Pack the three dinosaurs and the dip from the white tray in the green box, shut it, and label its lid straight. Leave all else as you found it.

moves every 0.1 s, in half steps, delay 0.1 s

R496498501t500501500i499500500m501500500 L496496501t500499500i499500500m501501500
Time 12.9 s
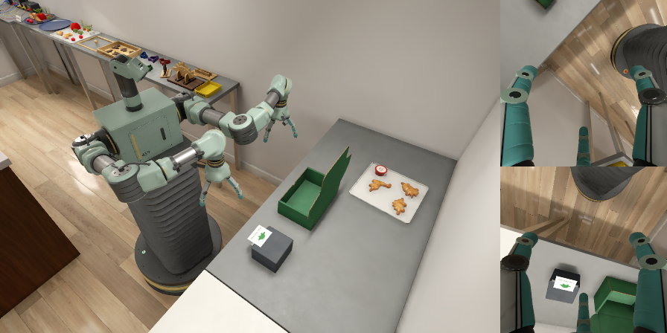C545 R466713429500600500573500568142t500418647i571541647m429541647e407658392 L527716522500600500427500432142t500582647i571459647m429459647e488667465

R491496491502500498500t500509500i492496500m508496500 Lt500491500i492505500m508505500
R484492478503502493500t500512500i490494500m510494500 Lt500488500i490506500m510506500
R471488456504504487500t500511500i491494500m509494500 Lt500489500i490506500m510505500
R457482432507506479500t500508499i491495499m509495499 Lt500492500i491505500m509505500
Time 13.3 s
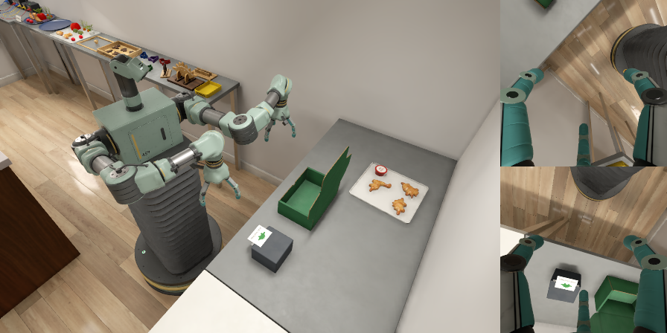C545 R465712426503600501574497567124t500430647i561535647m439535647e403659389 L527716522500600500427500432124t500570647i561465647m439465647e488667465

R441478408510506472500t500506500i491495500m509495500 Lt500494500i490506500m510506500
R430474390511508468500t500505500i491495500m509495500 Lt500495500i490506500m510506500
R425472380513508466500t500506500i490494500m510494500 Lt500495500i490505500m509506500
R422470377514510463500t500507500i490494500m510494500 Lt500493500i490506500m510506500
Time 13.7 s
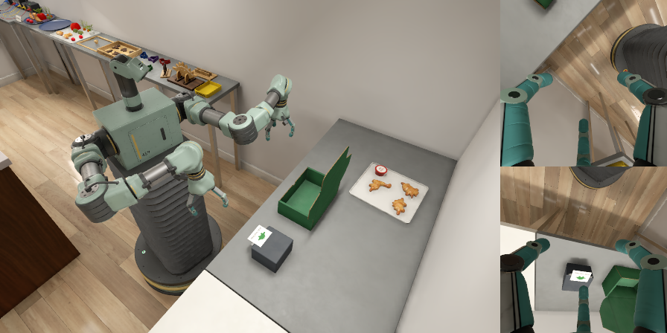C545 R455708410520598507575480564102t500437647i550529647m450529647e382663374 L527715522500600500427500432102t500563647i549472647m451472647e488667465

R422470377514510463500t500508500i490494500m510494500 Lt500492500i490506500m510506500
R422472375514510463500t500508500i490494500m510494500 Lt500492500i491505500m509505500
R422472375514508463500t500508500i490494500m510494500 Lt500491500i496502500m504502500
R424472374516508463500t500508500i490494500m510494500 Lt500491500i497502500m503502500
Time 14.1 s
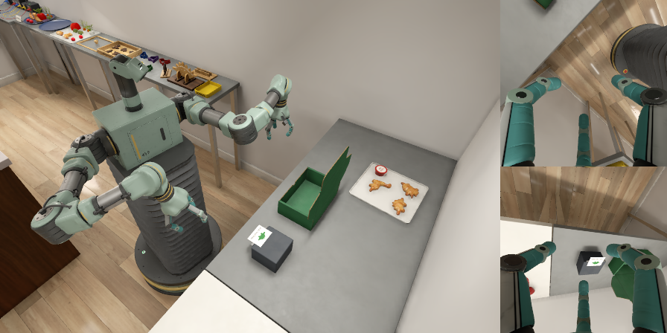C545 R443704389541590514571459557077t500448647i538522647m462522647e354672365 L527715522500600500427500432079t500553647i539477647m461478647e488667465

R424470374516508463500t500509500i489494500m511494500 Lt500492500
R424472374517508465500t500512500i489494500m511494500 Lt500498499i494504499m507504499
R424472376517508465500t500512500i489494500m511494500 Lt500489498i483510496m517510496
R424472376517508465500t500512500i490494500m510494500 Lt500495499i496502499m505502499
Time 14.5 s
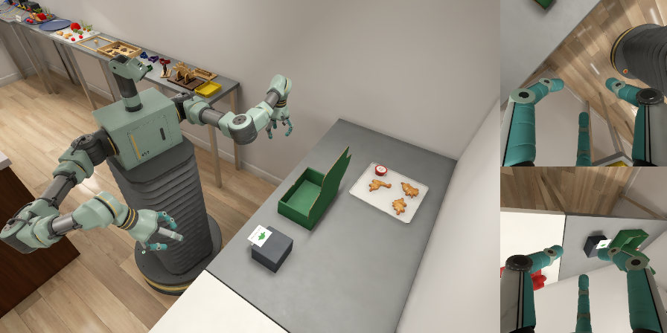C545 R431699368559578520563440549049t500461647i525515647m475515647e332680365 L526715522500600500427500432063t500544646i532482646m468482646e488667465

R426472376519508465500t500512500i495497500m505497500 Lt500499501i505497501m494496501
R426472376519508465500t500513500i496497500m504497500 Lt500503501m490494502
R428472380519506465500t500504500i497498499m503498499
R429474384517506465500t500507497i488493495m512493495
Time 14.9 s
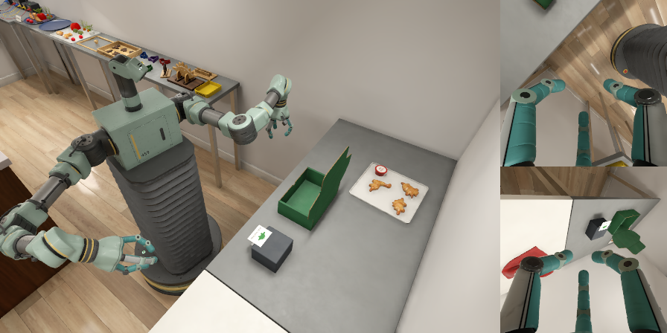C545 R420694347574562525551423539030t500475647i519511647m481511647e320684367 L526715522500600500427500432068t500543647i536479647m463479647e488667465

R442478404514506472500t500504500i499500500m501500500
R459484434509504478500t500508498i493496497m507496497
R475488459506502487500t500512495i488493493m512493493
R482490475505502491500t500501500i501500500m499500500 L501500504
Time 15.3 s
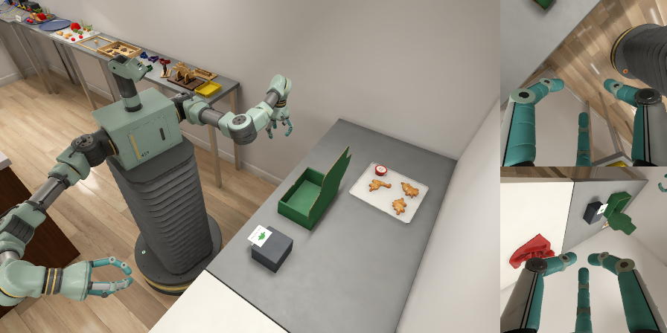C545 R412691333583549527540414532010t500483644i510506643m490506643e319686367 L526715522500600500427500432070t500543647i537479647m463478647e488667465

R489492483t500496503i509505504m491505504
hold
R498496498500500498500
Rt500499500
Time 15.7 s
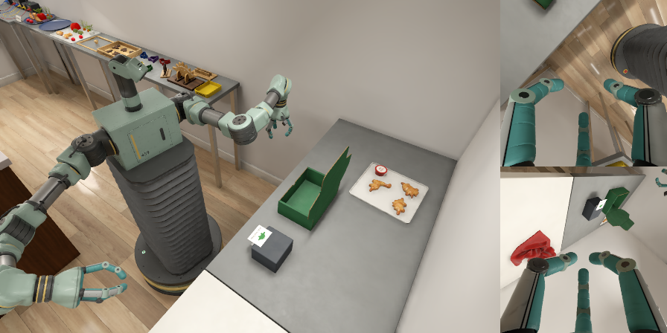C545 R410690331584547527538413530024t500480647i518510647m482510647e319686367 L526715522500600500427500432070t500543647i537479647m463478647e488667465

hold
R499496504500500500500
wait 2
R501498504 L501498504
L501496506
hold
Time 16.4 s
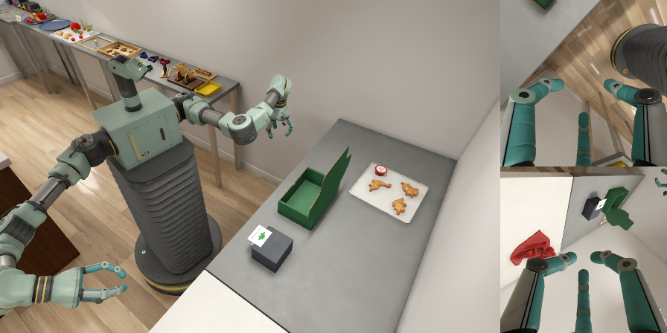C545 R410690330584546527538413530026t500479646i518510647m482510647e319686367 L527715522500600500427500432070t500543647i537479647m463478647e488667465

hold
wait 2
L499498504
L497494509
L492484515502502502500
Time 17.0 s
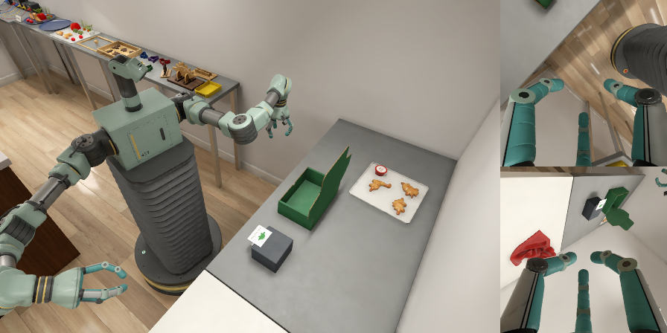C545 R410691330584546528538413530026t500479646i518510647m482510647e319686367 L526715522500600500427500432070t500543647i537479647m463478647e488667466

L486472527507504503500e503496504
L480460538509504505500e506488509
L471450547511506506500e508486513
L464438556511506508500e511476519
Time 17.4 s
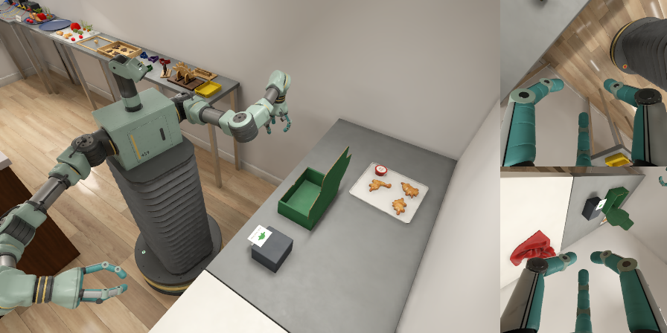C545 R410691331584546528538413530026t500479646i518510647m482510647e319686367 L523709527498600504425501434070t500543647i537479647m463478647e489664467

L453426564512506512500e514472524
L442416572512506514500e514468526
L429408574513506518500e513462530
L413400576513504520500e511456533
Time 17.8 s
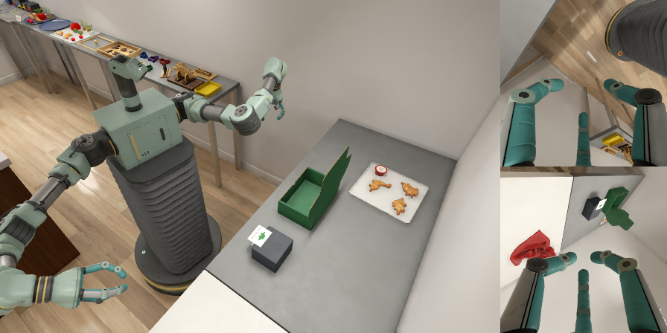C545 R410691331584546528538413530026t500479646i518510647m482510647e319686367 L514696538491599512423501437070t500543647i537479647m463478647e491658472

L398394575512502524500e512454537
L384390571508500527500e512452541
L372388563505498530500e511452545
L360388552499494531500e510450549
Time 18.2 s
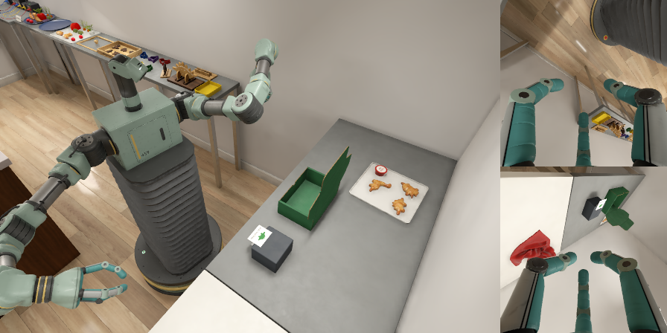C545 R410690331584546527538413530026t500479646i518510647m482510647e319686367 L496678550478596517423493437070t500543647i537479647m463478647e493649479

L350390540493490531500e508448553
L342392525487488532500e507448556
L337394507481486533500e505448556
L336398487475482532500e503450558
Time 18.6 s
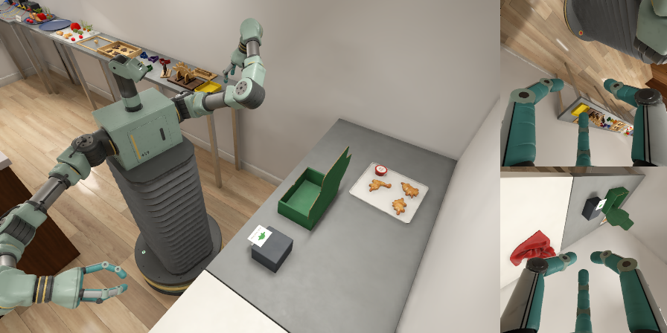C545 R410691331584546528538413530026t500479646i518510647m482510647e319686367 L470660554460591510429477434070t500543647i537479647m463478647e495640488

L341404468468480529500e503454560
L349410451464476526500e501456561
L361414437457474523500e500460563
L374418423454472517500e498462563
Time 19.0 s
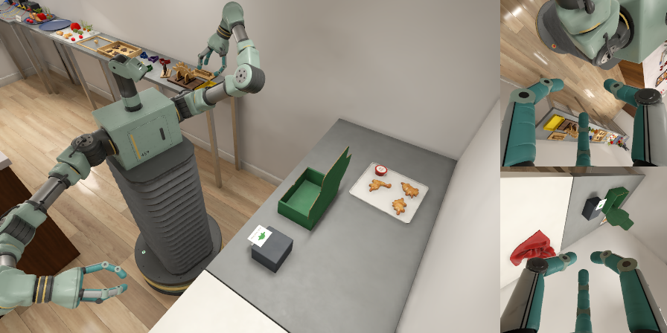C545 R410690331584546528538413530026t500479646i518510647m482510647e319686367 L444645547448584488442454432070t500543647i537479647m463478647e494631499

L393422414449472512500e498466563
L412424406448470506500e498470563
L432426403448468502500e498474563
L450430403447468496500e497478561
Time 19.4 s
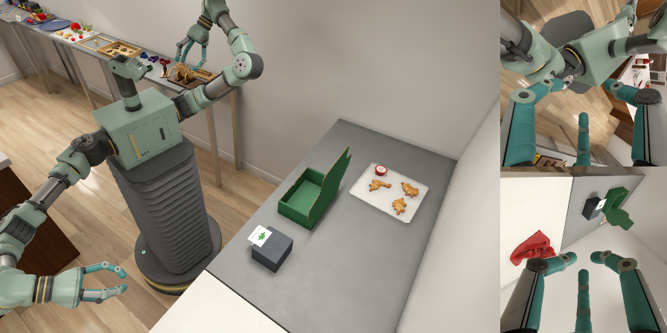C545 R410691331584546528538413530026t500479646i518510647m482510647e319686367 L428632530449574456455434440070t500543647i537479647m463478647e493625510

L467432406448468492500e497480559
L482434412452468489500e497484557
L495438420453468487500e496488553
L507442428457468486500e498490549
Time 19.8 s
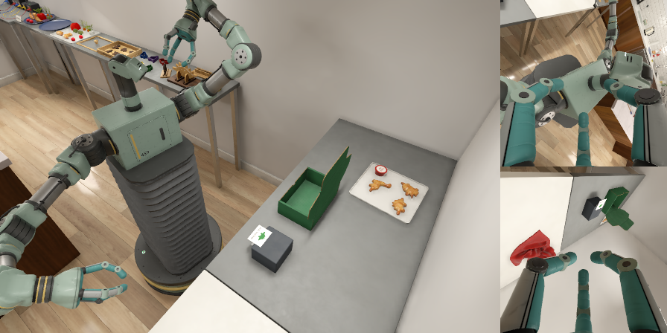C545 R410691331584546528538413530026t500479646i518510647m482510647e319686367 L424620514463561430461421453070t500543647i537479647m463478647e492621519

L515446439461470484500e497492545
L520448448467472483500e498494541
L524454458471476484500e497496535
L523460466475478486500e499498531
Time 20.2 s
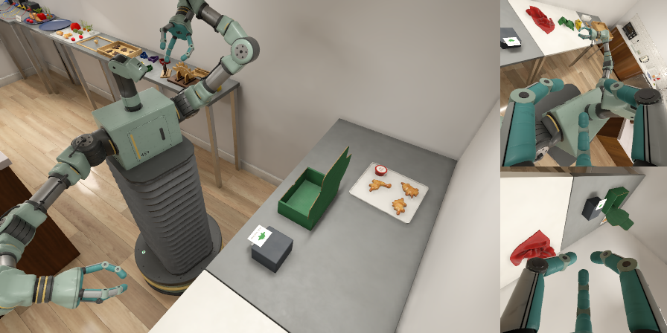C545 R410691331584546528538413530026t500479646i518510647m482510647e319686367 L428611502483546413460416463070t500543647i537479647m463478647e491619527

L522466474480480487500e500500524
L520472483484484490500e499500520
L515480490489488492500e500502514
L509486494493492495500e501502508
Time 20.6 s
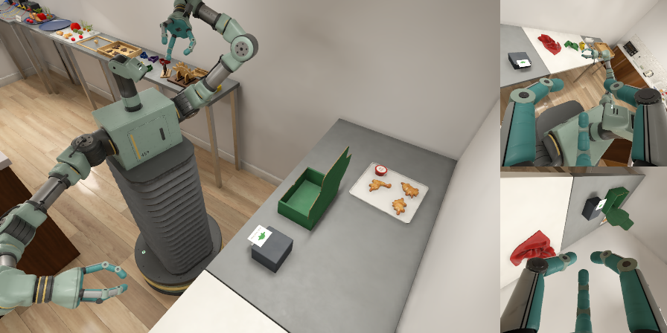C545 R410691331584546528538413530026t500479646i518510647m482510647e319686367 L431607499493540409458416467070t500543647i537479647m463478647e490619531

hold
hold
L501498504
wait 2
B501501500
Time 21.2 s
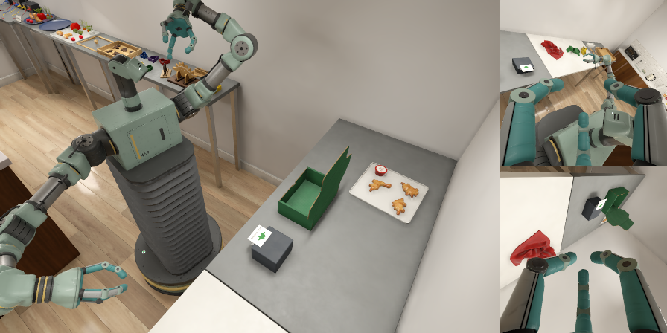C545 R410691331584546528538413530026t500479646i518510647m482510647e320686367 L432606498495539408458416467070t500543647i537479647m463478647e490619532

B503505501
B507512502
B512520503
B516527504
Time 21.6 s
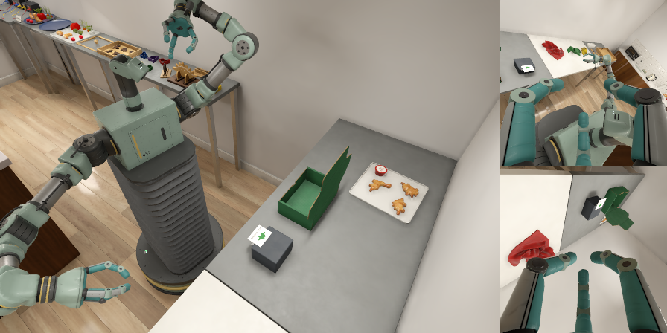C545 R415691331584546528538412530026t500479646i518510647m482510647e326686368 L435606499496539408457416467070t500543647i537479647m463478647e496619533

B520533505
B524539505
B527545506
B529549507
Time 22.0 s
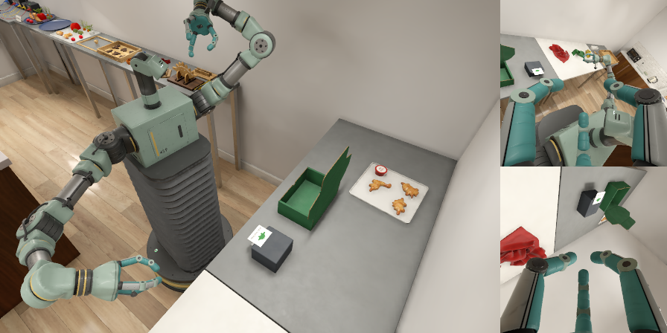C545 R438691336584546529537413531026t500479646i518510647m482510647e346686371 L456606504497539408458416466070t500543647i537479647m463478647e514619539

B531553508
B534557508
B535560508
B536561509
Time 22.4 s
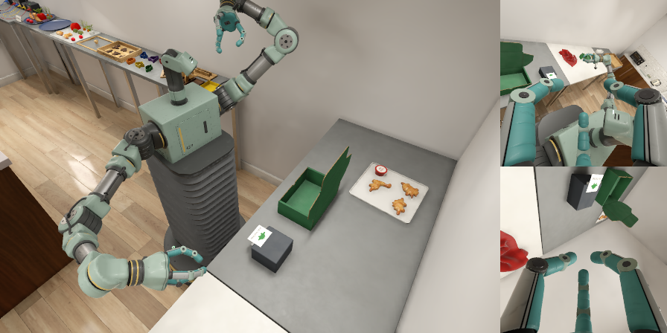C545 R468691344583546531537413532026t500479646i518510647m482510647e377686377 L483606512499539408459416465070t500543647i537479647m463478647e540619548

B537561509
B537561509
B536560509
B534558508
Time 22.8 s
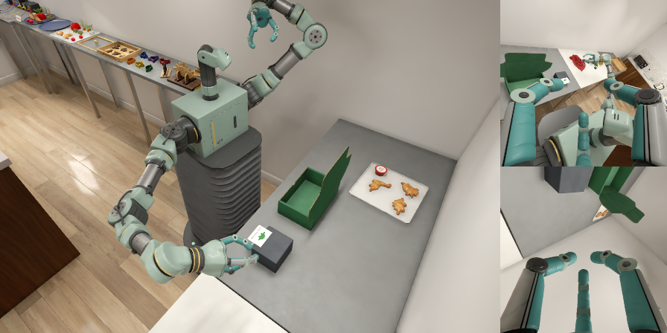C545 R503691353582546533536413533026t500479646i518510647m482510647e410686383 L513606522501539408460416464070t500543647i537479647m463478647e568618559

B533556508
B531552508
B528548507
B525542506
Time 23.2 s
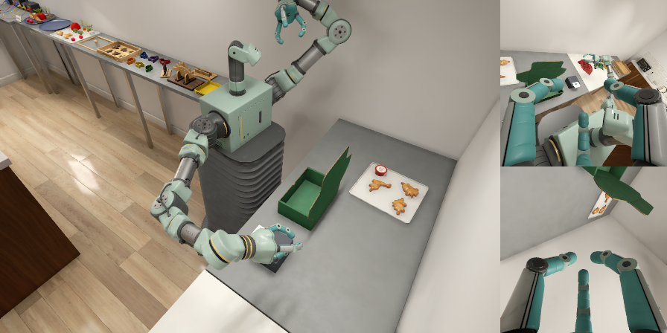C545 R532690362581547535535413534026t500479646i518510647m482510647e438686390 L538606531503538408461416463070t500543647i537479647m463478647e592618569

B522537505
B519530504
B515524503
B510517503
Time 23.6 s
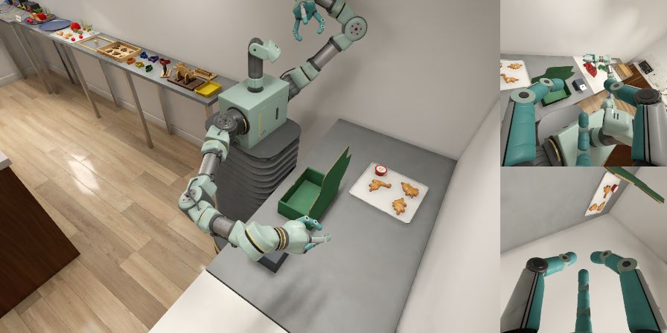C545 R550690367581547536535413534026t500479646i518510647m482510647e455686394 L553606536505538408462415463070t500543647i537479647m463478647e607618575

B505510502
hold
hold
hold
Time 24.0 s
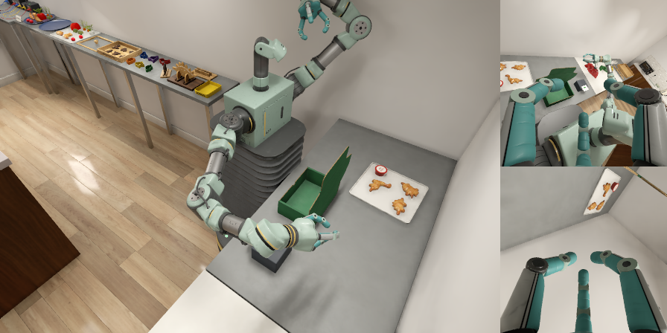C545 R552690369581546537535413535026t500479646i518510647m482510647e458686395 L555606538505538408461416463070t500543647i537479647m463478647e609618577

hold
hold
hold
hold
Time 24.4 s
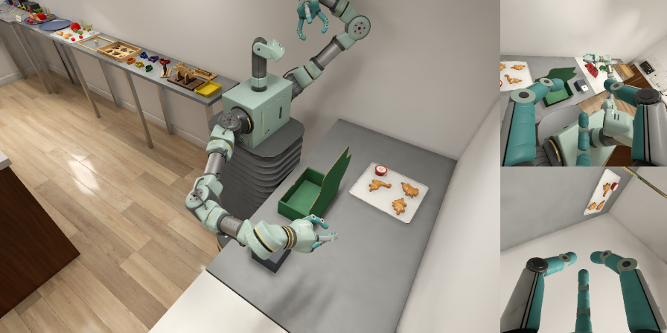C545 R552691368581546537535413534026t500479646i518510647m482510647e458686394 L555606537505539408462416462070t500543647i537479647m463478647e609619577

hold
hold
hold
hold
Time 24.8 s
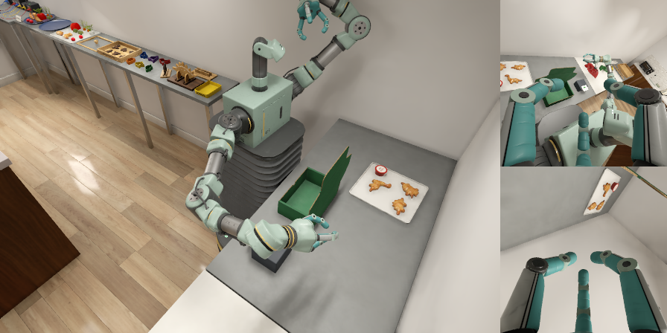C545 R552690368581546537534413534026t500479646i518510647m482510647e458686395 L555606537505539408461416463070t500543647i537479647m463478647e609618577

hold
hold
hold
L502498500501498504500
L506498489504496510500
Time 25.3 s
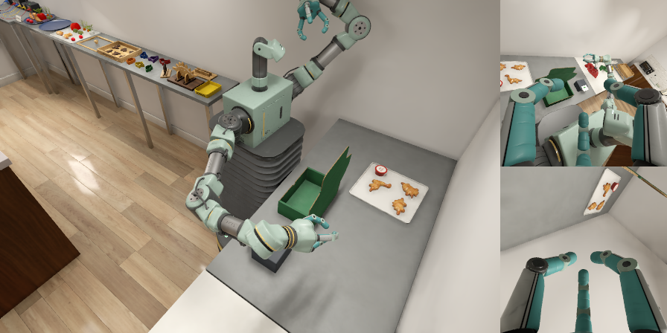C545 R552691368581546537535413534026t500479646i518510647m482510647e458686395 L555606537505539408462416463070t500543647i537479647m463478647e609619577

L516498473507492517500
L525498456512486524500e514512484
L537502438515482534500e517516481
L546506422519476544500e521522478
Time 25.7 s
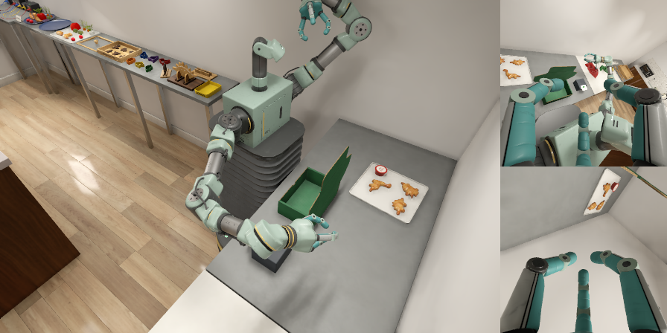C545 R552691368581546537535413534026t500479646i518510647m482510647e458686395 L558606532506543410472414457070t500543647i537479647m463478647e611620574

L558514408522470551500e526526470
L570526394525462557500e527530465
L583540382528456562500e530534461
L594556374529448566500e532540459
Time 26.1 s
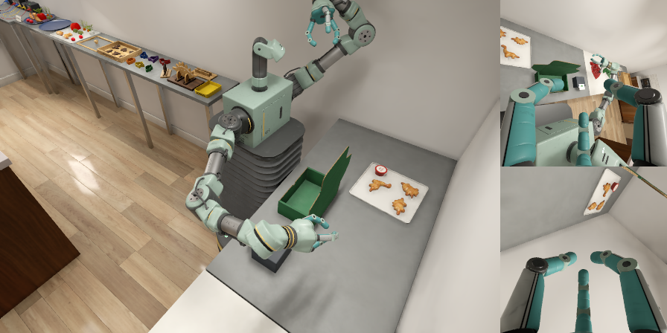C545 R552691368581546537535413534026t500479646i518510647m482510647e458686395 L568609516506557418507418443070t500543647i537479647m463478647e615624569

L605576368531442568500e534546456
L615598367533436568500e536552456
L623622369535430567500e536556456
L626644377537426565500e534560456
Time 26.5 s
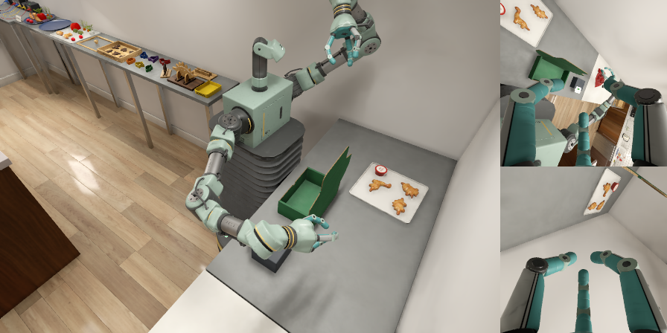C545 R552691368581546537535413534026t500479646i518510647m482510647e458686395 L585623493505574433555442440070t500543647i537479647m463478647e620632562

L630666388536420561500e534564458
L629684405537418555500e532568461
L626698424538416549500e529566463
L621708445537416541500e527570465
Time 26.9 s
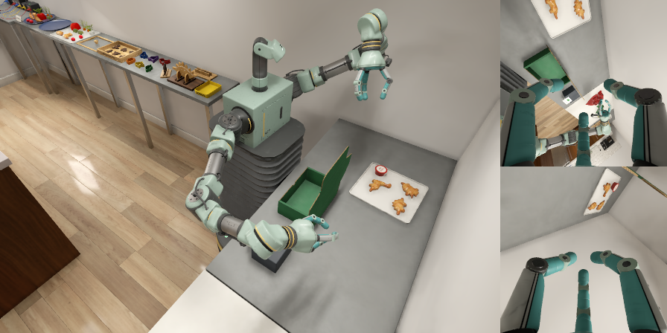C545 R552691368581546537535413534026t500479646i518510647m482510647e458686395 L607651475503588453592479466070t500543647i537479647m463478647e626642555

L612712466538418535500e524570470
L603710486537422529500e522570470
L592702504534426523500e518564475
L580690518531432515500e515558481
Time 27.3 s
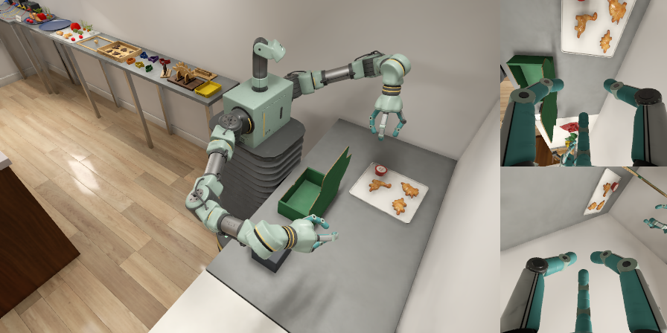C545 R552691368581546537535413534026t500479646i518510647m482510647e458686395 L625687469500597475600502509070t500543647i537479647m463478647e629653551

L569672530530438509500e512554484
L558652535527446506500e510550484
L546628537523454504500e508544485
L536602535518464501500e506536487
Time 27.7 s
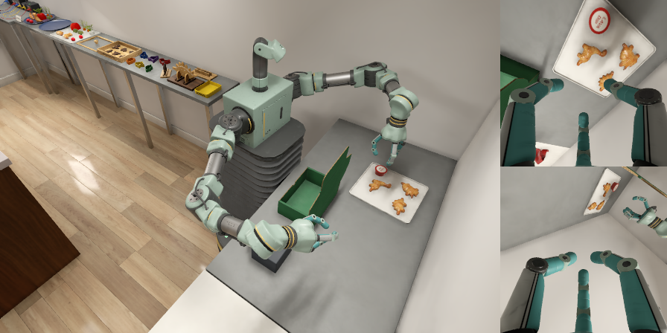C545 R552691368581546537535413534026t500479646i518510647m482510647e457686395 L637716474500600492590504544070t500543647i537479647m463478647e631662549

L527576530514474500500e502524490
L518550524510482500500
L508526515
hold
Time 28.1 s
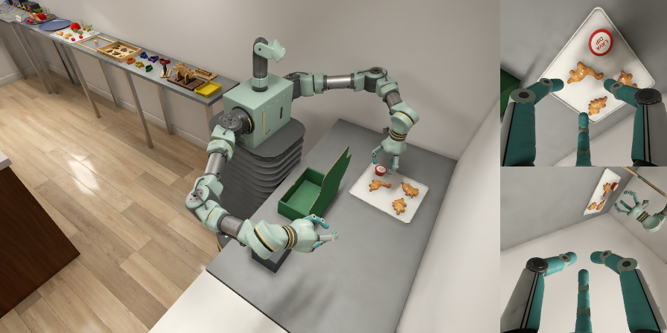C545 R552691368581546537535413534026t500479646i518510647m482510647e457686395 L642729478500600500582500557070t500543647i537479647m463478647e632665549

hold
hold
L498526502498496500500t500498500i498501500m502501500
L498556502498492498500t500495500i495502500m504503500
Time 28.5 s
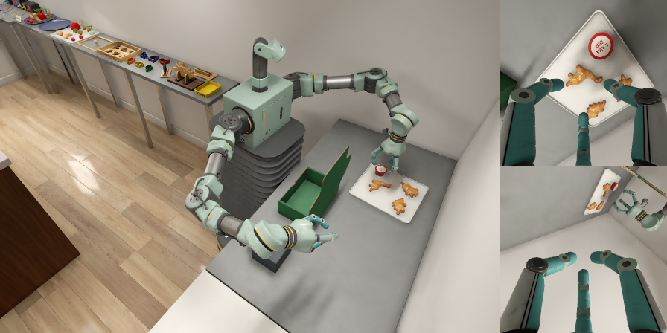C545 R552691368581546537534413534026t500479646i518510647m482510647e458686395 L642730478500600500581500558069t500543647i537479647m463478647e632666549

L498590502498490498500t500495500m504503500
L498608500500490498500t500499500i498501500m502501500
L498606502500492500500t500493499i491506498m509505498
L498592502t500499500i499501500m501500500
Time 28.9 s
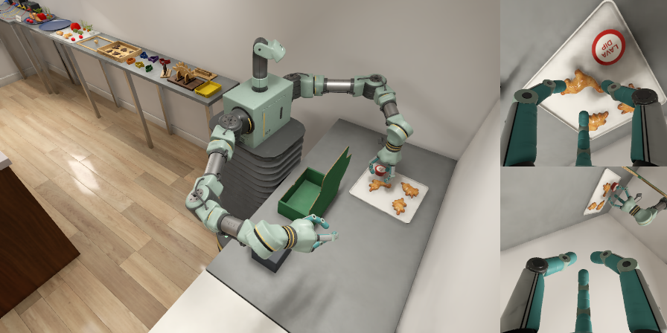C545 R552691368581546537535413534026t500479646i518510647m482510647e458686395 L642747478500600500578500563058t500538647i532482647m468481646e633676548

L498568502t500494499i493504498m507504498
L498548502t500502501i503498501m498499501
L498526502t500502500
Li504498501
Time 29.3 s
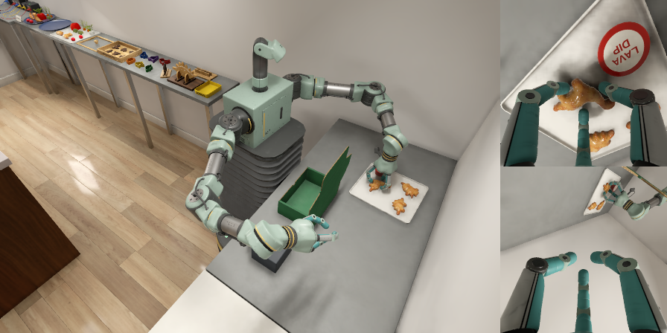C545 R552691368581546537534413534026t500479646i518510647m482510647e457686395 L641757478500600500577500563054t500536647i530482647m470483646e633682547

Lt500501500
hold
Lm499499500
Li502499500
Lt500495500i496502500m505502500
Lm504502500
Lt500495500m505503500
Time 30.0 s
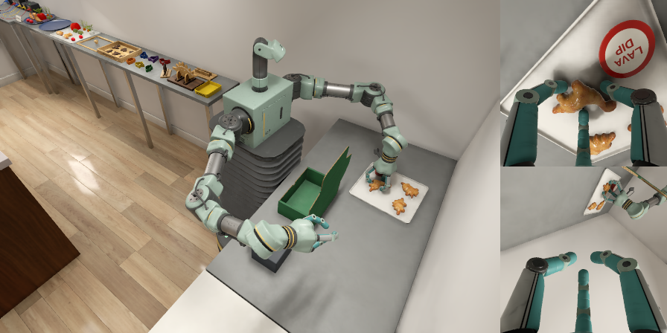C545 R552691368581546537535413534026t500479646i518510647m482510647e458686395 L641757478500600500577500563053t500535647i530483647m470483647e633682547

Lt500495500i496502500m504503500
Lt500495500i496502500m504503500
Lt500495500i496502500m504503500
Lt500495500i496502500m505502500
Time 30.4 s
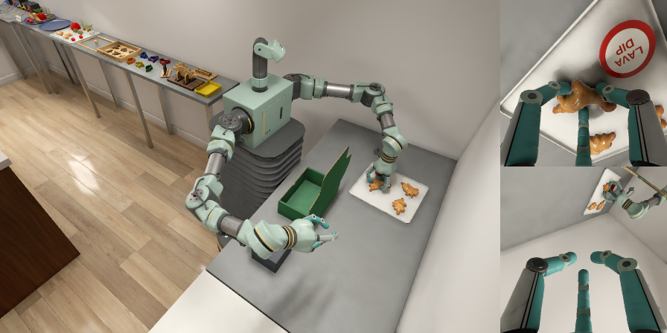C545 R552691368581546537534413534026t500479646i518510647m482510647e458686395 L641757478500600500577500563041t500528647i525485646m475486647e633682547

Lt500495500i496502500m505502500
Lt500499499i498501499m502501499
Lt500496498i494504497m506504497
Lt500495498i492505497m507505497
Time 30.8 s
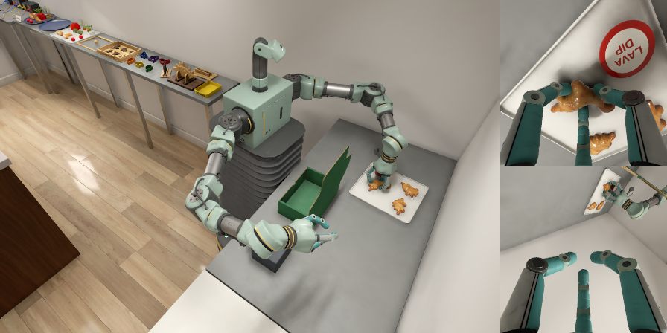C545 R552691368581546537534413534026t500479646i518510647m482510647e458686395 L641757478500600500577500563037t500526646i524486646m477487647e633682547

hold
Li493503498m506504498
Lt500495498
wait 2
L497478507
L494456511498502500500
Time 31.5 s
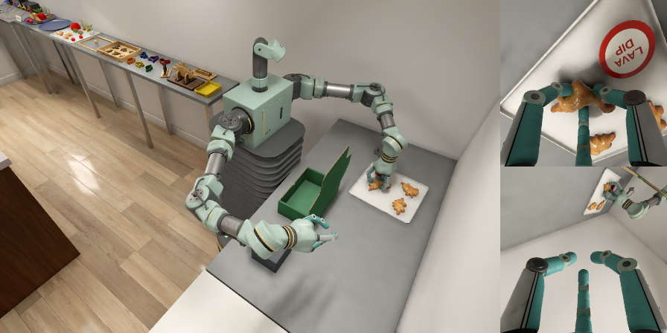C545 R552691368581546537534413534026t500479646i518510647m482510647e458686395 L641757478500600500577500563036t500525646i523487646m478487646e633682547

L484430525496504501500
L468416539494506501500
L448408557494508501500
L430408568494510499500
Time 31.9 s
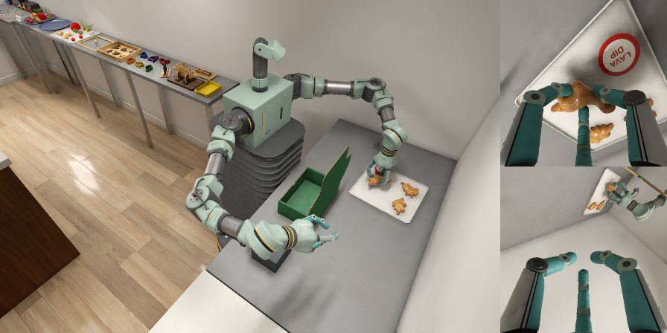C545 R552691368581546537534413534026t500479646i518510647m482510647e457686395 L638746482500600498579501562036t500525646i523487646m478487646e634675555

L412416573494512499500
L398426571496512499500
L385440567500512500500
L375450558502510500500
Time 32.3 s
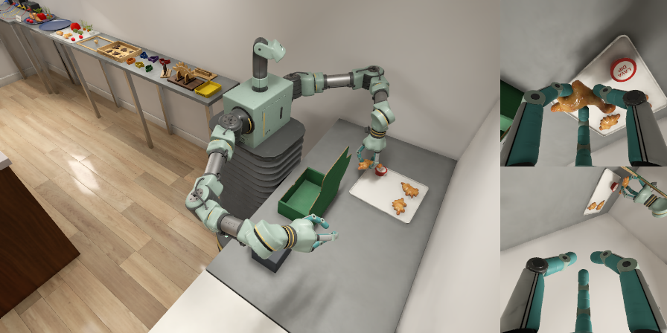C545 R552690368581546537534413534026t500479646i518510647m482510647e458686395 L624733493501600494583502556036t500525646i523487646m478487646e634668567

L368460547504510497500e494468489
L362468538506510497500
L358476524509512494500
L357484514512512496500
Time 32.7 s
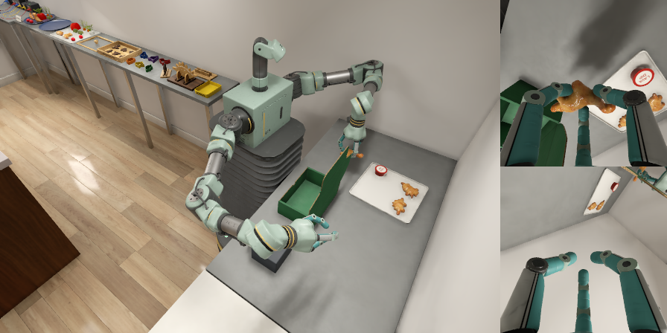C545 R552690368581546537534413534026t500479646i518510647m482510647e458686395 L602726500503600496586500551036t500525646i523487646m478487646e633663563

L360492498513514494500
L367500480517518493500
L388510457519522493500
L411518435521528495500
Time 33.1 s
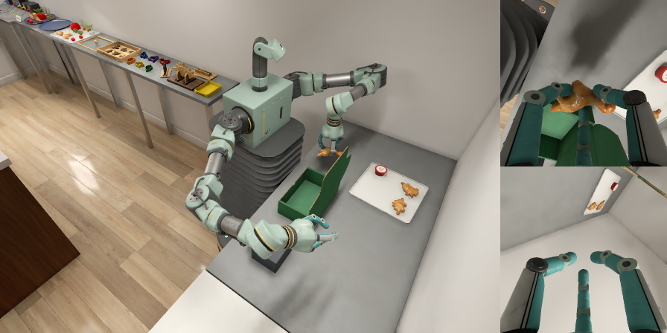C545 R552691368581546537535413534026t500479646i518510647m482510647e458686395 L579726500507600504590492543036t500525646i523487646m478487646e628660538

L443528408522534497500
L468536390520540499500
L491538380514546502500
L502534384507550507500
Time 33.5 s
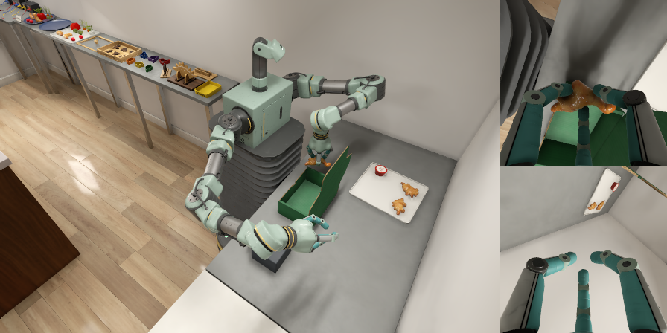C545 R552691368581546537535413534026t500479646i518510647m482510647e458686395 L570730484511598515596486523036t500525646i523487646m478487646e617660516

L500522409497554509500
L493512440490552512500
L491502471487538508500
L494498489491522506500
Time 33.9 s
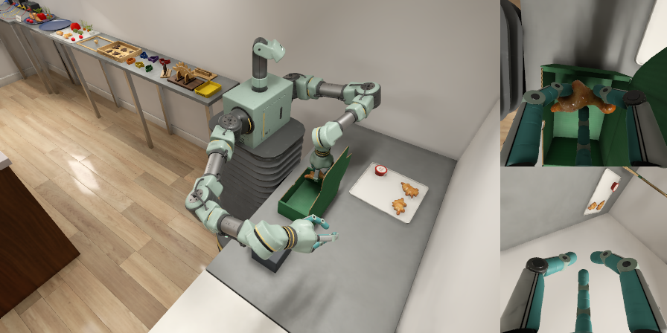C545 R552691368581546537535413534026t500479646i518510647m482510647e458686395 L569735469510599512599491494036t500525646i523487646m478487646e613661510

hold
hold
hold
hold
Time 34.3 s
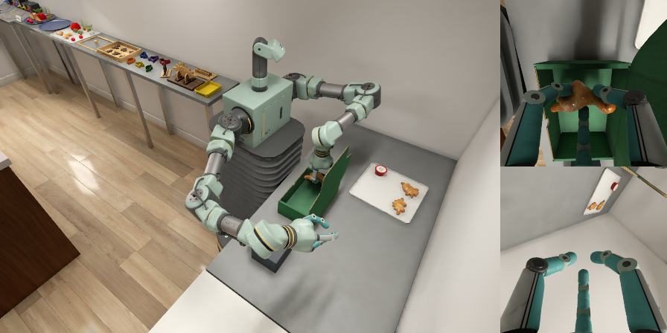C545 R552690368581546537534413534026t500479646i518510647m482510647e458686395 L569735468509599508599492488036t500525646i523487646m478487646e613662511

L498522502500498500500
L498546502
L499572504502498500500
L501580504
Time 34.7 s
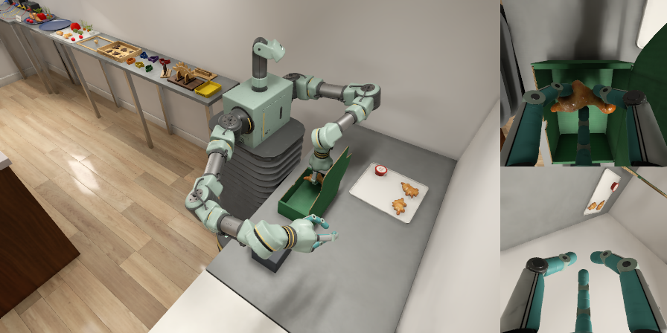C545 R552691368581546537534413534026t500479646i518510647m482510647e458686395 L569739468509599508599492489036t500525646i523487646m478487646e613666509

L501574506
L503562506
L503548506
L501538506
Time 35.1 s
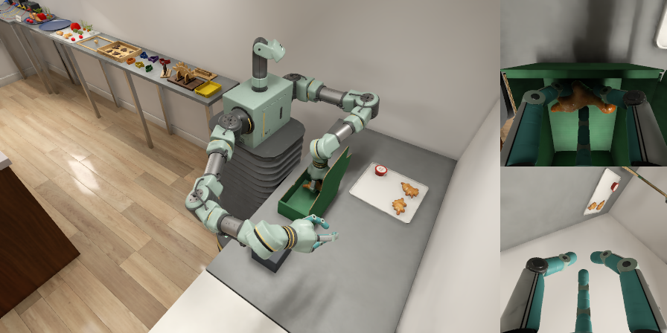C545 R552691368581546537535413534026t500479646i518510647m482510647e458686395 L569752468509599510599492489036t500525646i523487646m478487646e614674508

L501524504
hold
hold
hold
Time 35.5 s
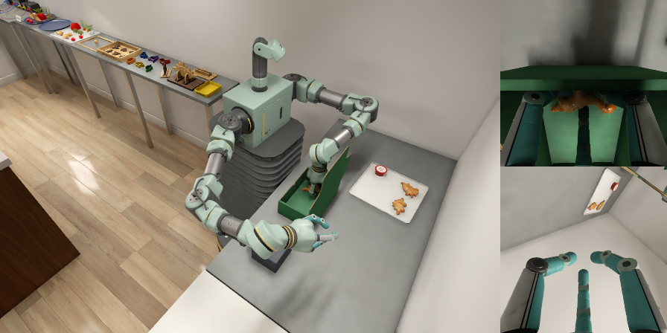C545 R552691368581546537534413534026t500479646i518510647m482510647e458686395 L569756468509599509599492489036t500525646i523487646m478487646e614676508

hold
Lt500498500i497502499m503502499
Lt500499500i499500500m501500500
L498496502t500501500i501499500m499499500
Lt500503500i502498500m497499500
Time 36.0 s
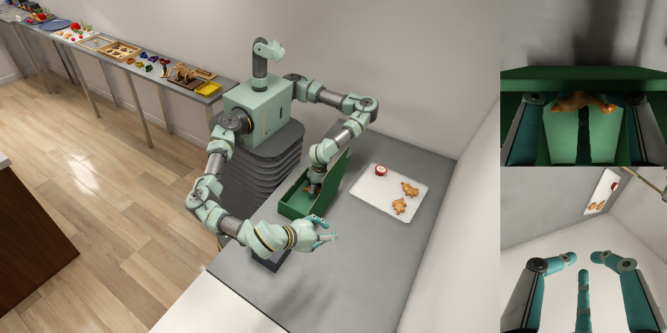C545 R552691368581546537534413534026t500479646i518510647m482510647e458686395 L569756468509599509599492489037t500526647i524486647m477487647e614676508

Lt500504500i503498500m496498500
Lt500505500i504498500m495497500
Lt500504500
Lt500503500
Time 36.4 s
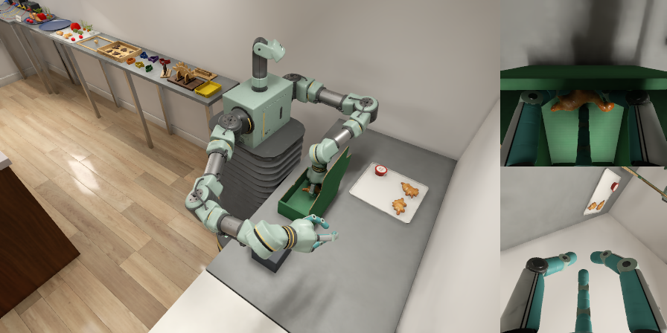C545 R552691368581546537534413534026t500479646i518510647m482510647e458686395 L569756468509599509599492489046t500531647i527484647m473484647e614676508

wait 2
Li501500500
hold
L501496504
hold
L501488504
L498474502
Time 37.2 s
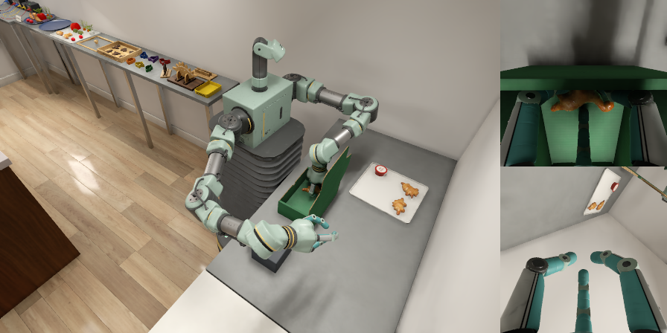C545 R552691368581546537534413534026t500479646i518510647m482510647e458686395 L569755468509599509599492489050t500533647i529484647m471483647e614676508

L496452503
L496430503
L495406509498502500500
L496386515498504498500
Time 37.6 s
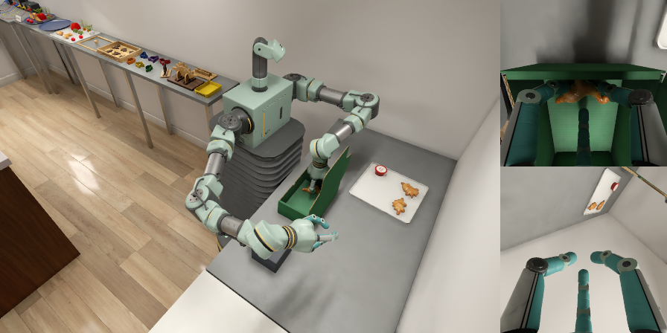C545 R552691368581546537534413534026t500479646i518510647m482510647e458686395 L569746468509599509599492489050t500533647i529484647m471483647e614669509

L496374529498506498500
L499372545497508496500
L508386564496512499500
L519408582494516499500
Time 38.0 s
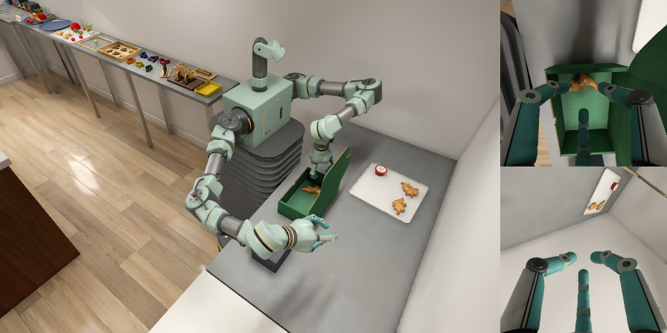C545 R552691368581546537534413534026t500479646i518510647m482510647e458686395 L569725474511599506598490484050t500533647i529484647m471483647e615654516

L539436593494522501500
L562462600492528503500
L587482592491532506500
L609496578489534510500
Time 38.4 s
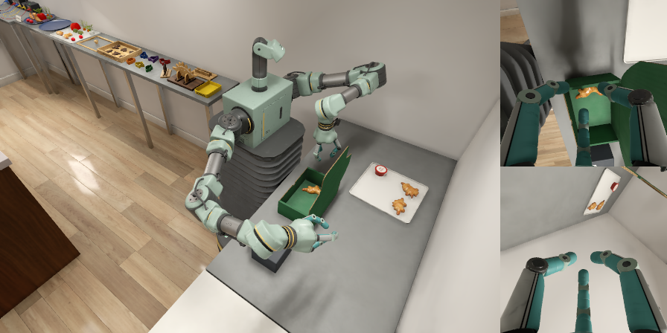C545 R552691368581546537534413534026t500479646i518510647m482510647e458686395 L578717489510600500595491471050t500533647i529484647m471483647e624649536

L624506557490534514500
L635512535490534516500
L638518513492532515500e524538616
L638522490494530515500
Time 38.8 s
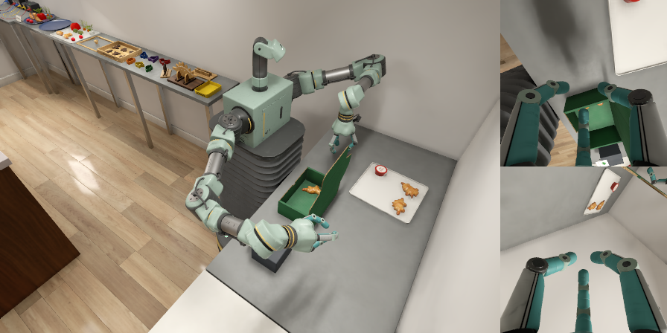C545 R552690368581546537535413534026t500479646i518510647m482510647e458686395 L599719496500600493588497453050t500533647i529484647m471483647e631656562

L633526469498526514500
L625528446502522514500
L614530425506516511500
L601532409510512511500
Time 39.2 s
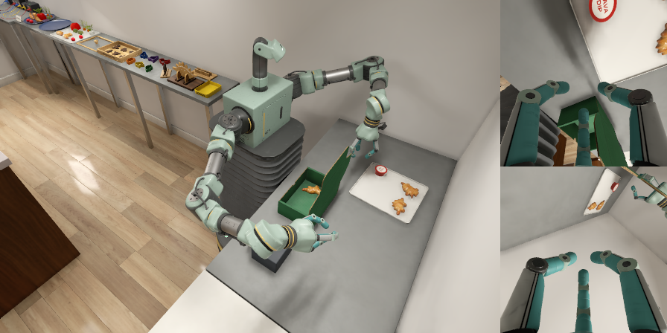C545 R552691368581546537535413534026t500479646i518510647m482510647e458686395 L620724488490599495582505442050t500533647i529484647m471483647e633660561

L587532397513506506500
L578532389515504504500
L567528388512500500500
L558524394510498496500
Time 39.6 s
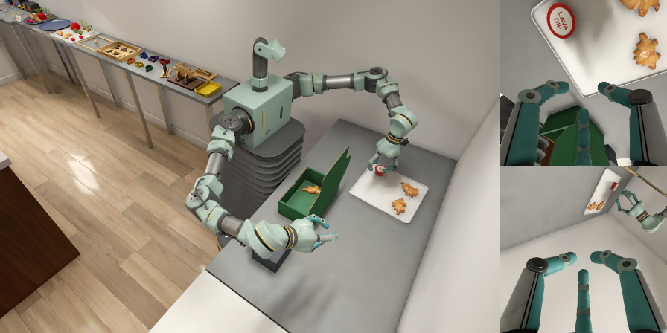C545 R552691368581546537535413534026t500479646i518510647m482510647e458686395 L635729470486599503580513441050t500533647i529484647m471483647e629663538

L551520401507498493500
L556514406500496486500
L563510411490492477500
L564500429486492476500
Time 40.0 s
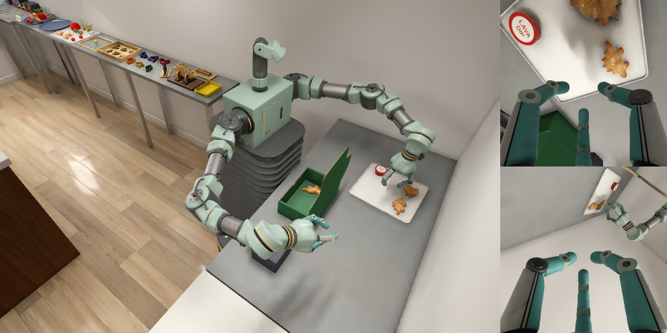C545 R552691368581546537535413534026t500479646i518510647m482510647e457686395 L645733454492600504582509443050t500533647i529484647m471483647e619668516

L560494454486492478500
L541490477490494485500
hold
hold
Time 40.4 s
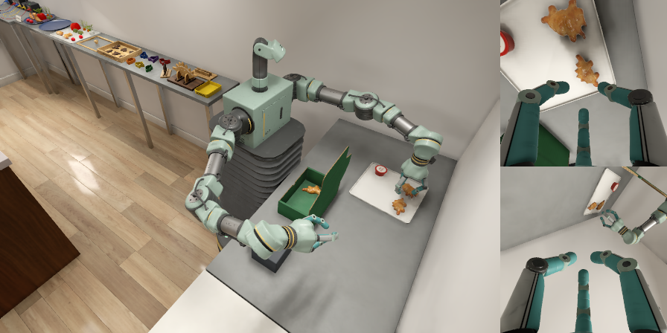C545 R552691368581546537535413534026t500479646i518510647m482510647e457686395 L653732447501600498584498446050t500533647i529484647m471483647e613672508

hold
hold
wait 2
L493498507
L491498509
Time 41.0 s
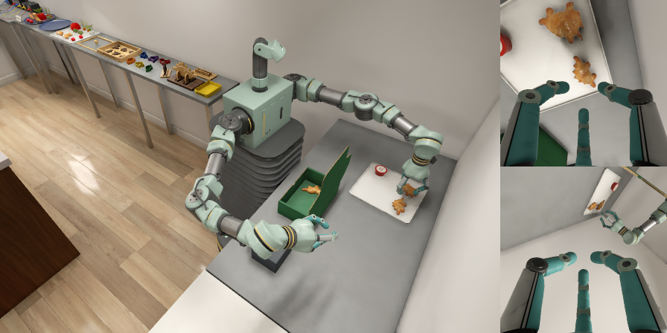C545 R552691368581546537534413534026t500479646i518510647m482510647e457686395 L654732447502600498584497446050t500533647i529484647m471483647e613672507

hold
hold
hold
hold
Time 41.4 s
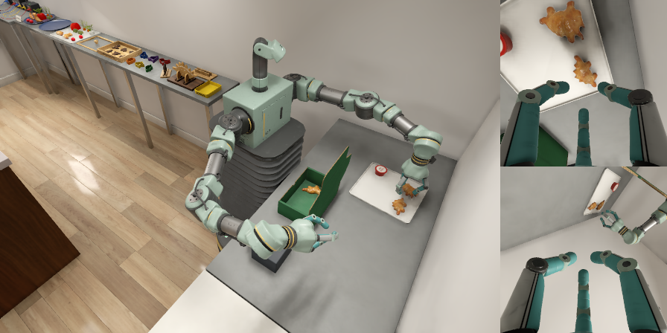C545 R552691368581546537534413534026t500479646i518510647m482510647e457686395 L653732447502600498584497446050t500533647i529484647m471483647e614671509

L497508507t500506500i505497500m495497500
L497520507498500498500t500508500i507496500m493496500
L497532507
L497534507i503498500
L497536507
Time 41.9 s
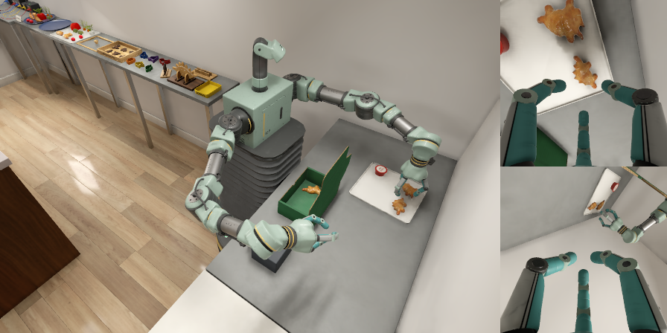C545 R552691368581546537534413534026t500479646i518510647m482510647e457686395 L653735447502600497584496446065t500540647i535480647m465480647e615673510

L497540505
L497550505
L497560505500500498500
L497568505
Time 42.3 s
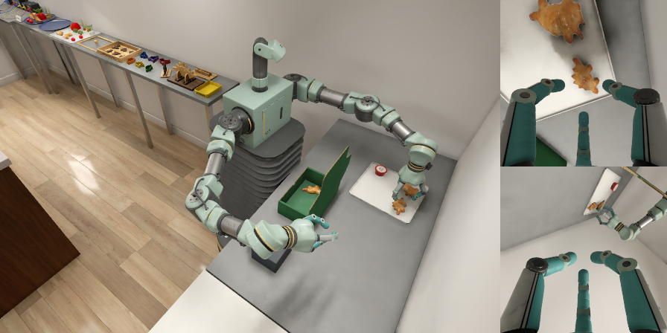C545 R552691368581546537534413534026t500479646i518510647m482510647e457686395 L653743447502600497584496446066t500541647i535480647m464480647e615678510

L497570505
L497560507
L495544507
L497524507
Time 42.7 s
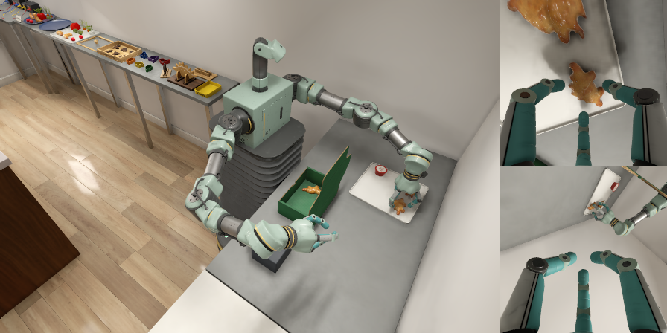C545 R552691368581546537535413534026t500479646i518510647m482510647e457686395 L653754447503600497584496446066t500541647i535480647m464480647e615685509

hold
hold
hold
hold
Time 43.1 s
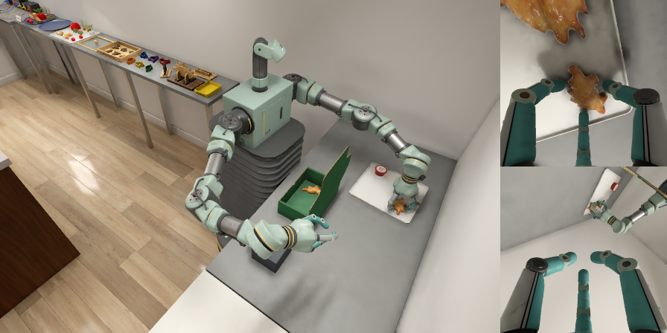C545 R552691368581546537534413534026t500479646i518510647m482510647e457686395 L653757447503600497584496446066t500541647i535480647m464480647e614686509

Lt500495500i496502500m505502500
hold
Lt500495500m505503500
Lt500495500i496503500m504503500
Lt500495500i496503500m504503500
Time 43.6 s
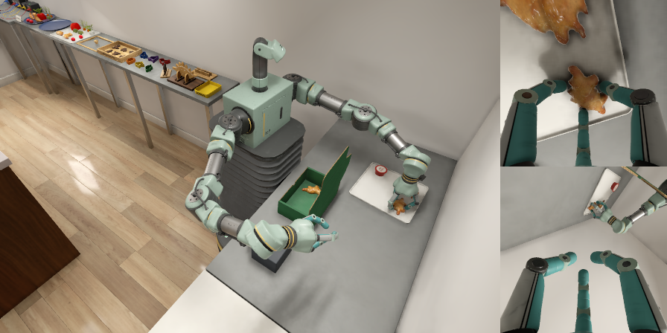C545 R552691368581546537534413534026t500479646i518510647m482510647e457686395 L653757447503600497584496446055t500535647i532481647m470482647e614686508

Lt500495500i496502500m505503500
Lt500495500i496502500m505503500
Lt500495500i496502500m505503500
Lt500499500i499500500m501501500
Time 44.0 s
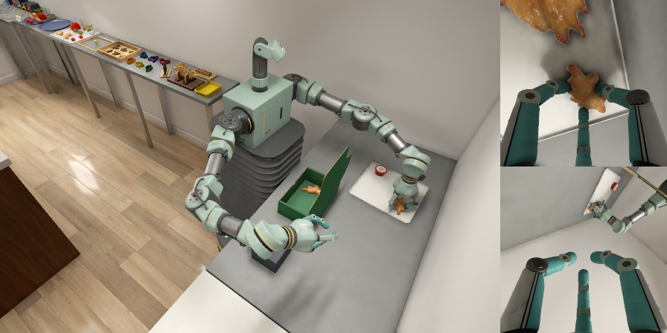C545 R552691368581546537534413534026t500479646i518510647m482510647e457686395 L653757447503600497584496446046t500530647i529483647m474485647e614686508

Lt500496499i495503499m505503498
Lt500494498i492504498m508504497
hold
Lt500493498i492505498m508504498
Lm507504498
hold
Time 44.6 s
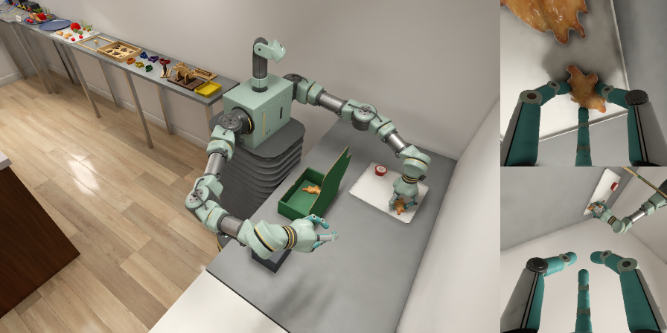C545 R552691368581546537534413534026t500479646i518510647m482510647e457686395 L653757447503600497584496446043t500529647i527484647m476485647e614686509

hold
L490482516500502500500
L484466527
L475452546500504500500
L464448564500504500500
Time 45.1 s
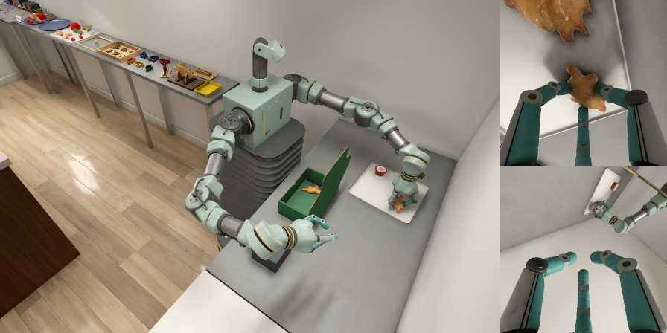C545 R552691368581546537534413534026t500479646i518510647m482510647e457686395 L652753450503600497584496445042t500528647i527484647m477486646e619681515

L451446585502504500500i494506498m505504498
L439446601502504502500
L428448610504506501500
L421452614
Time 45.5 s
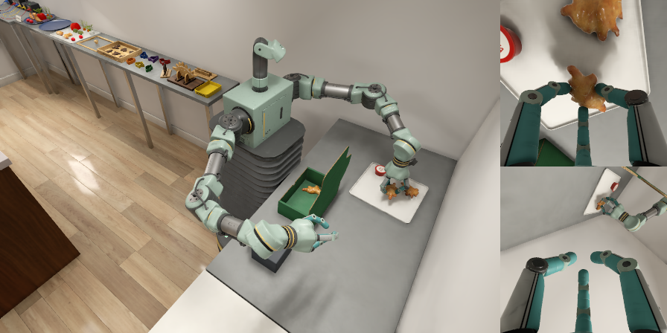C545 R552690368581546537534413534026t500479646i518510647m482510647e457686395 L643745464503600498582496443042t500529647i527484647m477486646e629670534

L414454613504504501500
L412456611
L407458606504498501500i495506497m504505498
L402460600504496501500
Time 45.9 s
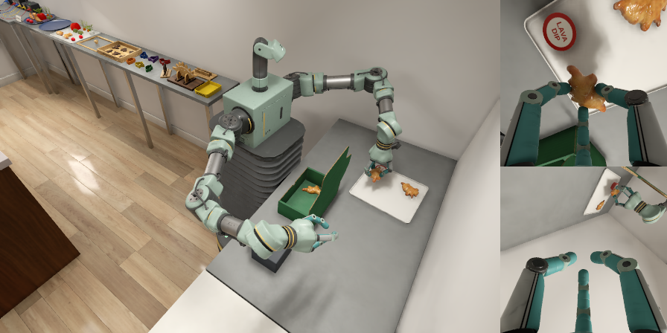C545 R552691368581546537534413534026t500479646i518510647m482510647e457686395 L629737482504600499582497442042t500529647i527484647m477486646e632663552

L393462590504492501500
L385462577504486501500
L375464554502480502500
L367466531500472502500
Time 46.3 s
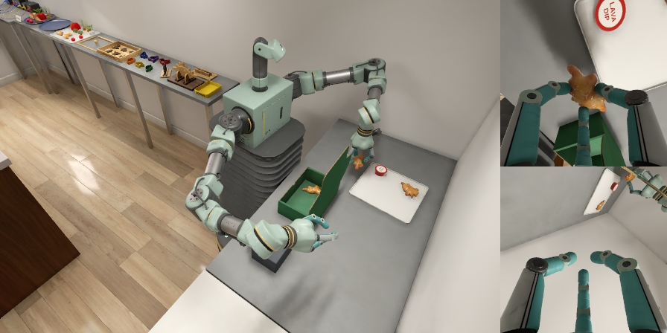C545 R552690368581546537534413534026t500479646i518510647m482510647e458686395 L610731495504600501585498448042t500529647i527485646m476486646e632659560

L363472501498466502500e488484435
L365476477498460502500
L371484451496456503500
L378492432494454501500m503504499
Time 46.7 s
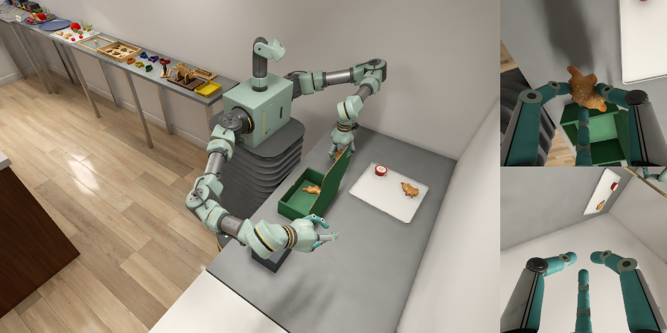C545 R552690368581546537534413534026t500479646i518510647m482510647e458686395 L588727493503600501594497467042t500529647i527485646m476486646e630656547

L386500419492454501500
L395508409490454502500
L406520401488454502500
L417532398484456501500
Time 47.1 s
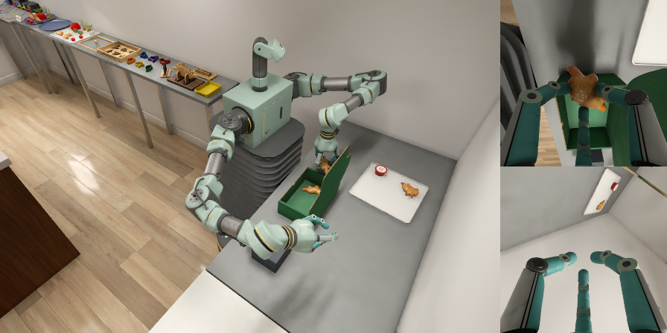C545 R552691368581546537535413534026t500479646i518510647m482510647e458686395 L570729478503600497600496493042t500529647i527485646m476486646e622659524

L436548399482462499500
L453560406479470497500
L475568419479478497500
L490568435481486497500
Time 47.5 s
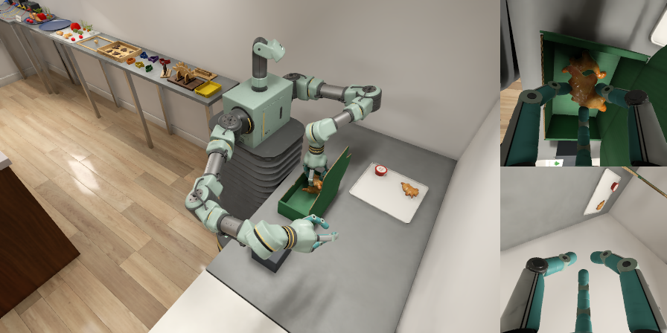C545 R552691368581546537534413534026t500479646i518510647m482510647e458686395 L561738461506599487599496513042t500529647i527485646m476486646e614668509

L503564453485492496500
L507556465491496495500i496506499
L508546474497498494500
L507540479501500496500
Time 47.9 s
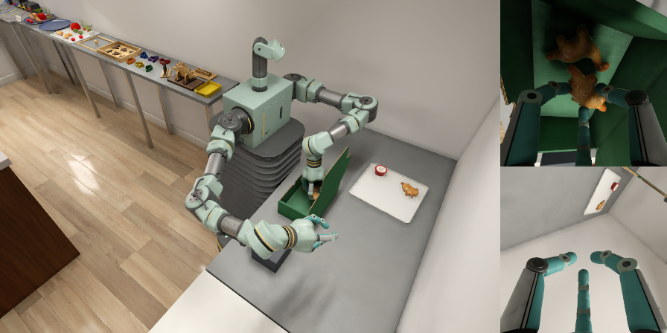C545 R552690368581546537535413534026t500479646i518510647m482510647e458686395 L562749453509598482598494517042t500529647i527485646m476486646e611675505

L505536483508500497500
L506534487512500496500
L503526493512498498500
hold
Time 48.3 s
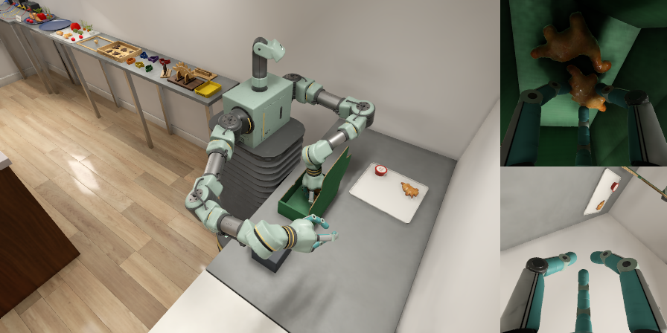C545 R552691368581546537535413534026t500479646i518510647m482510647e458686395 L563755450511599488598491516042t500529647i527485647m476487646e609679502

L500504502502500500500
hold
hold
hold
hold
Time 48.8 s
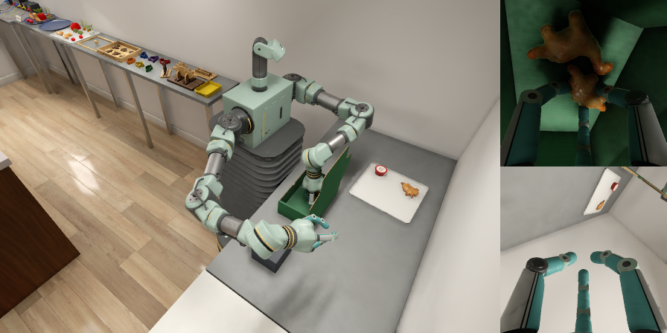C545 R552691368581546537534413534026t500479646i518510647m482510647e458686395 L563756450511599489598491516042t500529647i527485647m476487646e608679502

hold
L502496502
L504496499
hold
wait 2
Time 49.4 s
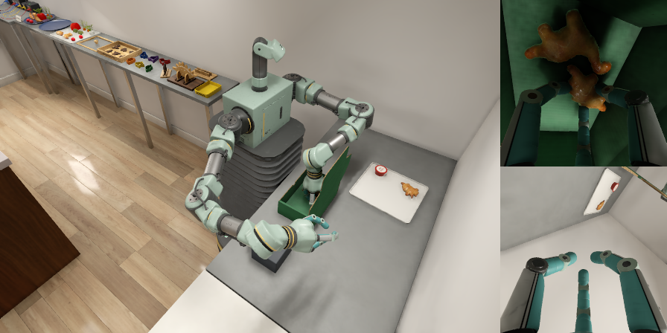C545 R552691368581546537534413534026t500479646i518510647m482510647e458686395 L564755450511599489598491516042t500529647i527485647m476487646e608679502

hold
Lt500496499i497503499m501502500
Lt500499500i499501500m500501500
Lt500501500i501499500m499499500
Lt500503500i502499500m497498500
Lt500504500i503499500m496497500
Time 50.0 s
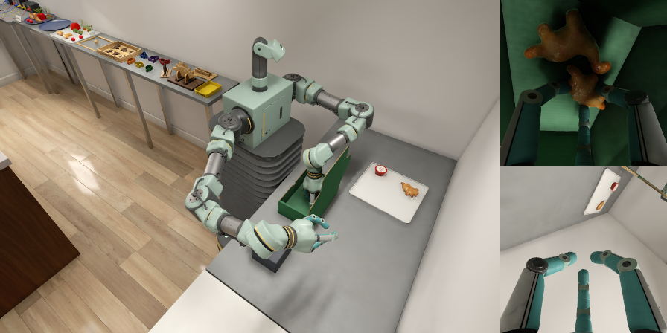C545 R552691368581546537534413534026t500479646i518510647m482510647e458686395 L564755450511599489598491516043t500530647i528484647m476487647e608679502

Lt500508500i506497500m492495500
Li504498500
hold
hold
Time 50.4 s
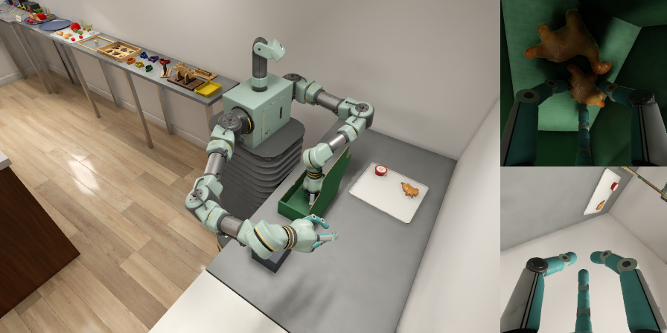C545 R552691368581546537534413534026t500479646i518510647m482510647e458686395 L564755450511599489598491516058t500537647i533482647m469482647e608679502

hold
hold
L501496504
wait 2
L499490504
L498476510500498500500
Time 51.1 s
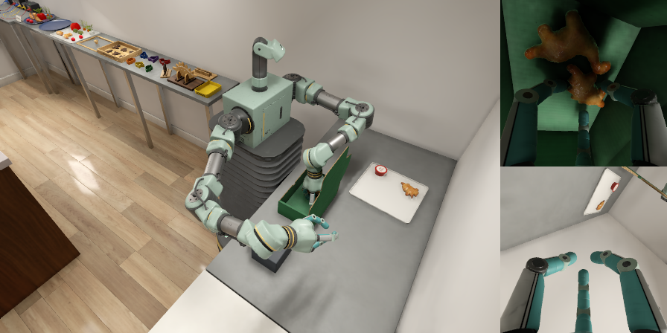C545 R552691368581546537534413534026t500479646i518510647m482510647e458686395 L564755450511599489598491516059t500538647i533482647m468481647e608679502

L497456519500496502500
L497440535500494502500e513456518
L498426553499494504500
L504414574499492506500
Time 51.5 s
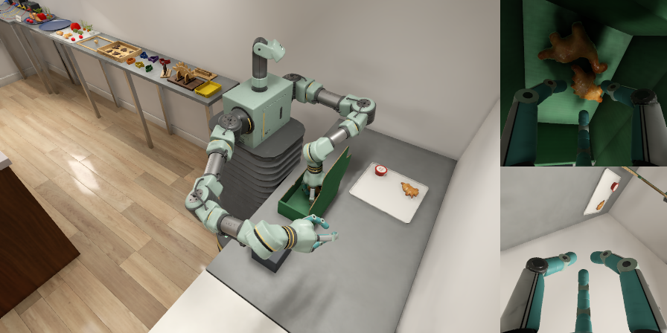C545 R552691368581546537534413534026t500479646i518510647m482510647e458686395 L563747454510599489598492519059t500538647i533482647m467481647e610673505

L508406592499494506500
L521408606501498506500
L534416612501508504500
L556430611500520500500
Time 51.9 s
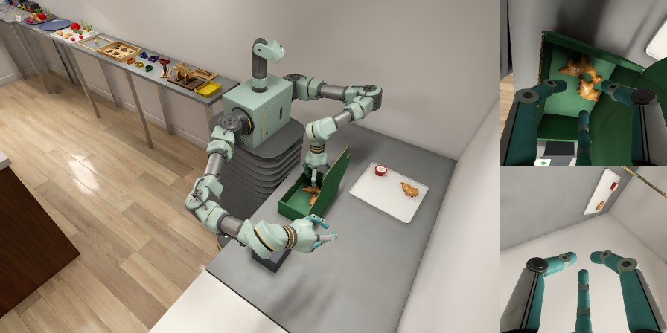C545 R552690368581546537534413534026t500479646i518510647m482510647e458686395 L566732470507599488598496520059t500538647i533482647m468481647e619663517

L575446604501534496500
L597464592503550491500
L613482575504562489500
L624496557506572485500
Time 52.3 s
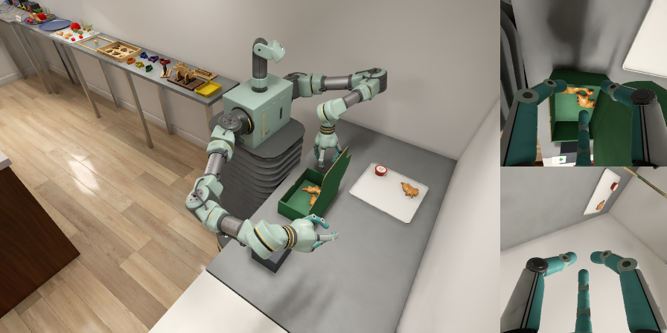C545 R552690368581546537534413534026t500479646i518510647m482510647e458686395 L581725486507599487600492496059t500538647i533482647m468481647e628657540

L630508542508576485500
L634518528508578485500e517498598
L636524513510580486500e512502575
L637528499512578486500e507504545
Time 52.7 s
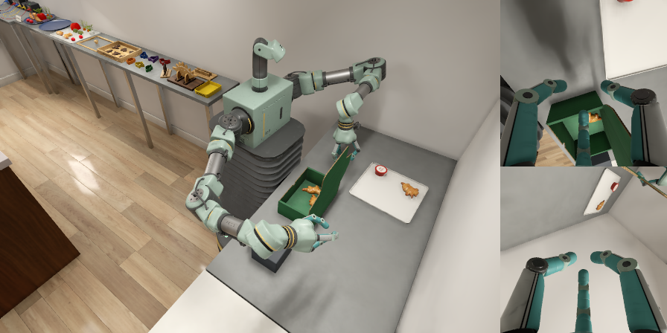C545 R552690368581546537534413534026t500479646i518510647m482510647e458686395 L603728491509599488587486454059t500538647i533482647m468481647e631657558

L635530485515576490500e502504514
L632530467515570494500
L628528450516562498500
L621524432514552502500
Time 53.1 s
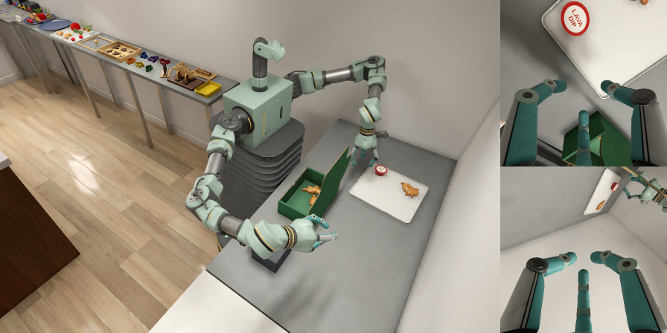C545 R552691368581546537535413534026t500479646i518510647m482510647e458686395 L628733485508599493558490419059t500538647i533482647m468481647e632658558

L615518421511542504500
L608512414509530507500
L608504416505522507500
L612496430503516504500
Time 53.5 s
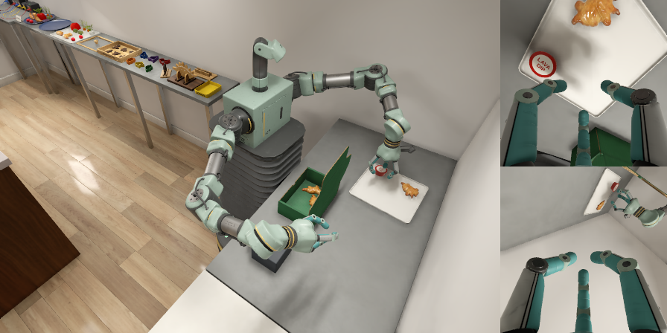C545 R552691368581546537535413534026t500479646i518510647m482510647e458686395 L644736472504600498544496411059t500538647i533482647m468481647e630661542

L620488449498512500500
L620482475497510496500
L617478496495508495500
L601478509497506494500
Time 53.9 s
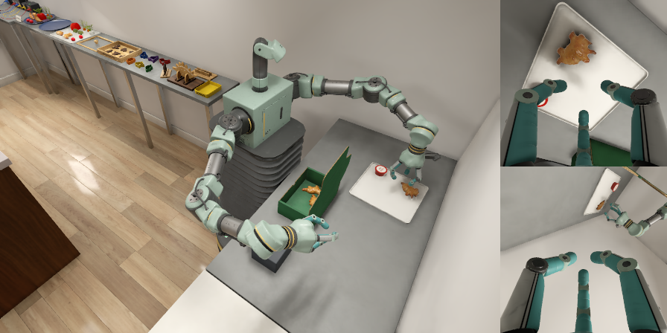C545 R552691368581546537535413534026t500479646i518510647m482510647e457686395 L664734465503600497539496408059t500538647i533482647m468481647e625667528

L579480512497506494500
L548486511
hold
hold
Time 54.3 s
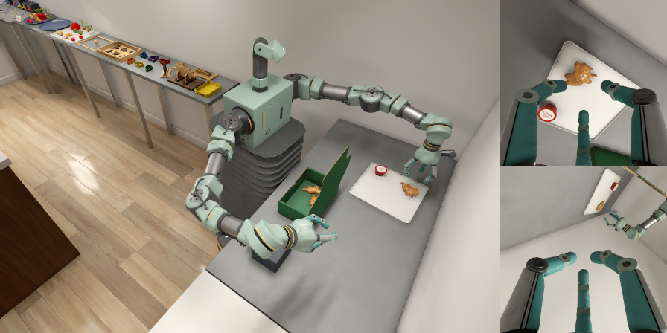C545 R552691368581546537535413534026t500479646i518510647m482510647e457686395 L675732466505600496536495407059t500538647i533482647m468481647e621671519

hold
hold
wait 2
L495512505500502500500t500501500i501499500m498499500
L493524507500504500500t500507500i506496500m494496500
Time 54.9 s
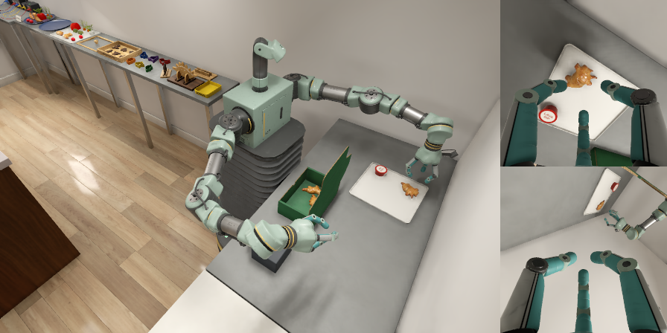C545 R552691368581546537535413534026t500479646i518510647m482510647e457686395 L675732466505600496536494407059t500538647i533482647m467481647e621672518

L493536507500506500500
L493540507498506498500
L491544507498506498500
L493548509500506500500
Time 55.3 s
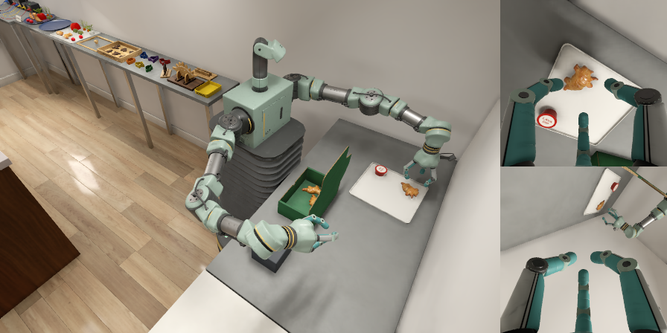C545 R552691368581546537535413534026t500479646i518510647m482510647e457686395 L675738466506600496533494406072t500545647i538478647m462478647e623674521

L493556507500506500500
L495564505
L493566505
L495560507
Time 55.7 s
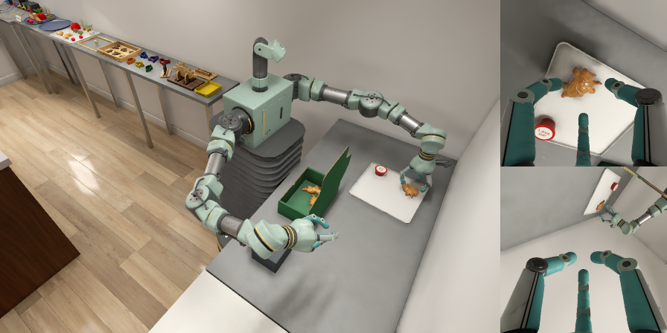C545 R552691368581546537534413534026t500479646i518510647m482510647e457686395 L674747466505600496530494405073t500545647i539478647m462478647e623680521

L495548507
L495534507
L495518505
hold
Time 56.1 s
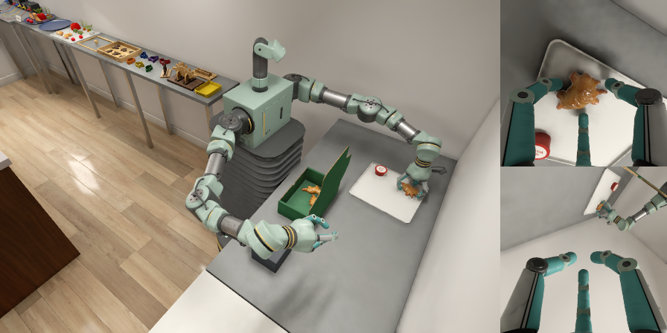C545 R552691368581546537535413534026t500479646i518510647m482510647e457686395 L674756466505600496530494405073t500545647i539478647m462478647e623685520

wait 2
Lm499500500
hold
Lt500494500i495502500m504503500
hold
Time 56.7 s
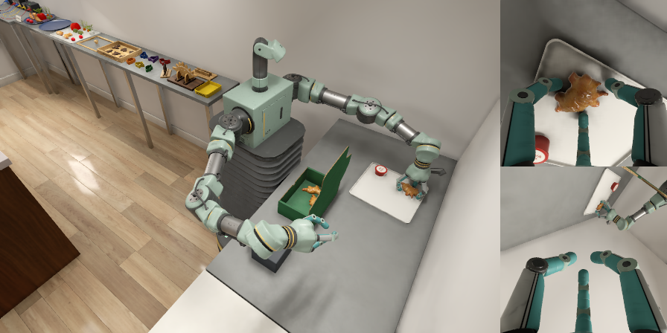C545 R552691368581546537535413534026t500479646i518510647m482510647e457686395 L674756466505600496530494405071t500544647i538478647m462478646e622685520

Lt500494499i495503499
Lt500494499i495503499m504502500
Lt500494500i496503500m504502500
Li496502500m504502500
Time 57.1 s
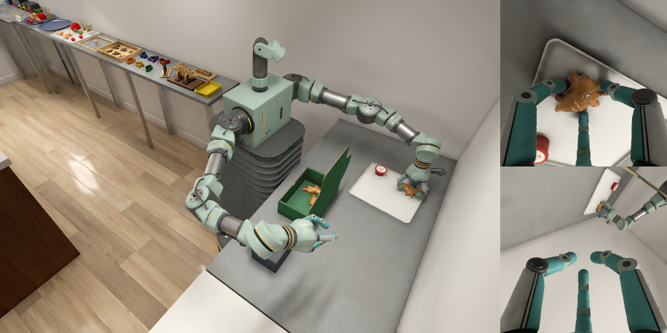C545 R552691368581546537534413534026t500479646i518510647m482510647e457686395 L674756466505600496530494405057t500535646i532482646m467481647e622685520

Lt500495500i496502500m504503500
Lt500499500i496502500m504503500
Lt500501500i496503500m504503500
Lt500498500i499501500m501500500
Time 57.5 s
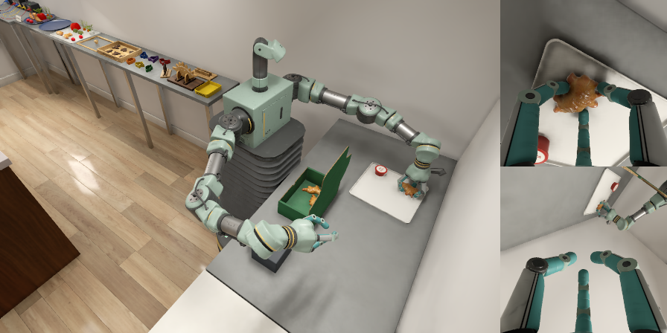C545 R552691368581546537534413534026t500479646i518510647m482510647e457686395 L674756466505600496530494405050t500533647i528484647m470483647e622685520

Lt500494499i496502499m505502499
Lt500493498i493503498m507503498
Lt500493498i492504497m508505497
Li492505497m508505497
hold
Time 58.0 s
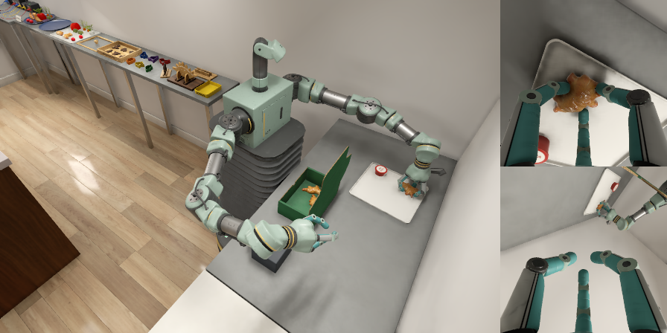C545 R552691368581546537534413534026t500479646i518510647m482510647e457686395 L674756466506600496530494405046t500530646i527484646m472484646e622685520

Lt500496499i492504498m508503498
hold
hold
hold
L488482512500502500500
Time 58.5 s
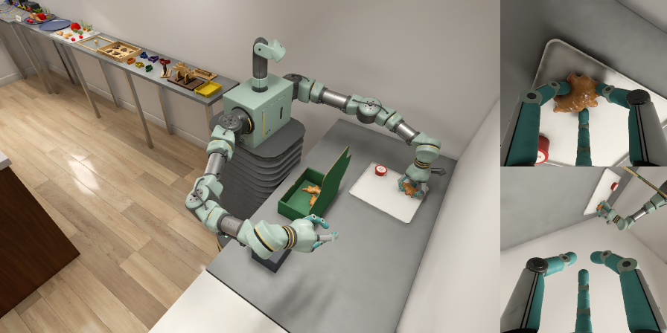C545 R552691368581546537534413534026t500479646i518510647m482510647e457686395 L674756466506600496530494405046t500530646i527484646m472484646e622685520

L477466520
L463452532498504498500
L450448542498506498500i491502498m508502498
L433446551498510500500
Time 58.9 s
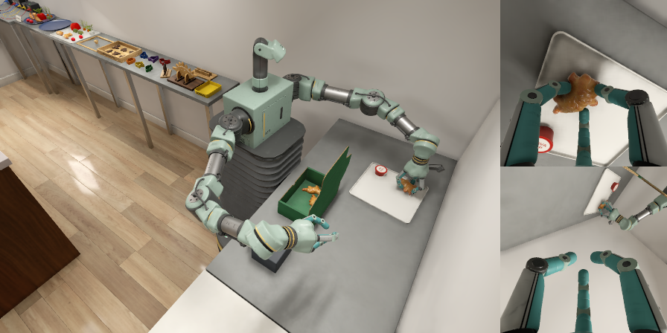C545 R552691368581546537534413534026t500479646i518510647m482510647e457686395 L670750470506600495528493404043t500527646i527486646m472485646e628676532

L416446560498512500500i491501498m508501498
L401446568496514501500i491501497m509501498
L390448574496516501500t500499500
L384450575496518501500i491501497m508501498
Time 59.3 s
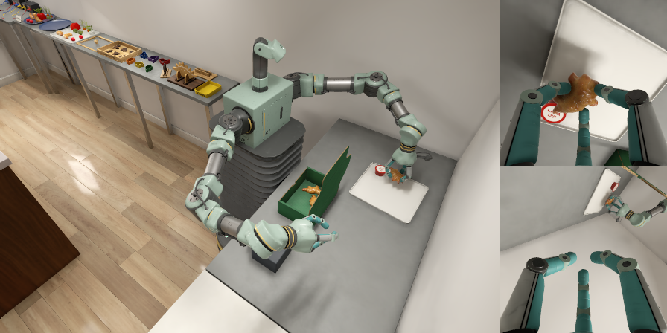C545 R552691368581546537534413534026t500479646i518510647m482510647e457686395 L655742480507600493521491403043t500527645i527485646m472485646e633666551

L380452574496520501500
L377454570496522499500
L375456566496524499500i492501498
L372460561496526499500m509501498
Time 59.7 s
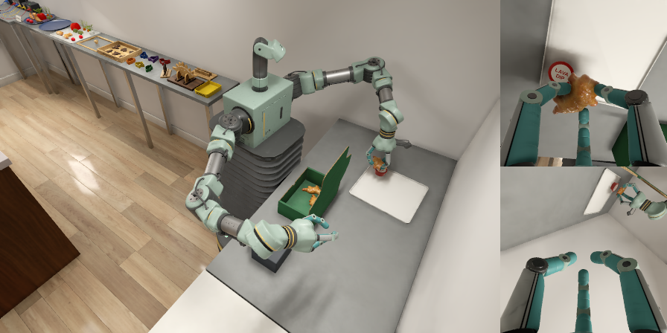C545 R552690368581546537534413534026t500479646i518510647m482510647e458686395 L635734491507599489509488401043t500527646i527485646m472485646e633659566

L369462555495528497500e490470542
L365466545495530497500
L363468532495534495500i491501497
L361474516495540495500t500501500
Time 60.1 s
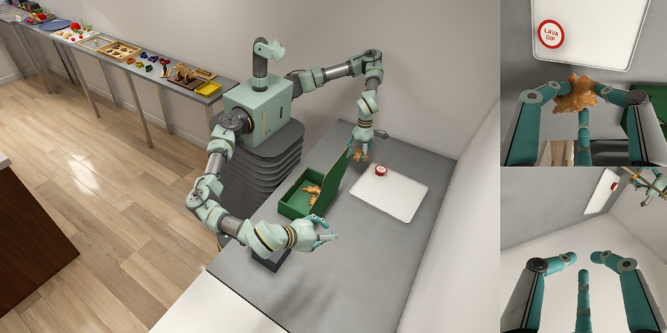C545 R552690368581546537534413534026t500479646i518510647m482510647e458686395 L613729498507599485492485401043t500527646i527485646m472484646e631654572

L360478498495546493500
L361484479494550491500t500498499i494504498m506504498
L364490461494554489500e481468379
L372498443494558489500e472472361
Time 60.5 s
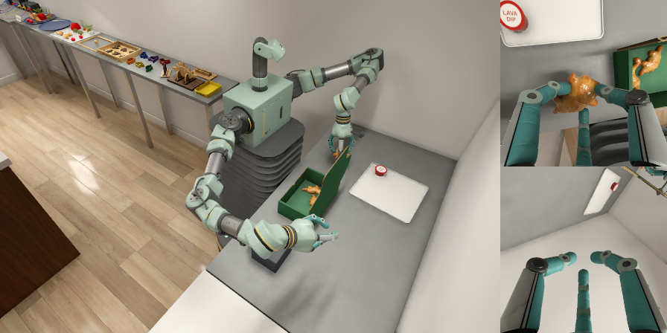C545 R552691368581546537535413534026t500479646i518510647m482510647e458686395 L590726496508598480465484408043t500527645i527486646m472485646e629649559

L379504428494562489500i493502498m507502498e460478350
L389508414496564488500e452486350
L398512405496566488500m507501498e443494355
L405518399496568488500e438502366
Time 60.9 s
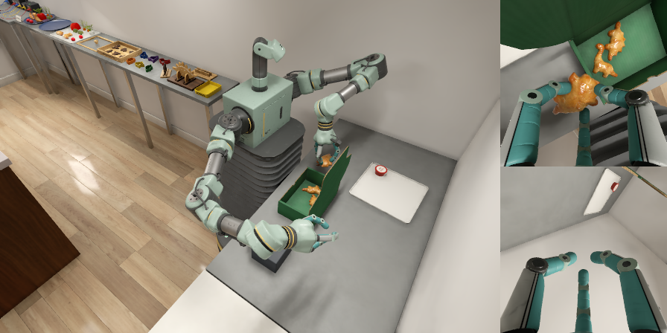C545 R552691368581546537535413534026t500479646i518510647m482510647e458686395 L571727482507597475433486427043t500527645i527486646m472485646e621645534

L413522394498572488500
L420526389500574490500i493501498
L427532386502574490500
L436538387504572489500
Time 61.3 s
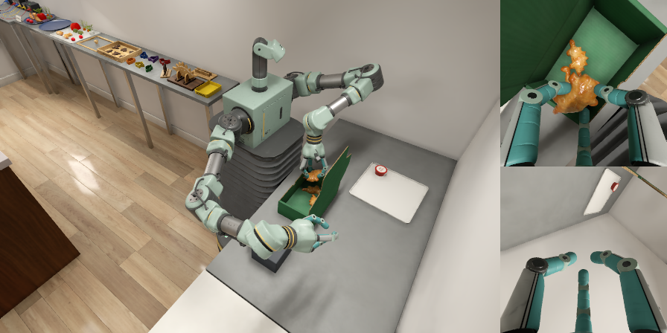C545 R552691368581546537535413534026t500479646i518510647m482510647e458686395 L557732463502596474409491460043t500526645i527486646m472485646e610647514

L442544392506568489500
L453550404509560491500
L464554423511548492500
L473558444511536492500
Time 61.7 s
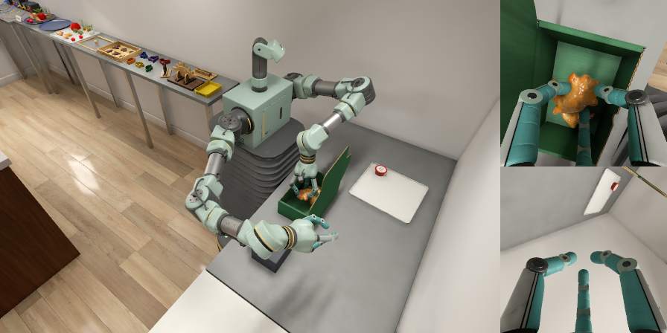C545 R552691368581546537535413534026t500479646i518510647m482510647e458686395 L549740446499598479400498494043t500526645i527485646m472485646e599653499

L482556464511524494500i492501498m508501498
L491552479509514494500
L496546488508506497500t500499500
L499540494
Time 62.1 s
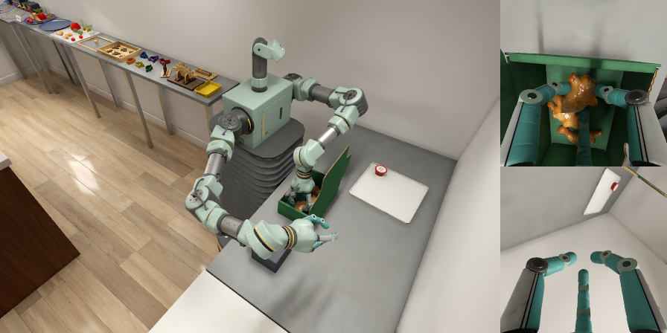C545 R552691368581546537534413534026t500479646i518510647m482510647e458686395 L547750441500599485400501505043t500526645i527485646m472485646e593660493

L498538498502500498500
L500530500
L498520502
hold
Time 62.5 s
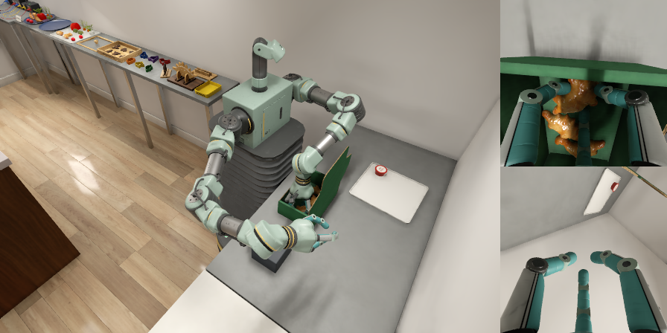C545 R552691368581546537534413534026t500479646i518510647m482510647e458686395 L547755440501599486400502505043t500526645i527485646m472484646e592664491

hold
hold
L500498502
Li491502497m507502498
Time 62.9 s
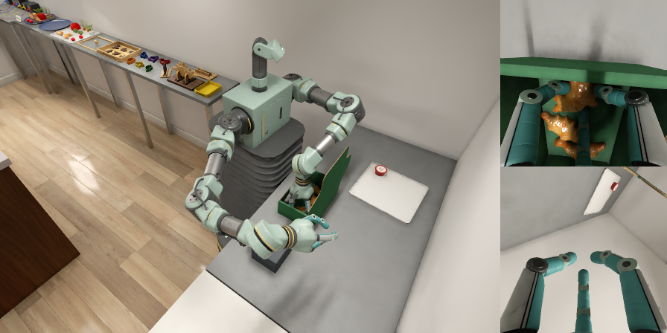C545 R552691368581546537534413534026t500479646i518510647m482510647e458686395 L547755440501599486400502506043t500525645i527485646m473484646e592664491

hold
hold
Li494501498m505502498
L499500504500500500500i498500500m502500500
Lt500501500i501500500m499499500
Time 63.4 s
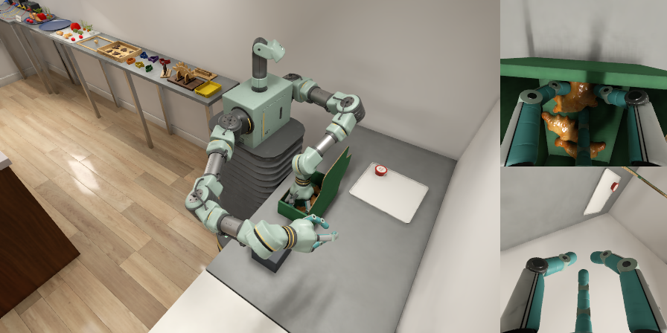C545 R552691368581546537534413534026t500479646i518510647m482510647e458686395 L547755440501599486400502506043t500526645i527485646m472484646e592664491

Lt500503500i502499500m498499500
Lt500504500i505498500m496498500
Lt500506500i505497500m495498500
Lt500508501i504498500m497498500
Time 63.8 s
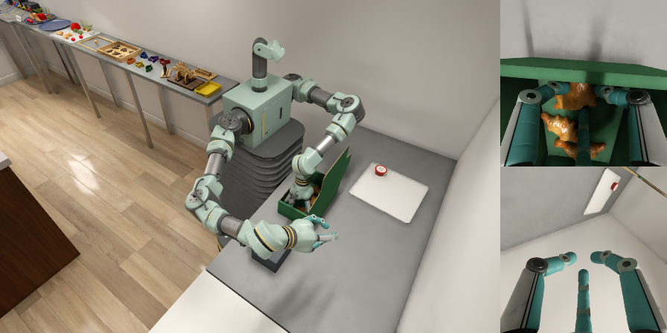C545 R552691368581546537534413534026t500479646i518510647m482510647e458686395 L547756440501599486400502506048t500529645i529483646m470483646e592664491

Lt500507501
Lt500505501i502499500
hold
hold
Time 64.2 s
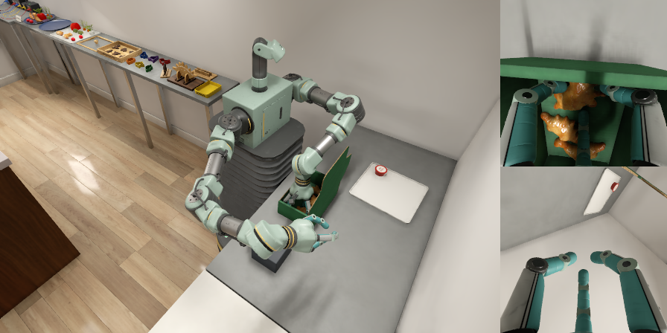C545 R552691368581546537534413534026t500479646i518510647m482510647e458686395 L546756440501599486400502506059t500537646i533481646m468481646e592664491

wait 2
L501496504
L501492504
L501480506
L502462510
L507442517498496500500t500501500
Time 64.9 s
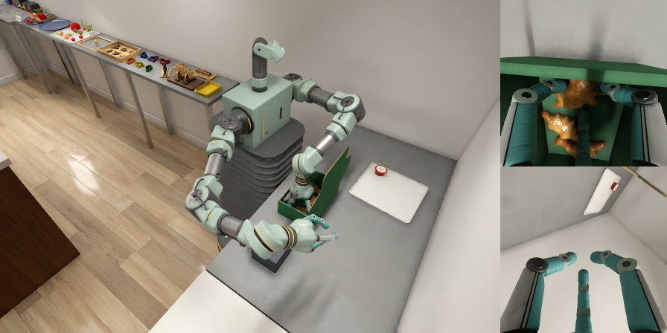C545 R552691368581546537534413534026t500479646i518510647m482510647e458686395 L547753440501599486400502506059t500537646i533481646m468481646e592662491

L513426528498492500500
L526416551496482499500
L537410571494474499500
L552416589492466499500
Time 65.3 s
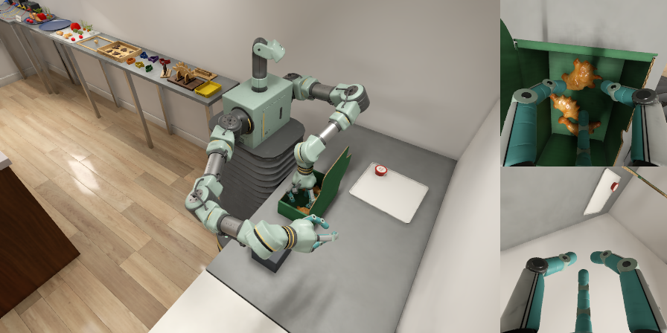C545 R552691368581546537534413534026t500479646i518510647m482510647e458686395 L551739448503599484400502495059t500538646i533481646m468481646e597652498

L562428600490460502500
L570444609490454502500
L574456610488452504500
L578466611488448504500
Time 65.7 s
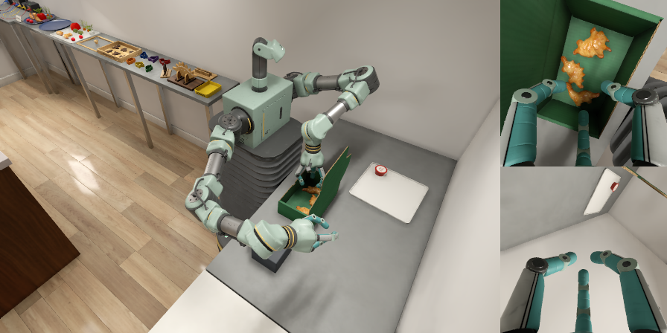C545 R552690368581546537534413534026t500479646i518510647m482510647e458686395 L561730463506598479404500473059t500538646i533481646m468481646e608643515

L582474611489446506500
L586480610491444507500
L592486607491444509500
L597492602494442511500
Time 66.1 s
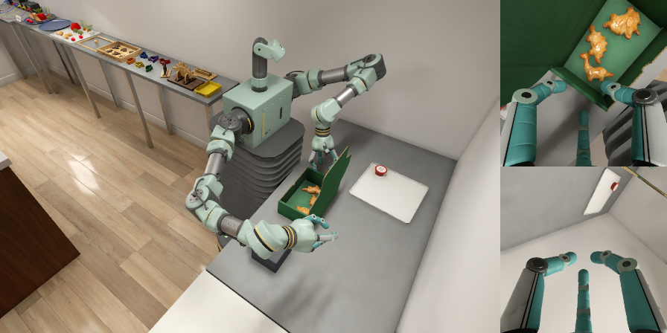C545 R552691368581546537534413534026t500479646i518510647m482510647e458686395 L578726483509596475419493441059t500538646i533481646m468481646e620642536

L604498595496438513500e552524650
L612500582498434514500
L620504568501432516500
L627508549505430519500
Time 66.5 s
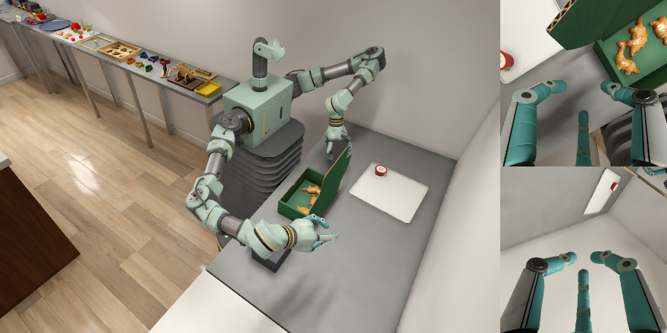C545 R552690368581546537534413534026t500479646i518510647m482510647e458686395 L594727495510597477444486419059t500538646i533481646m468481646e628646562

L632512530509430521500
L635516507515430520500
L636518489517432520500
L636518477519432517500
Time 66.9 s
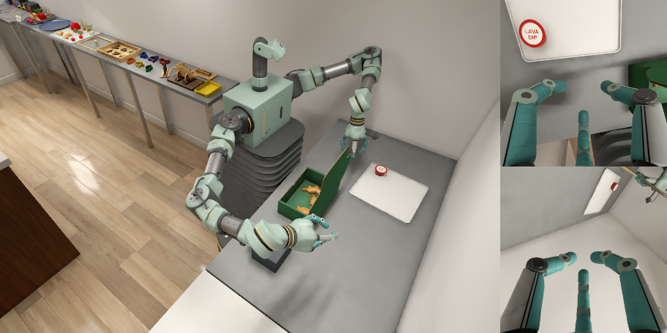C545 R552690368581546537535413534026t500479646i518510647m482510647e458686395 L616729498505599487482488402059t500538646i533481646m468481646e631653571

L636516475518434513500
L635510483516434510500
L629504496511436506500
L609496511507444503500e500506476
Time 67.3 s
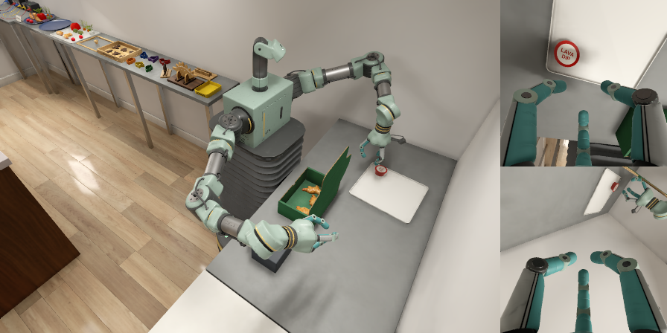C545 R552691368581546537535413534026t500479646i518510647m482510647e458686395 L639732494500600498520498402059t500538646i533481646m468481646e632656564

L582490521504456501500
L550490521502474500500
L524492512500488500500
hold
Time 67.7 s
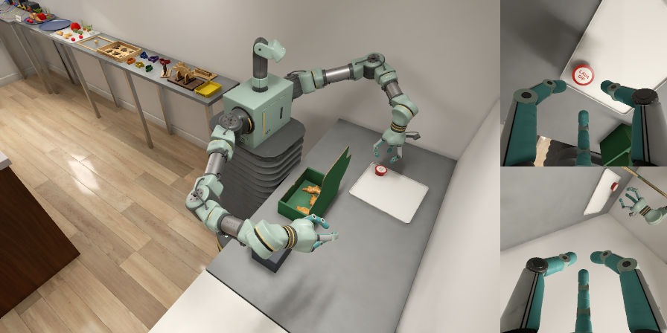C545 R552690368581546537535413534026t500479646i518510647m482510647e457686395 L650731497499600500539500408059t500538646i533481646m468481646e632656564

hold
hold
L498514502500478498500t500504500i504498500m496498500
L496530503500458498500
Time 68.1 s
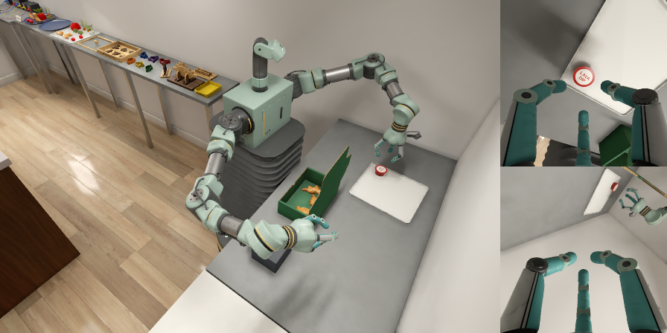C545 R552691368581546537535413534026t500479646i518510647m482510647e458686395 L650731497500600500541500409061t500539646i534481646m467481646e632656564

L496546501500440500500
L496552501500434500500
L498564500500438500500
L498574500500446498500
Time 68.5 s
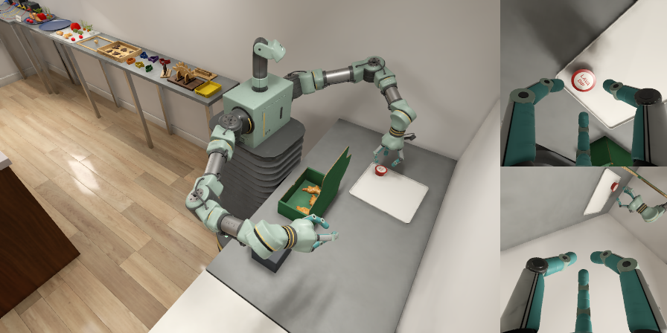C545 R552691368581546537535413534026t500479646i518510647m482510647e458686395 L650740496500600500570500429067t500542646i537479646m464479646e633661563

L498576502500464498500
L498570502
L498554502
L498538502
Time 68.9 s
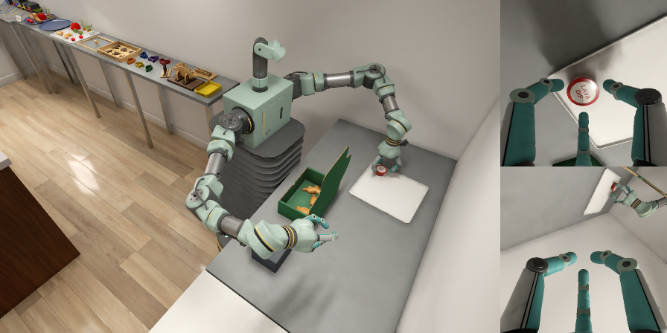C545 R552691368581546537535413534026t500479646i518510647m482510647e458686395 L650752496501600500580500441067t500542646i537479646m464479646e634668561

L498522502
hold
hold
hold
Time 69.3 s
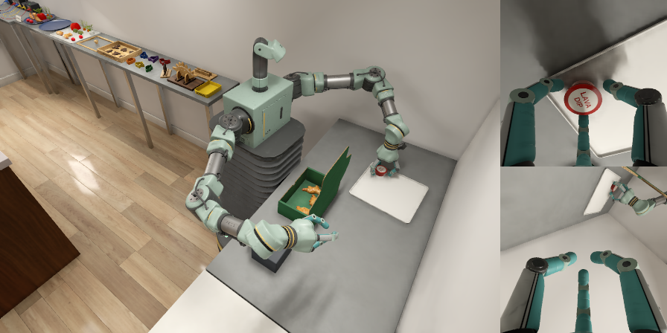C545 R552691368581546537534413534026t500479646i518510647m482510647e458686395 L649755496501600500580499441067t500542646i537479646m464479646e634670561

hold
Lt500496500i496502500m504502500
hold
Lt500496500
Lt500496500i496502500m504502500
Lt500496500i496502500m504502500
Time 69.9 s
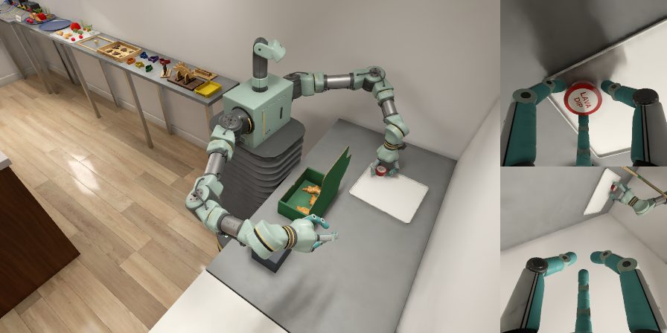C545 R552691368581546537535413534026t500479646i518510647m482510647e458686395 L649755496501600500580500441059t500537646i533481646m467481646e634670561

Lt500496500i496502500m504502500
Lt500496500i496502500m504502500
Lt500496500i496502500m503502500
Lt500499500i501500500m500501500
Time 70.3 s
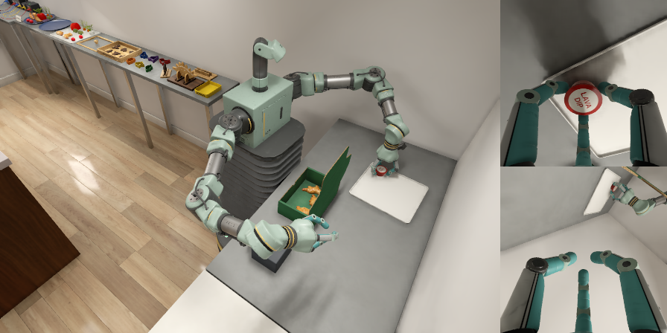C545 R552691368581546537535413534026t500479646i518510647m482510647e458686395 L649755496501600500580499441050t500532646i529483647m472483646e634670561

Lt500498499i496502499m504502499
Lt500496499i493504498m507504498
hold
Lt500495499
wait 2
L493478505
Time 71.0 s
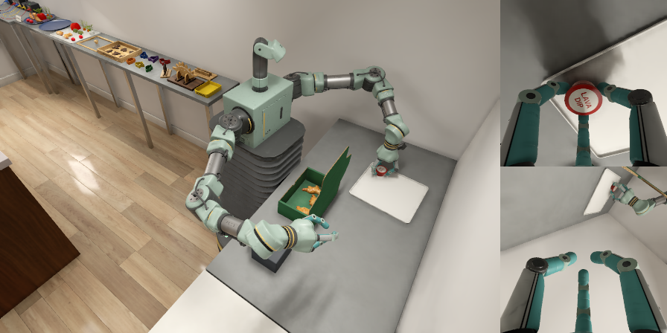C545 R552691368581546537534413534026t500479646i518510647m482510647e458686395 L650755496501600500580500441048t500532646i528484646m473484646e635670561

L485456506498502502500i494504498
L467430509
L447414512499504504500
L424404516497506507500
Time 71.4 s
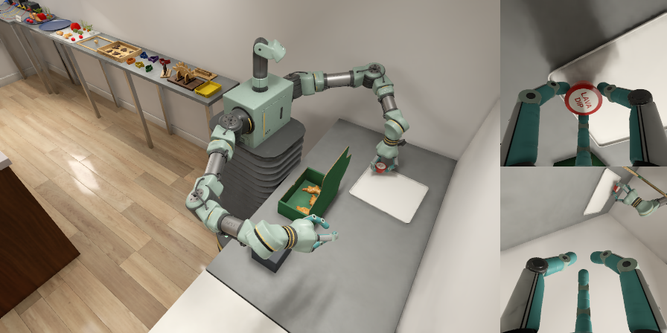C545 R552691368581546537535413534026t500479646i518510647m482510647e458686395 L645746497500600499580500440048t500532646i528484646m473484646e634665564

L408398521497508509500
L398400520497508509500e485442531
L391402517497508509500
L385408514497508509500
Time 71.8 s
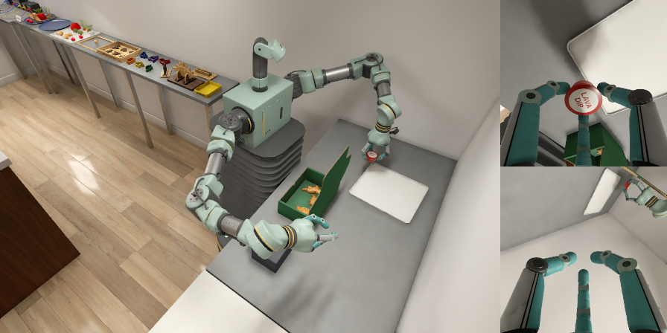C545 R552690368581546537534413534026t500479646i518510647m482510647e458686395 L629730500495600497577502436048t500532646i528484646m473484646e631655571

L382414510498508510500
L379420505498506510500
L374426499500504512500
L371434488500504512500
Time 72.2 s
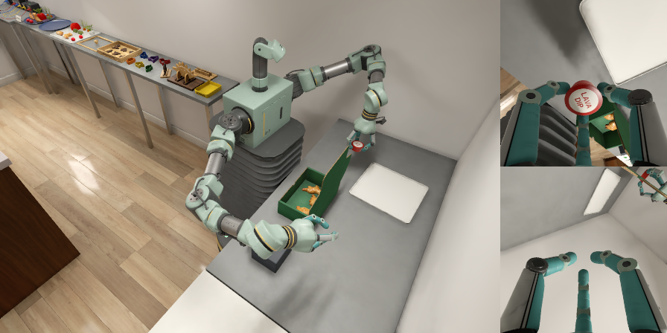C545 R552691368581546537534413534026t500479646i518510647m482510647e458686395 L609717500490599496574505433048t500532646i528484646m473484646e629648571

L369446478502504512500
L369460464502502510500e485470417
L369474450501502508500e480470396
L374492433501502504500
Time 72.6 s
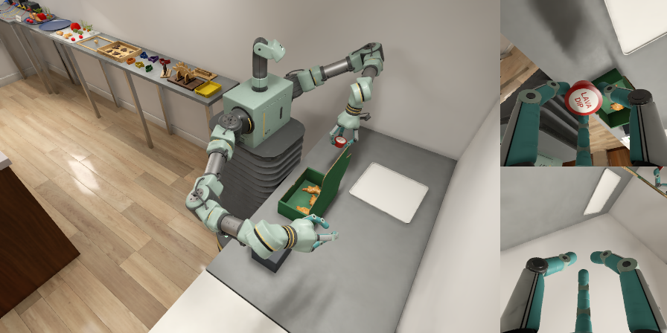C545 R552690368581546537535413534026t500479646i518510647m482510647e458686395 L587709495485599497573509432048t500532646i528484646m473484646e626643560

L380508422500504498500
L393524410499504492500
L402536404496504488500
L411548399494506485500
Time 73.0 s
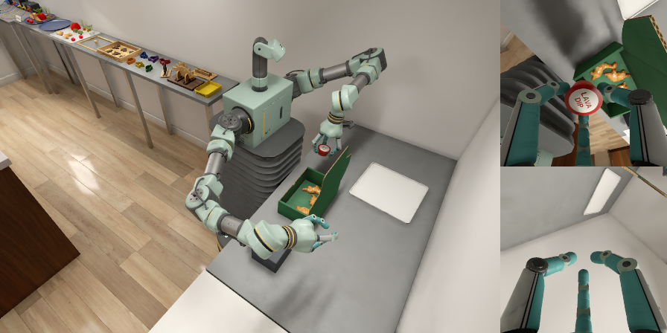C545 R552691368581546537535413534026t500479646i518510647m482510647e458686395 L569712480488599498572507431048t500532646i528484646m473484646e619640535

L419558399496506485500
L428570400495508483500
L437582407498508484500
L449594421500508488500
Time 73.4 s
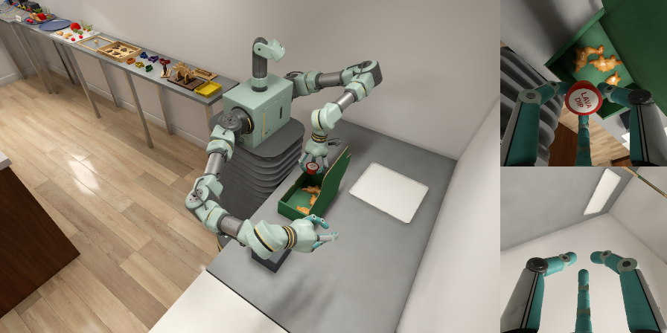C545 R552691368581546537535413534026t500479646i518510647m482510647e458686395 L556724463498600496569499428048t500532646i528484646m473484646e606643512

L462600439503506493500
L475596459504504499500
L484588476504502501500
L493576491504500501500
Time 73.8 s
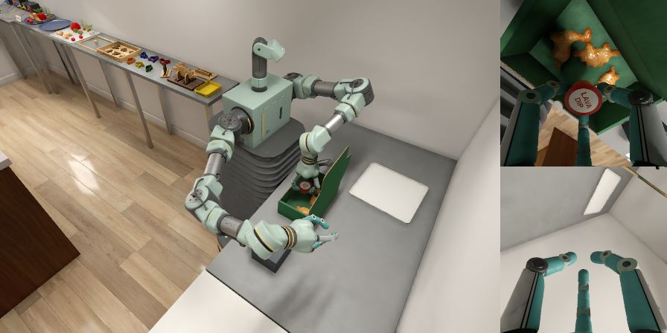C545 R552691368581546537535413534026t500479646i518510647m482510647e458686395 L551742454500600500567500426048t500532646i528484646m473484646e599654499

L495564497502500502500
L496552501502500502500
L498544502
L498540502
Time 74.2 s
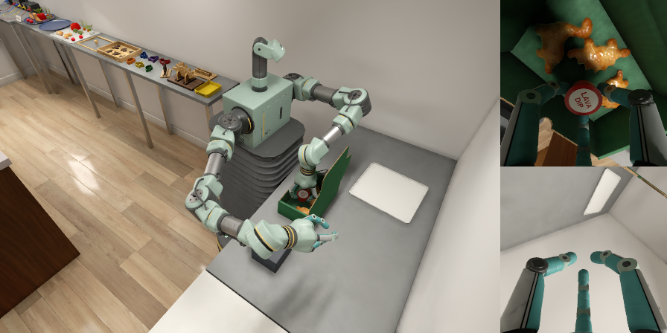C545 R552690368581546537534413534026t500479646i518510647m482510647e458686395 L551750453499600501567502426048t500532646i528484646m473484646e598662496

L501536504
L501522504
hold
hold
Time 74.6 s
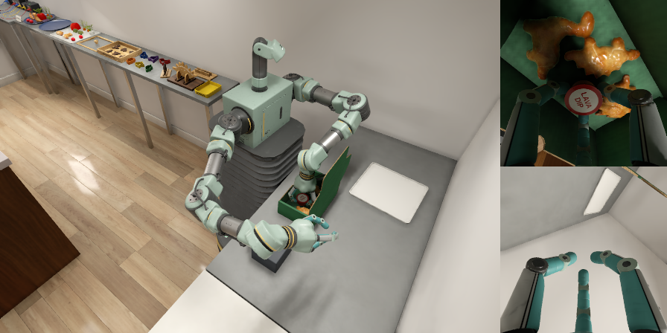C545 R552691368581546537535413534026t500479646i518510647m482510647e458686395 L551755453499600501567502426048t500532646i528484646m473484646e598665495

L498498502
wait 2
Lt500498499i497502499m503502499
Lt500499500i499500500m501500500
Lt500501500i501499500m499499500
Lt500503500i502499500m497498500
Lt500504500i503498500m496498500
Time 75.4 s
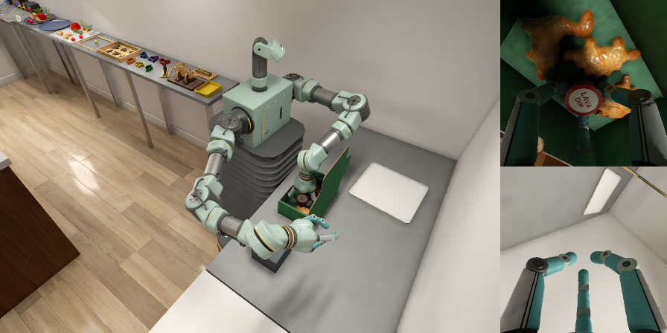C545 R552691368581546537534413534026t500479646i518510647m482510647e458686395 L551755453499600501567502426051t500533646i529483646m471483646e598665495

Lt500504500i504498500
Lm497499500
Lt500502500m498499500
hold
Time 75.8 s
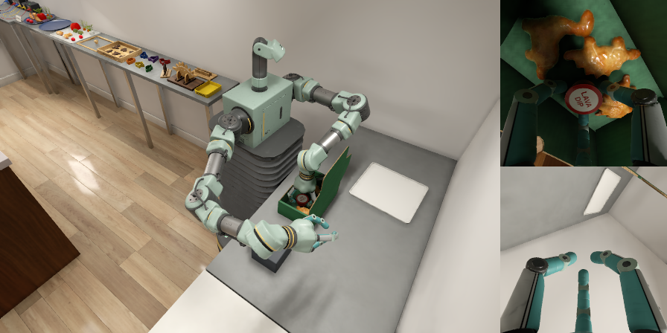C545 R552691368581546537534413534026t500479646i518510647m482510647e458686395 L551755453499600501567502426060t500538646i533481646m467481646e598665495

hold
L501496504
hold
L501488504
L501472504498498502500
L501452504493492507500
L503432508486486512500e532464537
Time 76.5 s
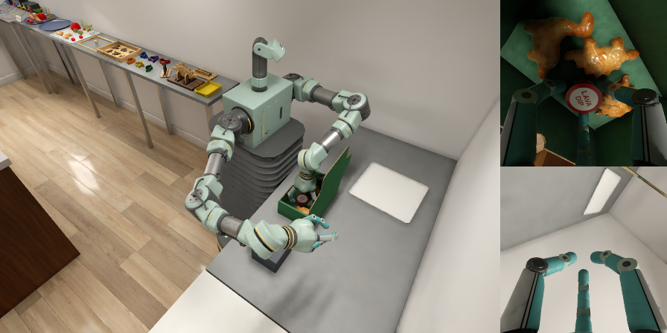C545 R552691368581546537534413534026t500479646i518510647m482510647e458686395 L551753453498600501567502426060t500538646i533481646m467481646e600663496

L506412513480476517500e549460557
L511392519473470524500e565458579
L512376522474468526500
L512366526477472524500
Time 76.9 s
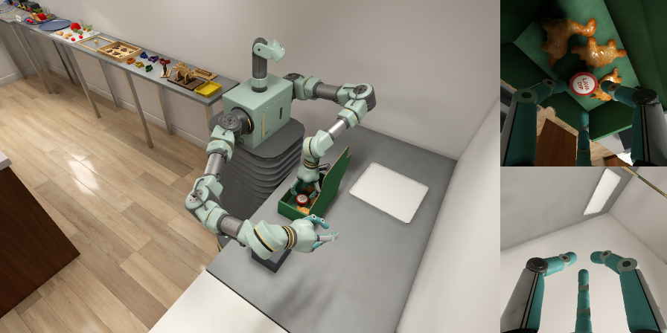C545 R552691368581546537534413534026t500479646i518510647m482510647e458686395 L552738454489599488577501436060t500538646i533481646m467481646e609656508

L510362527484478517500
L510362527492486511500
L512362524
L518362524498496502500
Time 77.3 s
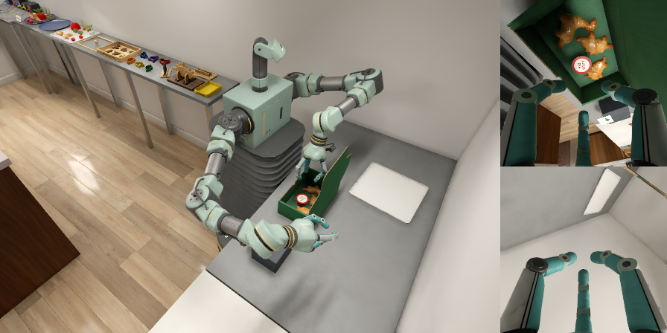C545 R552690368581546537534413534026t500479646i518510647m482510647e458686395 L553716458481596478584503445060t500538646i533481646m467481646e614646521

L524364523
L533364519500498500500
L547370513498496502500
L562378506495496507500
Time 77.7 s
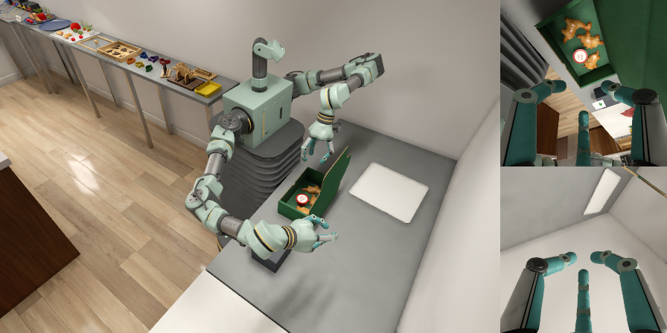C545 R552691368581546537534413534026t500479646i518510647m482510647e458686395 L558693461482595477585503447060t500538646i533481646m467481646e613635530

L581394497490492512500
L599412486485490519500
L616432478481486523500
L625452470480482529500
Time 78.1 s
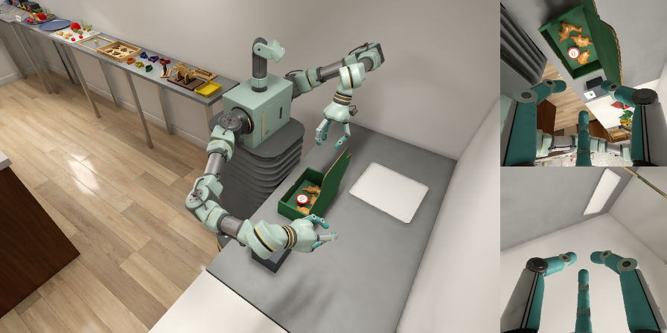C545 R552691368581546537534413534026t500479646i518510647m482510647e458686395 L571676459476592470587507450060t500538646i533481646m467481646e618635540

L630468465479480534500
L632476463478478538500
L628478464479476544500
L623472469483474549500
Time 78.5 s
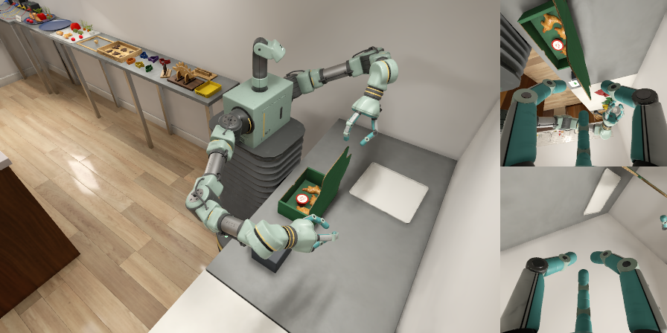C545 R552691368581546537535413534026t500479646i518510647m482510647e458686395 L592670453462582456589519459060t500538646i533481646m467481646e625645545

L605464475487474549500
L579454486491478544500
L550458494493484533500
hold
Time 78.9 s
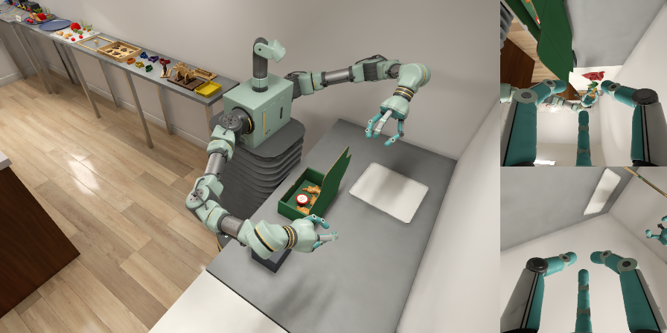C545 R552691368581546537535413534026t500479646i518510647m482510647e457686395 L609664448449566445586541469060t500538646i533481646m467481646e627652545

hold
hold
hold
hold
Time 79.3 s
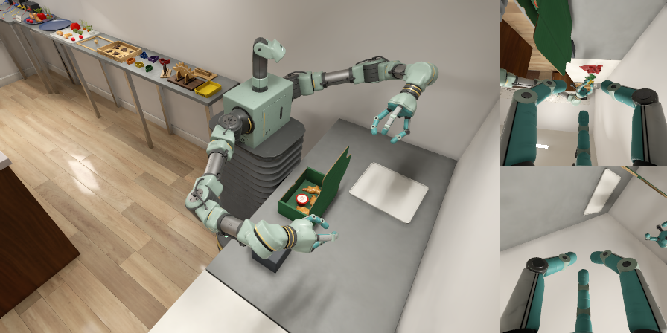C545 R552691368581546537534413534026t500479646i518510647m482510647e457686395 L611662447447563443584545471060t500538646i533481646m467481646e628652545

B497498501
B489492503
B478484505
B468476508
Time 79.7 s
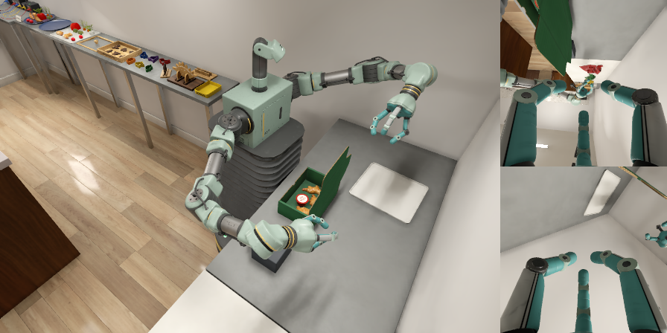C545 R550691369580547537535413535026t500479646i518510647m482510647e453686395 L608663449447562443584546471060t500538646i533481646m467481646e622652547

B459470510
L486492500 B453465512
B450463512
B451464512
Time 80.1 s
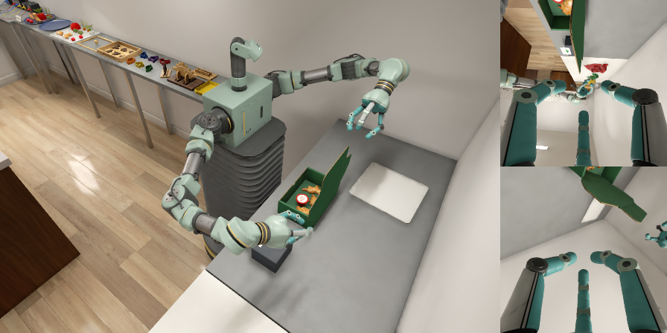C545 R529690373579546540533413536026t500479646i518510647m482510647e433686395 L584661454449563441586545474060t500538646i533481646m467481646e598652552

B455467511
B462471510
L507502505 B470478508
B481486505
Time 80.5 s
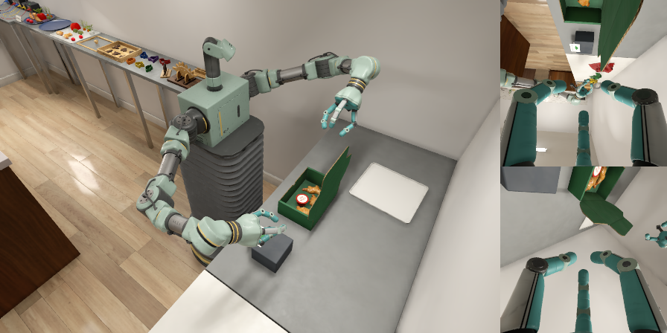C545 R512690375578546542532413537026t500479646i518510647m482510647e418686394 L565661458451563439586545477060t500538646i533481646m467481646e576652556

B492494502
hold
hold
hold
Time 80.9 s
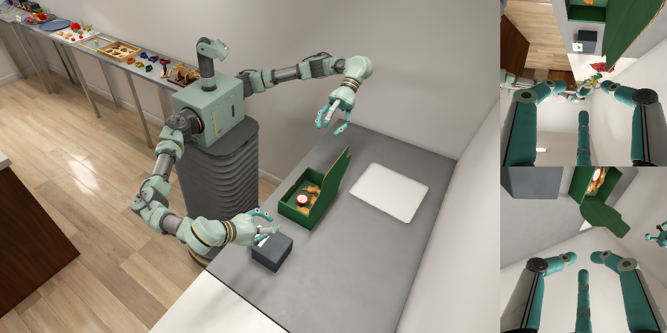C545 R513691375578547543532413537026t500479646i518510647m482510647e416686394 L565662458451562439586546477060t500538646i533481646m467481646e573652557

hold
hold
hold
hold
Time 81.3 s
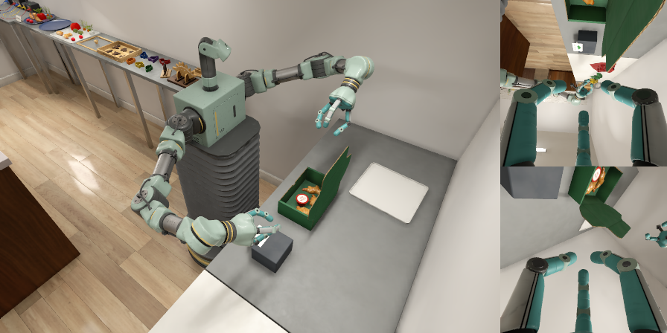C545 R511690375578546542532413537026t500479646i518510647m482510647e415686394 L563661458451563439586545477060t500538646i533481646m467481646e573652557

hold
hold
hold
hold
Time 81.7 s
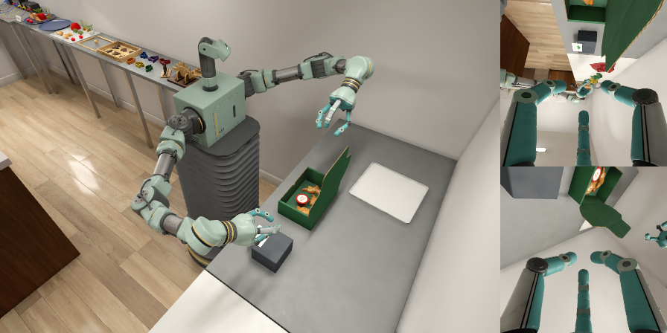C545 R512691375578546543532413537026t500479646i518510647m482510647e415686394 L564662458451563439586545477060t500538646i533481646m467481646e573652557

hold
R520496523497492496500 L520512513499502496500t500492500i493504500m507504500
R547494543495484493500 L546528525499504494500t500488500i490506500m510506500
R577490567493474491500 L578542542499504494500t500488500i490506500m510506500
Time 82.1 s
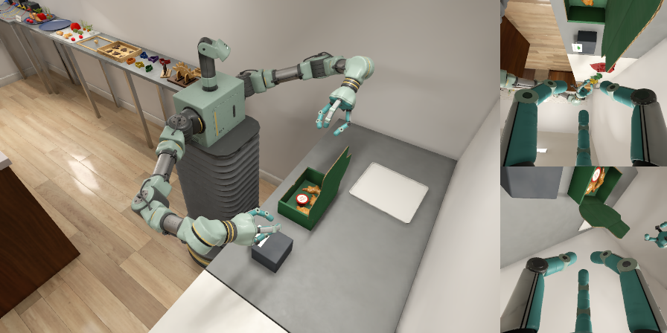C545 R514690377577545545529413539026t500479646i518510647m482510647e417686394 L566663459452563440587544476048t500532646i528484646m472484647e574653557

R594486580490470489500 L598548557497502496500t500489500i490506500m510506500
R603484589490468487500 L608552566497494505500t500497499i496502499m504502499
R606484593491468483500 L607558564499486516500t500498500i498501500m502501500
R604486593491466481500 L597570554501476532500t500499500i498501500m502501500
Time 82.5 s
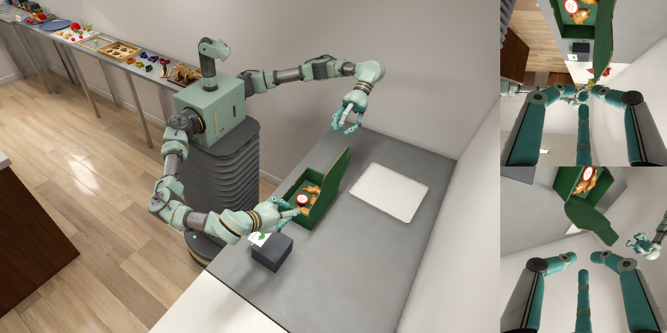C545 R530688391571543556515413547026t500479646i518510647m482510647e432687394 L584672469452562438586545477031t500523646i521488646m479488646e576658562

R604488593491464479500 L583578538501470546500t500495499i494503498m506503498
R602496595490458475500 L555578516500468553500t500499500i499500500m501500500
R598504596489454471500 L527568494496470553500t500497499i496502498m504502498
R580510587492460473500 L500554476496476551500t500501501i501500501m499500501
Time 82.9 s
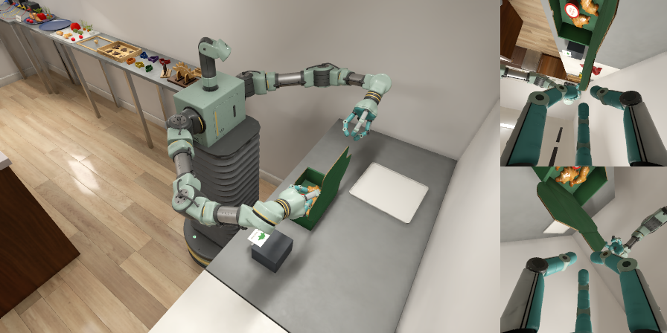C545 R549688408560537571488416553026t500479646i518510647m482510647e451687398 L595686471447545428571570492023t500520646i517490645m483490645e579671565

R560514572495472479500 L482542464495484545500t500499500i498501500m502501500
R531510546496484488500 L479524471497490533500t500496499i496503499m505503499
L483510482t500500501i501499501m499500501
R499500508500498498500 L489500496499498506500t500502501
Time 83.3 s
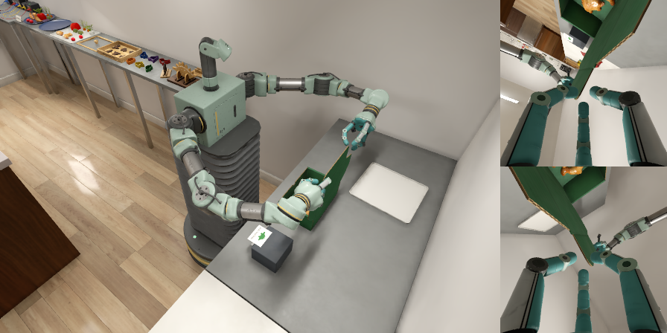C545 R556690416555534576477419553026t500479646i518510647m482510647e461688402 L593690467445534424558581495020t500519646i516491646m485491646e580679565

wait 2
Lm499499500
hold
L496498501
R495496505 L494498499
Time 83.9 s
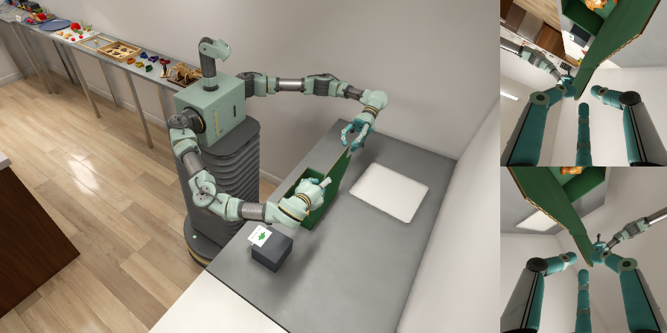C545 R556690416555534576477418553026t500479646i518510647m482510647e461688402 L593690467444534424558582495026t500521647i518489647m482490647e580680565

R495494505 L492498499
hold
hold
hold
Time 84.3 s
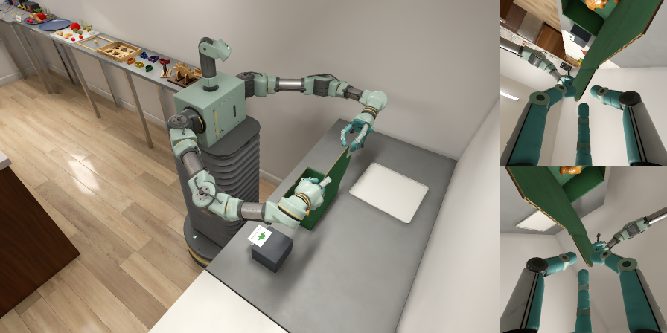C545 R555690416556534576477418553026t500479646i518510647m482510647e461688402 L592690466444534424558582494026t500521647i518489647m482489647e580680565

hold
R506506513498500498500 L488502488498500498500
R514514524495498495500 L478508473497500496500
R519518529490494487500 L470512462497502494500
R516514526482490476500 L470512462494504491500
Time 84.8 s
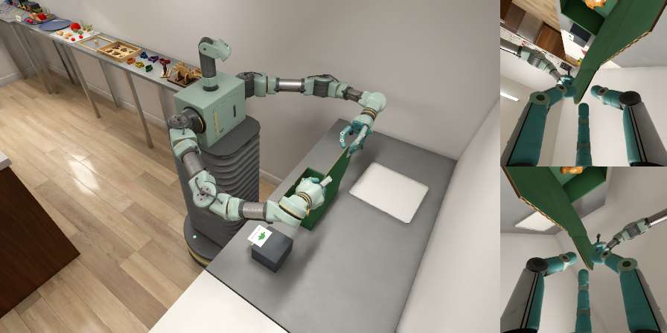C545 R557692418556534576474420555026t500479646i518510647m482510647e462690402 L590691463445534424559581493026t500521647i518489647m482489647e579681564

R511508520472484462500 L476508473482510476500
R504502514461480447500 L483504484469516458500
R498498512454478440500 L489502496459522444500
R492496511452478437500 L490498502453524434500
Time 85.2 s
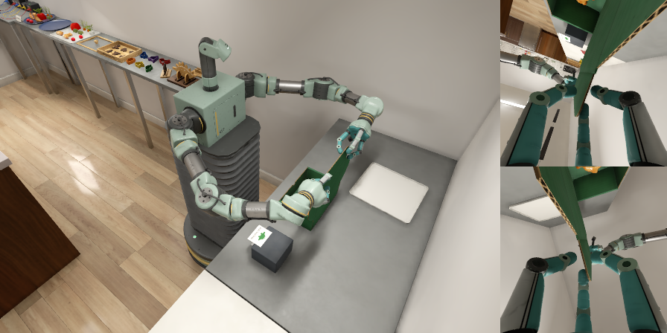C545 R559693421557534574447447566026t500479646i518510647m482510647e462692403 L587693459445534423574562474026t500521647i518489647m482489647e579683562

R482498517449484435500 L485498508453520431500
R473500520447490433500 L478496514452516429500
R466502526445496434500m501501500 L471498521454508428500
R462504528445500434500 L465500524452502427500i500502500
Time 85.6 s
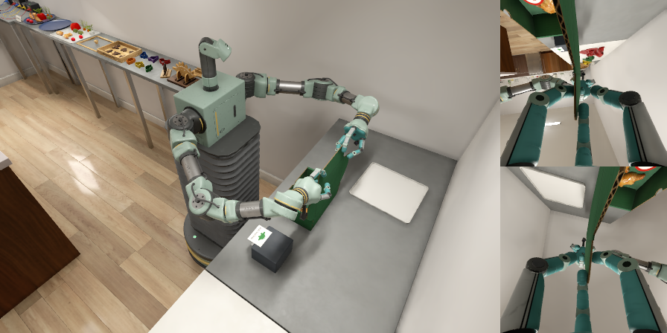C545 R556693423564534569431485571027t500479646i518512647m479508647e454698400 L585693460451534420587524457027t500521647i518488647m482489647e580687569

R462510528445502434500 L464504526452500427500
R466514528447502433500i500497499m504503499 L464510526452498427500
R469520523447504433500 L466514526452496427500i500504499m501499500
R473524520447504433500i500495499m505504499 L467520523452496429500i500505499
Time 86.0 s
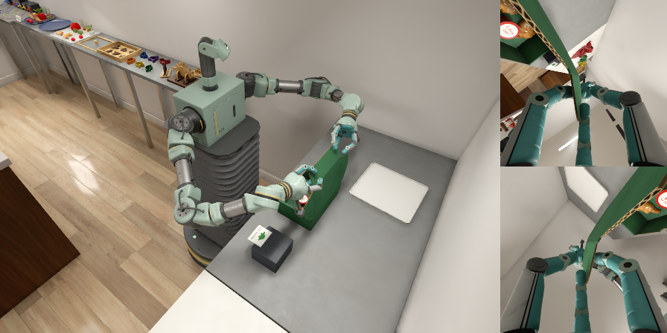C545 R551694427577526559436533569028t500479646i518513647m478507647e441707399 L579694465465528411587474458027t500521647i518487647m481491647e578694582

R476528518447506431500i500495499m506505499 L471522519452496429500i500505499
R478530518447508431500i500495499 L474524516450494429500m502498500
R482534515447508431500i500495499m507505499e459592537 L478528514450492427500
R485536510449510431500m507506499 L480530513448492429500m501498500
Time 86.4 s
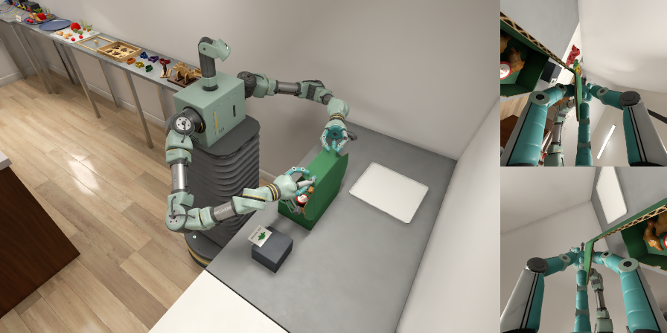C545 R547698430586511550459574554027t500479646i519510646m480509646e432720402 L576698467477514404568432474026t500521647i519490647m482490646e575705591

R489536508451510431500m507506500 L483530511448492429500
R495538505453510431500i498497500 L487532506447492431500i498502500
R498538502463508435500 L492534501445492434500i497501499
R502538498475506443500 L498536500444492440500m499500500e399680437
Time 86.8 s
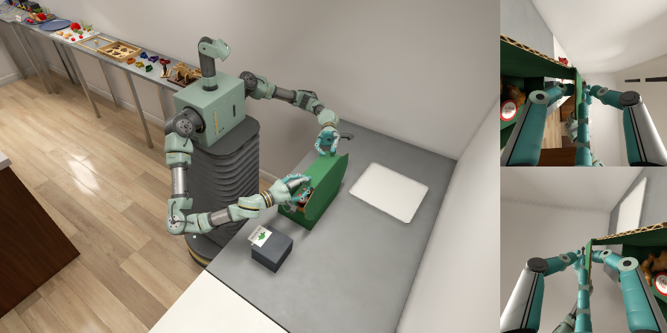C545 R546704431588486546499595531025t500479646i519509647m483510646e430737412 L573704468483489402532405505026t500521647i520490647m483489646e566725592

R502530498496502464500i497498499 L502532502456494466500i496501498e405650434
R502520498518500485500i497499499 L505526503471498498500i496501499e427602449
R500506498539496514500i499501499m503505500 L503508506495502533500
R498494498552494536500i500503500m502504500 L501494506515506558500i500499500
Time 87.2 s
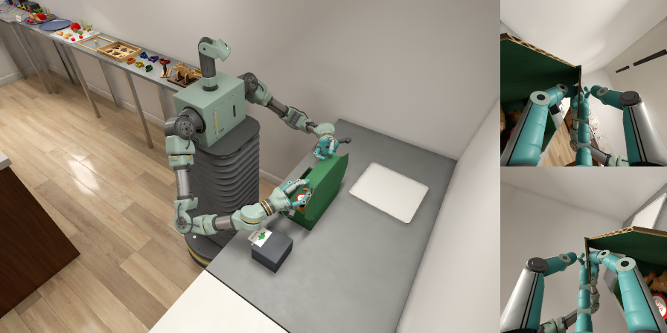C545 R546707430586476544507593537023t500479646i517508646m485511647e432747421 L574707468483475405528406519024t500521647i517491646m481490646e554745584

R493484497559492552500i501503500m501504500 L499482506530508572500i501498501m501500500
R489478496562492557500m500503500 L499478508534508578500
R482476491560494559500 L502474516538508577500
R475474484556494560500m501501499 L506472523540508577500i501500500
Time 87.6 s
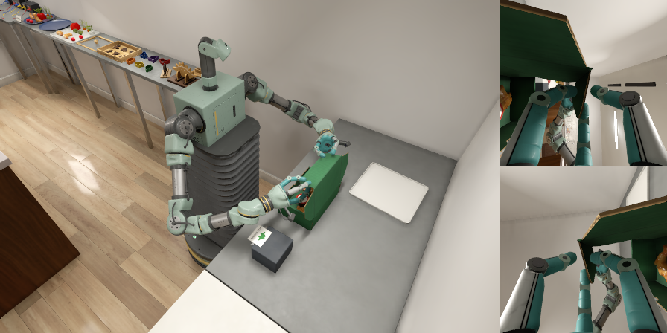C545 R545704430590488542479573565026t500479646i518510646m483513647e426735410 L574705469487486402565424502025t500521647i517489647m482490647e563731593

R468472475547494555500m501500499 L512470537539506571500
R459472470538496551500 L515470546538504561500e534390549
R454472465519496546500m501499499 L519470558536504539500
R453474461498494539500m500498500 L522472563539504514500
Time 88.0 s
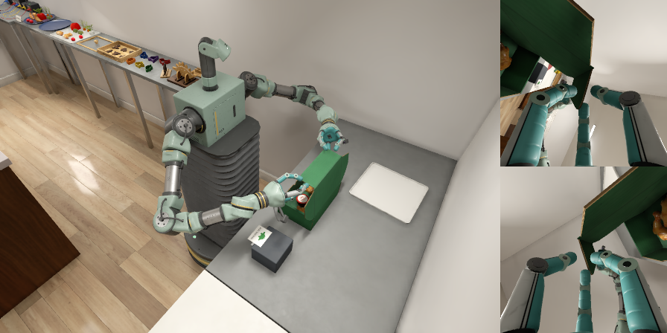C545 R540701425590506544459547578026t500479646i518511646m484513646e419719401 L577701476486504401587453486026t500521647i518490647m482490647e570711602

R467474459469488535500m499498500 L528474552544510485500
R483478458446482533500 L536478533549516462500
R503480457432474533500m499499500 L542480512552526447500
R516484457428468534500 L546484499553532441500
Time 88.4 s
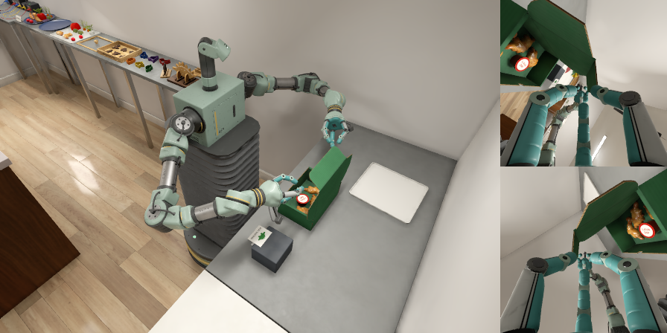C545 R536698418582533546443554562025t500479646i518511646m483511646e422703396 L582698482481532407578447466026t500521647i518490647m482490647e574696603

R524486460430464533500 L547484489553536441500
R527486463432460533500 L546486485554540443500
R529488465437456534500 L544488481554546447500
R531490467439452536500 L541490479555550451500
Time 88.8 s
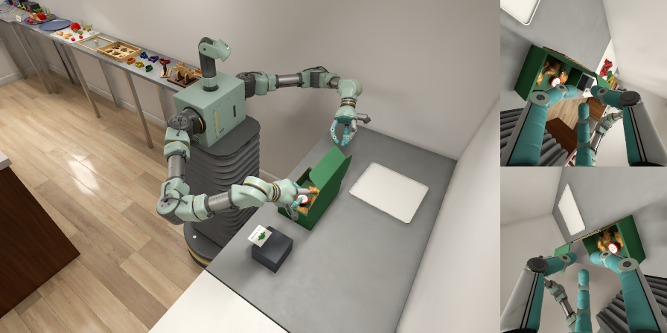C545 R540698411563565543423559524025t500479646i518511646m482511646e438686395 L591698480478564426547441435026t500521647i518490647m482490647e579680587

R534494470443448537500 L539494476554554455500
R534500474447444537500 L534500474552556459500
R532508483453446536500 L526508474549554466500
R527514492461450533500 L517514477544550473500
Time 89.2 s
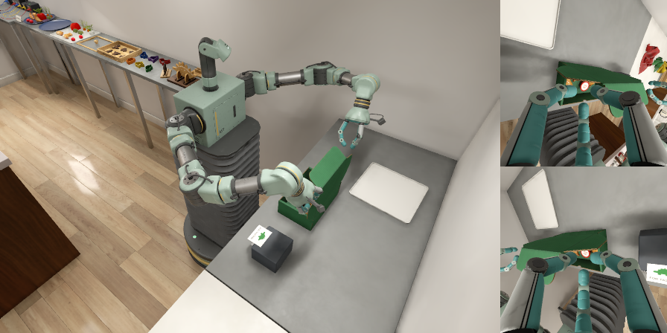C545 R546699406534587535411542482025t500479646i518511646m482511646e459668402 L598699476478587457510458410026t500521647i518490647m482490647e578664563

R516510498473464522500 L506512485531536481500
hold
hold
hold
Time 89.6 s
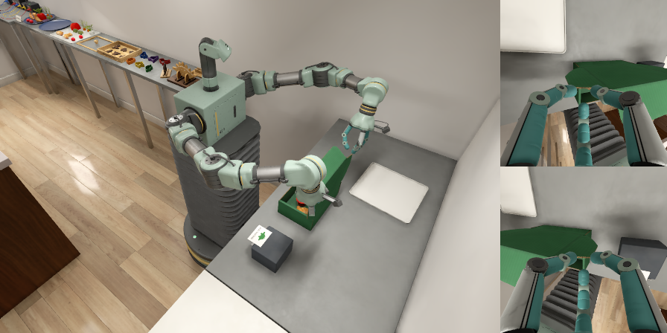C545 R548701405520594528412530464026t500479646i518511646m482511646e469662408 L599701475480594473492470405026t500521647i518490647m482490647e574659551

hold
hold
R504516512498502498500 L501520496498502498500
R507534521 L504538489498506498500
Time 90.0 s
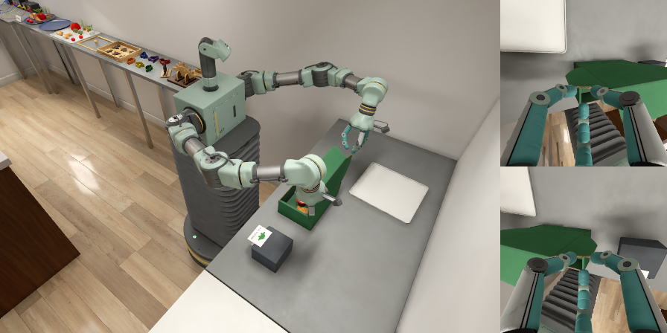C545 R548701405520594528412530464026t500479646i518511646m482511646e469662408 L599702475480594472492470405026t500521647i518490647m482490647e574659551

R510548527496504499500 L502550486
R510550527498508498500 L498550484500500500500
R509544521502518502500 L494542487503486504500
R506534515507530505500 L493532491506468509500
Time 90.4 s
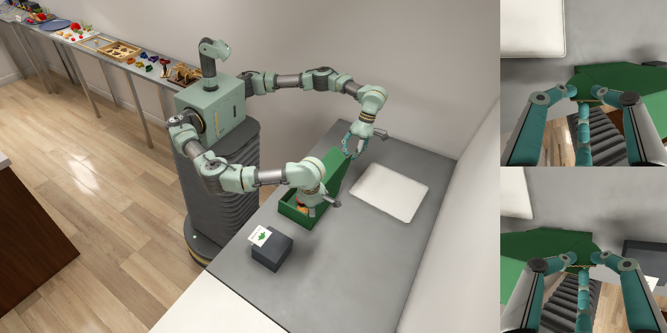C545 R550710409522594526410530467026t500479646i518511646m482511646e468668406 L599710472480594472492470405026t500521647i518490647m482490647e575664549

R504520510514550510500 L493520497506448515500
R501512506517566516500 L496510501509430521500
R497504505521578515500 L497504505508422525500
R493502505524584512500 L493502507506418525500
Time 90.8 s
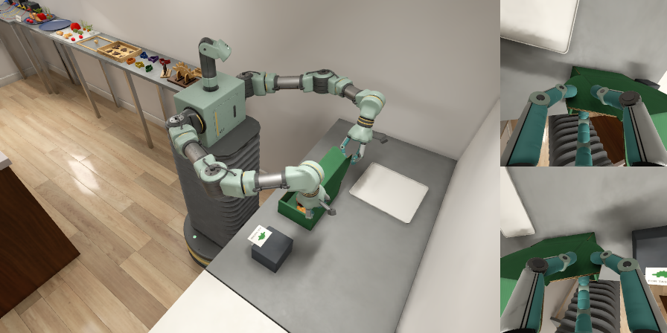C545 R551713410524593526403523507026t500479646i518510646m482511646e468671406 L599713471480593469533477409026t500521647i518490647m482490647e576667551

R483500509525586504500 L486500514498416525500
R474500516526586496500 L477498520489416522500
R469500523522586488500 L469500521483414519500
R470500529522586484500i500501501 L465500520478414518500i499498500
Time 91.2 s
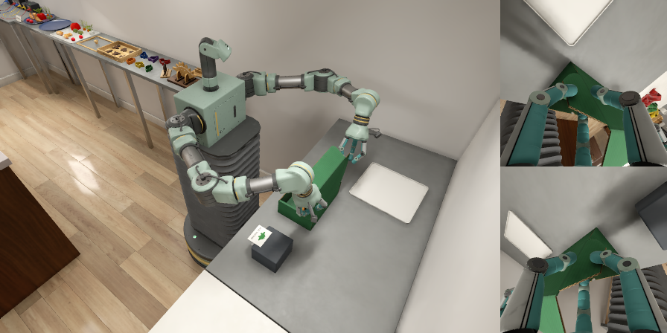C545 R548713411536590524416521550026t500479646i519509646m482512646e458678400 L597713473486590458570479432026t500521647i519492647m482487647e579672563

R475500532522586482500i499502501m500498500 L462500516476414516500i498497500m499503500
R479500536519586481500i498503501e447562486 L459500510474414514500m499504500e504530552
R484502537519586477500i497504500 L456500505471416511500i497495500e501540557
R486502543516584473500m500497500 L453502499469418507500m499505499e500540540
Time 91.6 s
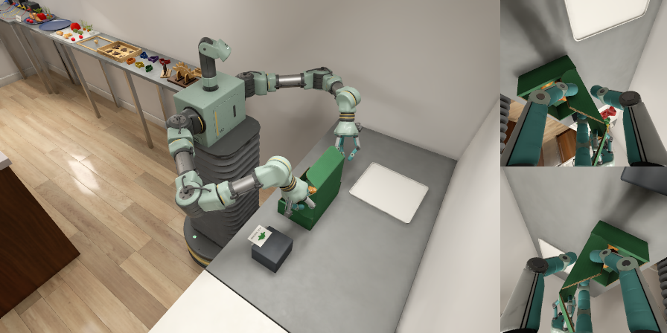C545 R545714417557582508457521588026t500479646i519509647m482511647e447687397 L591714475507581442596478481027t500521647i519491646m481488647e580678577

R493504548508582470500 L448504494469420499500i497495500m500505499e500530514
R500504555499580470500i498504500 L447504484473420494500i497495500
R511502555495580479500e570490519 L450500476480420491500
R518498550496578486500m501500500e593436526 L459496470489422492500m501503499
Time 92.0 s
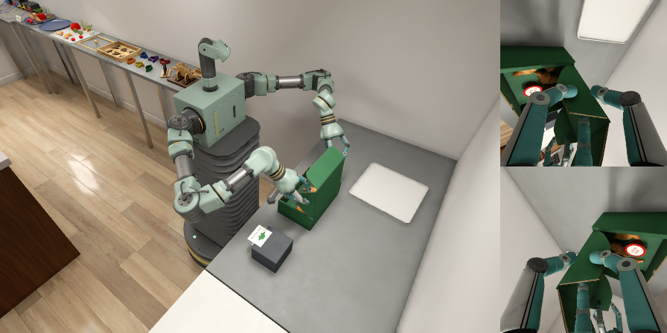C545 R545715423566573483498524597025t500479646i517510646m482509647e449692398 L584715473533573440594476522025t500521647i517489646m481491647e580681576

R513494530491544495500m500501500e566416518 L477494481498460490500i499496501
R501494508485498504500i500504501 L496494499508508487500m501499500
R488492490481454511500m500501500 L510492515516550485500m501498500
R483494480480430515500 L516494522520572483500i499498500
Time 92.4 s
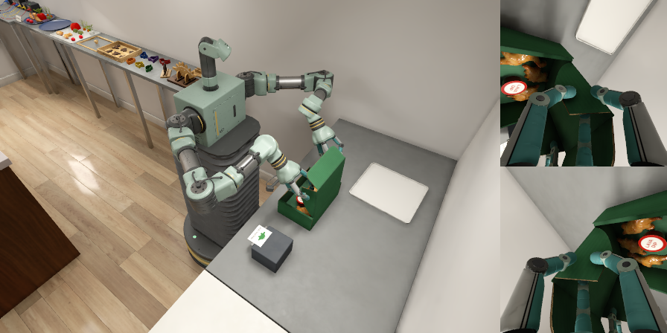C545 R546714426564572472507531595026t500479646i518511647m482510647e454681399 L583714472542572444591469528026t500521647i517487647m482491646e580677571

R482492475478420516500 L520490521520582483500i500499500m500499500
R483486472476416516500i500502500 L523486521521584480500i500500499
R485480470475418518500 L525480520523582480500i500501500
R485472470473420522500 L523472521527580478500
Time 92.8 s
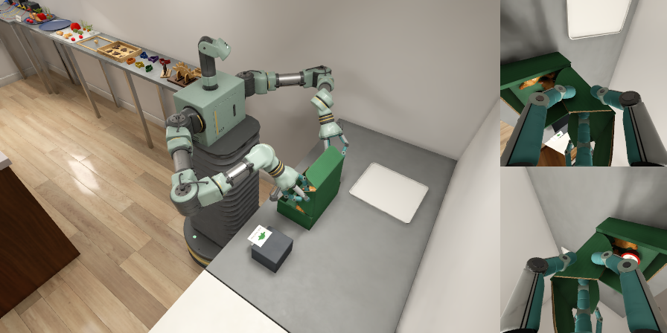C545 R544712421564577495456542579027t500479646i518513647m482510647e443680396 L586712475519577439587458475026t500521647i518488647m482490646e579676581

R480462475473430522500i499500499 L518462525527568480500i500501500
R475452482475444524500i500498499 L511452529527556482500i500502500
R472446488481460519500 L503446530522538486500
R473444494486476516500i501498500 L498446527519524491500
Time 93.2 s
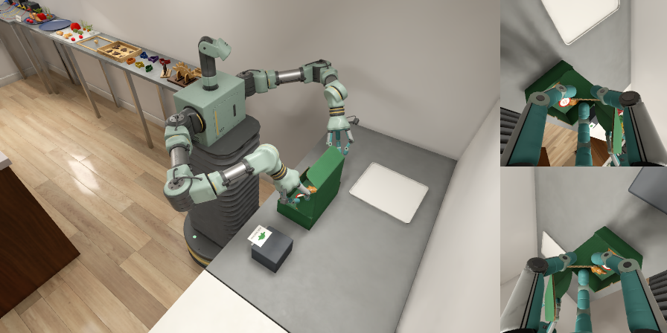C545 R540706418555584502431544557026t500479646i518512646m482510647e442672396 L588706479510583445572456446026t500521647i518489647m482490646e578668581

R480460499493488509500 L497460521
R488476500497494505500 L498476510
hold
hold
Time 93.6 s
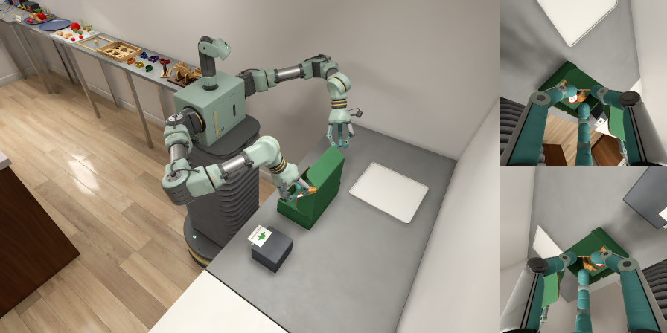C545 R538702418551586503426543552026t500479646i518511647m482510647e442667396 L588702482509586449568457440025t500521647i518490647m482490646e578664581

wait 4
L498496502
R498498502 L500496502
hold
hold
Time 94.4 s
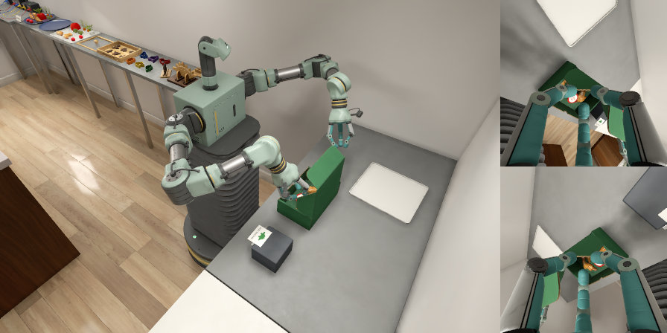C545 R538702418551586503426543552026t500479646i518511647m482510647e442667396 L588701482509586449568457440025t500521647i518490647m482490646e578664581

hold
R495486497503500504500t500493500i506503500m494504500 L501486506502500502500t500506500i506497500m494496500
R494474491505500505500t500485500i513507500m487508500 L505474507503500506500t500515500i513493500m487492500
R496464488509502509500t500478500i519511500m480511500 L509464505506500511500t500522500i519489500m481489500
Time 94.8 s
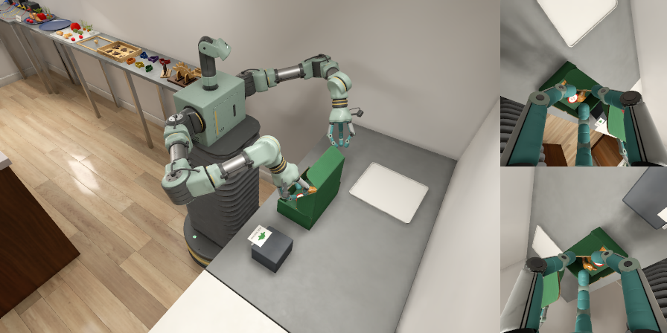C545 R537700417550587504425541552038t500472647i523513647m477513647e442666397 L589700482508586450569459440037t500527647i523487647m477487646e578663581

R502462490512502510500t500483500i516509500m484509500 L510462498508500515500t500518500i516490500m484490501
R511464492516502512500t500490500i510506500 L509464491511498519500m490494500
R517466493519502515500 L508466485511498520500
R524470496519502517500 L504472477512498522500
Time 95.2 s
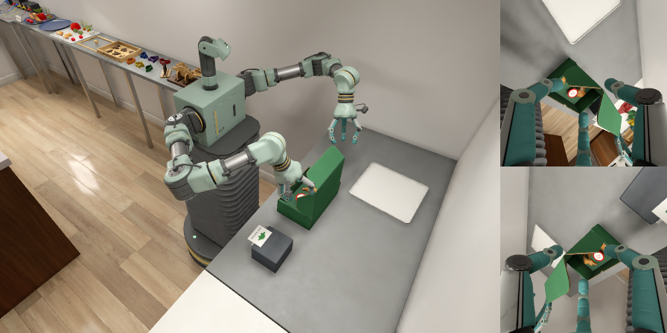C545 R539695416544589511423531556073t500455647i539522647m462522647e446663398 L591694481500589455573469439073t500545647i538478647m462478647e577659575

R528474500519502519500 L504476471514498524500
R531480505521502519500 L501482465514498524500
R533486507521504519500 L498486464516496524500
R534492509521504519500 L498494462516496524500
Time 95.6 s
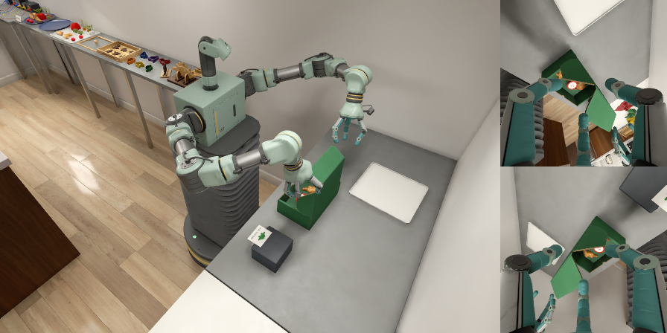C545 R544691416534592521421515560074t500455647i539522647m461522647e456658403 L591692476487592462577485438074t500545647i539477647m461477647e576655563

R534500509520504521500 L496500464516496524500
R530512508517502520500 L495510468514498522500
R524522508515502518500 L492522477513498518500
R510536511 L490536489
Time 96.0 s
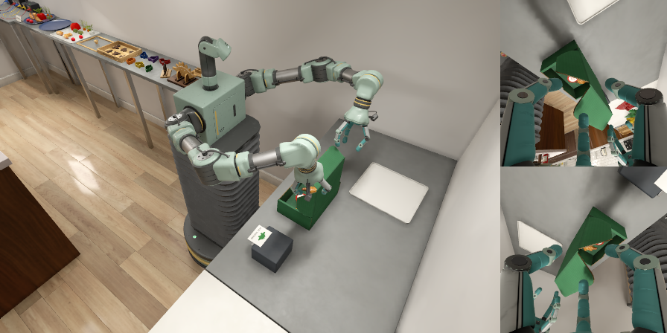C545 R550694417523592531422498562074t500455647i539522647m461522647e467657408 L590694470475592470579502438074t500545647i539477647m461477647e573654550

R496544513505500505500 L486546502
R484548517500498500500 L481548511500500500500
R480546517 L478546516498502498500
R483544519497498496500 L478546514
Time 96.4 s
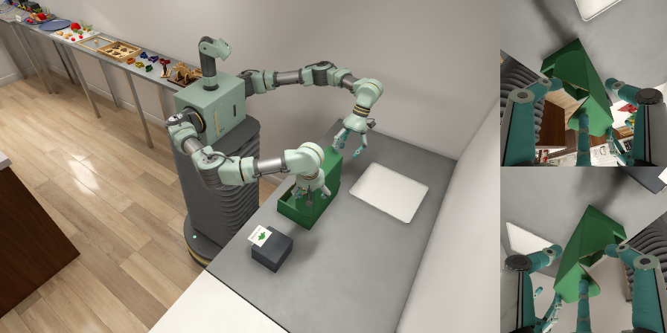C545 R548701419522592532421497562074t500455647i539522647m461522647e466662406 L588701471474592471579503438074t500545647i539477647m460478647e575659552

R489542518 L479544507498502498500
R495540519498496498500 L480538499500504498500
R501534522500496500500 L478532491500504500500
R507526531500494502500 L471524484502506500500
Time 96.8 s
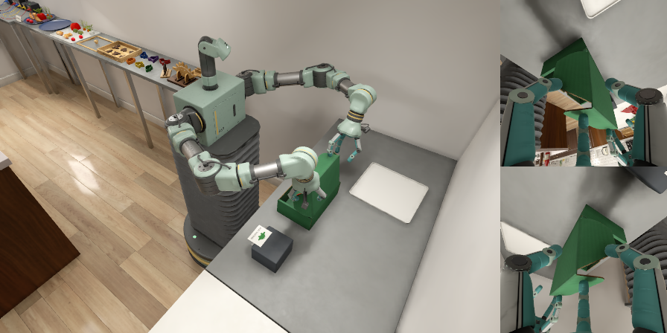C545 R547707422522592532420498560075t500455647i539522647m460523646e464666404 L585707471474592471577502437074t500545647i539477647m461477646e576663555

R510520541501492504500 L462520478502508502500
R512518551501490504500 L452518477504512501500
R509522557501486506500 L446520480505514503500
R499528557502480510500m501498500 L446526490509518505500
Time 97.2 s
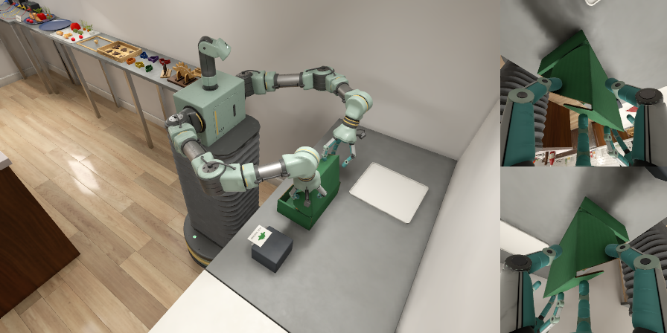C545 R549711429518592534417496556076t500455647i540523647m460524647e468668406 L578711468471592474574504432075t500545647i540477647m461476646e576664551

R486534553500476514500i499500500 L445534500513522504500m501502501
R475542548496476513500m501497500 L447542512514524498500i499500500
R467550546487478508500i498500500 L449548522511524490500i499500499
R462554542474484492500m501497500 L452552528498516474500
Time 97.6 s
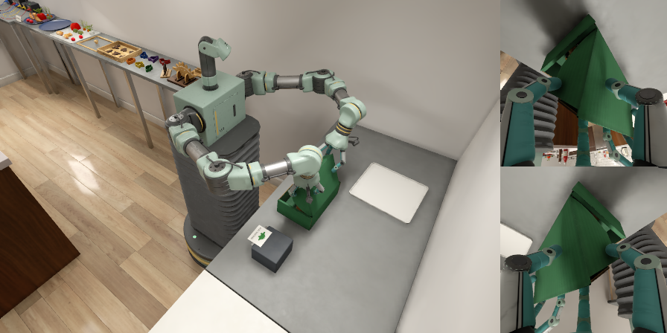C545 R545717437508594534411491544076t500455647i541523647m461524646e471670407 L570717469469594485564509424075t500545647i541477647m461477647e575666548

R460554539464490475500 L456552529486508460500m500502500
R463550532460496466500i497500500m501496500 L460550529474504453500i497501500
R468546525464498463500i497499500 L468546525473502458500i498501500m502503499
R474540516470500466500 L477540522474500466500t500495499i495503499m506505498
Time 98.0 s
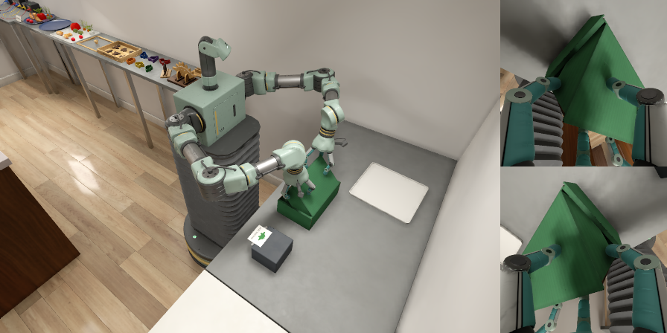C545 R540726442521597515409514540076t500453647i539523647m461523646e463673403 L564726474491597475560485422077t500547647i540477646m461477647e578669558

R477536510477500471500 L485534521477500471500t500492499i494503499m508506498
R478532501482500475500t500502500 L493530521480500475500m507505499
R477530497482500478500t500503500i501500500 L497530523482500478500t500493499i496502500m505504499
R477528494482500478500m502497500 L500528524485500480500t500496500i500501501m503503500
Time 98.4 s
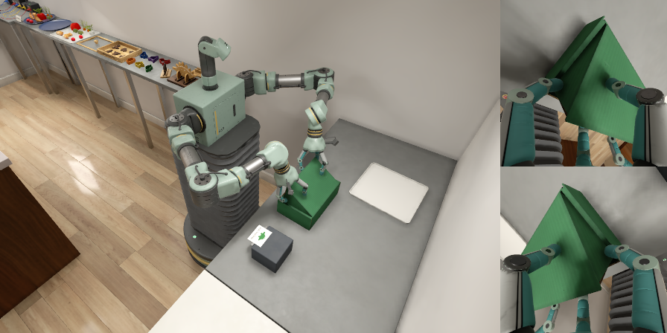C545 R536732442538592502414535536075t500453647i538522647m460522647e457677400 L563732477507592462556464425070t500545646i536480646m464478646e579673565

R481524493485500480500 L501526522487498482500t500498500i501499501m501502500
R485516496t500503499m503498500 L502518516490498487500i502499500m500501500
Rt500503499 L504510510495498493500t500499500i502499500
R496502499498500498500m504498500 Li502499500m499500500
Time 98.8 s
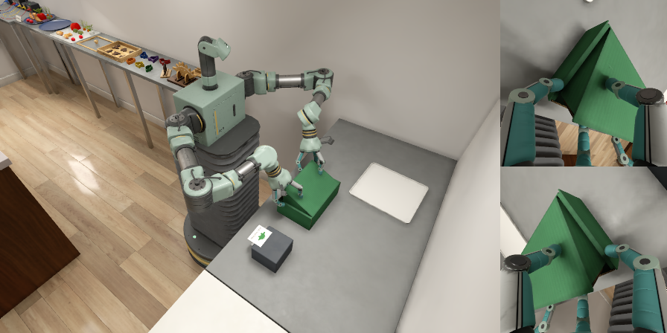C545 R534735441545589497416543534076t500454646i539523647m459522647e454680399 L563735479514589457553456427073t500546647i538479646m462478646e580676570

Rt500504500m505498500 Li502499500
L500500502t500499500m501501500
Li501499500m502501500
R498498500501502508500t500501500i502501500m503498499 L498498500509500503500m501500500
R498496502501502522500e532476513 L498494500521500507500t500499500i499500500m501500500
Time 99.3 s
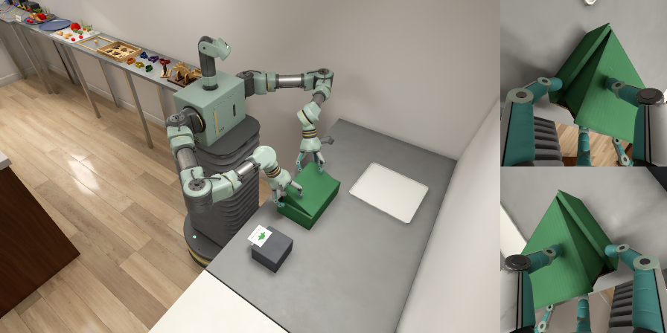C545 R534735441545589497416543534075t500455647i539523647m460523647e454680399 L564735479514589457553456427075t500546647i539478646m460477647e580676569

R499494504503502534500t500501500m503498499 L498494500532500511500t500501500i501500500m499499500
R499496504503502542500t500501500 L496496501540500512500t500501500m499500500
R499502506503502544500t500501500 L494502501543500514500t500501500
R501504506503500544500 L494504499543500514500
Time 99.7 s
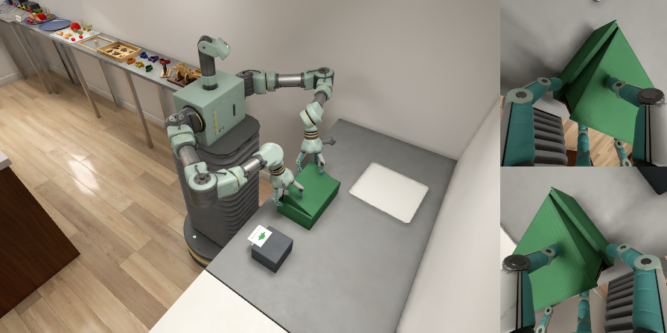C545 R534735442528596497410527535077t500454647i540523647m460524646e462674402 L563735480509596473555473421077t500547647i540478646m459476647e578670560

R501506506505500544500m501497500 L495506497543500516500
R503508506505500544500t500499500 L495508497543500516500
R503510506504500538500m500497500 L495510497536500513500
R501514504502500526500 L495514497524500508500t500501500
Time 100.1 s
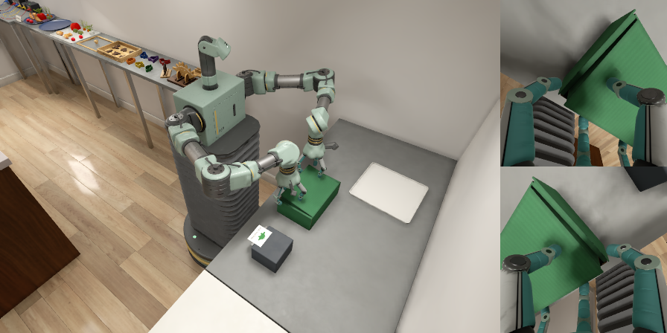C545 R533736442503600499407503536077t500454646i540523647m460524647e472670408 L563736480501600497556497417078t500547647i540478646m459476647e575666548

R499512504 L496512499513500504500
Rm499501500
R496502503500500502500m499502500 L496502503
L496502503
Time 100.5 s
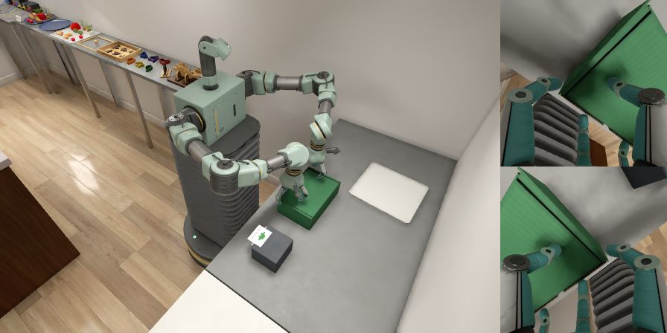C545 R533738443495600500407496536077t500453646i540523647m460522646e474670410 L562738479498600505557505418078t500548646i540478646m459476647e575666545

R498502502
Rt500500501
R498498502t500504501i496498500m504498500 L498498500t500496500i496502500m504502500
R494482499502504500500t500512500i490494500m510494500 L500482498500504500500t500488500i489505500m510506500
R487462494504508497500t500512500i490494500m510494500 L501464494500508498500i490505500m510506500
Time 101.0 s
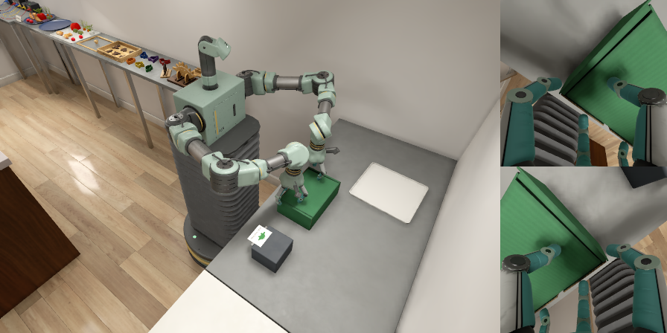C545 R533738443495600500407496536074t500454647i539523647m461522646e474670410 L562738480499600505556505418075t500547646i538478646m461477647e574666545

R473438482509522493500t500513500i489494500m510494500 L505448483499514496500t500488500i490506500m510506500
R455422471516536485500t500512500i489494500m510494500 L506446473499518494500t500488500i490506500m511506500
R436422455524552482500t500513500i489494500m510494500 L512454460499522492500t500488500i490506500m511506500
R424432441531562479500t500506500i490494500m510494500 L515466451499524492500t500498499i497501499m503502499
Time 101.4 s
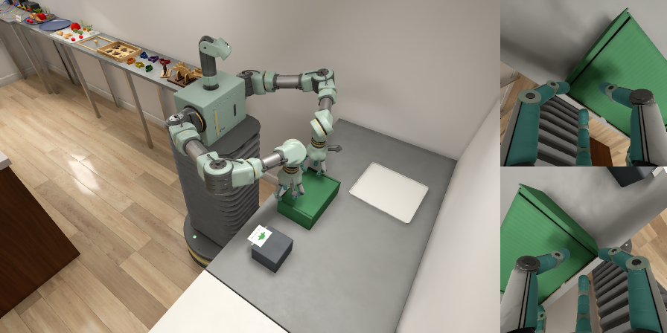C545 R529728440501600506412498548043t500472647i525515647m474515647e463667403 L564731477501600505550504413044t500530647i526485647m474485647e572660542

R416448432535566480500t500506500i495497500m505498500 L518482449501522492500t500495498i493504497m507505497
R412462429540568484500t500502499i499499499m501500499 L517494453501518494500t500499500i499501500m501501500
R407478425543568487500t500507498i493496497m506497497 L511500468499512496500t500495500i495503499m505503499
R405492424545568491500t500501500i499499500m502499500 Lt500496500i495503499m505503499
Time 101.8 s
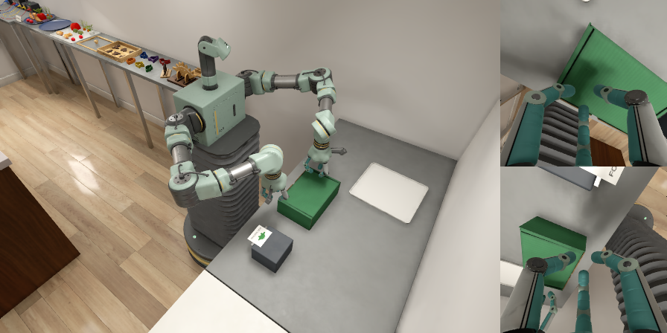C545 R516720429517596523436493577028t500479646i519511646m481511646e435674395 L567728468505600505539502408032t500525646i520488645m479488646e569659534

R404506420547566493500t500504499i495497498m505497499 Lt500499501i500500501m500500501
R404518416550564496500t500508497i490494495m509494496 Lt500499500i500500501m501500500
R405532412553562500500t500498501i502501501m499500501 Lt500501501i503498502m497498502
R409542411555560502500m496502502 Lm498499501
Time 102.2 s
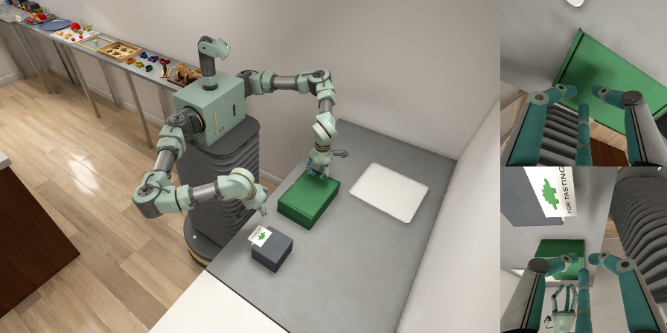C545 R501721415533586539468471590011t500486644i511506643m488507644e409682395 L567728467506600504538502407027t500523646i518489646m482489646e569659534

R419548411557558503500t500494502
R432552414559554505500
R451554419562552508500
R468556424564548510500
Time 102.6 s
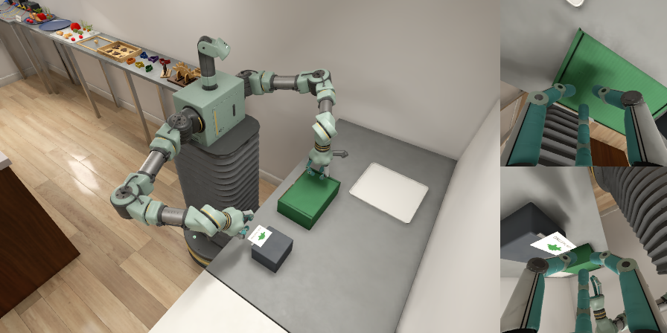C545 R488729401547571553498441581024t500479647i517510647m483510646e395687398 L567728467506600504538502407030t500523647i520488647m480488647e569659534

R485552433566546510500
R495544444568542508500
R495532454566536508500
R490520463560530507500
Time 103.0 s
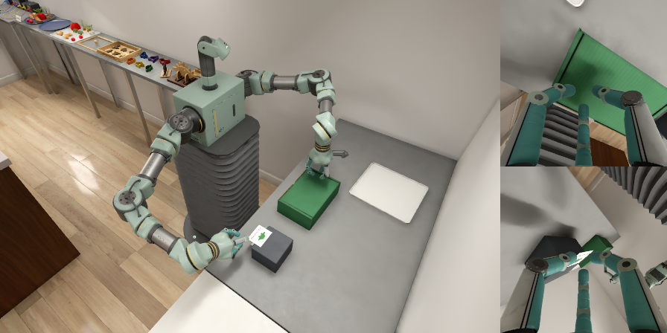C545 R486737389558551563519416550025t500479647i518510647m483510646e399693398 L567728467506600504538502407030t500523647i520488647m480488647e569659534

R490508477541520504500
R493502491523510503500
hold
hold
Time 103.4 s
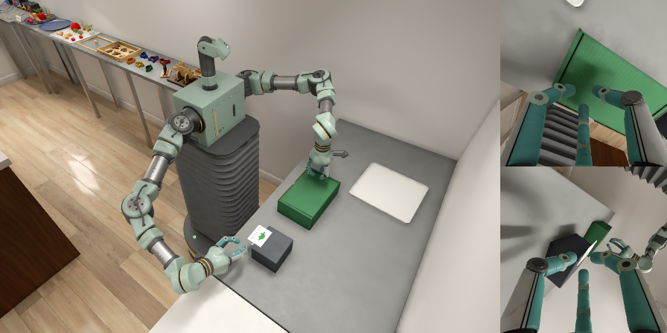C545 R484739385565537567526407527025t500479647i518510647m483510646e402697398 L567728467506600504538502407030t500523647i520488647m480488647e569659534

R501496504
R501496504
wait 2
R501494506 L501498504
hold
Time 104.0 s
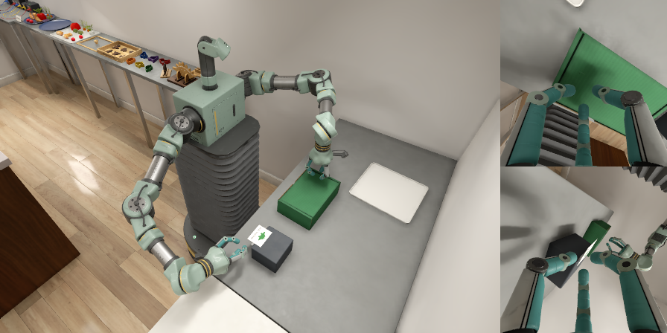C545 R485739385564537567526407526025t500479647i518510647m483510646e402697398 L567728467506600504538502407030t500523647i520488647m480488647e569659534

hold
R501496506
hold
hold
hold
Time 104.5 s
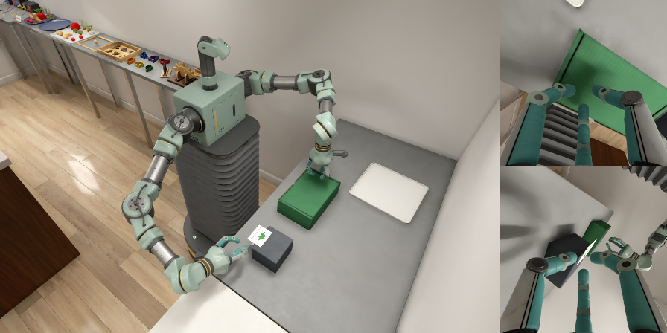C545 R485739386564537567526407526025t500479647i518510647m483510646e402697398 L567728467506600504538502407030t500523647i520488647m480488647e569659534

R516500522
R530504538
R542508550
R542508550
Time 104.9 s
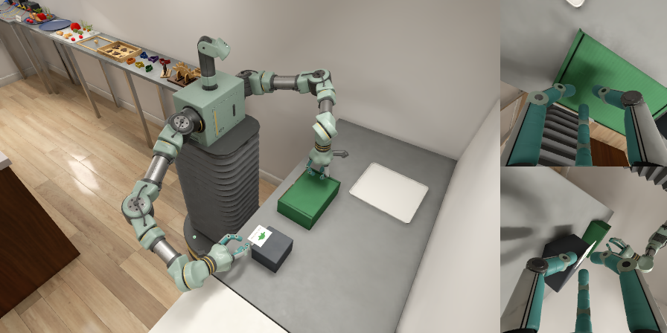C545 R489740390564537567526407526025t500479647i518510647m483510646e402697398 L567728467506600504538502407030t500523647i520488647m480488647e569659534

R537506545498502500500e508504499
R530504536e512500496
R518500524
R508500513500500500500
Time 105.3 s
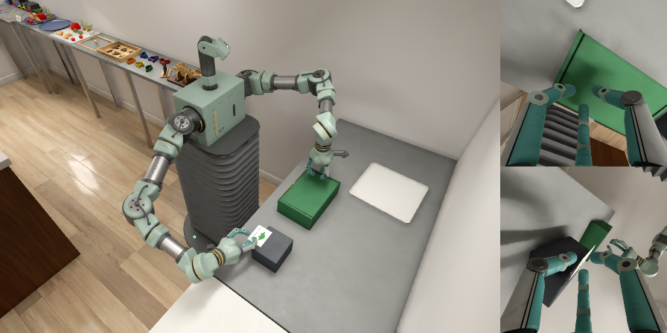C545 R494741396565538566526407527025t500479647i518510647m483510646e402697398 L567728467506600504538502407030t500523647i520488647m480488647e569659534

hold
hold
hold
Rt500504500i496498500m503498500
Rt500505500m504498500
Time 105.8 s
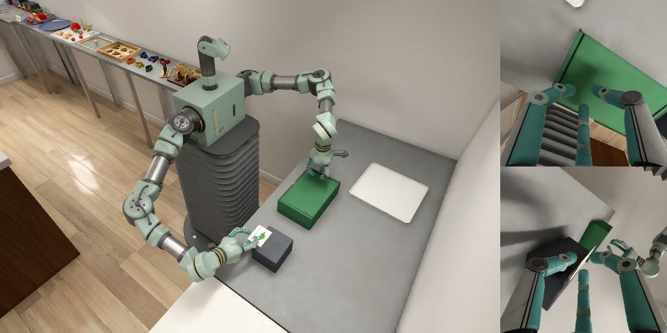C545 R495741396565537567526407527023t500480647i517510647m483510646e402697398 L567728467506600504538502407030t500523647i520488647m480488647e569659534

Rt500505500i495497500
Rt500505500i495497500m504498500
Rt500505500i495497500m504498500
Rt500505500i495497500m504498500
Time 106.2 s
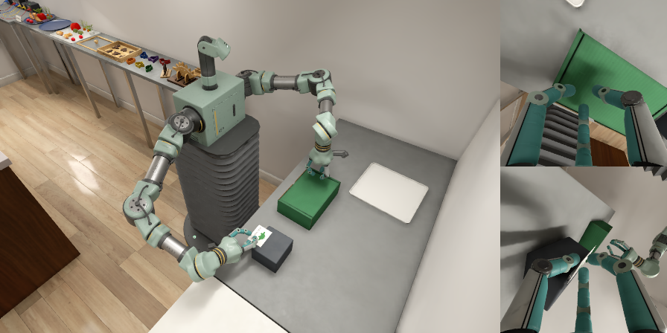C545 R495741396565537567526407527012t500486647i512507647m487507646e402697398 L567728467506600504538502407030t500523647i520488647m480488647e569659534

Rt500505500i495497500m504498500
Rt500505500i495497500m504498500
Rt500505500i499499499m504497500
Rt500501500m505496500
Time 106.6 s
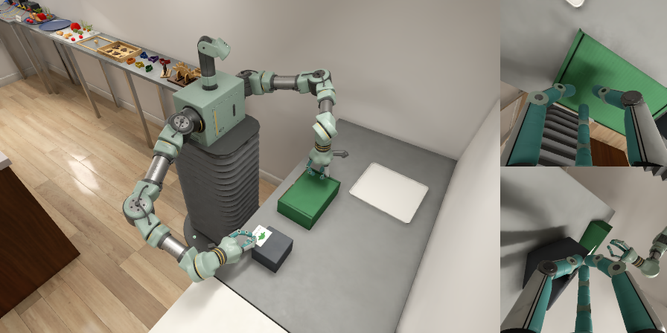C545 R494741396565537567526407527004t500490647i508505648m491506647e402697398 L567728467506600504538502407030t500523647i520488647m480488647e569659534

Rt500500499m505496499
Rt500505497i494495497m504496496
Rt500509496i490493495m507494494
Rt500512495i487492493m510492492
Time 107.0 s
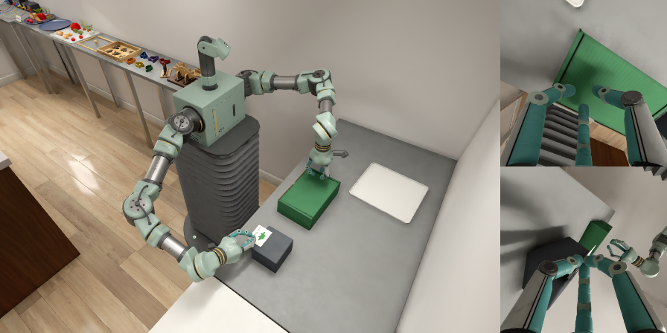C545 R495741396565537567526407527001t500491647i507505647m493506647e402697398 L567728467506600504538502407030t500523647i520488647m480488647e569659534

hold
Rm510492493
Ri489492493
hold
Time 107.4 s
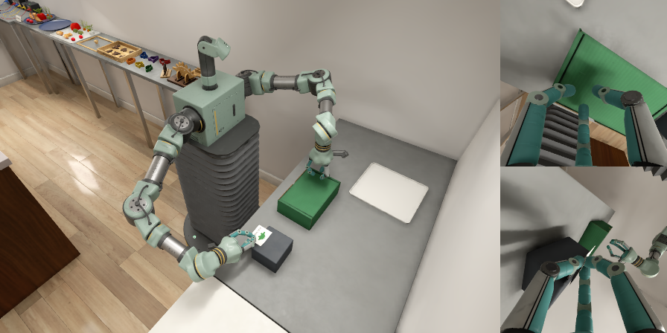C545 R494741396565537567526407527000t500493647i506505646m494506646e402697398 L567728467506600504538502407030t500523647i520488647m480488647e569659534

hold
R504480510494500503500
R508462515486498504500
R513444520483498505500
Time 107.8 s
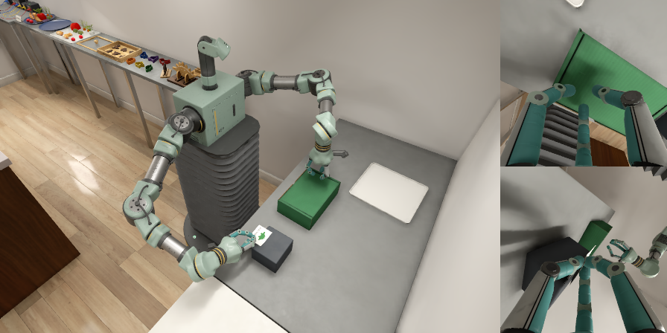C545 R495740397564539566527408528000t500493647i505505646m494505646e401696398 L567728467506600504538502407030t500523647i520488647m480488647e569659534

R516438524481498505500t500509495
R521440531483500505500
R528446538485500504500
R547456553488500504500
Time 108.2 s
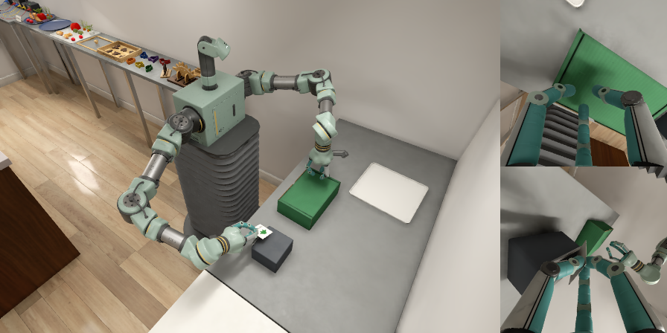C545 R498731400562547562529412538000t500493647i505505646m494505646e399691398 L567728467506600504538502407030t500523647i520488647m480488647e569659534

R566466571492500503500
R582470586494502503500
R592472597
R597476600496504501500
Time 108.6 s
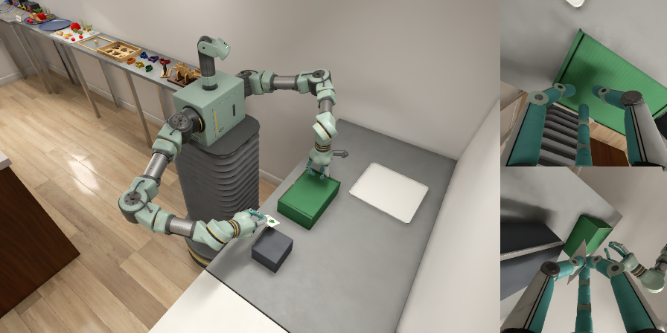C545 R509726411561552560531415542000t500493647i505505646m494505646e406690396 L567728467506600504538502407030t500523647i520488647m480488647e569659534

R597480604496504501500
R597486604496504503500
R597490604496504503500
R597498604496504503500e609490497
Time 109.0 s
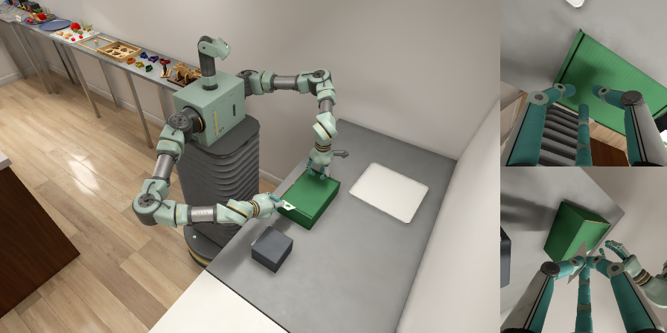C545 R525724428562554557533416543000t500493647i505505646m494505646e420691394 L567728467506600504538502407030t500523647i520488647m480488647e569659534

R599504604496504503500e614490502
R597508602496504503500
R592508597496502503500
R575508579496502501500
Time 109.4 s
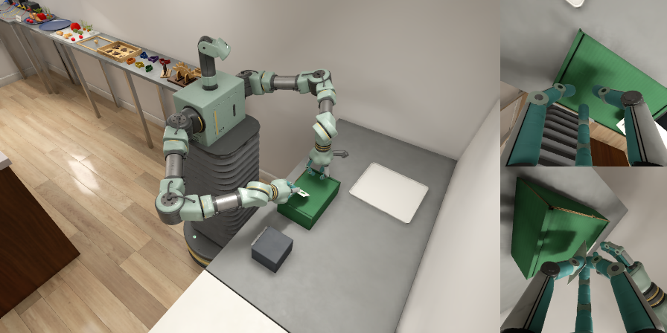C545 R542725444562556555535417544000t500493647i505505646m494505646e439689395 L567728467506600504538502407030t500523647i520488647m480488647e569659534

R554504560
R530502536498502500500
hold
hold
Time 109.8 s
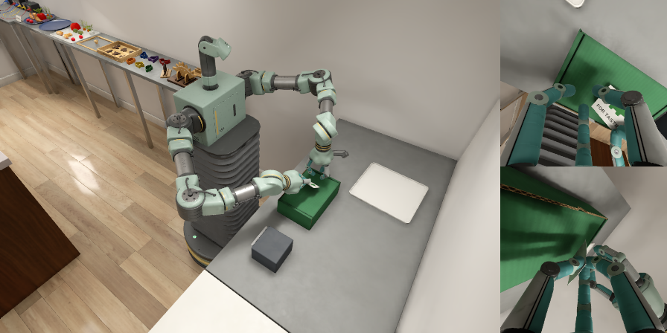C545 R551726454562557554536418545000t500493647i505505646m494505646e448688397 L568728467506600504538502407030t500523647i520488647m480488647e569659534

hold
hold
hold
hold
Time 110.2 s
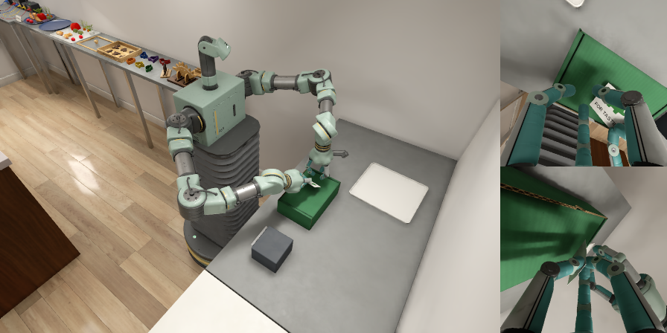C545 R551726454562557554536418545000t500493647i505505646m494505646e448688397 L567728467506600504538502407030t500523647i520488647m480488647e569659534

R498500502
hold
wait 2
R498510502498500500500 L493506495
R496522501496498501500 L486514486498500500500
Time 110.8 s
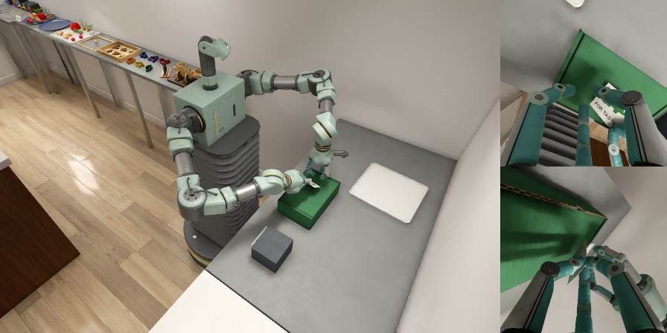C545 R551727454562557554536418545000t500493647i505505646m494505646e448688397 L567728467506600504538502407030t500523647i520488647m480488647e569659534

R496528501492498503500 L480520479
R496526499489498508500 L480522475496500501500
R495524497485498510500 L480522479
R493522497484500513500 L485522482
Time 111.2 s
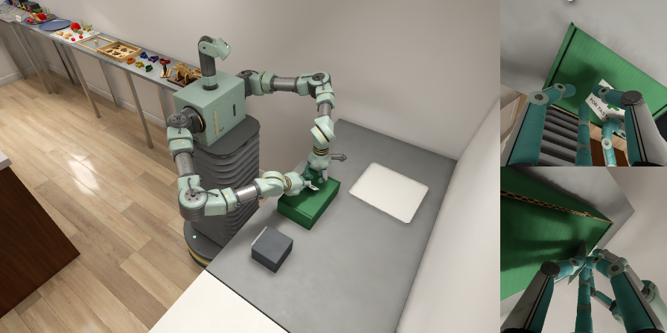C545 R550731453560561552537421549000t500493647i505505646m494505646e449688398 L565732463506600503538501407030t500523647i520488647m480488647e568662530

R493522497482500513500 L488524490498502500500
R494518499484500513500 L493524493
R496512499487500508500 L496524499
R498506500 L498522502
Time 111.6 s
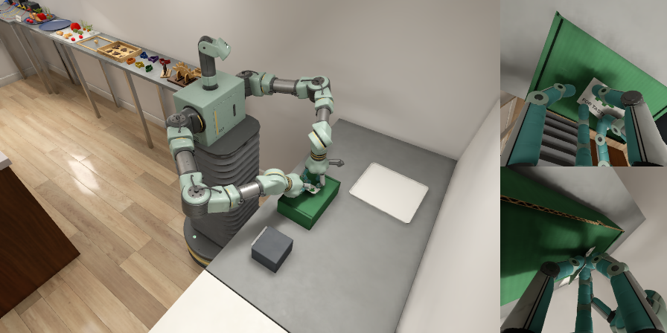C545 R549735452555569546543429556000t500493647i505505646m494505646e452685398 L563736460506600502537500407030t500523647i520488647m480488647e567665528

L498516502
hold
hold
R498496502t500507496i492494495m508494495
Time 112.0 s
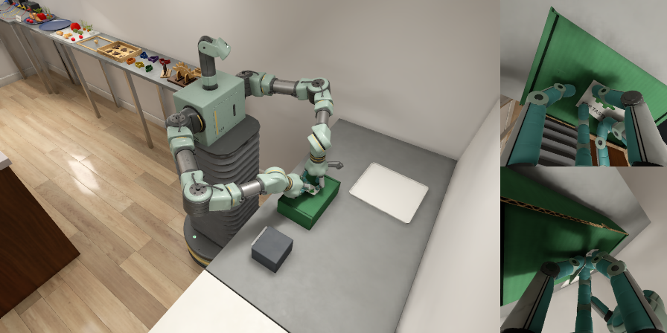C545 R549736452555571544543430557000t500493647i505505646m494505646e453684398 L563738460506600502537500407030t500523646i520488647m480488646e567666528

Rt500502499i497498499m503498499 Lt500501500
R501494504t500499500i501500500m499500500
R501492504t500498500i502501500m498501500
R501492504t500497500i503502500m497502500
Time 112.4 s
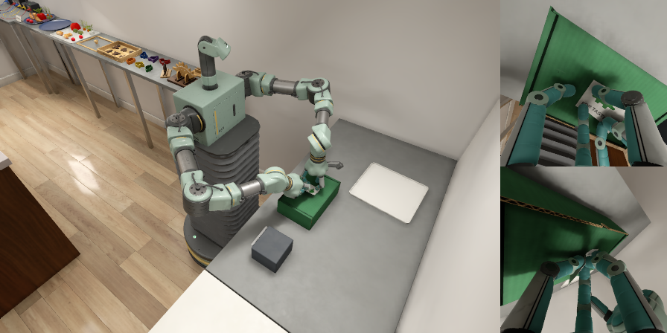C545 R549736452555571544543430557001t500492647i506505647m492506647e453684398 L563738460505600502537500407030t500523646i520488647m480488646e567666528

R500492502t500496500i504502500m496502500 Lt500501501
Rt500493500i505502500
Rt500494499m497501500 Lm498501501
Ri503501500 Lt500502501
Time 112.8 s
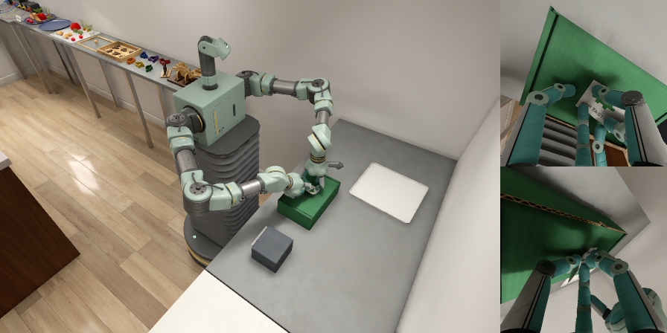C545 R550735452555571544543430557011t500485647i511507647m489508647e453684398 L563738460505600502537500407030t500523646i520488647m480488646e567666528

hold
hold
hold
Rt500501499
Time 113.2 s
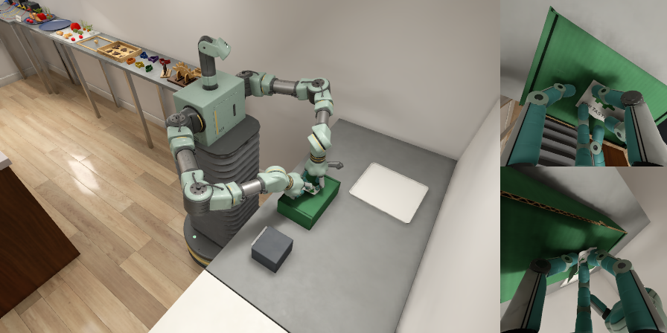C545 R550735452555571545543430557015t500483646i513508647m487508647e453684398 L563738460505600502537499407030t500523646i520488647m480488646e567666528

R496498501
Rt500502500 Lt500503501
Lm498501502
R496498501t500502500
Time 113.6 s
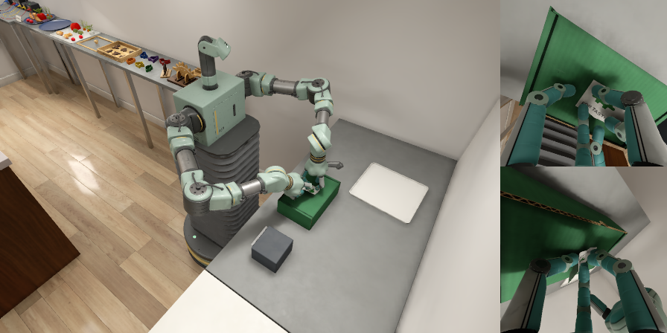C545 R549735452555571544543430557015t500484646i513508647m487508647e453684398 L563738460505600502537499407030t500523646i520488647m480488646e567666528

Lm497501502
hold
Rt500501500 Lt500502501
hold
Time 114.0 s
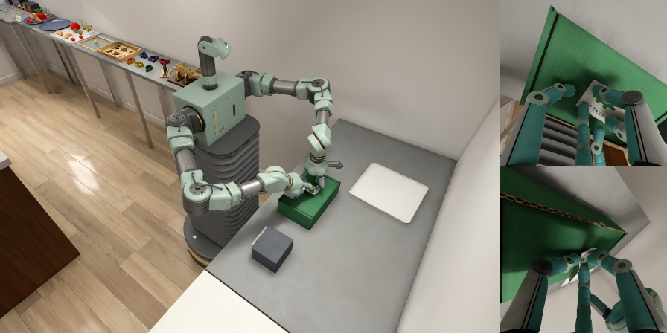C545 R549735452555571544543430557014t500485646i513508647m487508647e452684398 L563738460505600502537500407030t500524647i520488647m481489647e567666528

Lm496500501
hold
R498496500
hold
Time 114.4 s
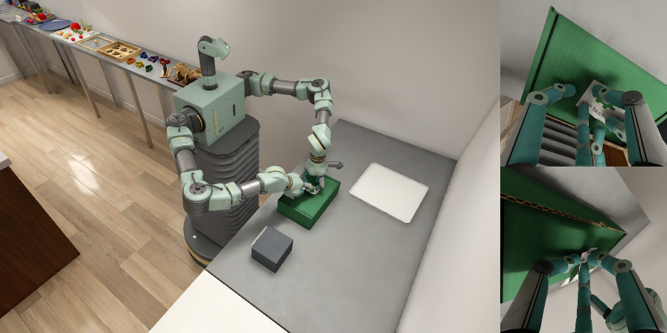C545 R549735452555571544543430557013t500486646i513508647m487508647e452684398 L563738460505600502537500407030t500523647i520488647m480489647e567666528

hold
Lm496500501
Rt500499500
hold
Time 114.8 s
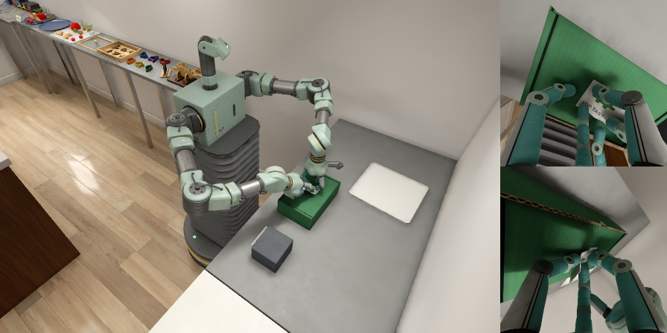C545 R549735451555571544543430557013t500486647i513508647m487508647e452684398 L563738460505600502537500407030t500523647i520488647m480488646e567666528

Lm495500501
R498498502 Lm495500502
hold
R496498499
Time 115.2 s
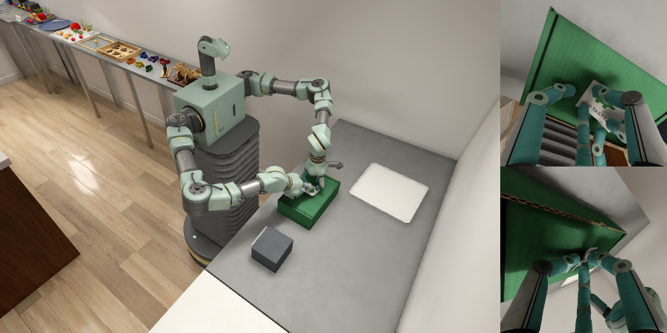C545 R549735451555571544543430557014t500485647i513508647m487508647e452683398 L563738460505600502537499407030t500523646i520488647m480489646e567666528

R485496484
R470490466
R453474443 Lt500503501
R440454428 Lm496499502
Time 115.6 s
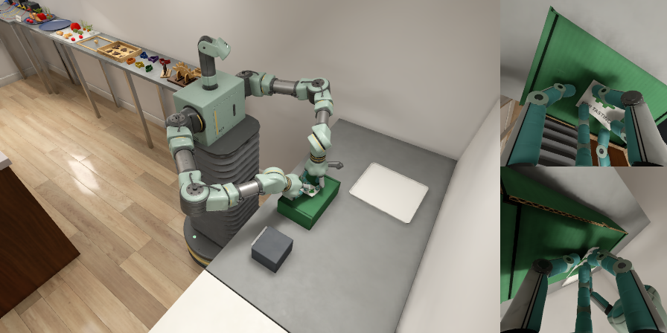C545 R546734448555571544543430557014t500485647i513508647m487508647e447683397 L563738460505600502537500407030t500523647i520488647m480489646e567666528

R440428424
R445412432
R457414448
R468432463
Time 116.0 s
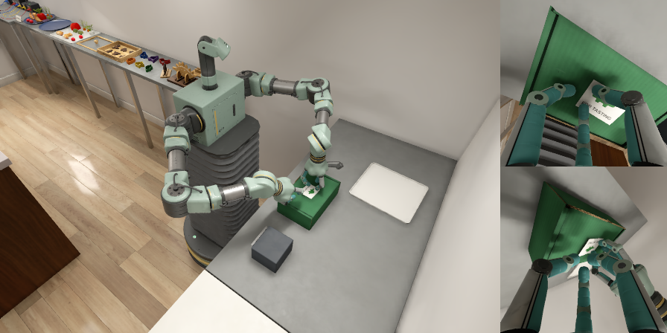C545 R536723435555571544543430557014t500485647i513508647m487508647e434678394 L563738460505600502537500407030t500523647i520488647m480489647e567666528

R483458480
hold
R498492500 Lm495498502
hold
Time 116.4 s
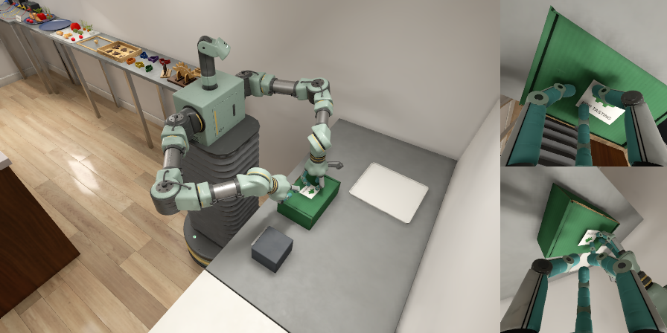C545 R533716432555571545543430557014t500485647i513508647m487508647e432676394 L563738460505600502537500407030t500523647i520488647m480489647e567666528

hold
L498486502
L496470499
L486466486498500500500
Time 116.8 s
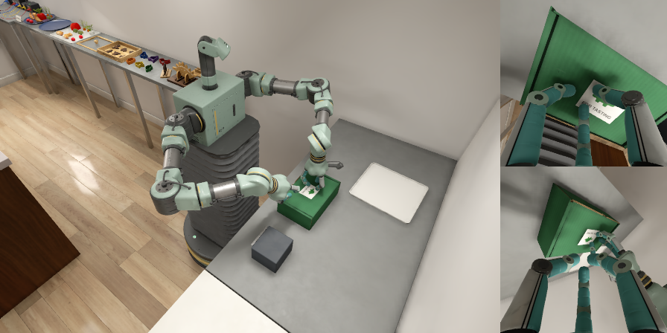C545 R534716431555571545543430557014t500485647i513508647m487508647e431676394 L563737460505600502537500407034t500525647i520488647m476487648e567665528

L476472473t500499500m502500499
L466486463496500503500t500498499m504501498
L463498459496500503500
L471512468
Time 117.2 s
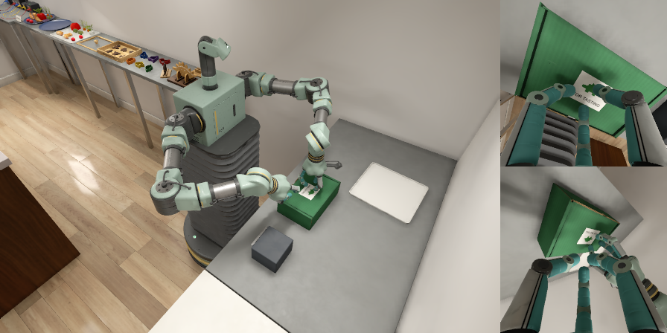C545 R533716432555571544543430557014t500485647i513508647m487508647e431676394 L558734454504600500537499407032t500524647i520488647m479488647e564664524

L481522481498500502500
L491528493
L498526500
L500518502
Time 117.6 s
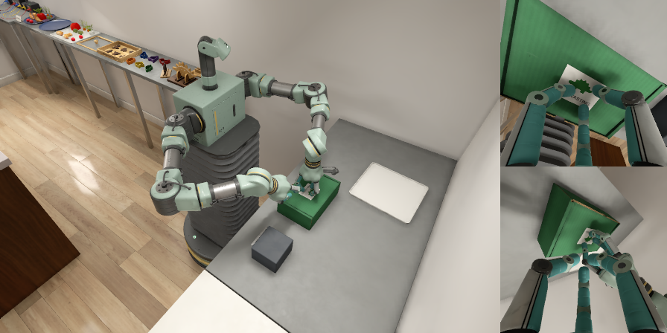C545 R533716431555571544543430557014t500485647i513508647m487508647e431676394 L556738451503600500537499407031t500524646i520488647m479488646e563667521

hold
L499508504
L499508504500500500500
Lm500501501
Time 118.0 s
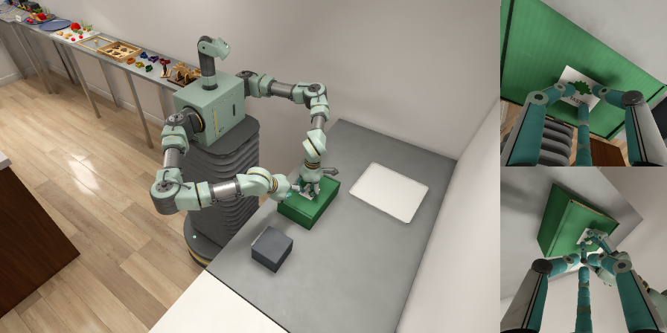C545 R533716432555571544543430557014t500485647i513508647m487508647e431676394 L556738451503600499537498407031t500523646i520488647m480488646e563668521

Lt500500501
Lm500501501
R498494500t500492500i508504500m492504500 L501492504t500510501i509494500m491496501
R493488497t500483500i515508500m485508500 L499466504t500522500i517490499m481490500
R489484494t500477500i521512500m479512500 L501436506500500498500t500531499i522488500m471484499
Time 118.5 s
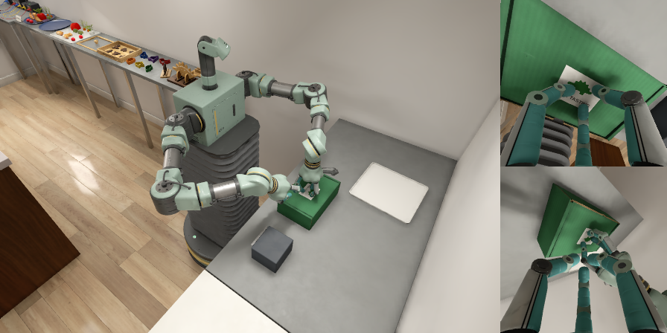C545 R533716432555571545543430557022t500480647i516510647m484510647e431676394 L556738451503600499537498407039t500528647i524486647m476487647e563667521

R485480494t500475500i523513500m477513500 L502412512t500523499i518490500m479488499
R483478495t500479500i520512500m480511500e488488500 L507410529t500510499m490494499
R481476493 L514422550t500501500m498499500
R480474489 L524438573
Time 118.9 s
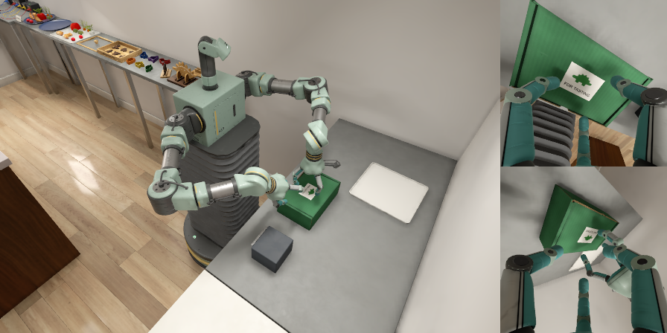C545 R531713429555571544543430557083t500450647i543525647m457524647e428674394 L557724455504600499537497407089t500554646i545475647m454474646e563658525

R480472489 L533448596
R482476489 L537452608m501500500
R485480492 L538454613
R487482494 L534460600
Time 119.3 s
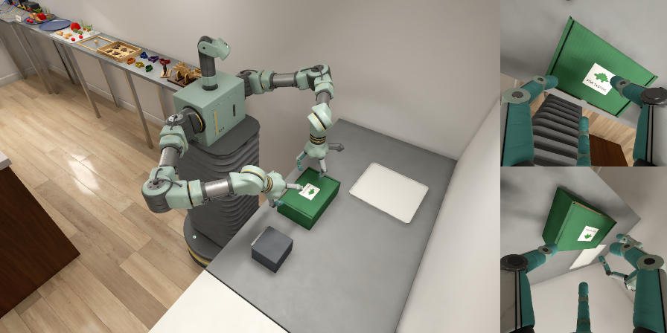C545 R528710427555571544543430557088t500448647i545526647m455526647e425672394 L562717468504600499537497407089t500553646i545474647m454474646e569652542

R489484496 L527468579
R491488497 L516478552
hold
hold
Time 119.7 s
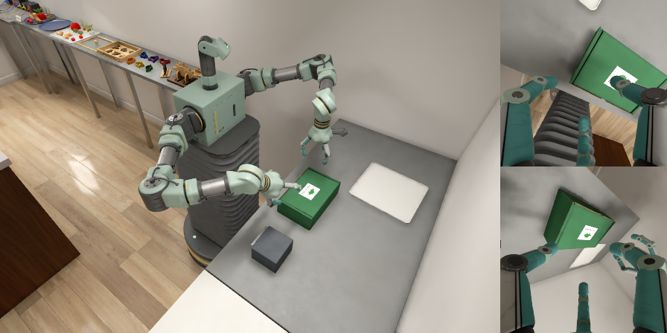C545 R526708426555571544543430557088t500448647i545526647m455526647e424672394 L566712481504600499537497407089t500553646i545474647m454474646e572649552

hold
hold
L499498504
hold
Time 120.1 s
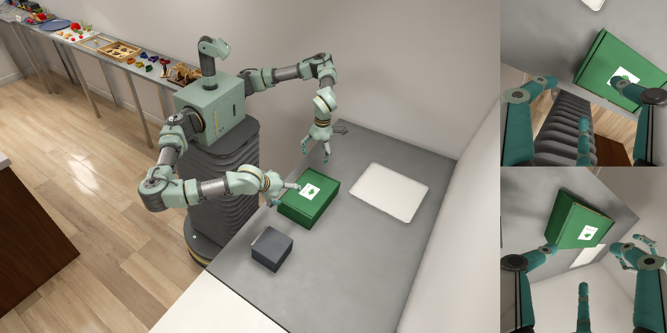C545 R526708426555571545543430557088t500448647i545526647m455526647e424672394 L567712481504600499537498407089t500553646i545474647m454474646e572649552

hold
hold
hold
hold
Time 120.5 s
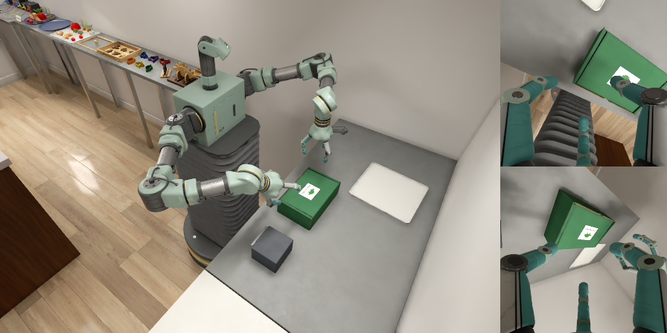C545 R526707426555571544543430557088t500448647i545526647m455526647e424672394 L566712481504600499537498407089t500553646i545474647m454474646e572649552

hold
hold
hold
hold
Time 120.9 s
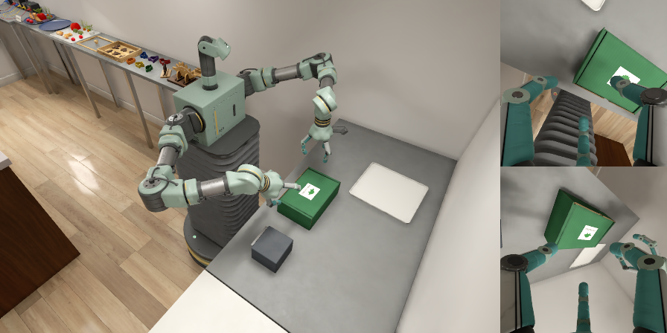C545 R526707426555571544543430557088t500448647i545526647m455526647e424672394 L566712481504600499537498407089t500553646i545474647m454474646e572649552

done
